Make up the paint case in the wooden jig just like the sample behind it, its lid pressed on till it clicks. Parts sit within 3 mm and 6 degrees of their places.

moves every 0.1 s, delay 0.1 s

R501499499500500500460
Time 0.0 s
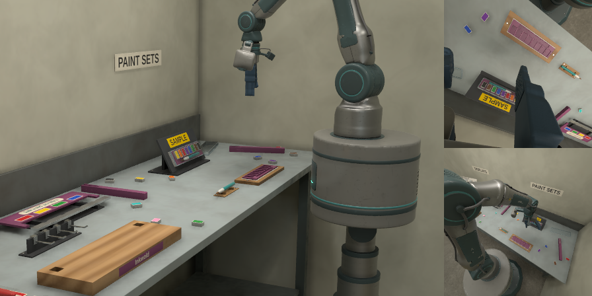C511 R527564854500600500483500402090e590446807

R496499492500502499460
R489499481500506497460
R480499466499511495462
R473499455498515493500
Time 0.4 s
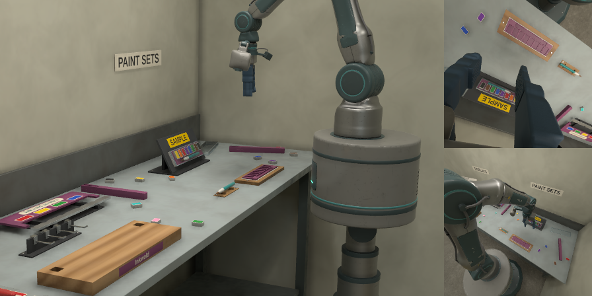C511 R523564847504600499475500403050e587446806

R468498448497519492500
R466498447496521491500
R466497446495522491500
R466497446493522491500
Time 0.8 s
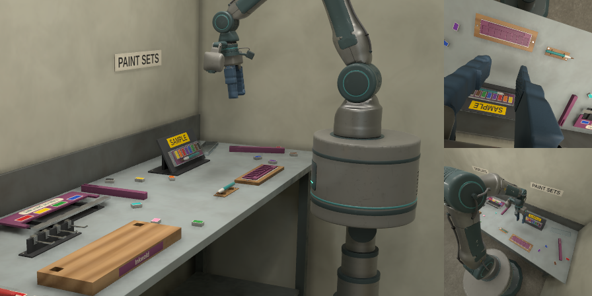C511 R509564827515599492449501414045e575450804

R466497446492523492500
R466497446491524492500
R465497446491525493500
R464497446490525493500
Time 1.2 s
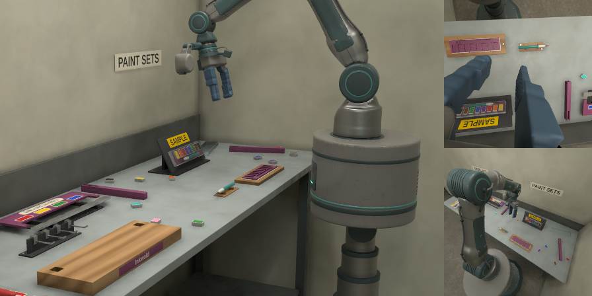C511 R495563805521595476424501435045e562456803

R463497446488526494500
R463497446487526495500
R463498446487526496500
R463498446487526497500
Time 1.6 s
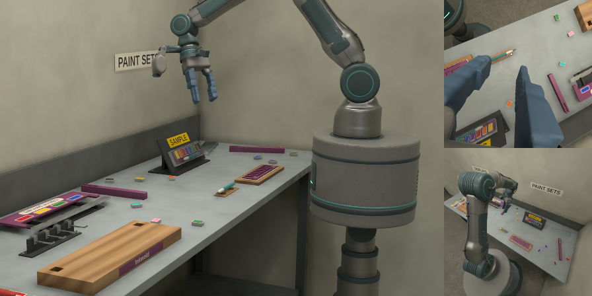C511 R479562784517588455406501466045e552462800

R462499446486526498500
R462500447486526499500
R462503447487526500500
R462505447487525502500
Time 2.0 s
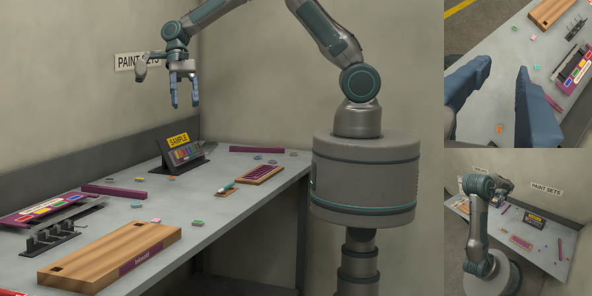C511 R464563762501578437400501500045e546466797

R463511449488524503500
R465518452488523503500
R472523462490520503500
R482527477493515503500
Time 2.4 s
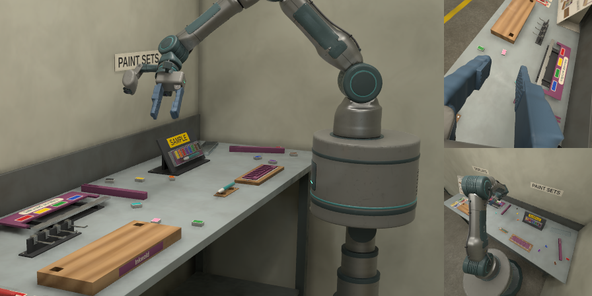C511 R449570743479568430405501530045e541471790

R492520491496510503500
R498510498
hold
hold
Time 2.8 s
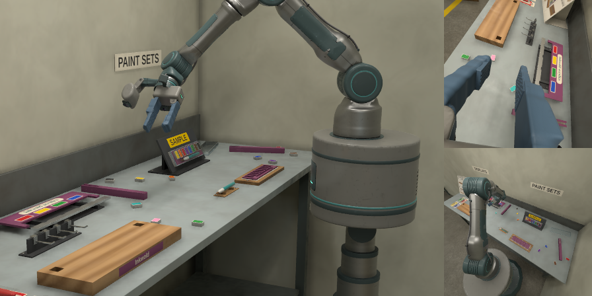C511 R447576740471565430408500538045e539473789

hold
hold
R502498502
R502497502
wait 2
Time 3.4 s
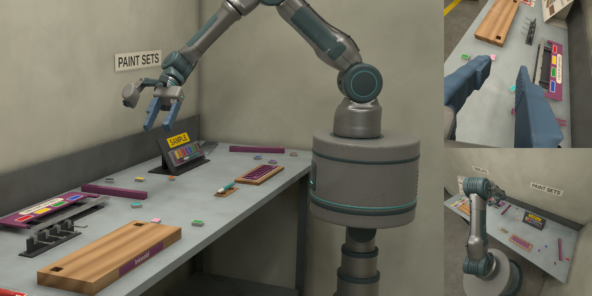C511 R447575741471565430408500538045e539473789

hold
B499501500
B494506500
B486515500
B476526500
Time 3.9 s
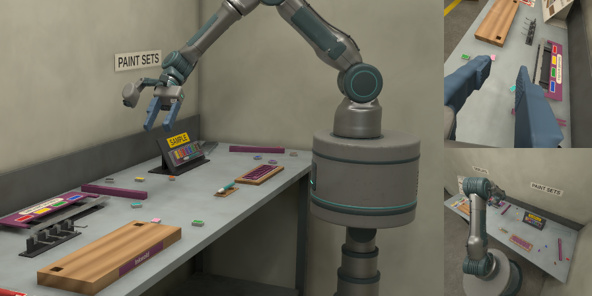C511 R448575740471565429408500538045e541473786

B468535500
B461542500
B457546500
B455548500
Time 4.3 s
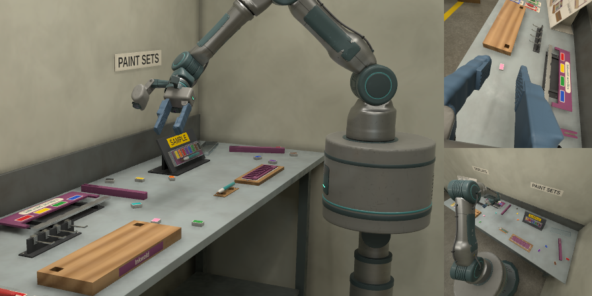C511 R459575723471565429408500538045e553472768

B455547500
B458544500
R501499501 B464538500
B472530500
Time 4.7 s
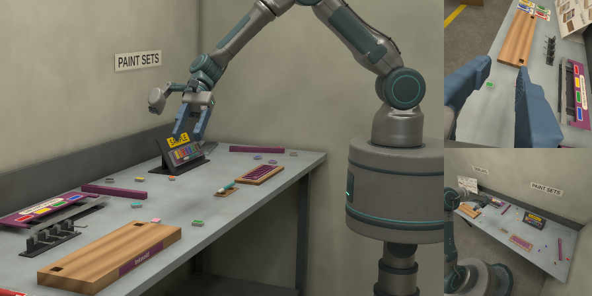C511 R473575701471565430408500538045e566473748

B481521500
hold
hold
hold
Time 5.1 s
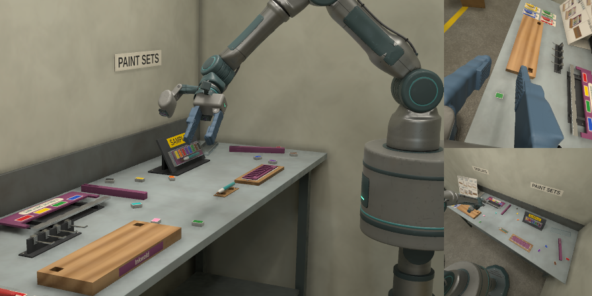C511 R478575693471565430408500538045e570473742

hold
hold
hold
hold
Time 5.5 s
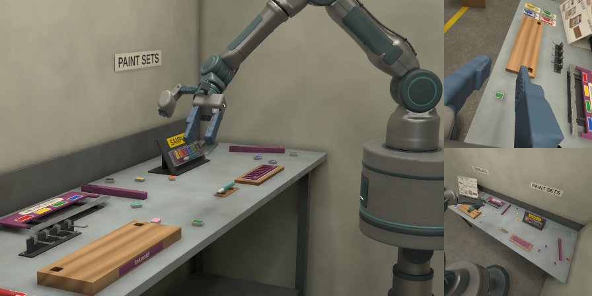C511 R478575693471565430408500538045e570473742

hold
R501500501
R502504500e498507500
R502510500e498513500
R502516500e498520500
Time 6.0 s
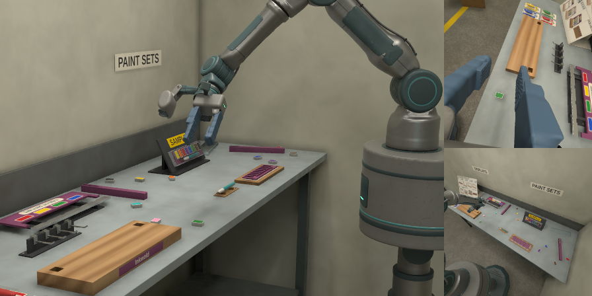C511 R478577693471565430408500538045e570475742

R501521501e497524500
R501526501e495527500
R501525501e496526500
R501522501e497525500
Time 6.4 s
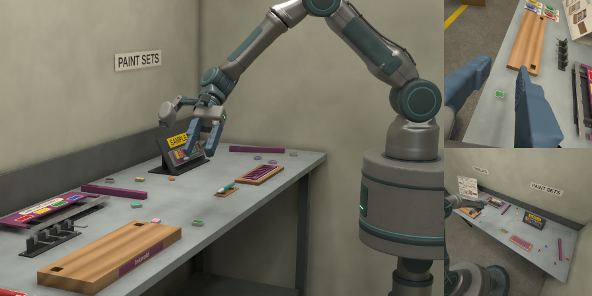C511 R478587693471565430408500538045e569484742

R501520501e498524500
R501518500e499523500
R501519500e499523500
R502520500e498524500
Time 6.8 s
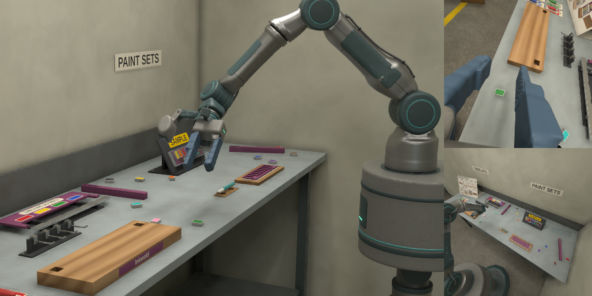C511 R478595693471565430408500538045e569493742

R502522501e498524500
R501521501e498524500
R501520501e498524500
R501519501e499523500
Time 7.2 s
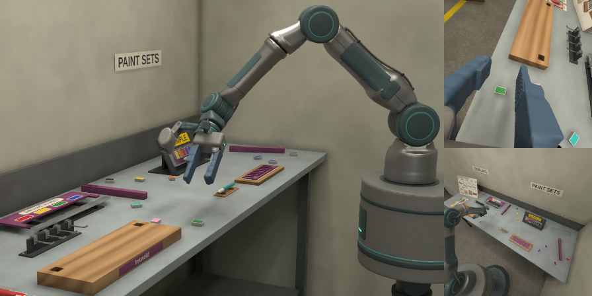C511 R478604693471565430408500538045e569502742

R501520500e498524500
R501520500e498524500
R501520500e498524500
R501517501e500522500
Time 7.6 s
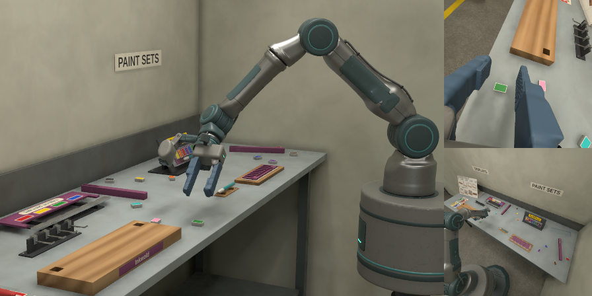C511 R478613693471565430408500538045e569511742

R501512501e501520500
R501506501
hold
hold
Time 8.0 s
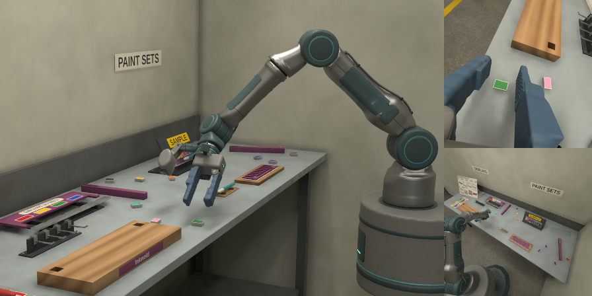C511 R478618693471565430408500538045e570515742

hold
hold
hold
R504509500
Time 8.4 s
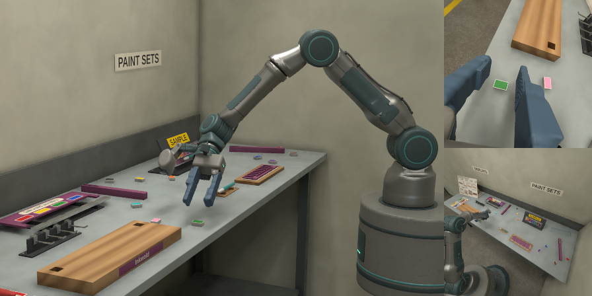C511 R478618693471565430408500538045e570515742

R506519500500501500500
R505522500
R502516500
R501512501
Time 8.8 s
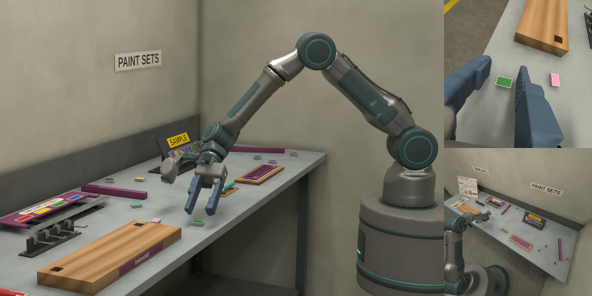C511 R479625693470565430408500539045e567518742

R501512501
R502512500
R503511500
R503507500
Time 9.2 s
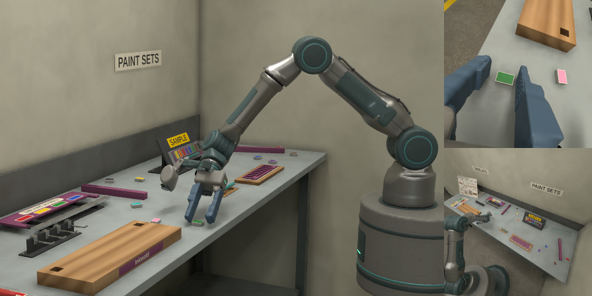C511 R479630693470565430408500539045e565520742

R502502500
R502501500500500500500
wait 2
R502499500
R502497500
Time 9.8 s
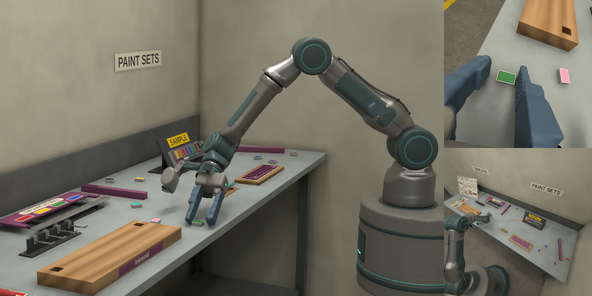C511 R480631693470564430408500539045e565521741

hold
hold
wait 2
R500498501500500500479
hold
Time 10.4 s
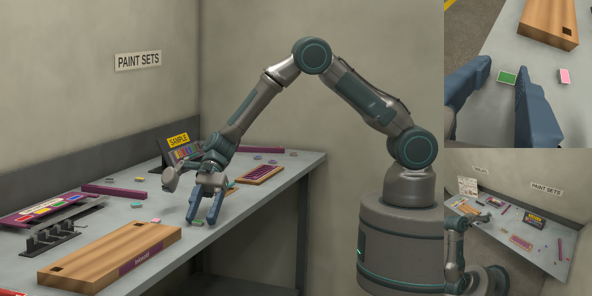C511 R480630693470565430408500539045e565520741

hold
hold
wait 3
R502499500500500500490
hold
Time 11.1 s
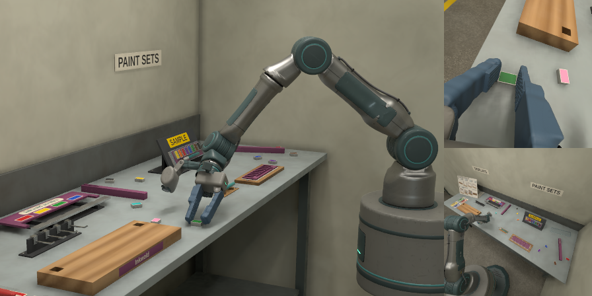C511 R480630693470565430408500539029e565520741

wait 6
R501499500
hold
hold
R501493500
R502486502499501501500
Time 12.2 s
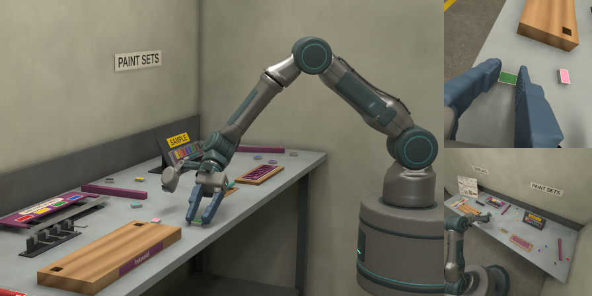C511 R480630693470565430408500539029e565520741

R505477513499505501500
R510472528500510500500
R517473545500513498500
R522477555500512498500
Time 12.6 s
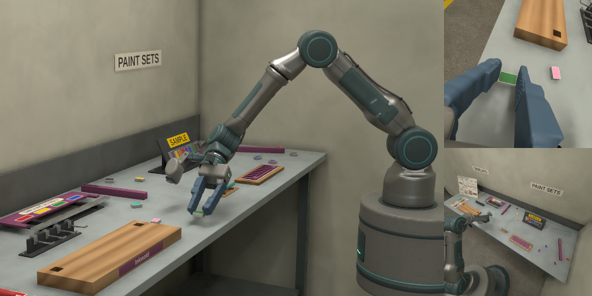C511 R482622700464564433412500548029e574511745

R524483561499508498500
R525486562498502497500
R526490562497494498500
R526491561496486499500
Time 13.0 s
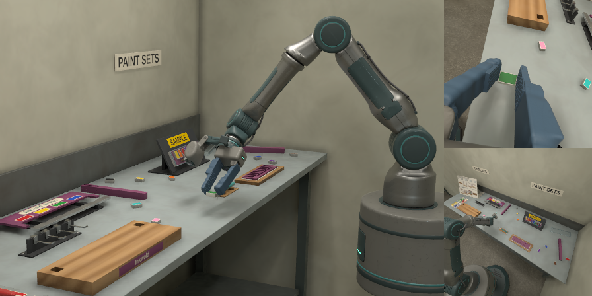C511 R492615724460564435417504555029e583505757

R524493554498478501500
R522494546500472503500
R519496536503468506500
R517498529505468507500
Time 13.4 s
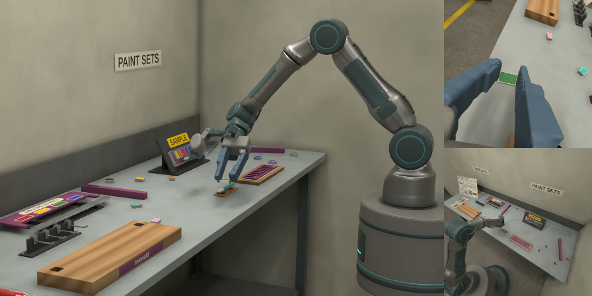C511 R502612745480562424404501527029e580510769

R515499522507469508500
R514499519508469508500
R513499517509469508500
R511500516509469507500
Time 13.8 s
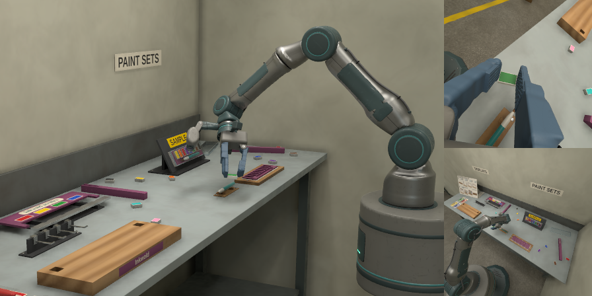C511 R507612754505568427402490484029e576515772

R511501514510469507500
R510501513510469506500
R510500513510470505500
R509500513510470504500
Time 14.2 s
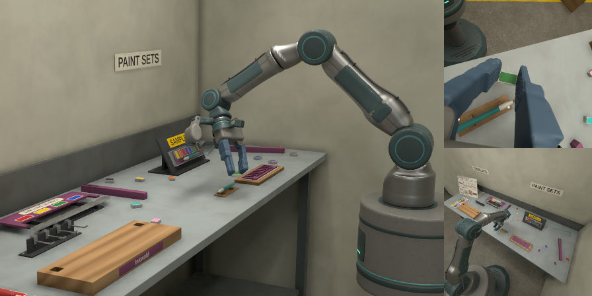C511 R511613760526578444419486443029e573517768

R508500514509469504500
R508500513509469503500
R508500513509469501500
R507499512508471500500
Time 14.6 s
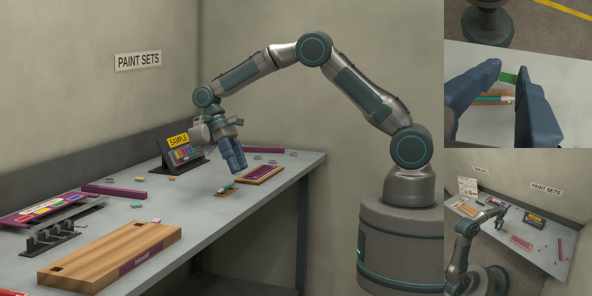C511 R515613765541586468451492413029e571517763

R504498508505481500500
R502498503503492500500
hold
hold
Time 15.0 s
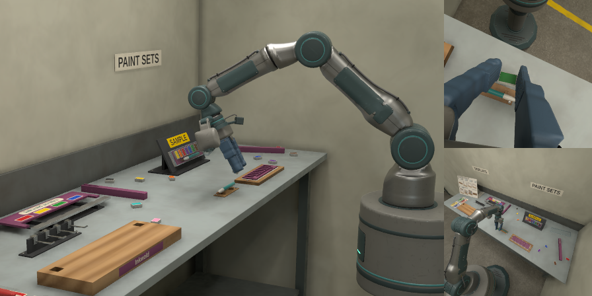C511 R516613768546587484472498404029e570517760

hold
R502498506503489499500
R504498512505476498500
R505498514507469496500
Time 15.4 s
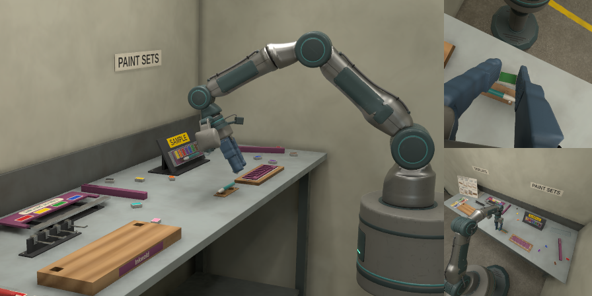C511 R516613769547587487476499403029e570517760

R506498514508469495500
R504497514508469494500
R503495515507469493500
R503496516507470491500
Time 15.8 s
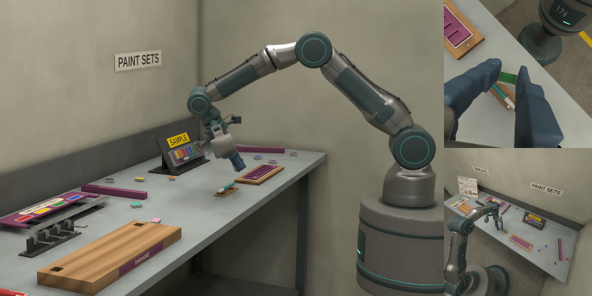C511 R518612776552583521524509403029e569517752

R505497517506470490500
R505497518506470489500
R504496518506470489500
R504496519505471489500
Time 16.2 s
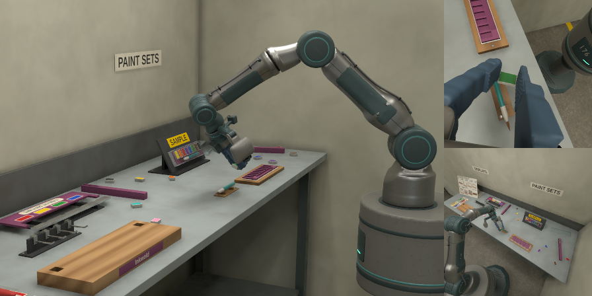C511 R519611783548573549563510423029e570515747

R505497521505471488500
R507497527504470489500
R510498533502470490500
R515499544500472493500
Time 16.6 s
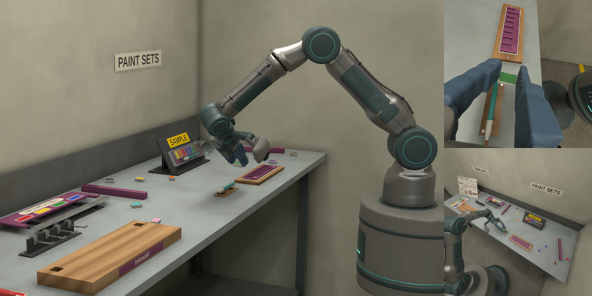C511 R521611792533563570590501456029e575510746

R520500553499476496500
R524501559498484499500
R526502561497493502500
R527504563498502503500
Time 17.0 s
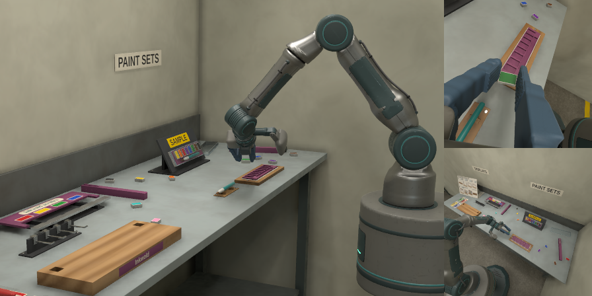C511 R529611814515563576599496484028e586503755

R527506563500508503500
R528510562501514502500
R527513559501518502500
R523518547501518501500
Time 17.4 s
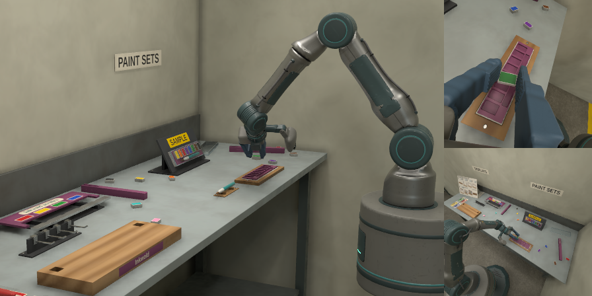C511 R540615838522564573596499472028e585506769

R517519532501515501500
R509513515501509500500
R504504505
hold
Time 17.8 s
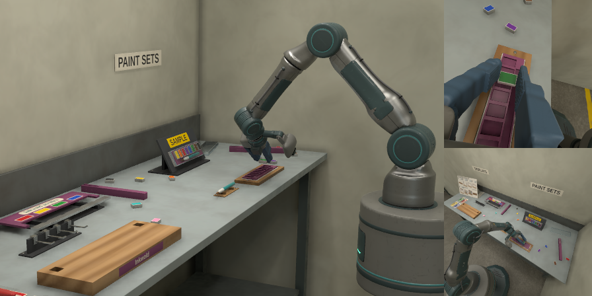C511 R545622850534564569590499456028e581511776

hold
hold
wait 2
R500498498
hold
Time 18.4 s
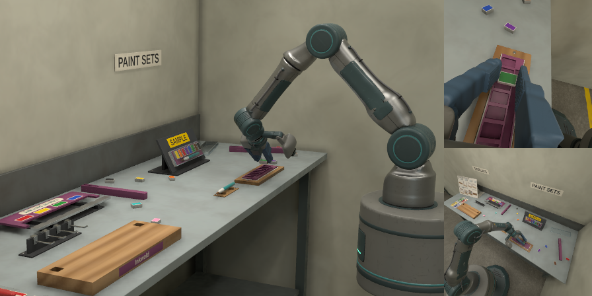C511 R545621850534564569590499456028e581511776

hold
hold
R501499499
R500501499
R499503499
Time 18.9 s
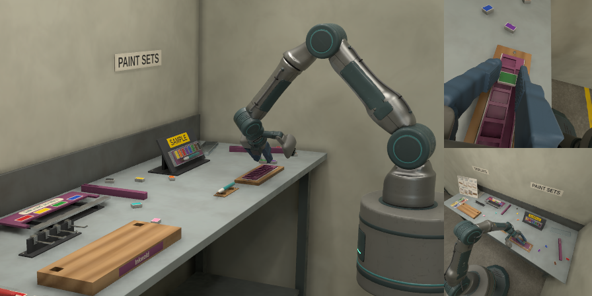C511 R545622850534564569590499456028e581512776

R498505499500501500500
R499505499
R499504499
R499504499
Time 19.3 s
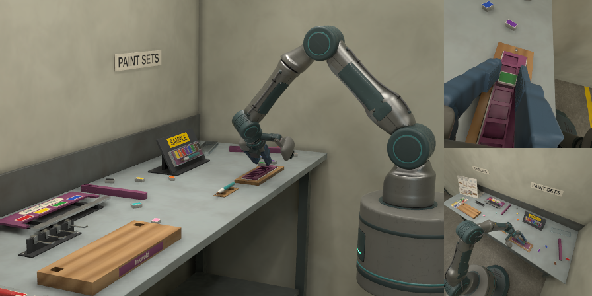C511 R544624850535564569589499455028e579513776

R500504499
R500505499
R501505499
R501505499
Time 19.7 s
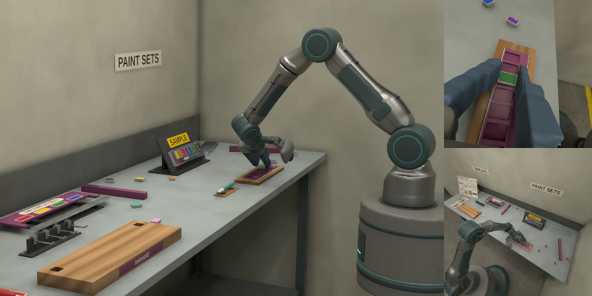C511 R544627850535564569590499455028e578515777

hold
R501498499
hold
hold
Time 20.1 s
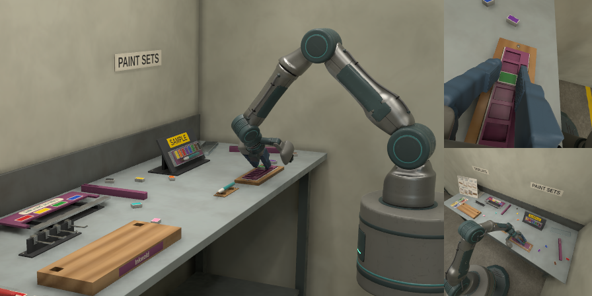C511 R544627850535564569590499455028e578515777

R501499499
hold
hold
R501499499500500500516
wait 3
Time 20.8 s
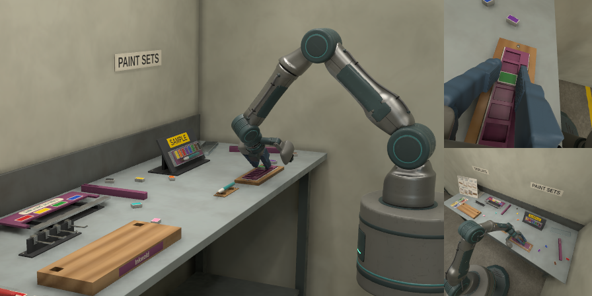C511 R544627850535564569590499455035e578515777

hold
hold
R501498498
R501492498
R502485500
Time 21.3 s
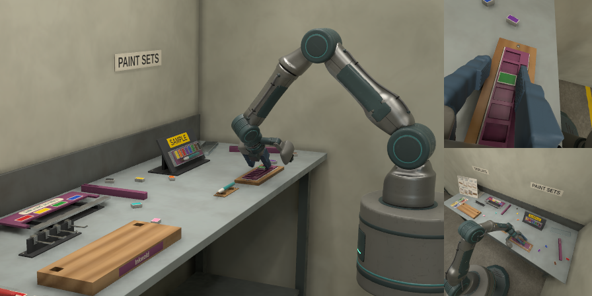C511 R544627850535564569590499455045e578515777

R506477509500498500500
R512472522500495500500
R519473537501493500500
R525478549501491500500
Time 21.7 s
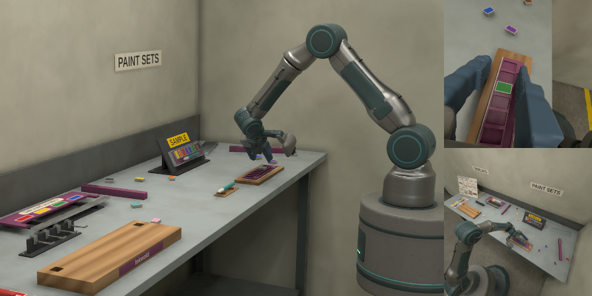C511 R547618855532564570591499459045e586509778

R528485556501490500500
R529488558501489500500
R528491557501489500500
R528493557501489500500
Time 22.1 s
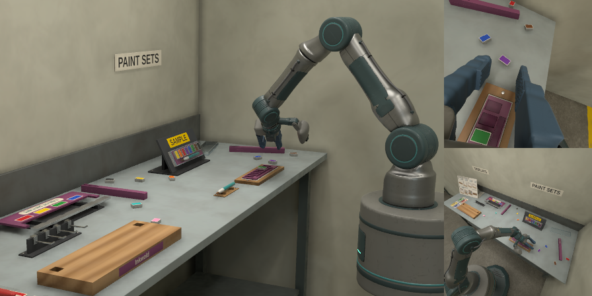C511 R558613878522564574596499473045e597506786

R528495557502489500500
R529498558502488501500
R529501558501488501500
R529503558501489500500
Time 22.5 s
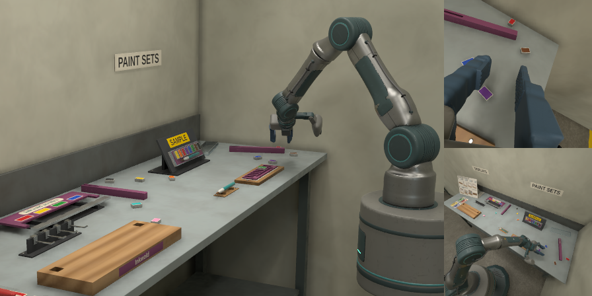C511 R570612901509563577599500488045e606508797

R528508556501490500500
R527512554501490501500
R522517542501492501500
R515519527501495500500
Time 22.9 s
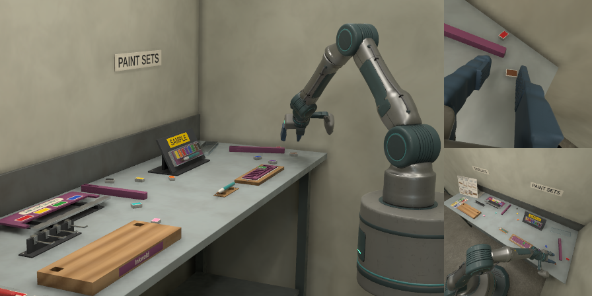C511 R581616924498563578600500502045e613515810

R505514511501497500500
R502505503
hold
hold
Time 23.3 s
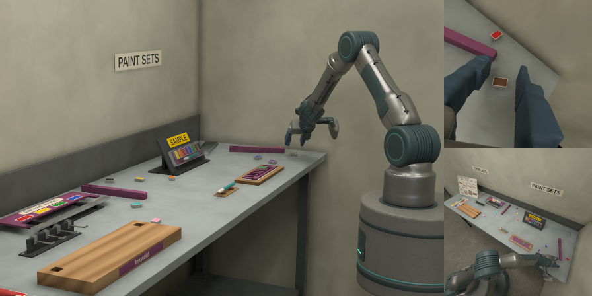C511 R583621929495562578600500506045e614517813

hold
R496503502501494500500
R492507503501489500500
R494512502500491500500
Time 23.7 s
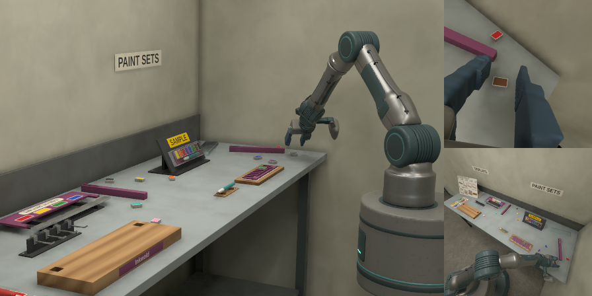C511 R582622930492561578599500511045e615519814

R498513499
R500512498500499501500
R501512498
R501510499
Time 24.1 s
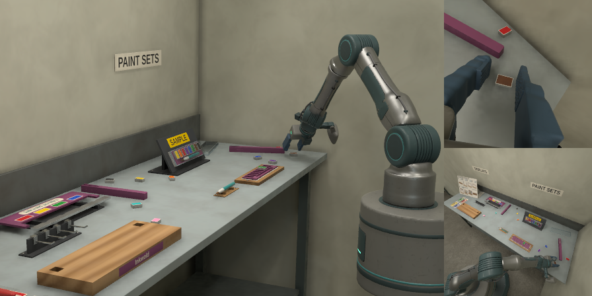C511 R581626930487562578599500516045e615521816

R499508499
hold
hold
R501498499
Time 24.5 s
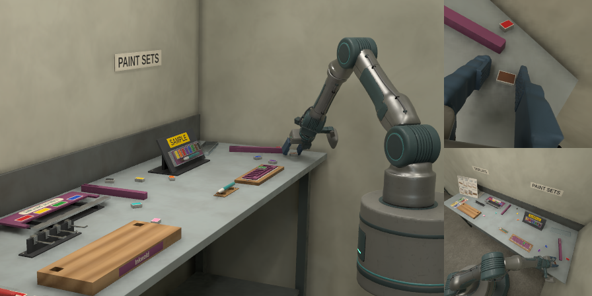C511 R580630930487562578599500517045e614523818

hold
hold
R501499499500500500479
hold
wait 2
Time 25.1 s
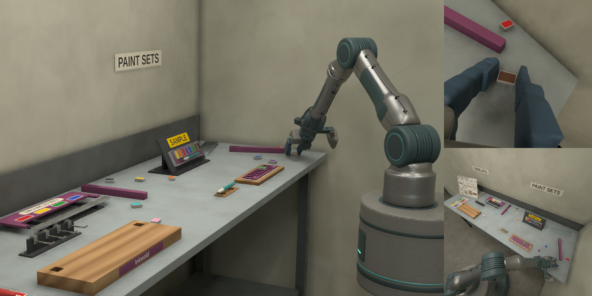C511 R580630930487562578599500517029e614523818

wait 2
R501492499500500500490
R500485498
R498479492500502500500
R494477483500505500500
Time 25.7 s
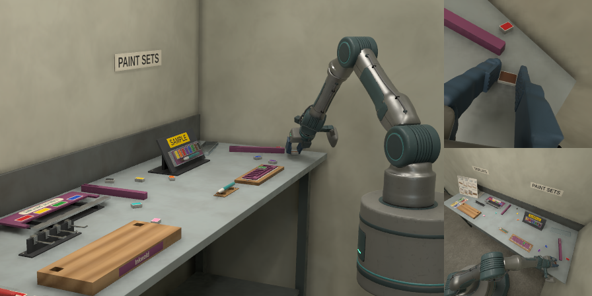C511 R580627930487562578599500516029e614520816

R487476468501508500500
R480477456501510500500
R477482447500511500500
R476486444499512500500
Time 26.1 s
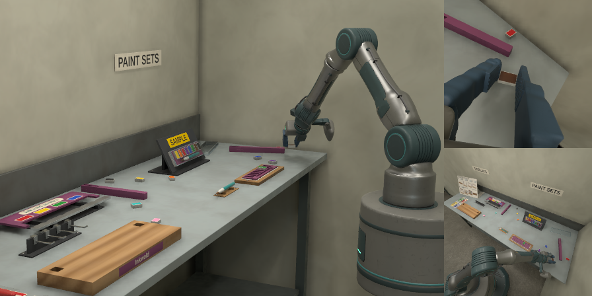C511 R574618916496561579600501505029e608512804

R477490443499513500500
R476493442500514500500
R476496442500514499500
R475497442500514500500
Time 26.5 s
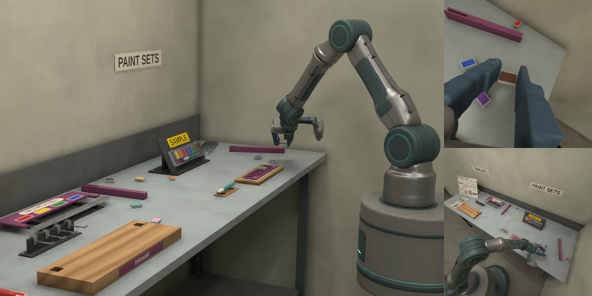C511 R564615894510561579599501487029e600508792

R475500442499514500500
R476503442499513500500
R476507443500512500500
R477511446500512500500
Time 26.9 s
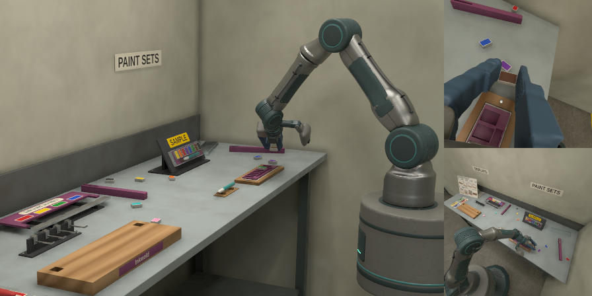C511 R554616871524562575595500469029e590508782

R481517457500510500500
R488520471500507500500
R495514486
hold
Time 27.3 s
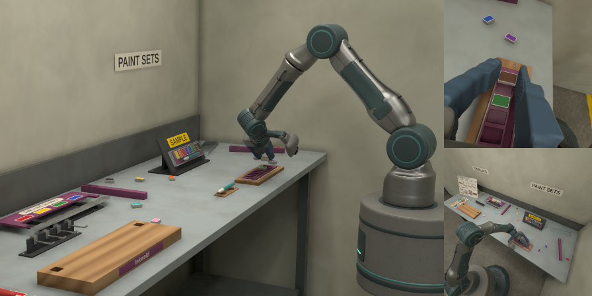C511 R547623856533561572591500458029e581513779

hold
hold
R500499499
R500500499500501500500
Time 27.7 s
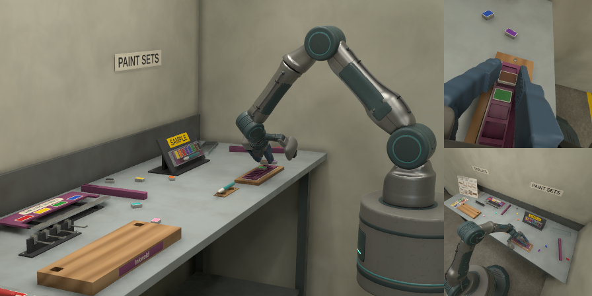C511 R547623856533561572591501458029e581513779

R500502498
R501504499
R501505499500500501500
R501505499
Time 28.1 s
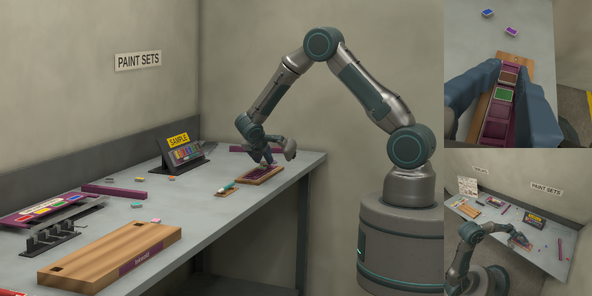C511 R547625856534561571590500457029e580514779

R501505499
R501504499
R501502499
R501498499
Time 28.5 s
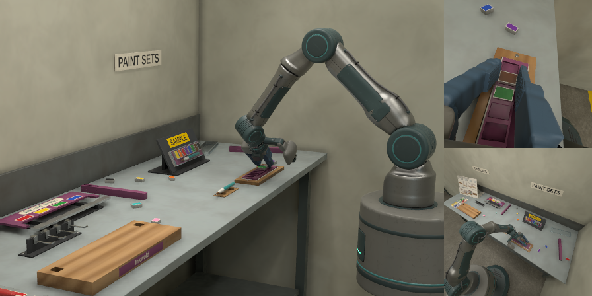C511 R547627856533562571590501457029e579515780

hold
hold
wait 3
R500499499500500500510
R500499499500500500504
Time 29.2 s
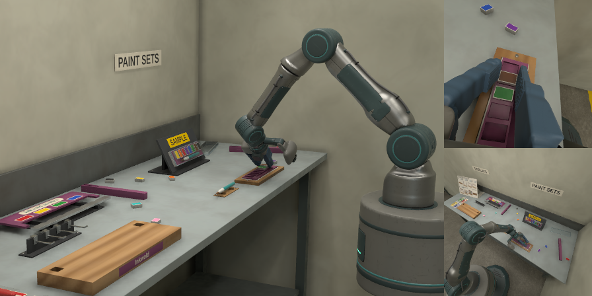C511 R547627856533562571590501457029e579515780

hold
hold
R501498499
R501493499
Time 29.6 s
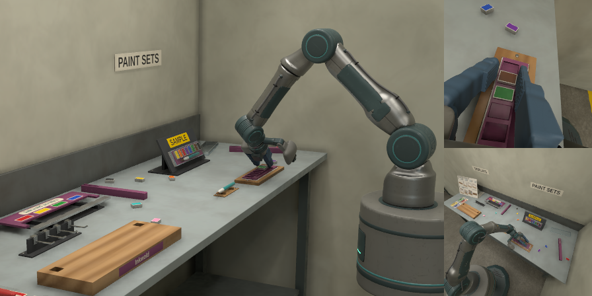C511 R546627856533562571590501457033e579515780

R502486499
R504477507
R506472519
R508472535501500499500
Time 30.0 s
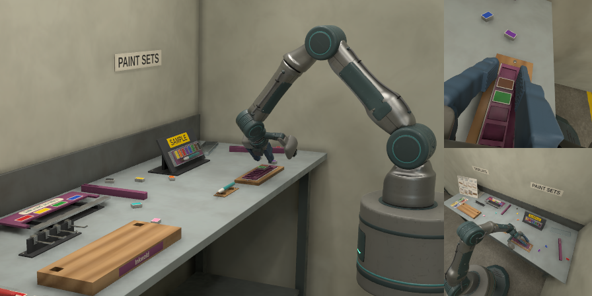C511 R548619859533562571590501457033e583512779

R510474547502499499500
R512478555502499499500
R513480557502499499500
R513483558502499499500
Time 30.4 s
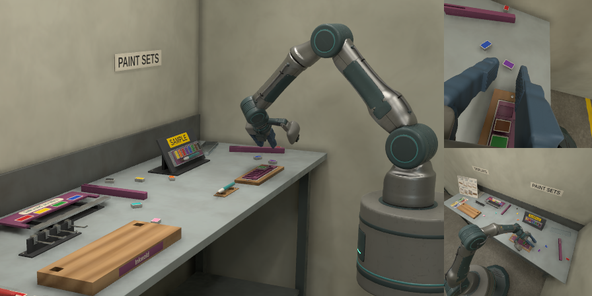C511 R551612877534561572591500458033e587512785

R513485558503499499500
R513487558
R513488558503498500500
R513489559503498500500
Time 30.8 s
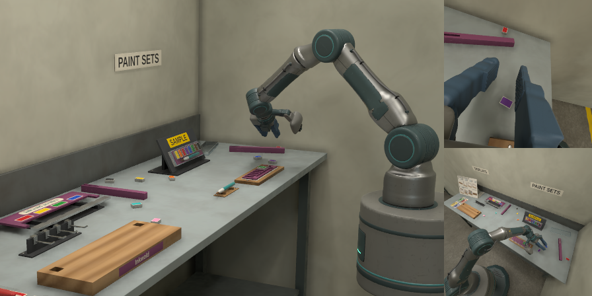C511 R556606901534559574591500458033e590516795

R513491559503498499500
R512493559
R512495559503499499500
R513496558
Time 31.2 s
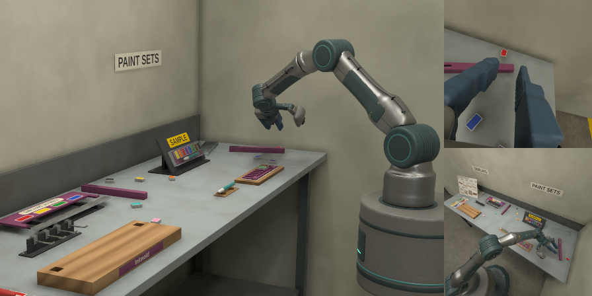C511 R562603928533556576592500460033e593527810

R513499557503498499500
R512502554
R511506549
R508511538502499500500
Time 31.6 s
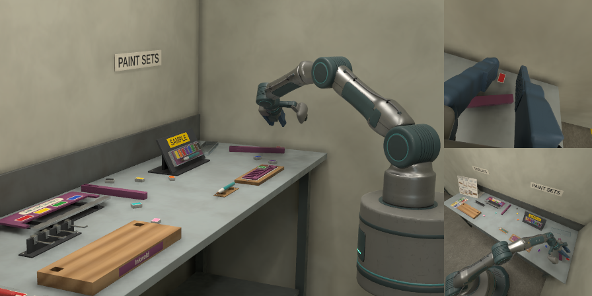C511 R567604950533555577592499461033e595544823

R506515526
R503512513502499500500
hold
hold
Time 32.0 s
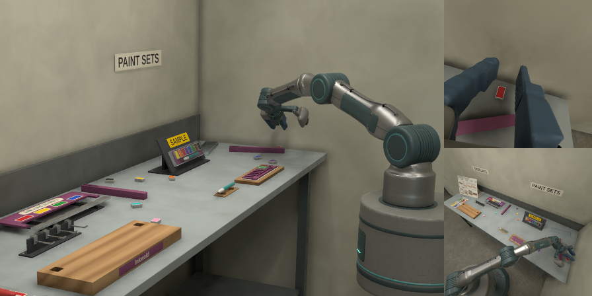C511 R569609958533554578592500462033e595554827

hold
hold
R500501499
R501506499e499513501
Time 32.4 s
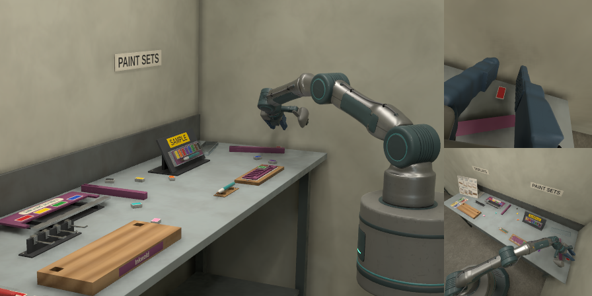C511 R569609958532553578592500462033e595553827

R501514498e499520501
R501521498e499526501
R501521498e499527501
R501518499e499526501
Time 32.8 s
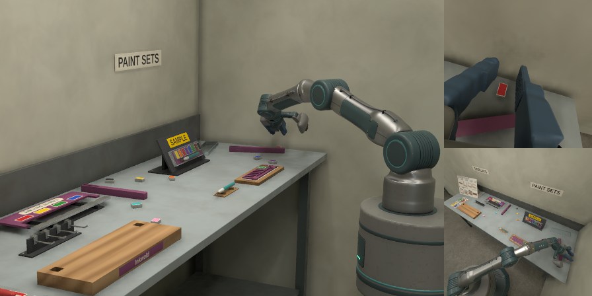C511 R569617958532553578592500462033e595561827

R501511499e500520501
Re499512500
R501498498
hold
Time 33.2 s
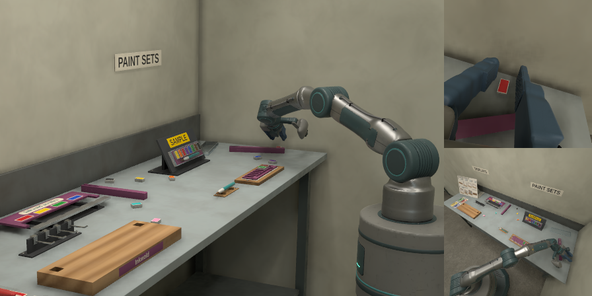C511 R569620958532553578592500462033e595565827

hold
hold
R500507499501499500500
R498515500
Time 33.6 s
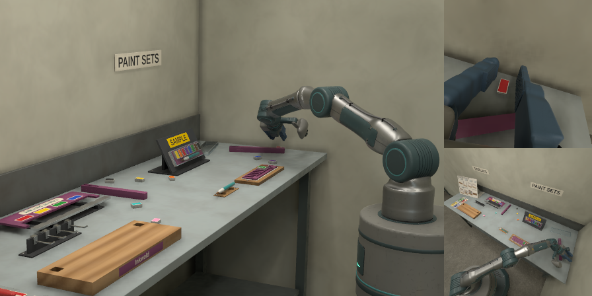C511 R568621958532553579593500462033e595565827

R498520500
R499518499
R500513498
R500508499
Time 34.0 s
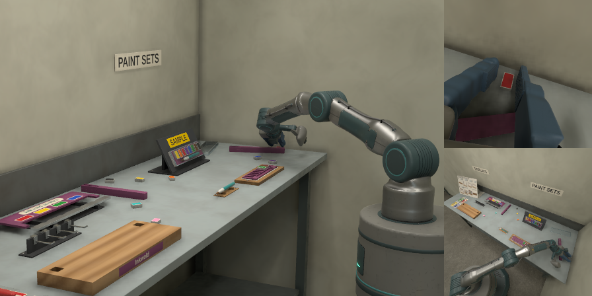C511 R568629958532553579593500463033e594570828

R500503499
hold
hold
hold
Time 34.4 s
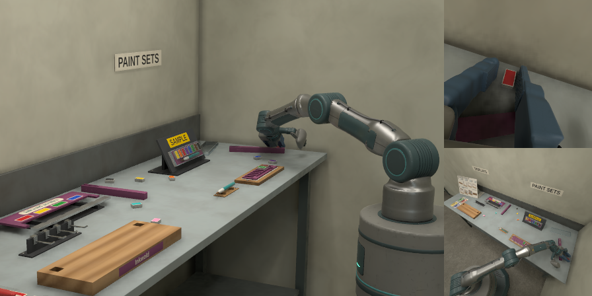C511 R567631959532553579593500463033e594571829

hold
hold
hold
hold
R501498498500500500480
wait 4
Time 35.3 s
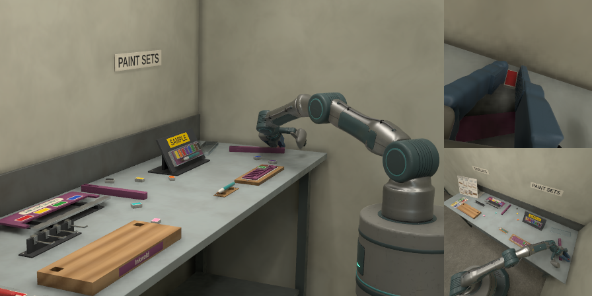C511 R567630958532553579593500463018e594571829

hold
R501498499500500500490
hold
hold
hold
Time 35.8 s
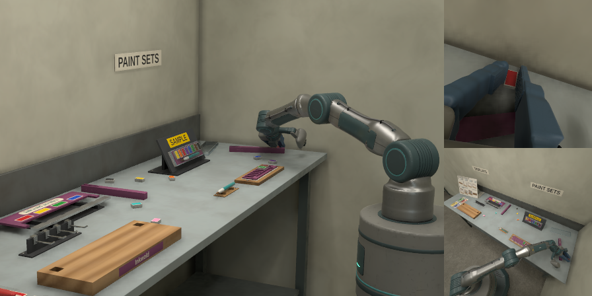C511 R567630959532553579593500463018e594571829

R502492498
R501486497
R499479492500497501500
R496477485500494501500
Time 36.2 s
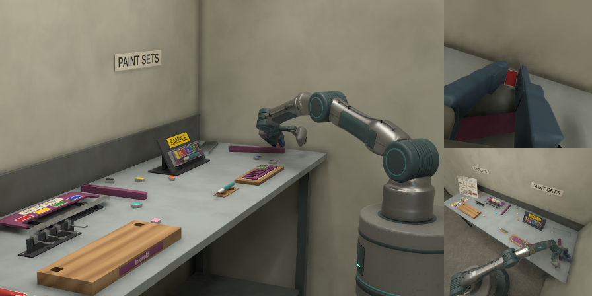C511 R567627958531553579593500464018e594567828

R494475474499492500500
R491479466497490499500
R489483459495486500500
R488486454493482500500
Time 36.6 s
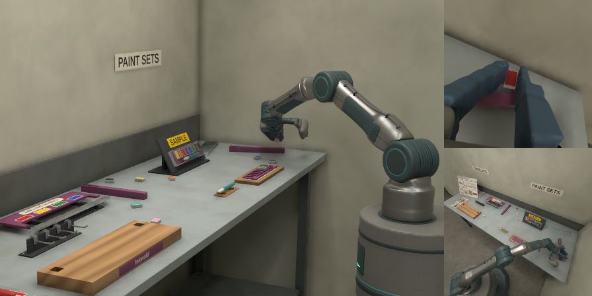C511 R563619946519555582598499478018e597546819

R486487449491477500500
R484489446490473500500
R484491446491470501500
R485493448493470502500
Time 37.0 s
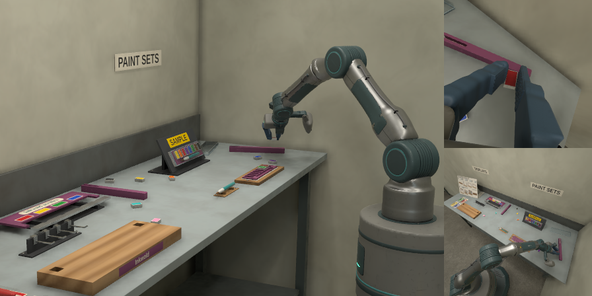C511 R557614925490563577599498514018e606525805

R488495458496476502500
R492497468498482502500
R493499474499486501500
R494498475499487501500
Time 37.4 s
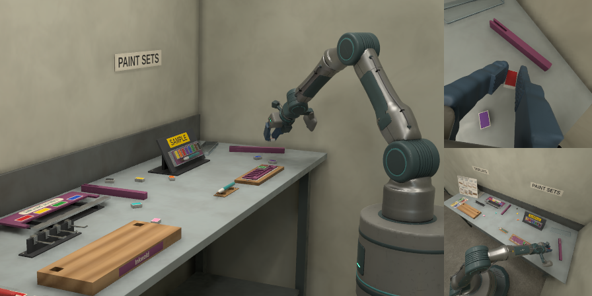C511 R552613911468566569591501541018e612517799

R493499472500487502500
R492498466501485503500
R490498460503484504500
R489497456504484504500
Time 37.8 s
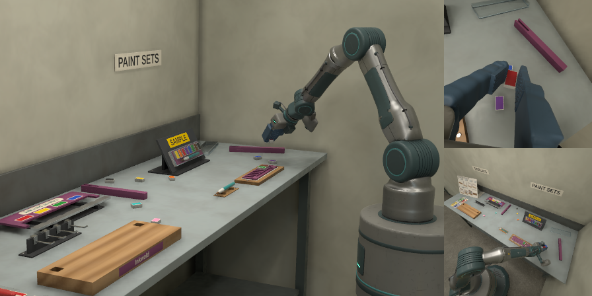C511 R548612899453564561581504558018e615513793

R487499448504483504500
R484500439504482504500
R482500433505484504500
R481501431504486503500
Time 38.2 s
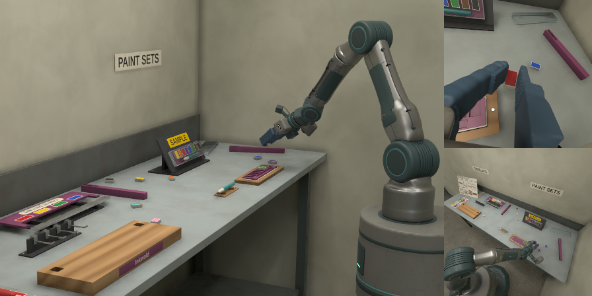C511 R542612876437557553566503575018e618508785

R482503432503487502500
R482506433502488501500
R482511433502488501500
R482515435501488501500
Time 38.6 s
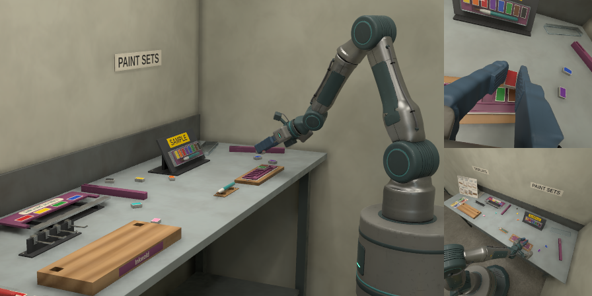C511 R535614850429553545554500584018e617504776

R486520448500489501500
R491522464500491500500
R495517481
hold
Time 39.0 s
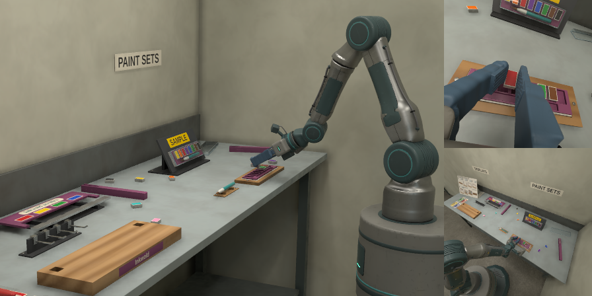C511 R530622835424553538544499590018e612506777

hold
hold
R501499499
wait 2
R500499499
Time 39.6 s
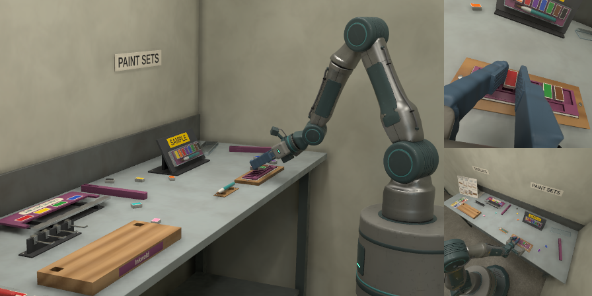C511 R530623834424553537543500590018e612506777

hold
hold
R501499499
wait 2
R501499499
R500502499500499501500
R500504500
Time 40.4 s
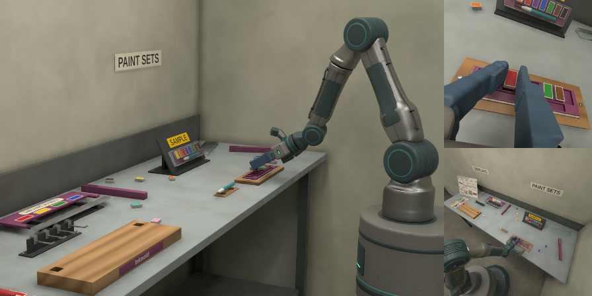C511 R530623834424553537543500590018e611507777

R500505500
R501504499
R501504498
R501503499
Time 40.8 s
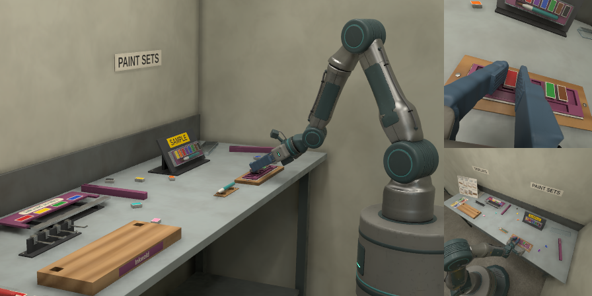C511 R530626834423552536543500590018e609508780

hold
R501500499
hold
hold
R501499499
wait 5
R500499499
hold
hold
R500498499
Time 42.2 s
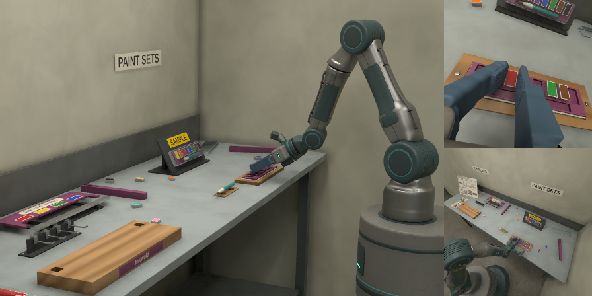C511 R530626834423552536543500590018e609508780

R500497500
R500498500501501500500
R501500500
R501501498
hold
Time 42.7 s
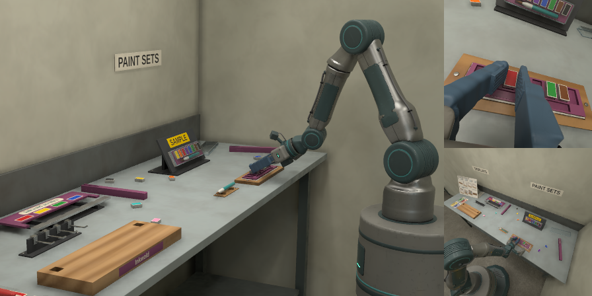C511 R530626835423552538543499590018e609508780

R501499499500500500500
hold
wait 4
R501499499500500500516
hold
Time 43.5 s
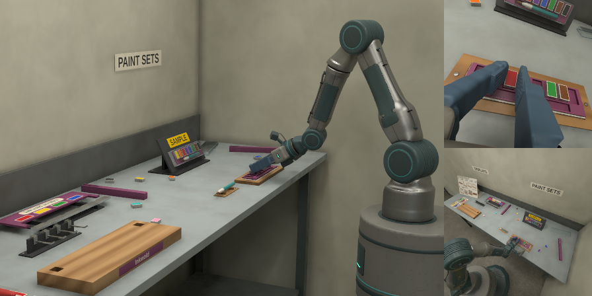C511 R530626834423552538543499590019e609508780

hold
hold
R501498499
R501494499
R501487500
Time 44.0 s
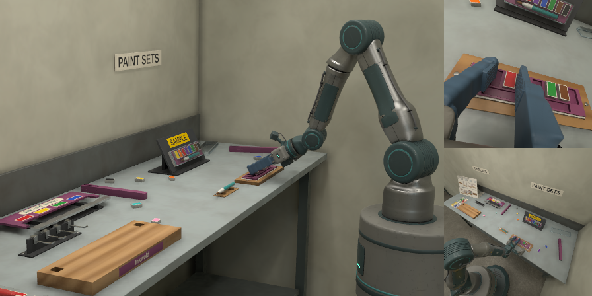C511 R530626834423552537543499590034e609508779

R498482500500496500500
R495481499500492499500
R490483499499488498500
R484484498499484498500
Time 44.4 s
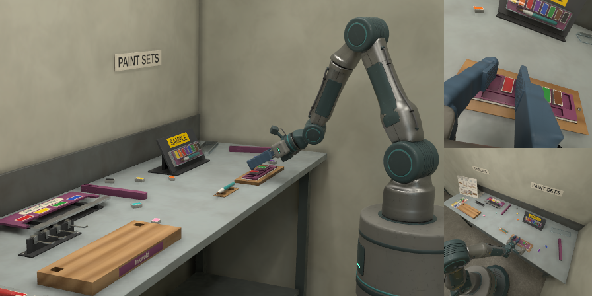C511 R528620835421553532537499593034e613506777

R479488499499482498500
R476491498499480497500
R473495498499478497500
R471499498500475497500
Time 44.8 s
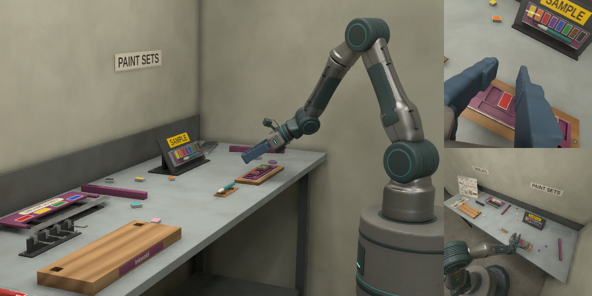C511 R519616834418556510512500599034e611509782

R474507497500476497500
R480513497500480497500
R489511497500488498500
hold
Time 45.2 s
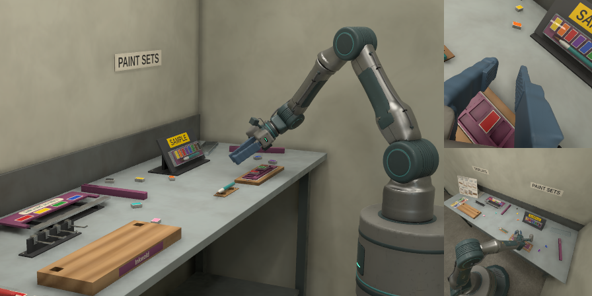C511 R509620834421560485482500598034e604516791

R501499498501499500500
hold
hold
B502501500
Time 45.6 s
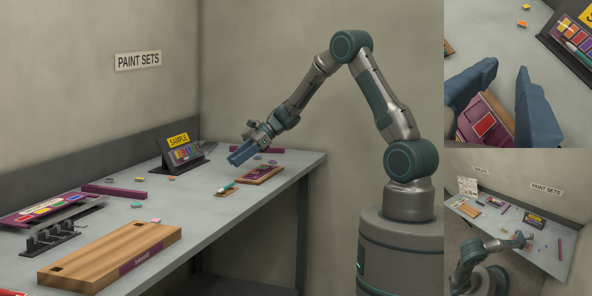C511 R509620834422560484479500598034e604516792

B509503500
B521507500
B535512500
B547516500
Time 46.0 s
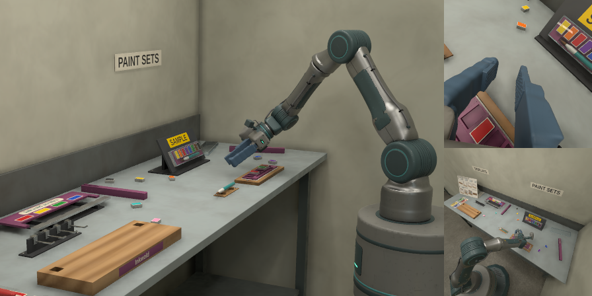C511 R504620833422560484480500598034e596517790

B556519500
B561521500
B562522500
B559521500
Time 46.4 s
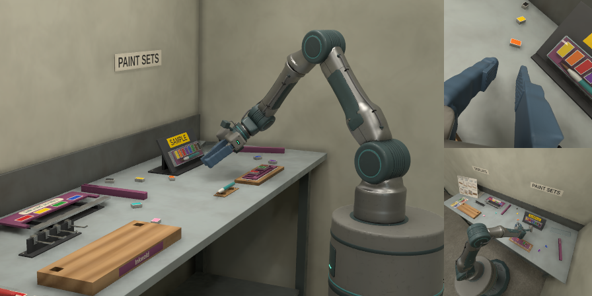C511 R479621829422560484480500598034e571517786

B553519500
B544515500
B532511500
B517506500
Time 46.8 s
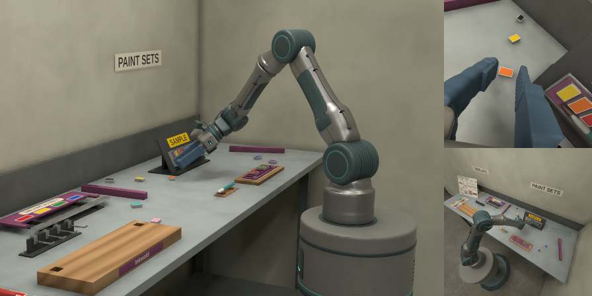C511 R458620826422560484480500598034e552516783

hold
hold
hold
hold
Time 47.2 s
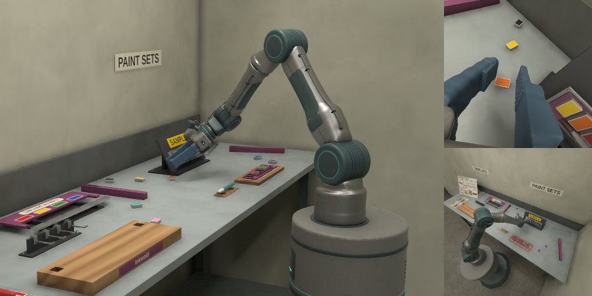C511 R456620825422560484480500598034e551516783

R497504497500499500510
R497508496500498500500
R497512497500498500500
R499512498
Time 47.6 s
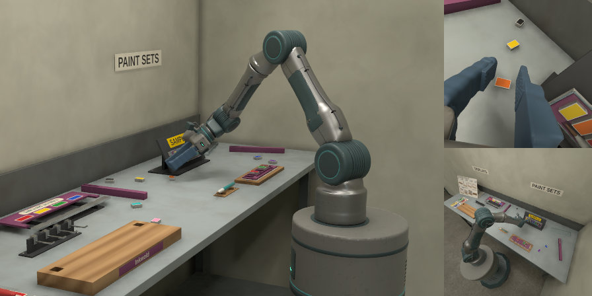C511 R455623825422560482478500598044e549518784

R501513499
R502512498
R502510498
R501508497
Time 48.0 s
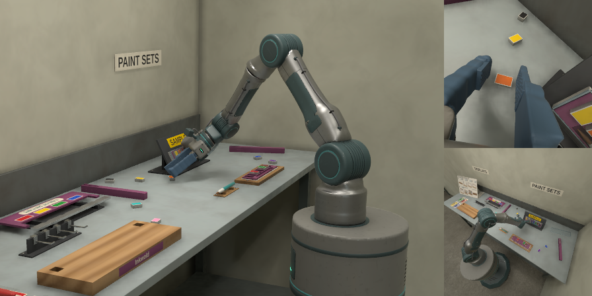C511 R455628824422560482477500597044e547521787

hold
hold
hold
R501499499499499500480
hold
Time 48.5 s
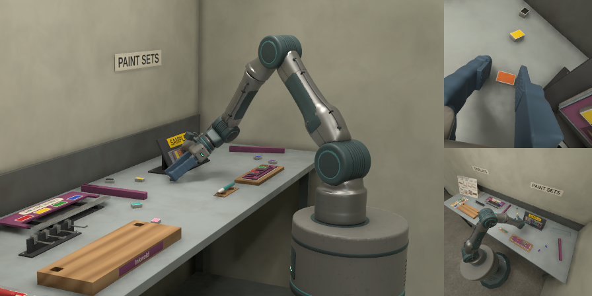C511 R455630824422560483478499598044e547521787

hold
R500499499
hold
hold
hold
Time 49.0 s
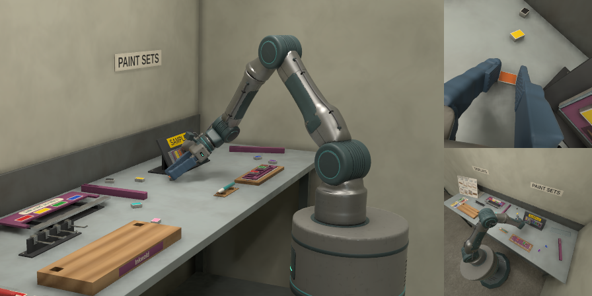C511 R455630824422560483478500597029e547521787

R500499499500499500490
hold
hold
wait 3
R500493499
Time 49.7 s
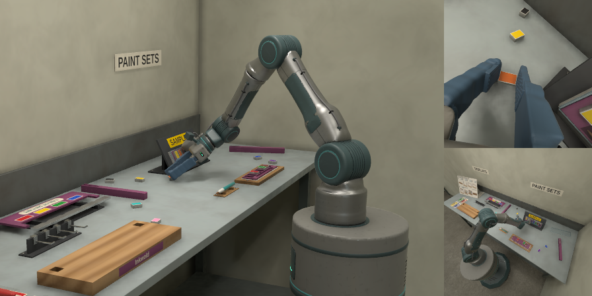C511 R455630824422560483478499598029e547521787

R502486499499501500500
R508476500499508499500
R518470500500517498500
R530469501499524496500
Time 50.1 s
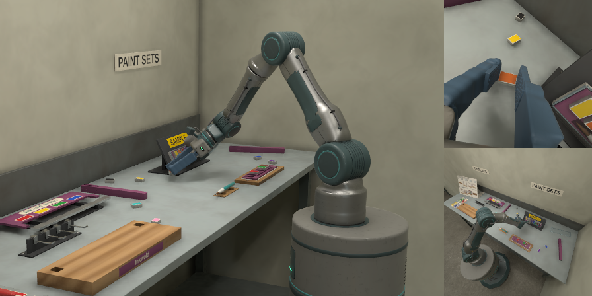C511 R458623824421561490489501599029e552515781

R538475502498528493500
R539483503497530490500
R537488502497530489500
R534492502498531490500
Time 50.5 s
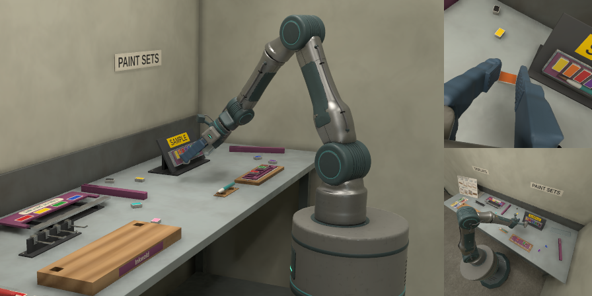C511 R473615825431570518529504596029e563503764

R532494502499531491500
R531495502500531493500
R531496502501531495500
R531497501503530497500
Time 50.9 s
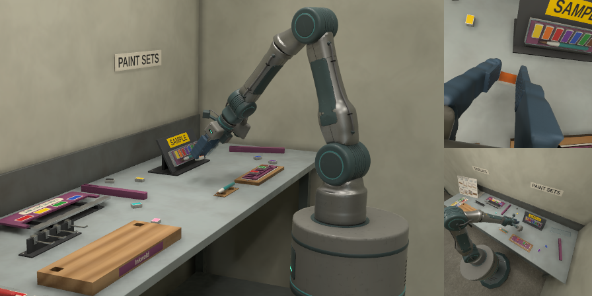C511 R486613826451576543567500575029e569499753

R529497501505529499500
R530497501506529501500
R534498501507530502500
R538499500509530503500
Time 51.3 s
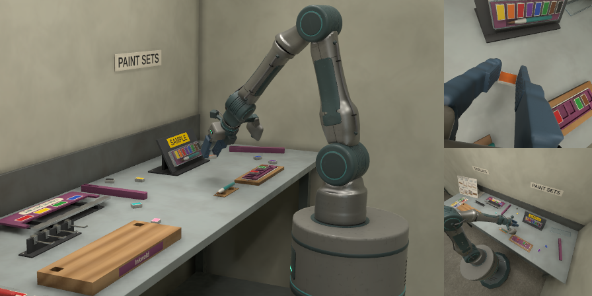C511 R499612827473572564591497542029e571498748

R541500499509530504500
R544502499509531504500
R548505500507532503500
R549511500506532501500
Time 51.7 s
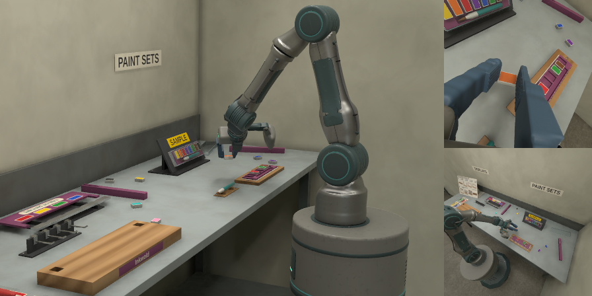C511 R516613827500563578600500500029e567499748

R548515500504532500500
R538521499502528499500
R526523499500523499500
R513518499500514500500
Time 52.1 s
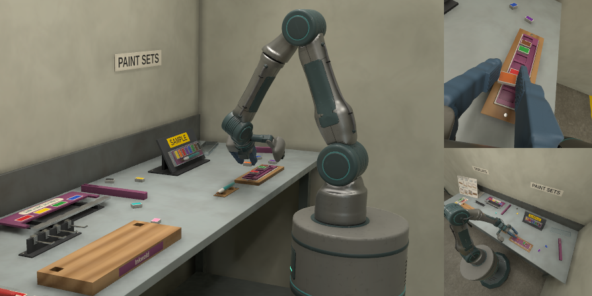C511 R532621826530560574593500462029e557503753

R505508499500506500500
hold
hold
hold
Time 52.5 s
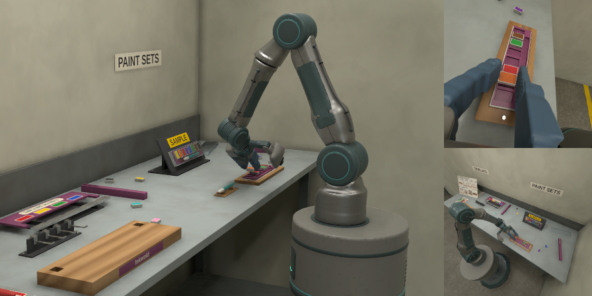C511 R533623826534560572590500457029e554504755

hold
hold
R500499500
hold
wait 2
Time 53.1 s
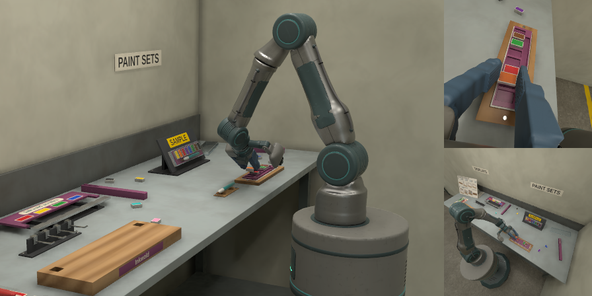C511 R532623827534560572590500457029e554504755

R501499499
R502501499
R503503499
R503505499
R502505499
R501505499
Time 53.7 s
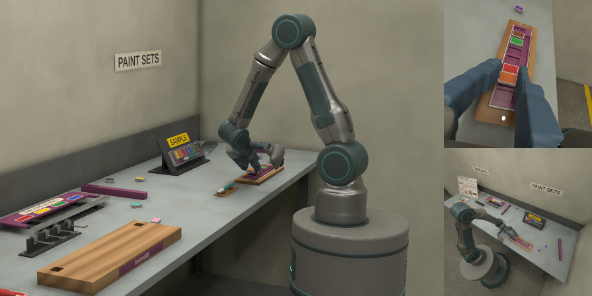C511 R533625826534560572590500457029e553505756

R500505499
R500505499
R501503499
R501499499
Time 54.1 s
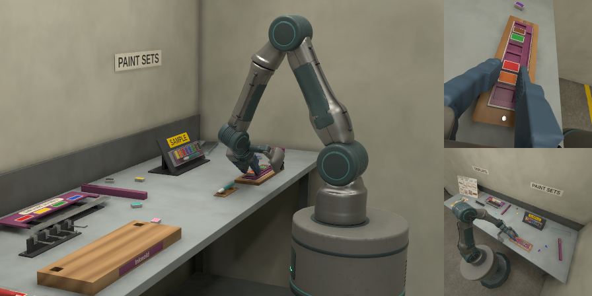C511 R533627826534560572590500457029e551506757

hold
hold
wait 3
R501499499500500500516
hold
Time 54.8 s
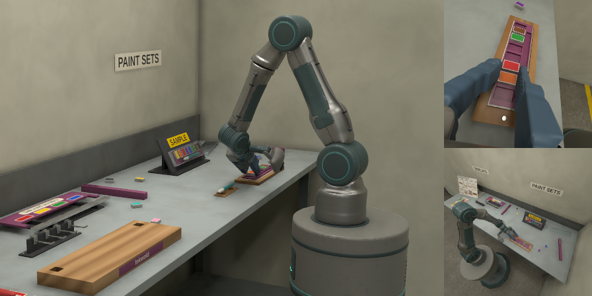C511 R533627826534560572590500457029e551506757

hold
hold
hold
R501495499
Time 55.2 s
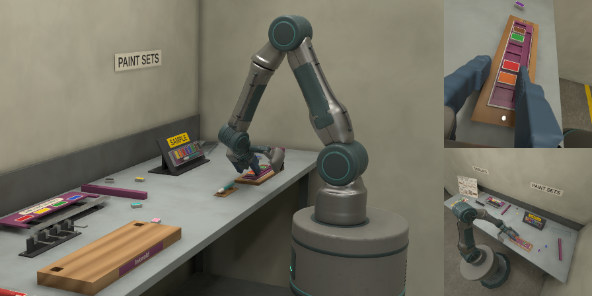C511 R533627826534560572590500457045e551506757

R501488499
R494480498
R481474497
R465475495499501500500
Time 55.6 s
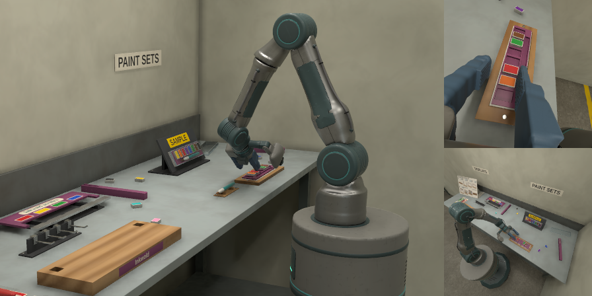C511 R530620826534560572590500457045e555504754

R452479493
R443485492
R440488491500499501500
R440491491
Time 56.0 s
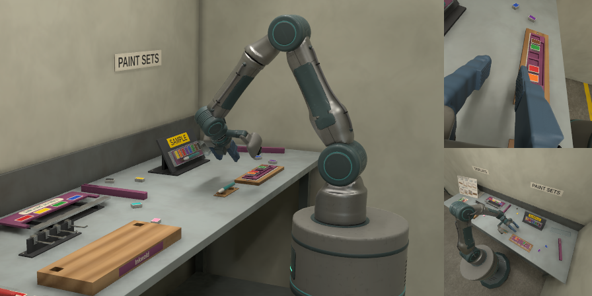C511 R508614823535561571590499457045e547507753

R441492491
R440495492
R440497492
R440499492499499501500
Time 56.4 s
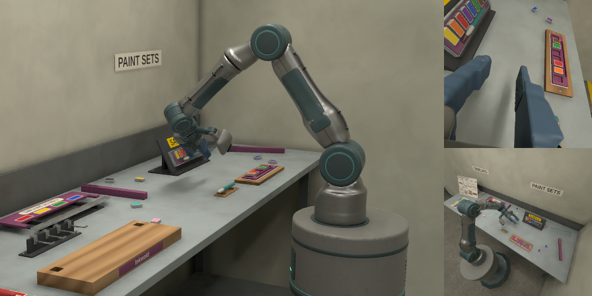C511 R487612820534561571590499457045e537512752

R440499491
R440501492
R441504492
R444507493
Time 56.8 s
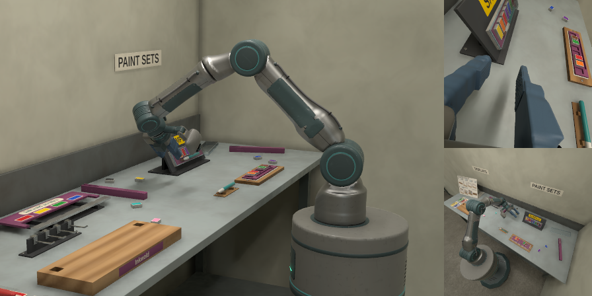C511 R459613817534563570590499457045e518527752

R447510493500499501500
R456514494
R468518496
R482514498
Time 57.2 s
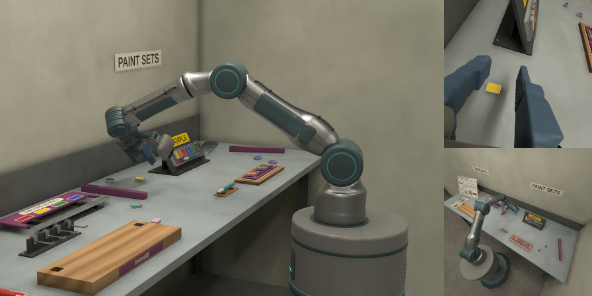C511 R440618815534563570590499457045e505543752

R493507499
R500500500
hold
hold
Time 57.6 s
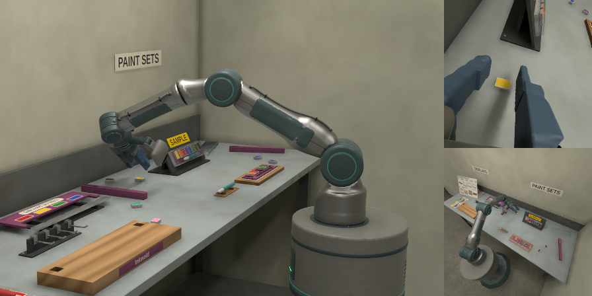C511 R438620814533563570591500458045e504546752

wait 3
R502498500
hold
hold
R501499500
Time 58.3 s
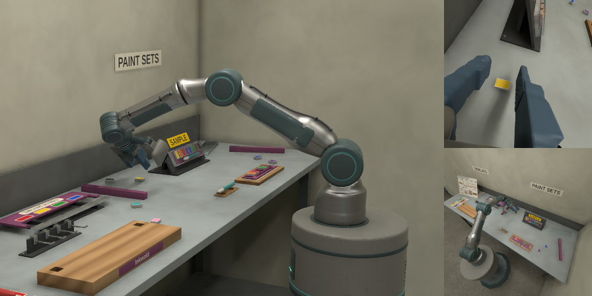C511 R438620815533563570591500458045e504545752

hold
R501501500
R501508500
R501517500
R501521500
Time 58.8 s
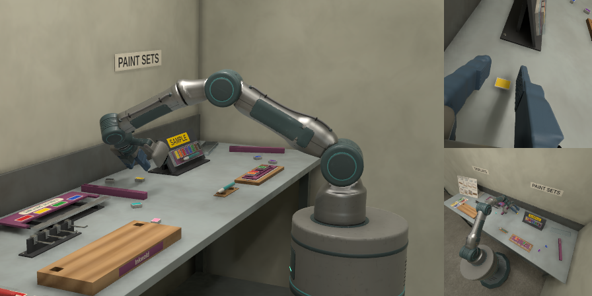C511 R438623815533563570591500458045e504546752

R501519499
R500514500
R499508500
R499503500
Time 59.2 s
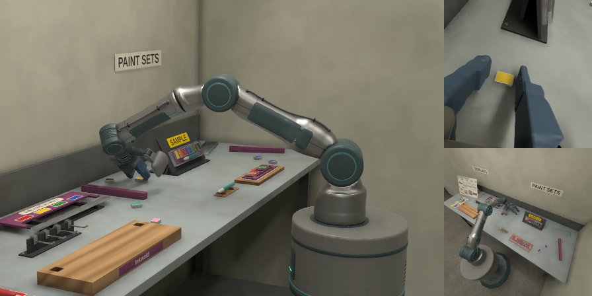C511 R438630815533563571591500458045e501550753

hold
R501499500
hold
R502499500500500500479
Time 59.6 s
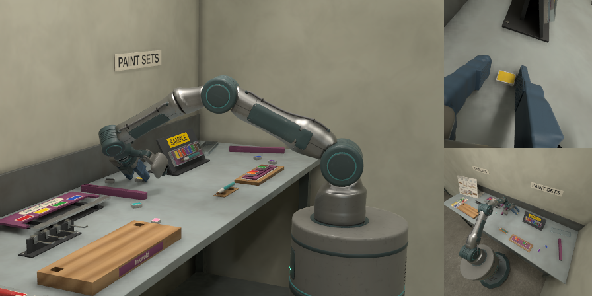C511 R438631815533563570591500458045e501551753

hold
hold
hold
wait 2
R501493499500500501490
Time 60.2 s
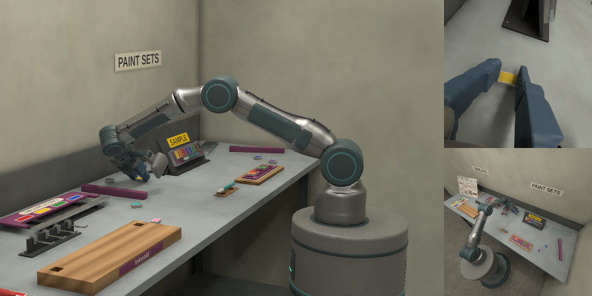C511 R438631815533563570591500458029e501550753

R502486500
R511478500
R524476502
R538476502
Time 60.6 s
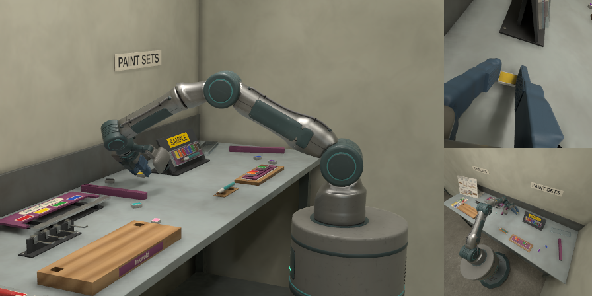C511 R442624815532563571591500458029e505543753

R547480503
R554485503
R557488504
R559490504
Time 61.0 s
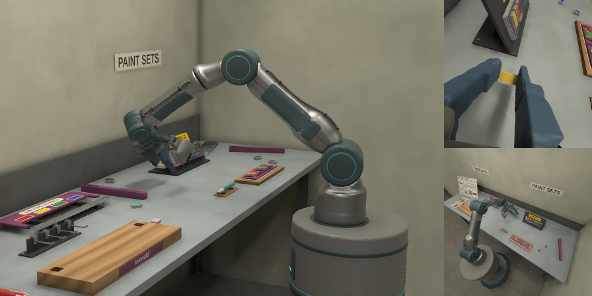C511 R462618816532563571591501459029e519526752

R560491504
R561494504499502499500
R561495504
R561497504
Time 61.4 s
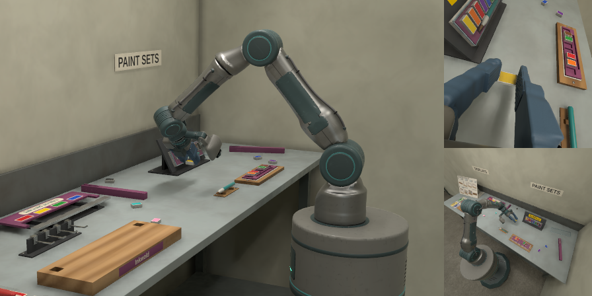C511 R487616818533563570591500458029e534514752

R561498504
R561501504
R560503504500501500500
R560506504
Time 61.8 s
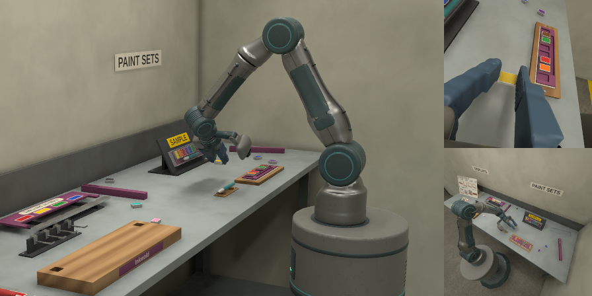C511 R511617820533563570590501457029e549506751

R557509503
R546515502
R531517501
R515512500
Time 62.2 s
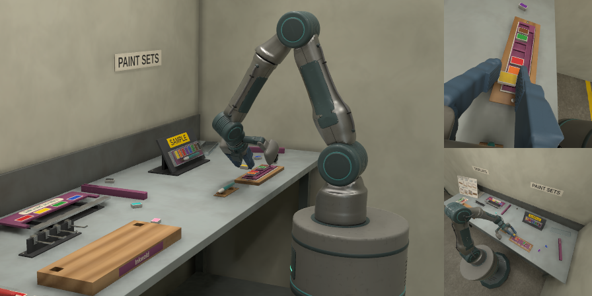C511 R530622821533563570590501457029e555503752

hold
hold
hold
R501499500
hold
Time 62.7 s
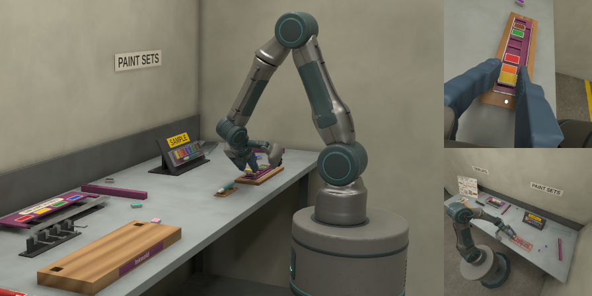C511 R531624821533563570590500457029e555503753

R501502500
R501504499
R501505499499500500500
R501505499
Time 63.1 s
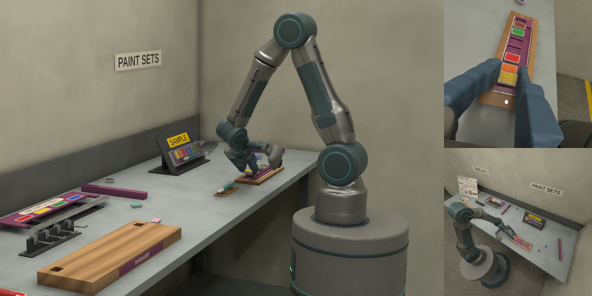C511 R531625821533564570590500457029e554504753

R501505500
R500505499
R500503499
R501499499
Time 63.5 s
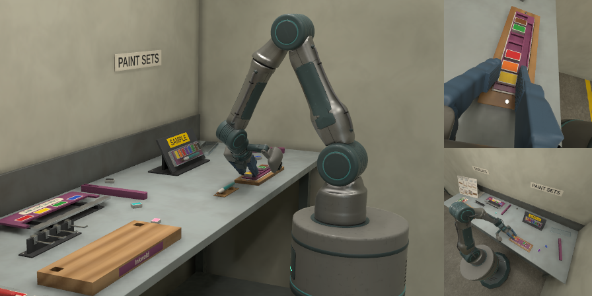C511 R531627821534564569590500457029e552505754

hold
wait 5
R500498499
hold
R500499499
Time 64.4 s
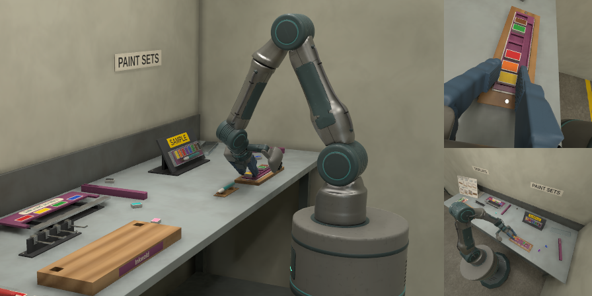C511 R531627821533564569590500457029e552505754

R501501499
R501502499
R501499499
hold
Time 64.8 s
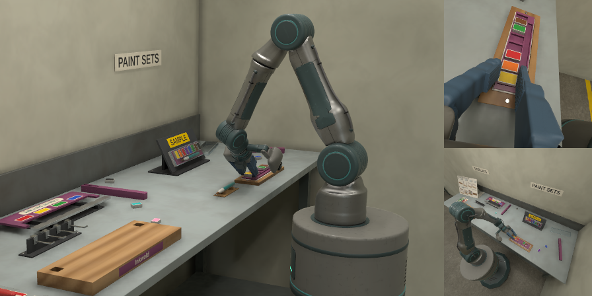C511 R531627821533564569590500457029e552505754

hold
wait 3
R501499500500500500515
hold
hold
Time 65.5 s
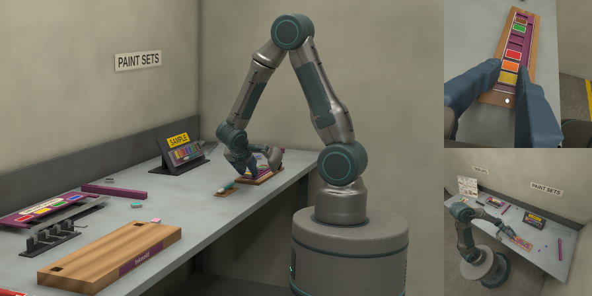C511 R531627821533564569590500457032e552505754

hold
R501498499
R501492499
R502485501500499500500
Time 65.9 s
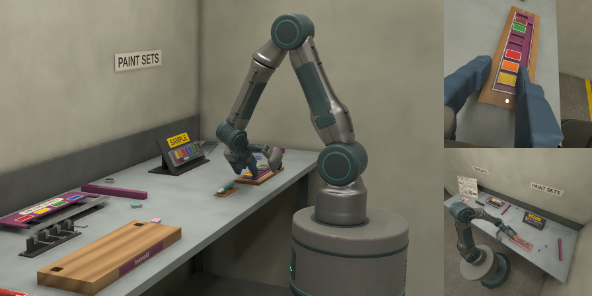C511 R531626821534564569590500457044e553504754

R502476510500495500500
R503471522501491500500
R505472538500488500500
R507477551500486500500
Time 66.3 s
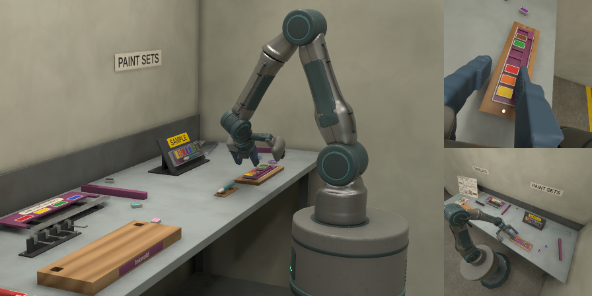C511 R532617829526564572594499467044e564500752

R507482559499486500500
R507486560498485500500
R507490559497484499500
R508493559497483499500
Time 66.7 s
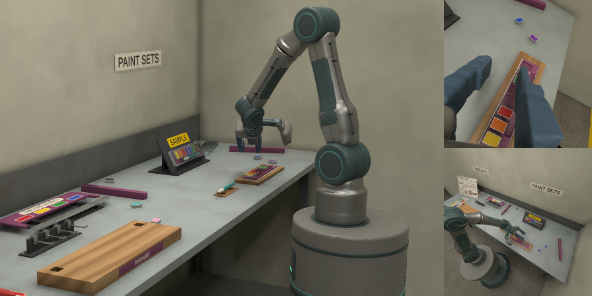C511 R535611853511567574599498487044e571500757

R507495559496482500500
R507497559496480500500
R507499558497477501500
R507502557498475502500
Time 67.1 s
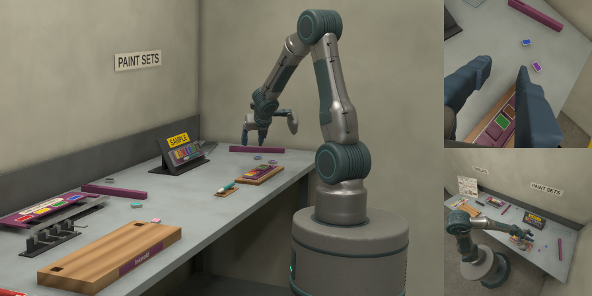C511 R537610877491571570599498515044e574502768

R507503557500474503500
R506503558504474504500
R506506559507476504500
R506511558509479505500
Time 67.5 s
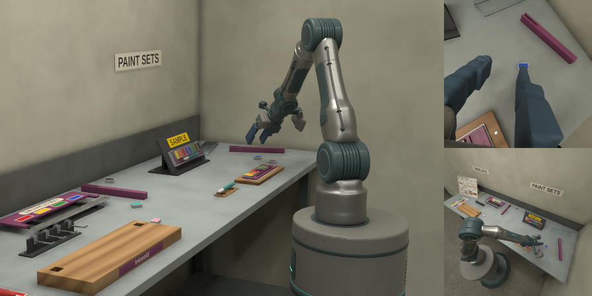C511 R540613900464568564588501548044e579510787

R505519544506484503500
R504521528504489502500
R501514512502494501500
R501506504
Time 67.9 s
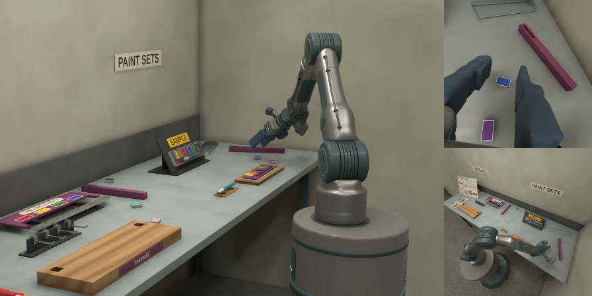C511 R542621914452564560578500563044e582521801

hold
hold
hold
hold
R499499498
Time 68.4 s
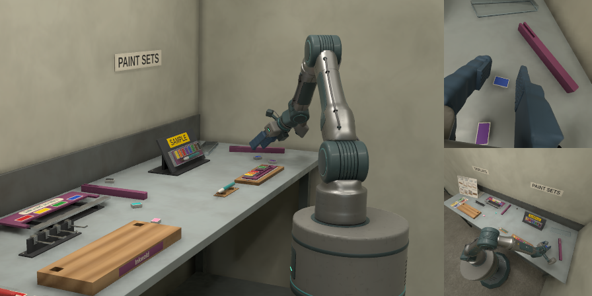C511 R542621914451563560578500563044e582521802

hold
hold
R501498499
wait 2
R499506499
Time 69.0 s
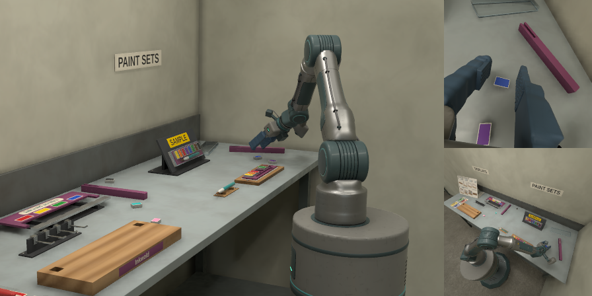C511 R541621914451563560578500563044e582521802

R497514498
R498518498
R500516498
R500512498
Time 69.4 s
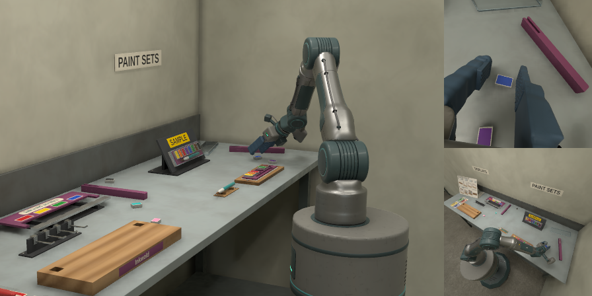C511 R540628914451563560578500563044e581524805

R499508498
R499504498
hold
hold
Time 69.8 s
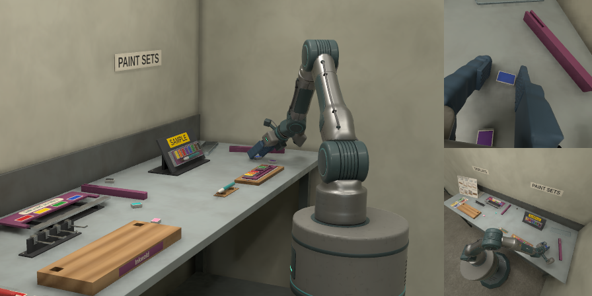C511 R540630914451563560578500563044e581525806

hold
hold
R501498499
R501497499
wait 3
R501499499501499501480
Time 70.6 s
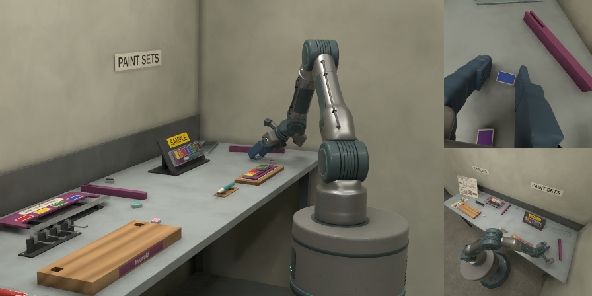C511 R540630914451563560578500563044e581525806

hold
R501499499500500500500
hold
hold
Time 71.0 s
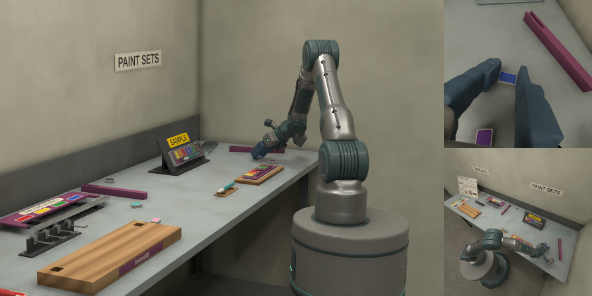C511 R540630914451563560578500563029e581525806

R501498499500500500491
hold
hold
hold
R501493498
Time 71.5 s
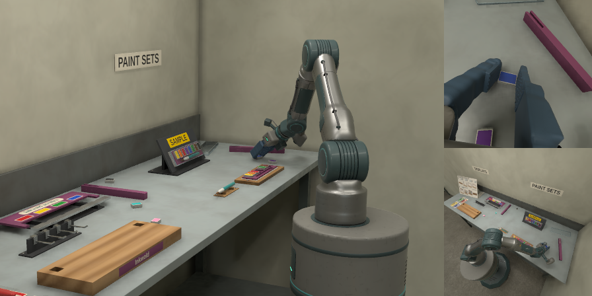C511 R540630914451563560578500563029e581525806

R501486497500501500500
R501476487499505500500
R501471475496510499500
R501473464494516497500
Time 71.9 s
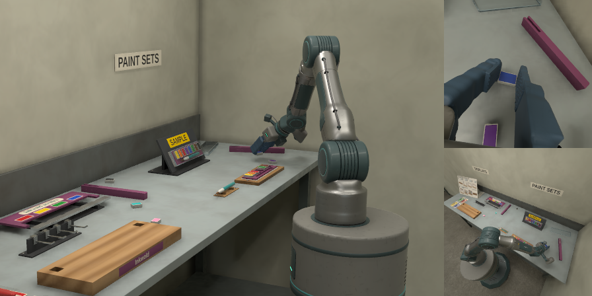C511 R540622909455564562582501558029e581518798

R501481458492520495500
R500488461493521496500
R501492471496517497500
R502498483498510498500
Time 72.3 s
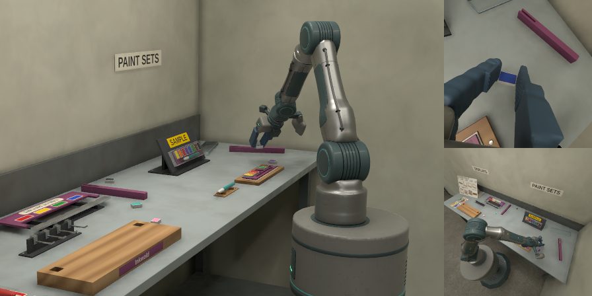C511 R540616895476571566594501534029e576509783

R502501492
hold
hold
hold
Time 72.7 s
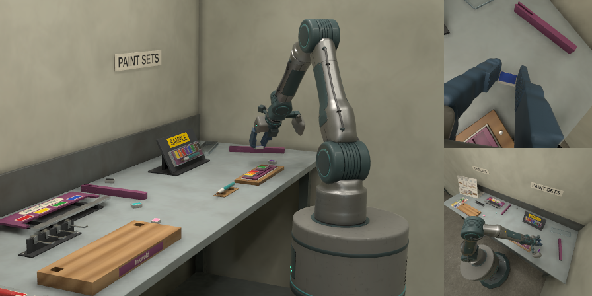C511 R541617893478572566595500531029e576508782

hold
R501496494500502500500
R501491491500504500500
R501487490501505500500
R501489489501506500500
R501490477501511500500
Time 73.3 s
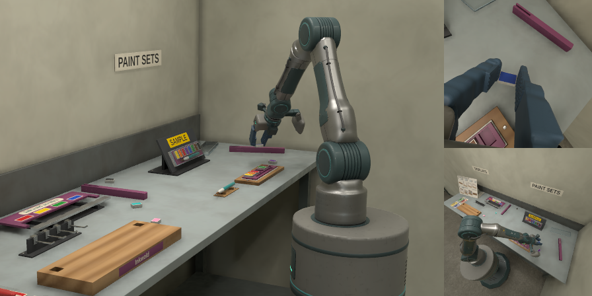C511 R541613891482572567597500526029e576506777

R502492459501518500500
R501494447503523500500
R502499444503524500500
R502505445504523500500
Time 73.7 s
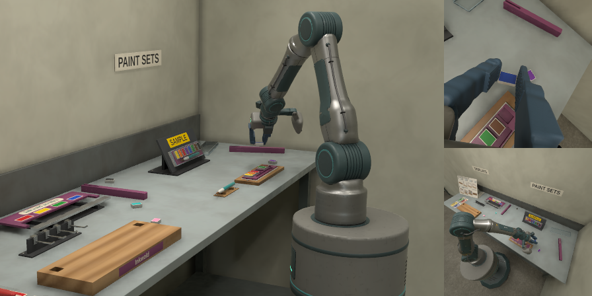C511 R541611875499570571600500501029e573501765

R503509445505522500500
R502516446505520499500
R502521449504519499500
R502524460503516499500
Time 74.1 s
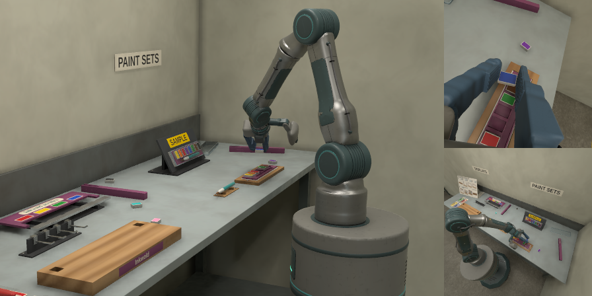C511 R541615853521565573596501472029e567501760

R502525474502513499500
R502518487501508499500
R501508494
hold
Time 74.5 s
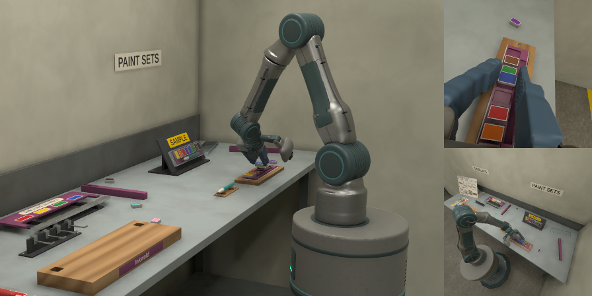C511 R541623844533562571591501458029e559504763

hold
hold
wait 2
R500499500
hold
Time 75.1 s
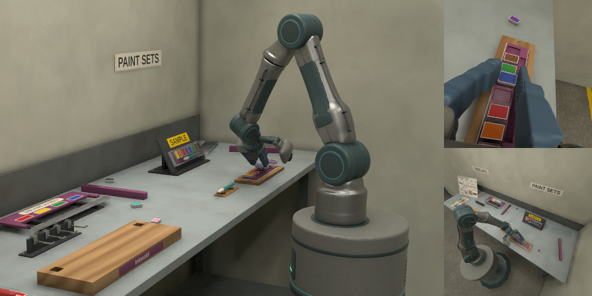C511 R542624844533562571590501457029e559505763

hold
R501499499
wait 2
R501500498499500500500
R500501498
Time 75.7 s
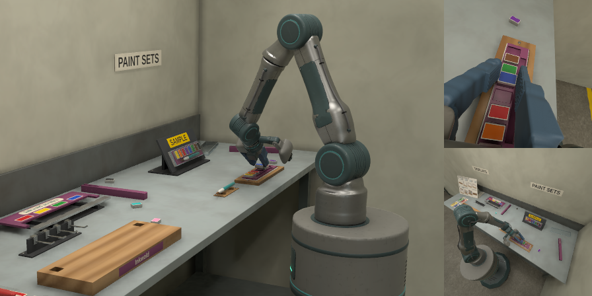C511 R541624844533562571590501457029e559505763

R500502499499500500500
R500504499
R500505499
R500505499
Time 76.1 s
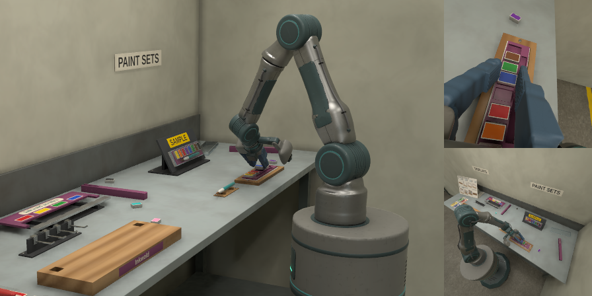C511 R541626844533563570590500457029e557505765

R501504499
R501503499
R501499499
hold
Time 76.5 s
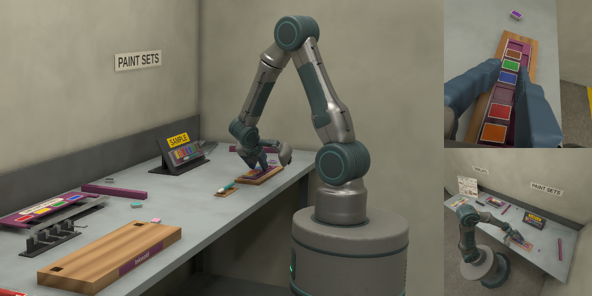C511 R541627844533563570590500457029e557506765

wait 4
R501499499500500500516
hold
hold
hold
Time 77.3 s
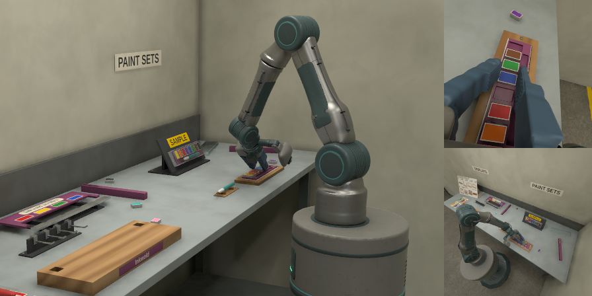C511 R541627844533563570590500457035e557506765

hold
R501494498
R502488498
R504480506500502500500
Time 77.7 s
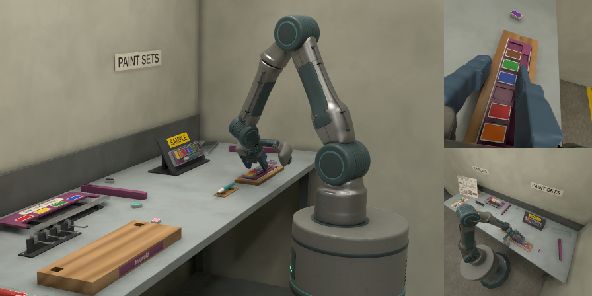C511 R541626844533563570590500457045e558505764

R508475518500504500500
R513476533500506500500
R518481546500508500500
R521487554500509500500
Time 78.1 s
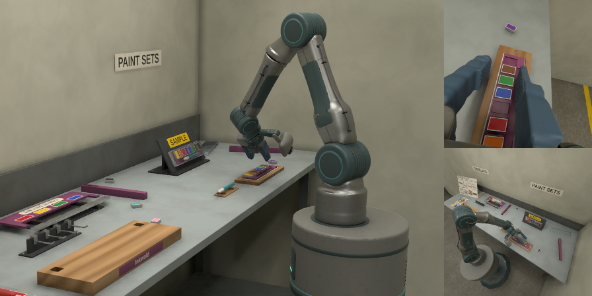C511 R545618853537564567588500452045e562504766

R522492557500509500500
R522497556500509500500
R521502556501509501500
R518509548501508501500
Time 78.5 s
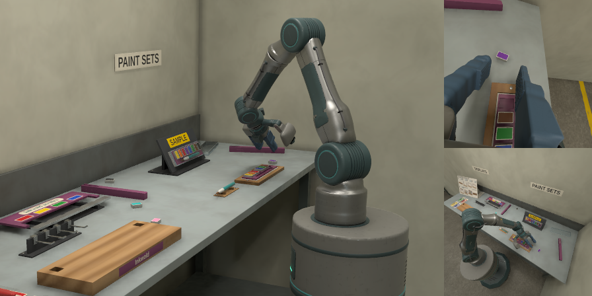C511 R553615876545565561581499441045e562511780

R514514535501506500500
R508513518
R503506507501501500500
hold
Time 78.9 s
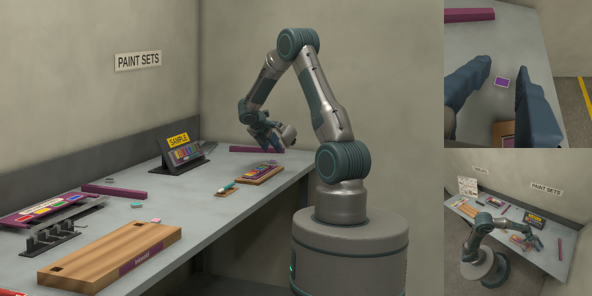C511 R558621889550565558576500435045e561516789

R500499499501500500500
hold
hold
R500507499
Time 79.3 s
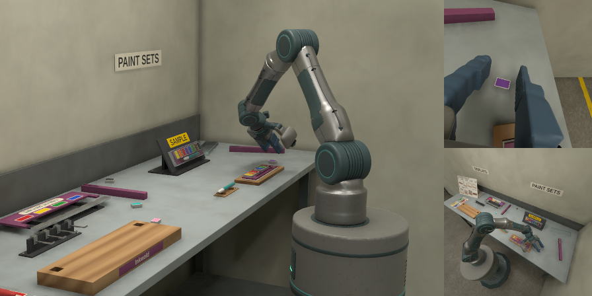C511 R558621889550564558576500435045e560516789

R500515500
R500520500
R500518499
R500514499
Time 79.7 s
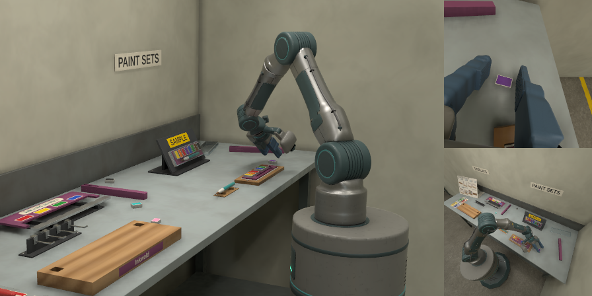C511 R558627889550564558576500435045e558520793

R499509500
R500504500
hold
hold
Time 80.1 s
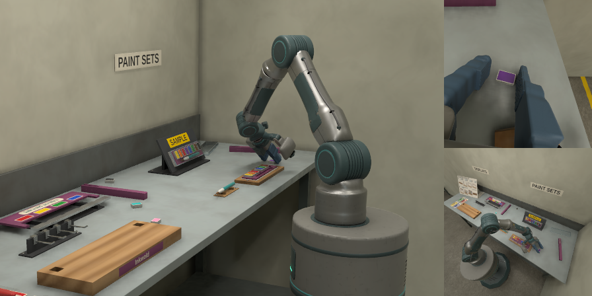C511 R557631889550564558576500435045e557521794

hold
hold
R501498499500500500479
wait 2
R500499499
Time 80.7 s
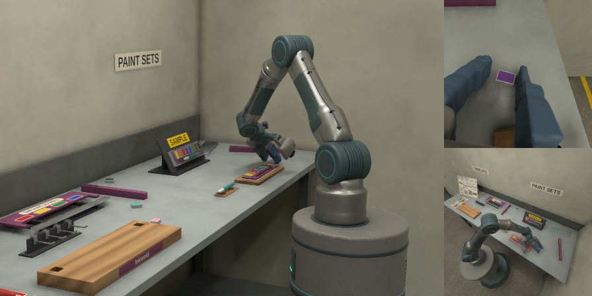C511 R557631889550564558576500435037e557521794

hold
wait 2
R501499499500500500490
hold
hold
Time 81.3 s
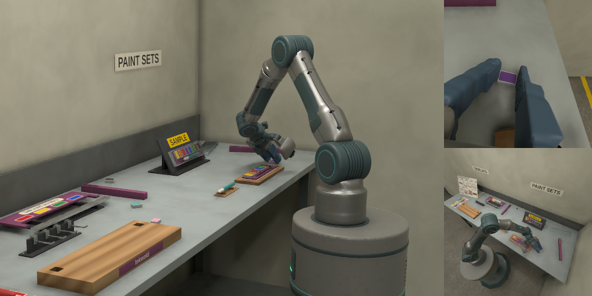C511 R557631889550564558576500435029e557521794

hold
hold
R501493499
R500486497
R497478489500499501500
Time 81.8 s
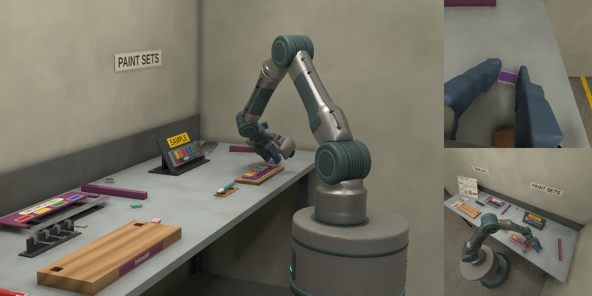C511 R557629889550564558576500435029e558520793

R493476478500497500500
R488477464500495500500
R484481454500494500500
R483486448500493500500
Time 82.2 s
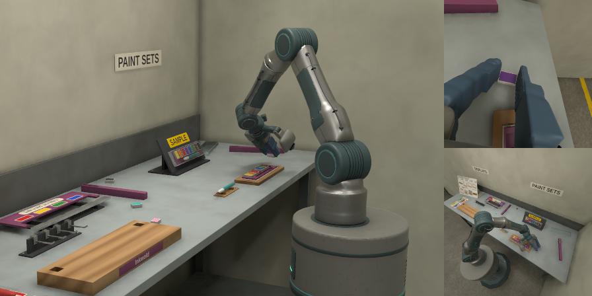C511 R553621879546564561579500439029e560512781

R482490447500493500500
R482494447500493500500
R482497447500493500500
R482502446500493501500
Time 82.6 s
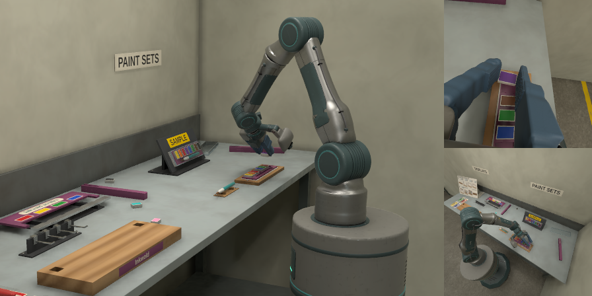C511 R547618861541564565584501446029e561506770

R482506448499493501500
R486512459499495500500
R491515472499496500500
R496512486
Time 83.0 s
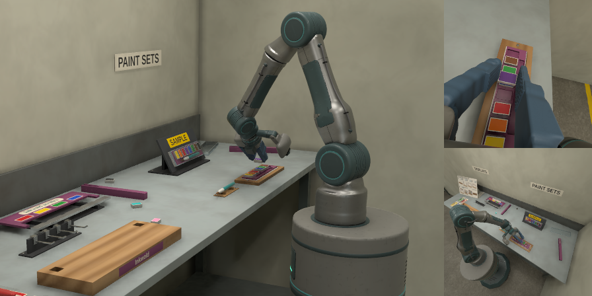C511 R539621840534564569589501455029e559503760

hold
hold
hold
R500499499
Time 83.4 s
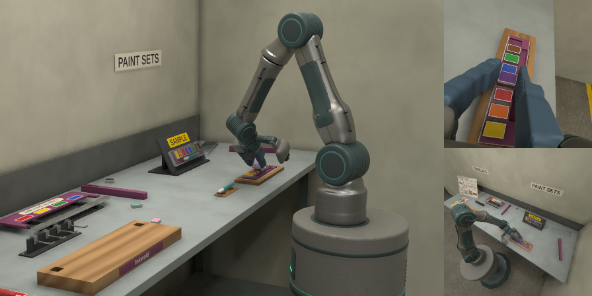C511 R539623838533564569590501456029e559504760

R500500499
R500503499
R500504499500501499500
R501505499
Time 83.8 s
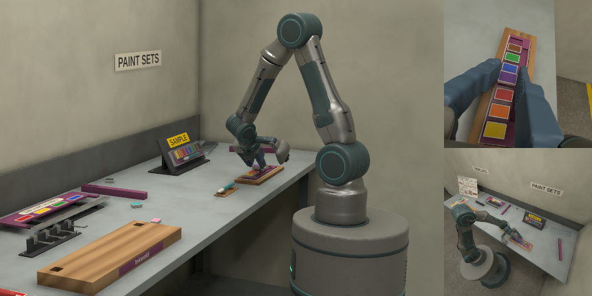C511 R538625838534564569590500456029e557504761

R501505499
R501505499
R501505499
R501503499
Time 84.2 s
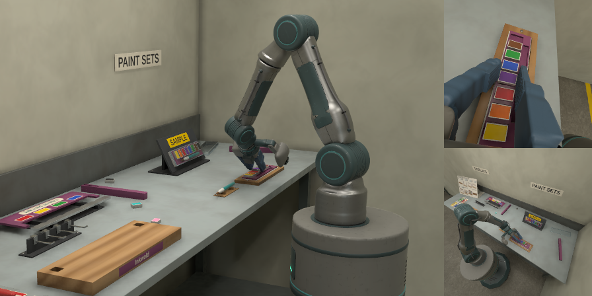C511 R538627838534564569589500455029e555506762

hold
R501499499
hold
hold
hold
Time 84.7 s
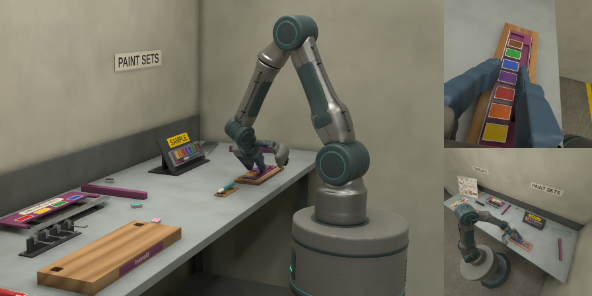C511 R538627838534564569590500455029e555506763

hold
hold
R501499499500500500515
hold
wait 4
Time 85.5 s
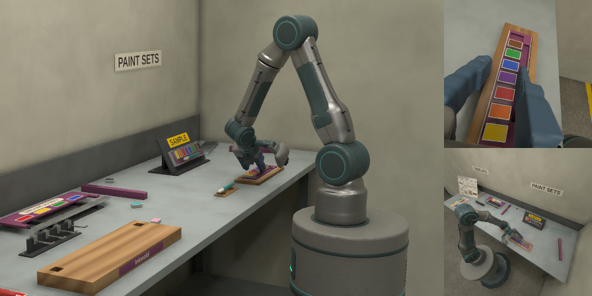C511 R538627838534564569590500455044e555506763

R501496499
R501489498
R496480497500499500500
R484473495500498500500
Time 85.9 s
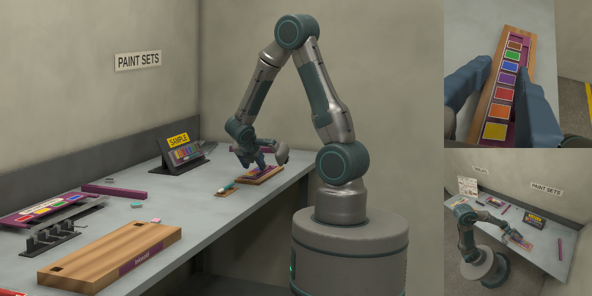C511 R538624838534564569590500456044e558504760

R468471492501497500500
R452475489501496500500
R443480487501496500500
R439484486501495500500
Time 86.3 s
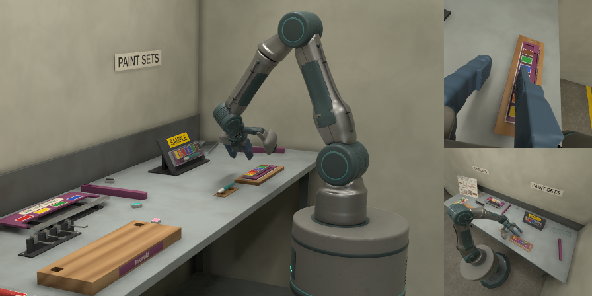C511 R521614834531564571592500460044e556504755

R437488485501495500500
R437490485501494500500
R436493485501494500500
R437494486501494500500
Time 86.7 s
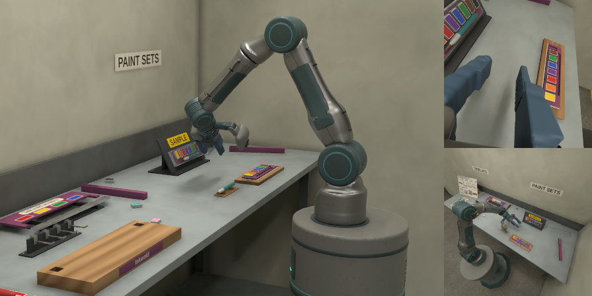C511 R495610829526563574594500467044e545508754

R436495485501494501500
R436496486501493501500
R437498485501493501500
R437500486501494500500
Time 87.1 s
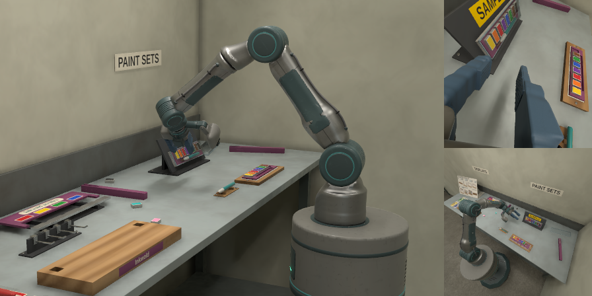C511 R472609824521562576597500474044e535514753

R436501486501494500500
R436502486501494500500
R437503486501493501500
R437506486501494501500
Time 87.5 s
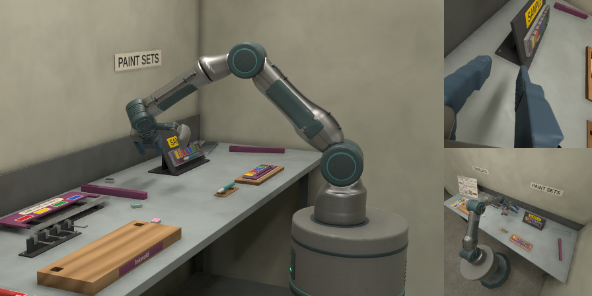C511 R442610817514561578598499482044e517528750

R439509487501494501500
R442514487502494501500
R451517489502495501500
R465521492501496501500
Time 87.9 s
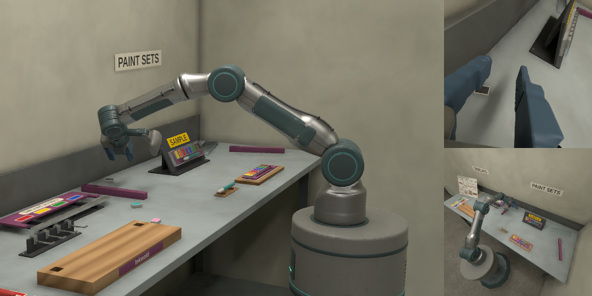C511 R419615812509561579599499489044e502547748

R479518497
R492510499
R498502500
hold
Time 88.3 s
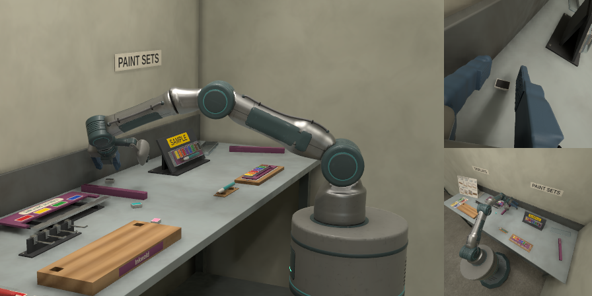C511 R413620811507560579600500491044e499554748

hold
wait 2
R502498501
hold
hold
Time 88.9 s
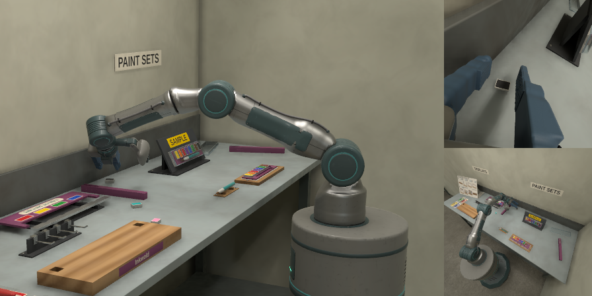C511 R413620812507560579600500491044e499553748

hold
R501508499
R501516499500499500500
R501521499
R501518500
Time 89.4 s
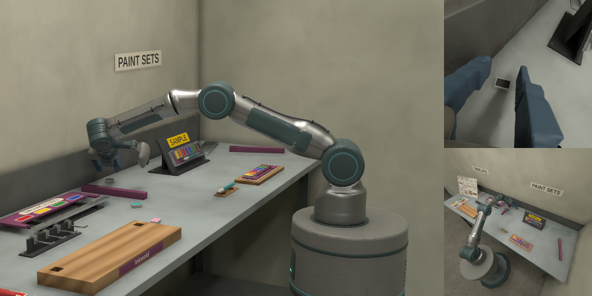C511 R413624811506560579600500492044e498555748

R500515500
R499510500
hold
R501500500
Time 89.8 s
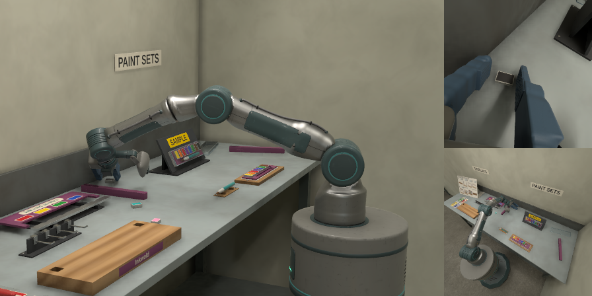C511 R412630811506560580600500492044e497558748

hold
hold
R501499499500500500480
hold
hold
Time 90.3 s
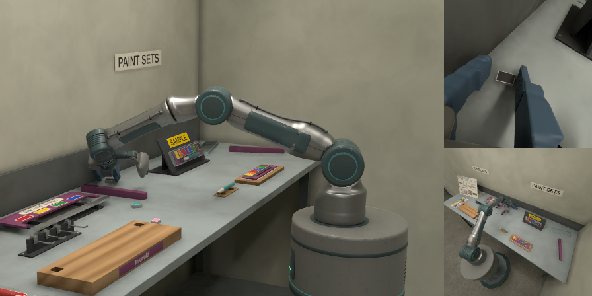C511 R412630811506560579600500492042e497558748

hold
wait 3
R501499500500500500490
hold
hold
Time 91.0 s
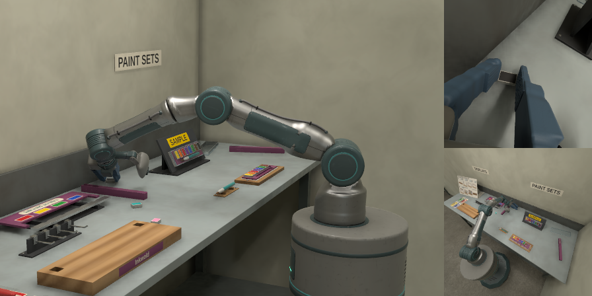C511 R412630811506560579600500492029e497558748

hold
hold
R502493500
R504486501
R513476505500501500500
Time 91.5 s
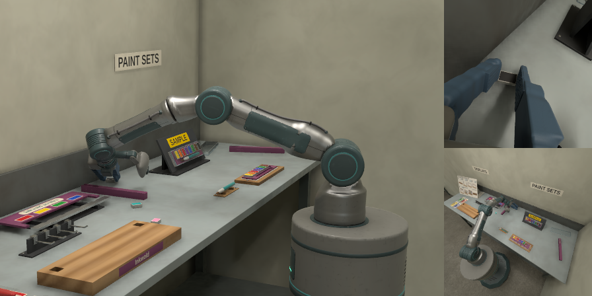C511 R412629811506560580600500492029e497558748

R525472509500502500500
R541473515500504500500
R553477520500505500500
R561482523500505500500
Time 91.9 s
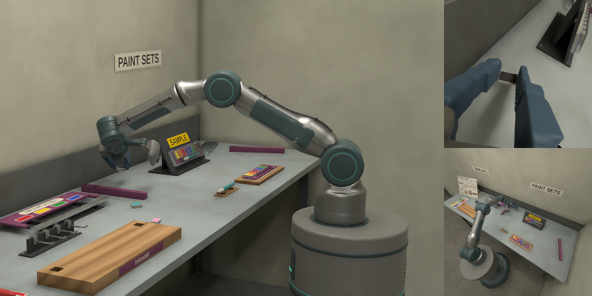C511 R427619817509560579599501488029e506541750

R563485523500505500500
R563488523500506499500
R563490524499506499500
R563492524499506499500
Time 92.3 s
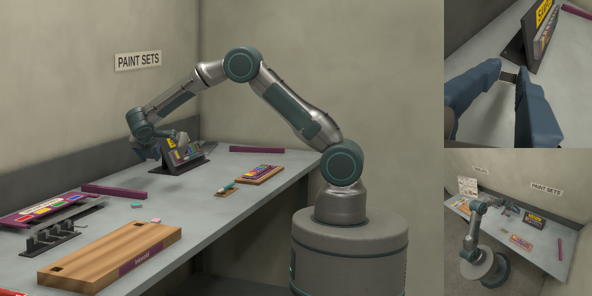C511 R452614826514560579598500482029e521525754

R564493524500506500500
R564494523500506500500
R564495523500506500500
R564497524500506499500
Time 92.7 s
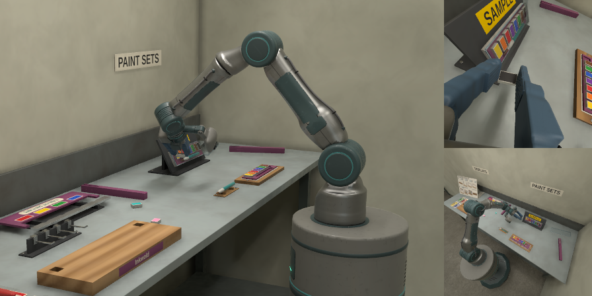C511 R478612835520560577597501475029e534515758

R563498524500506499500
R563499523500506499500
R563499523500506500500
R564500523500506500500
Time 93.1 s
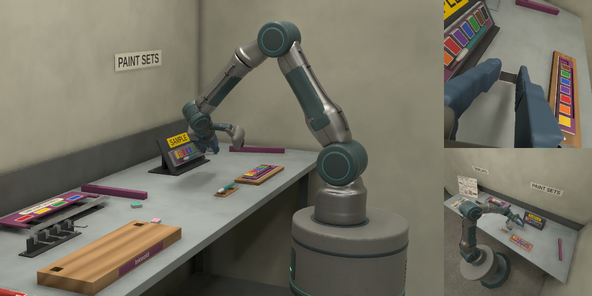C511 R500612844525560576595500468029e543510760

R564502523500506500500
R563504523500506500500
R563506523500505499500
R562509522501505499500
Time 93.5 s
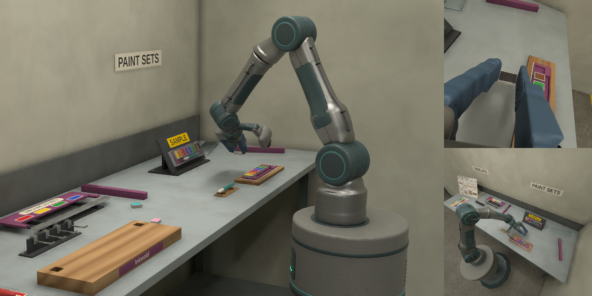C511 R529614854531561573592500461029e557506765

R559514521501504500500
R546519516500504500500
R532520511
R515513505
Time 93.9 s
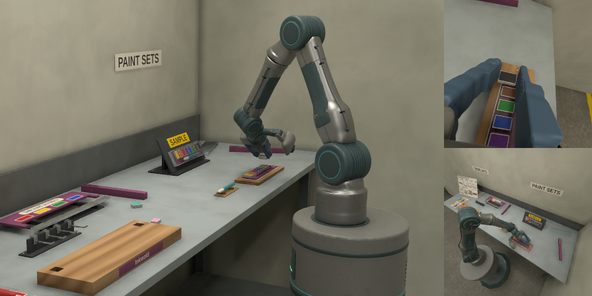C511 R548622861535561571590500456029e561507771

R506505501501501500500
hold
hold
hold
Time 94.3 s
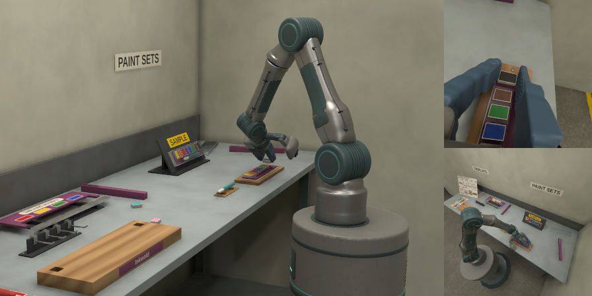C511 R549623862535560572589501455029e561507772

hold
hold
R500499498
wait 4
R500500499500500499500
R500503499
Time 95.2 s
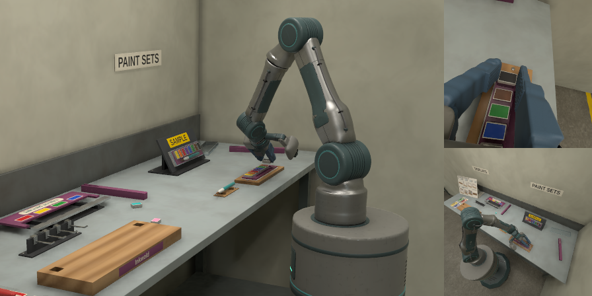C511 R549623861535560572589501455029e560507772

R500505499
R500505499
R501504499
R501504499
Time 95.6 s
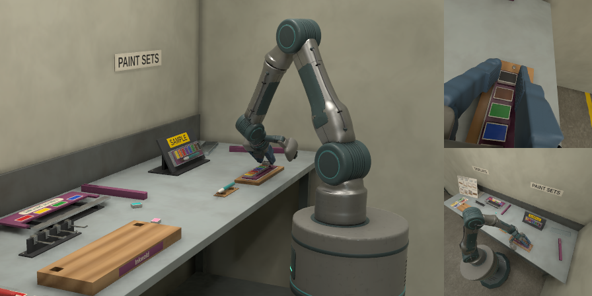C511 R549626861536560571589500455029e559509774

R501504499
hold
R501499499
hold
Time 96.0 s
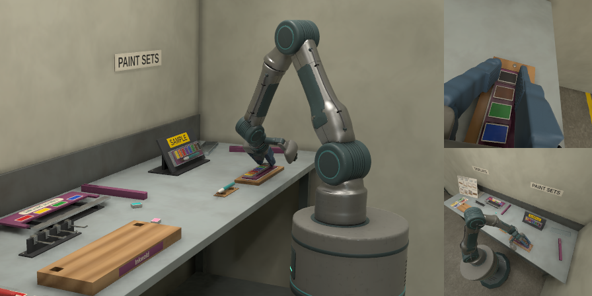C511 R549627862536560572589500455029e558509775

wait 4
R501499499500500500510
R500499499500500500508
hold
hold
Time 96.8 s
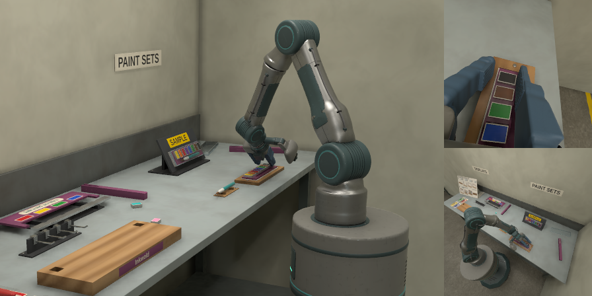C511 R549627862536560571589500455039e558509775

hold
R501494499
R501487498
R498479490499500500500
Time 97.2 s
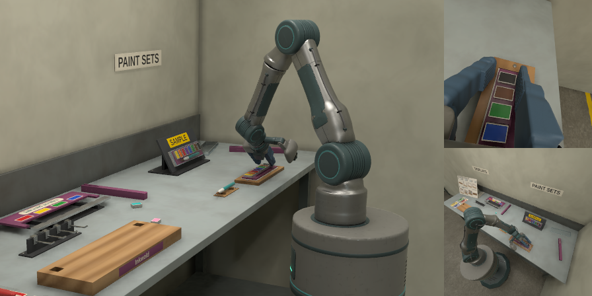C511 R549625861536560571589500455037e559508773

R491474479
R483475465498499501500
R476479454498499502500
R473485446497499502500
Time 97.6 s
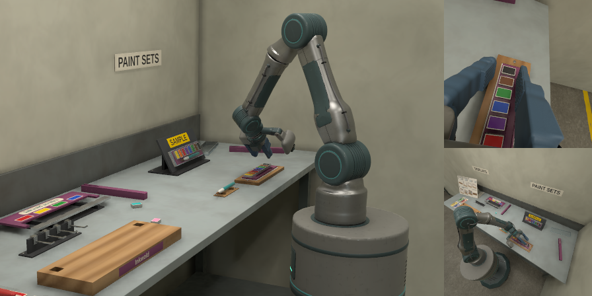C511 R543616849534562570590500456037e563503762

R472490443497500502500
R472493443496500502500
R471496443496499502500
R471498443496499502500
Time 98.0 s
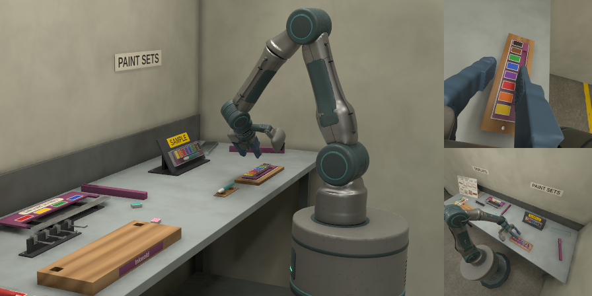C511 R532613830532565568590500457037e564501753

R471501442496499501500
R471505443496499502500
R472509444496499502500
R477514453
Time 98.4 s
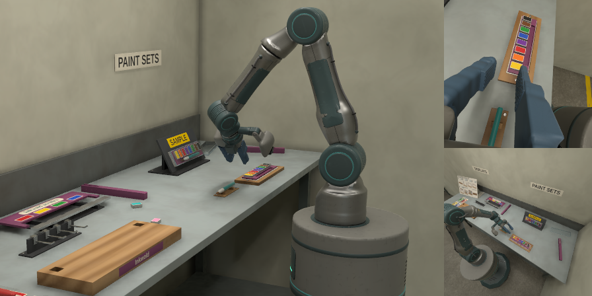C511 R519615804529569566591500459037e561500744

R483519466497500501500
R491516481
hold
hold
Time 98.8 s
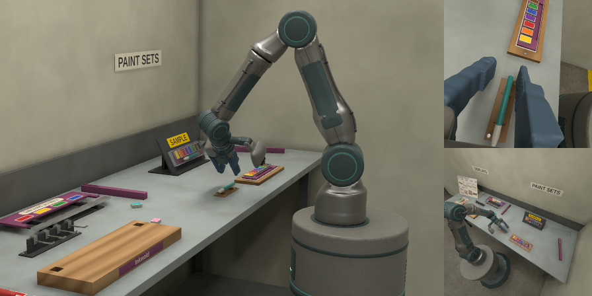C511 R514620795529571564591500459037e554502742

hold
hold
hold
R502508502
R504517505
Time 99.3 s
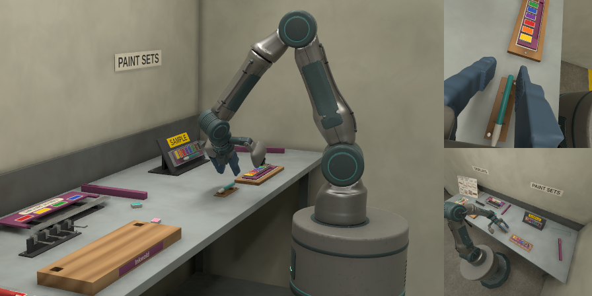C511 R514621795529571564591500459037e554502742

R504522505
R502520502
R501514500
R499508500
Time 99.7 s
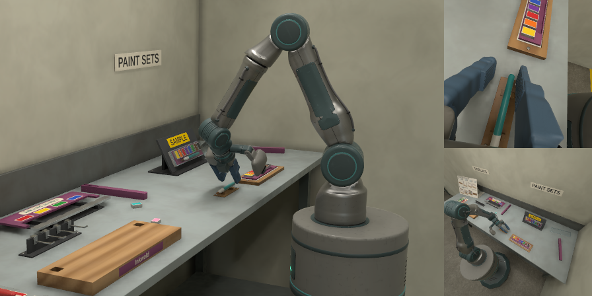C511 R515629797529571564591500459037e547505744

R499503500
hold
hold
hold
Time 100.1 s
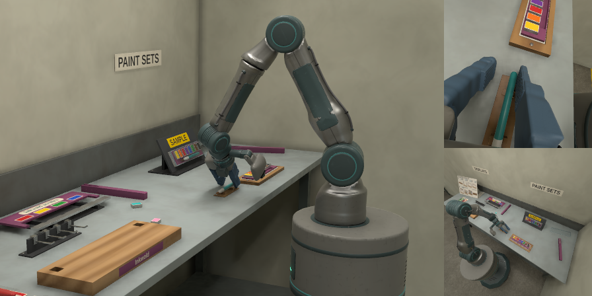C511 R514631797529571564591500459037e546506744

R501499500500501500471
hold
R501499500500500500500
hold
hold
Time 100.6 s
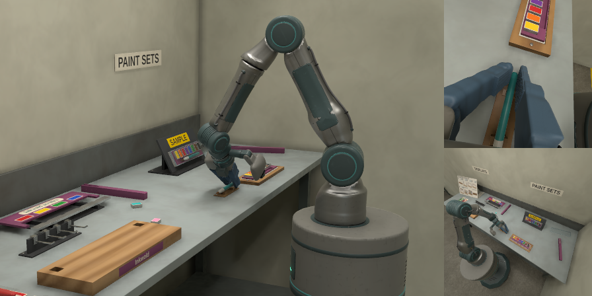C511 R514631797529571564591500458011e546506745

hold
R501499499500500500496
hold
hold
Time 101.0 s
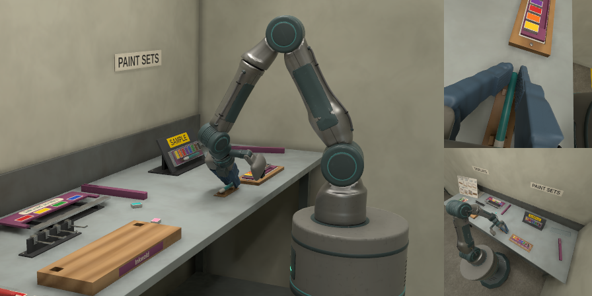C511 R514631797529571564591500458011e546506744

hold
R500492500
R502484502
R508476511501500500500
R516473524
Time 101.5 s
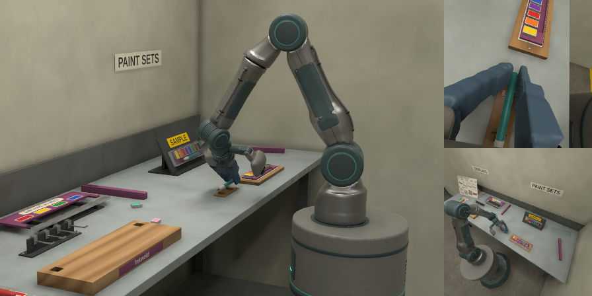C511 R515626798529571564591500459011e551504744

R525475540502500499500
R531480551503500499500
R535485557505500498500
R536489557505500498500
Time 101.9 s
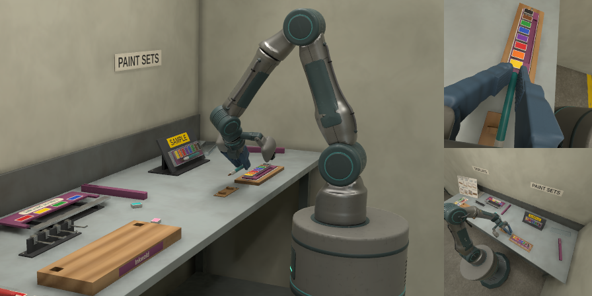C511 R525618814530570565591500459011e560501747

R536492557505500498500
R536495558505500498500
R536500558504500498500
R534506555504500499500
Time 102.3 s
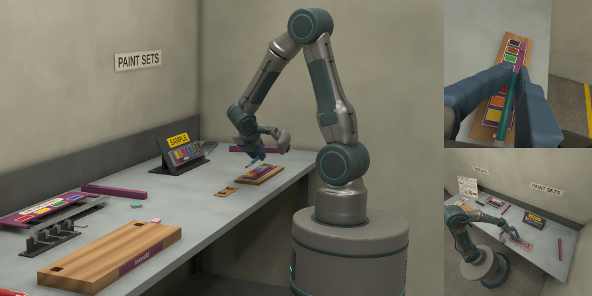C511 R539616837532565569591500459011e565500754

R527512543503500499500
R519516529503500499500
R509511514
R503505504
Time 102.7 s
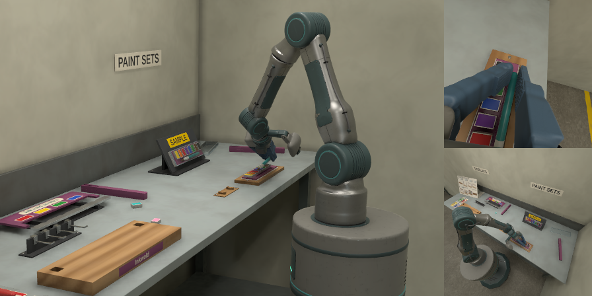C511 R550622854533562571591500458011e564504766

hold
hold
hold
R501500500
R501502500
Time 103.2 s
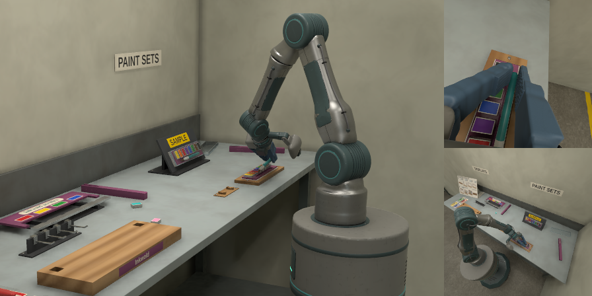C511 R550622854533562571591500458011e563504767

R501504500
R500505499
R500505499
R500505499
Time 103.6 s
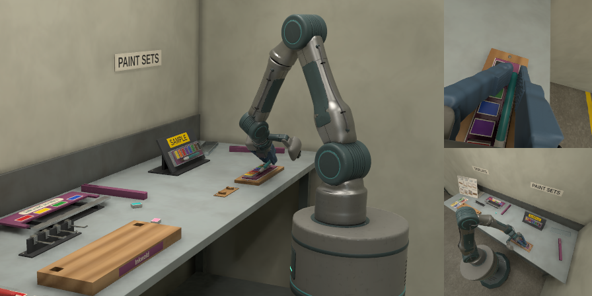C511 R550624854533562571591500458011e562505768

R501505499
R501505499
R501504499
hold
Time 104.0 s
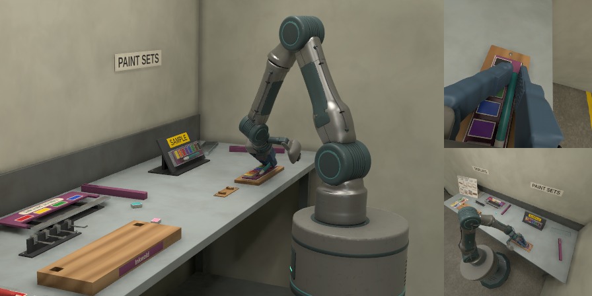C511 R550627854533562571591500458011e561506770

hold
hold
hold
R501498499
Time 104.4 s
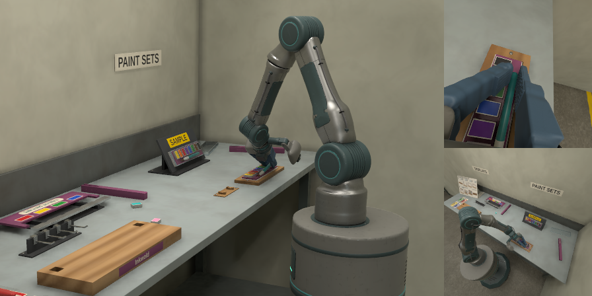C511 R550627854533562571591500458011e561506770

hold
hold
hold
R501499499501500500510
R501499499501500500508
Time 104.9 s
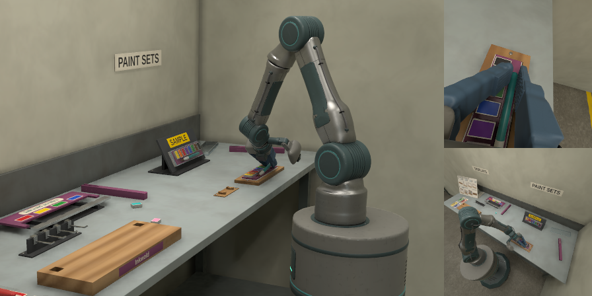C511 R550627854533562571591500458011e561506770

hold
hold
R500498500
R501494499
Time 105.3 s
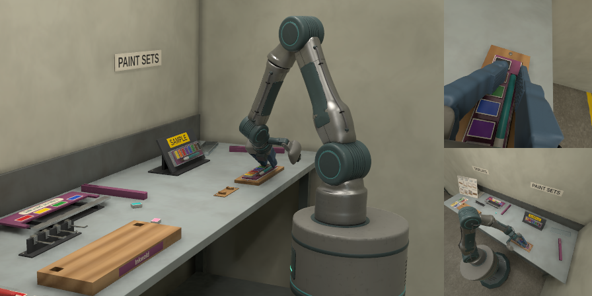C511 R550626854533561572591500458018e561506770

R501489499
R501483499
R500482499
hold
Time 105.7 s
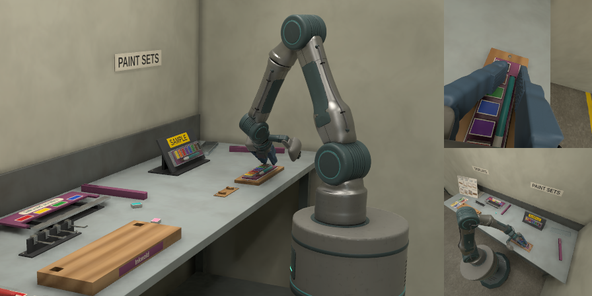C511 R550622854533562572591500458019e564504766

hold
R501499500
hold
R501498499
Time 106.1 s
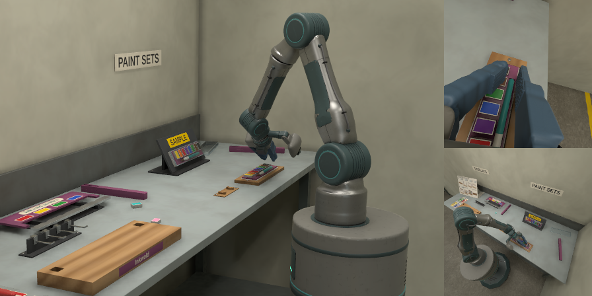C511 R550621854533562572591500458019e564504766

hold
R498494503500500500540
R494485511500499500540
R487477524501498500540
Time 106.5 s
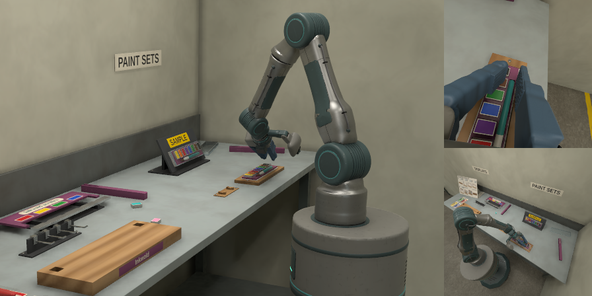C511 R548618856533562572591500459019e564504765

R479477538501498500540
R471481550501497499539
R468486556502496499500
R468489556502495499500
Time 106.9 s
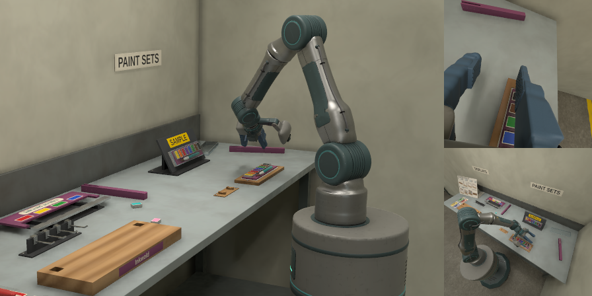C511 R538611875530561573593499462073e561507773

R468491556502495500500
R467493556503495500500
R467496557503495500500
R467498557503495500500
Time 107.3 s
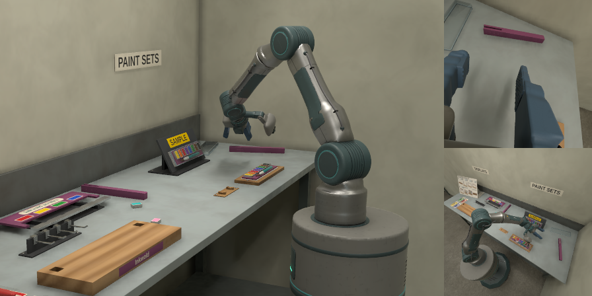C511 R525609898526559576595499468074e554517786

R467499557503495500500
R468501556503495500500
R469503554503495500500
R471504551503495500500
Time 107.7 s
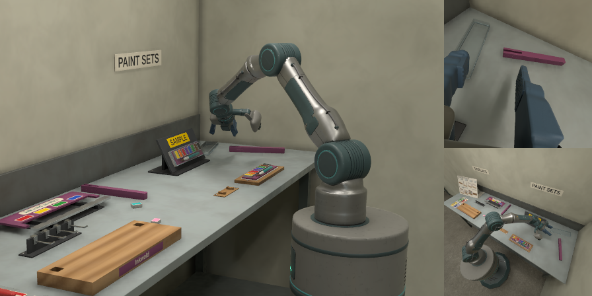C511 R512610921522557579596499473074e546532800

R473506547502495500500
R475508542502496500500
R478511538502497500500
R481514532503497500500
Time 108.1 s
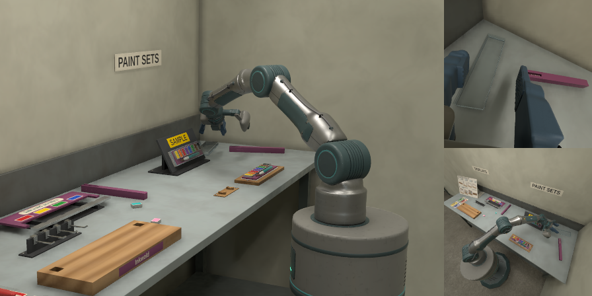C511 R502613939519556581597499478074e540551811

R486517523
R492515514502498501500
R496508505
R500501501
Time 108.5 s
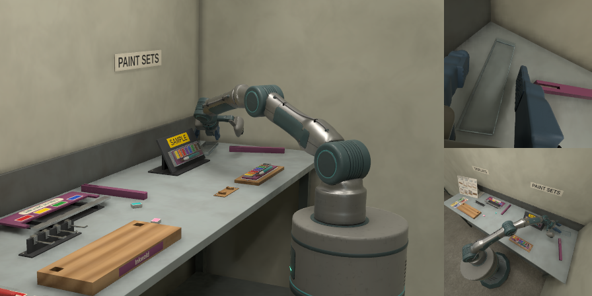C511 R497619947517555582598500480074e538564816

hold
hold
R497504500
R493509500500499500500
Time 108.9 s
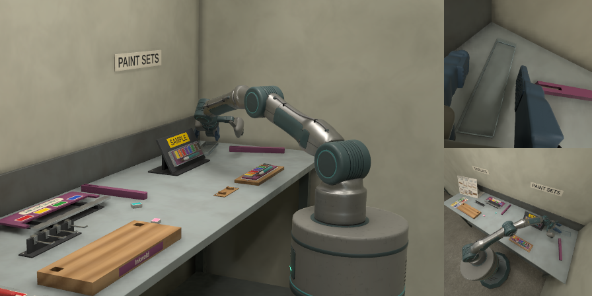C511 R497619947516554582598500480074e538565816

R494516500
R498516499
R501516498
R501512498
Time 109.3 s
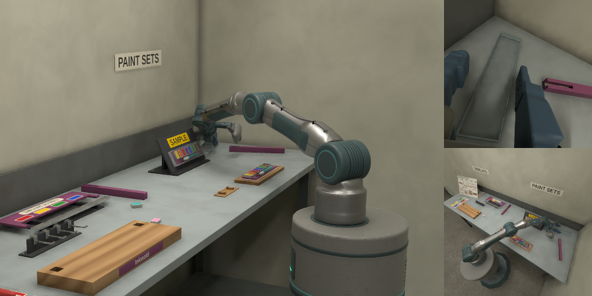C511 R495627948516555582598500481074e536570817

R500509498
R499506499
hold
hold
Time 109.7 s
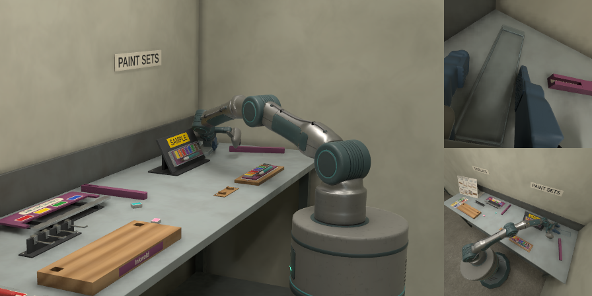C511 R494630948516555582598500481074e536572818

R501497498
hold
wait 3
R502498498
hold
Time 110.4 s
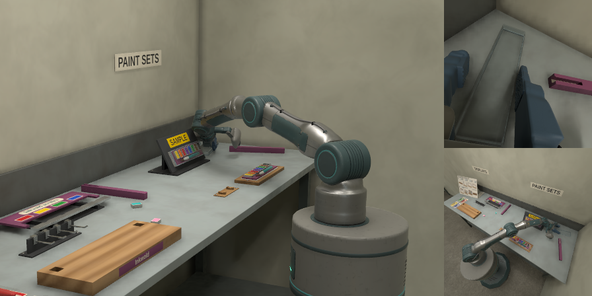C511 R494630948516555582598500481074e536572817

hold
hold
R501498498500500500477
hold
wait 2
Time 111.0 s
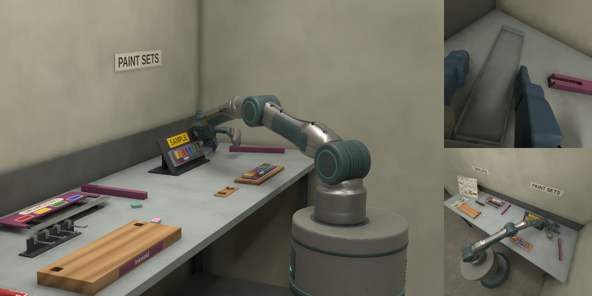C511 R495630948516555582598500481064e536572817

hold
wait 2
R502498498500500500490
hold
hold
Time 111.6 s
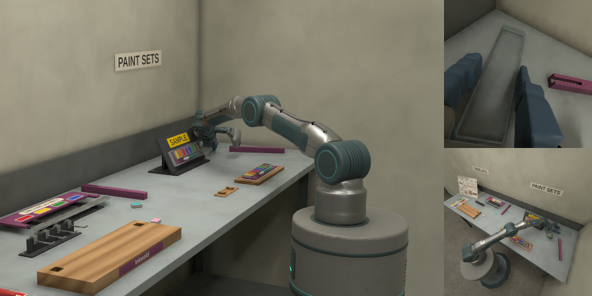C511 R495630948516555582598500481057e536572817

hold
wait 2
R501492498
R501485498
R501470497500501500500
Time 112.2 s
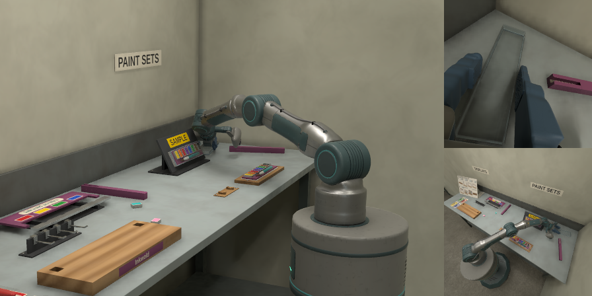C511 R495628948516555582598500481057e536570817

R502459493500502500500
R504449484
R508449473500502500500
R512460465500503500500
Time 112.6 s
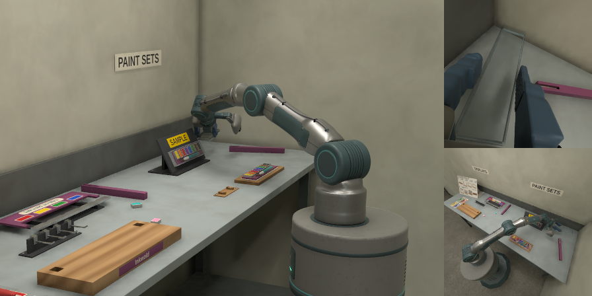C511 R496610942518554582598500479057e538556812

R514475460500503500500
R517488456500503500500
R519492452499503500500
R521496448499504500500
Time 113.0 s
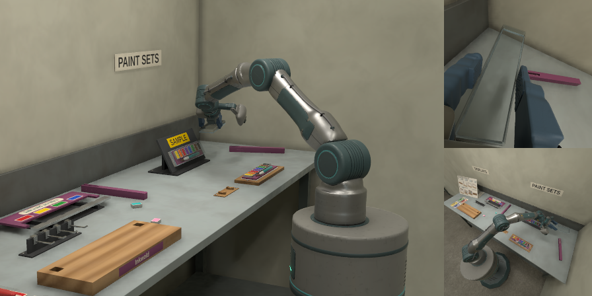C511 R502603925520554582597500476057e542536800

R523499445499504500500
R525503441499504500500
R527504439499504500500
R528506438499504500500
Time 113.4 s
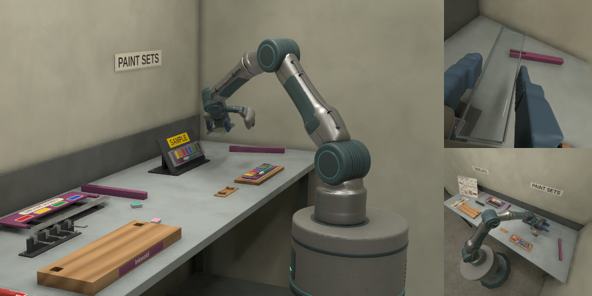C511 R511604902524554581596501472057e548521787

R528507438499504500500
R529508438499505499500
R529508438499505499500
R529509438499504500500
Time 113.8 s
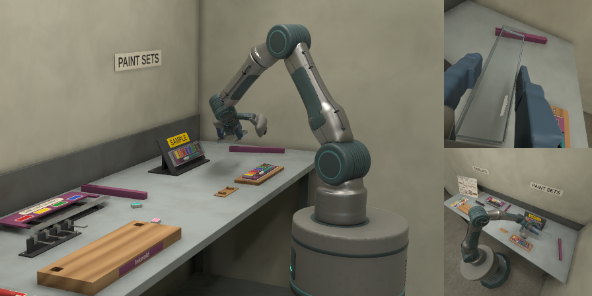C511 R521607880527554580595500468057e552513777

R529511439499504500500
R528512439499504500500
R528514439499504499500
R528517440499504500500
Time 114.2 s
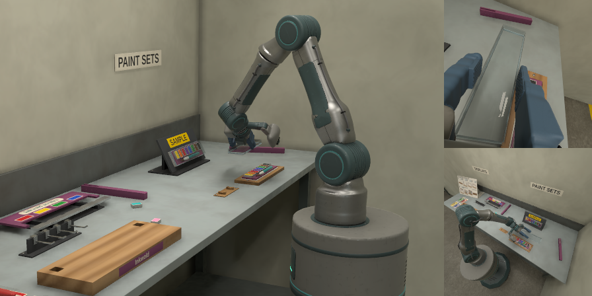C511 R533612853531554578593500463057e559504762

R527520443500504500500
R522521454
R516521468499502499500
R509514484
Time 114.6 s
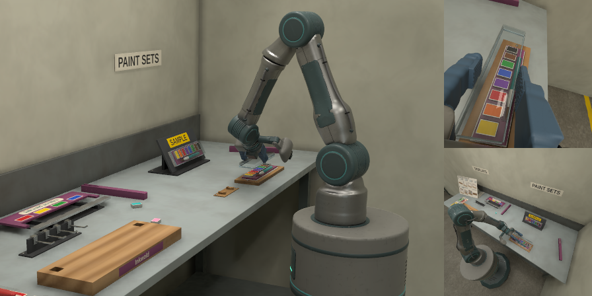C511 R541620834533554577592500460057e558503757

R504506494
hold
R500499499
hold
hold
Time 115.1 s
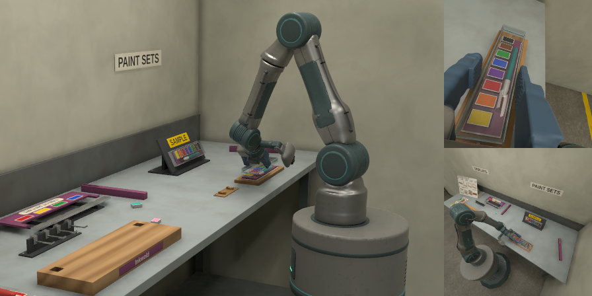C511 R542622833534555576591499459057e557504758

hold
R500500500
hold
hold
hold
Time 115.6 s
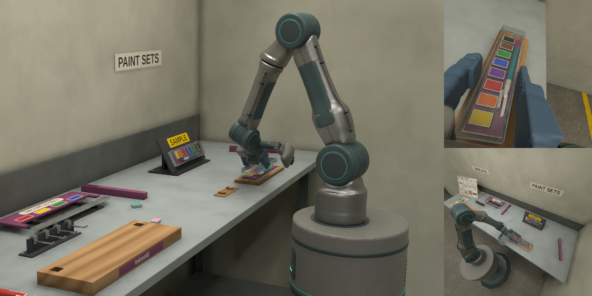C511 R542622833534555576591499459057e557504758

hold
R501501499
R502503499500501500500
R502505499
R501505499
R501505499
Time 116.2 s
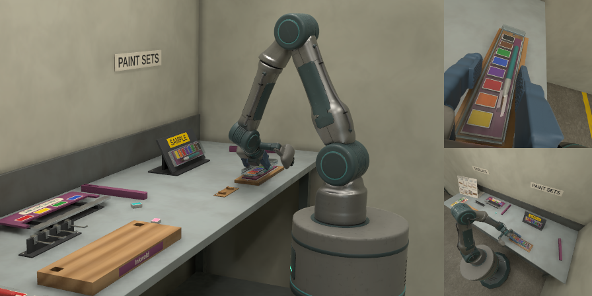C511 R542624833535555576591499458057e555505759

R501505499
R501505499
R501505499
R500505499
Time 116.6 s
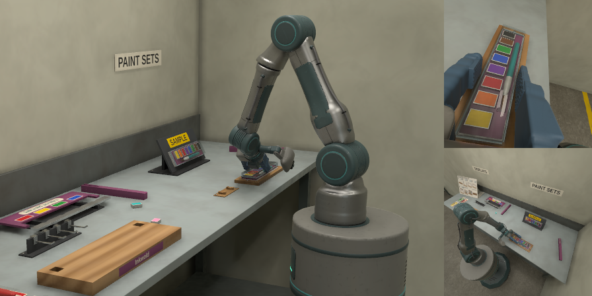C511 R542626833535555576591499458057e553506761

R500505499
R501507499
R500499499500500500500
hold
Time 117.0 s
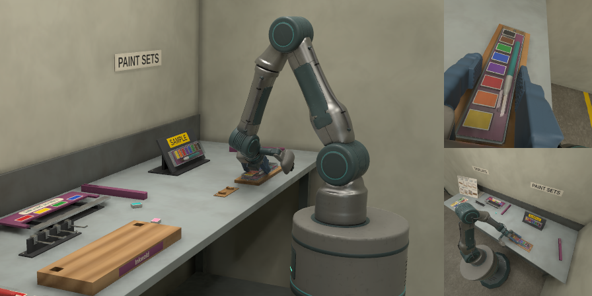C511 R542627833535554576591500458057e552507761

hold
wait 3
R500499499499500500515
hold
R500499498
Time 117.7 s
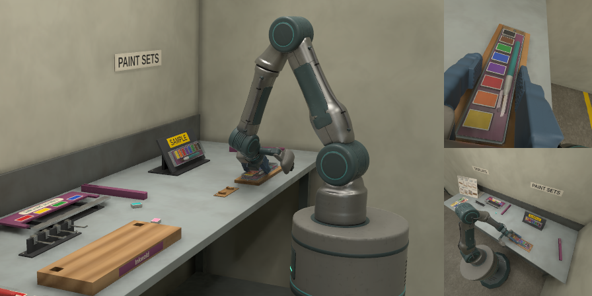C511 R542627833535555576591500458062e552506761

hold
R500498499
R501494499
R501488499
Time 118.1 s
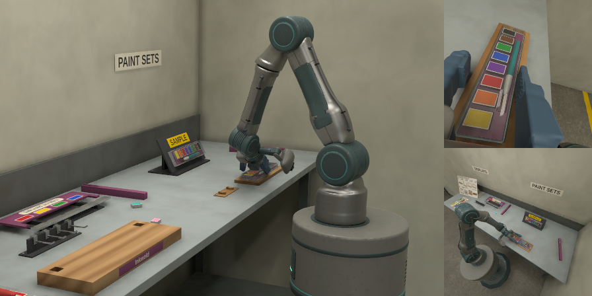C511 R542627833535555576591499458072e553506761

R500477496
R498466492
R494456483
R491452475
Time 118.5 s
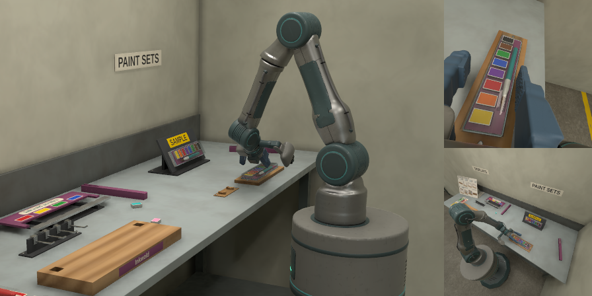C511 R542619832535555576591499458072e559503756

R488455471
R488462472
R492476480
R497489490
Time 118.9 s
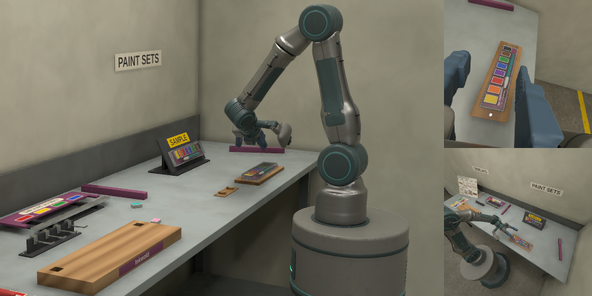C511 R536601820535555576591500459072e574497742

hold
hold
hold
hold
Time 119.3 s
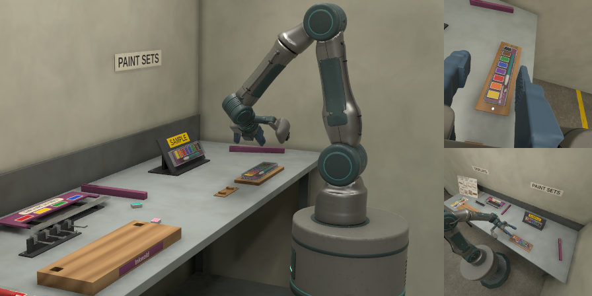C511 R536600819535555576591500458072e574497742

hold
hold
hold
hold
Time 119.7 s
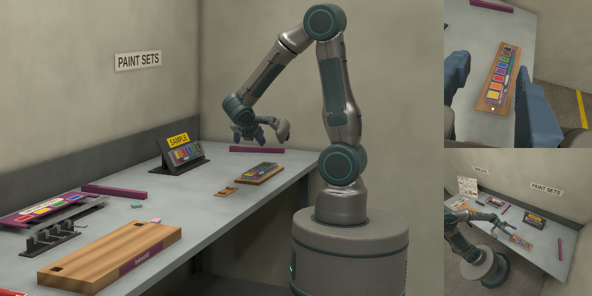C511 R536600819535555576591499458072e574497742

hold
hold
hold
hold
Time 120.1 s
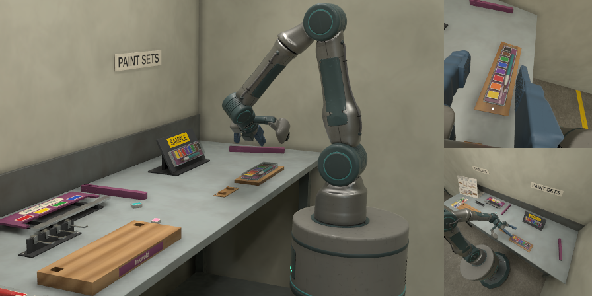C511 R536600819535555576591499458072e574497742

done
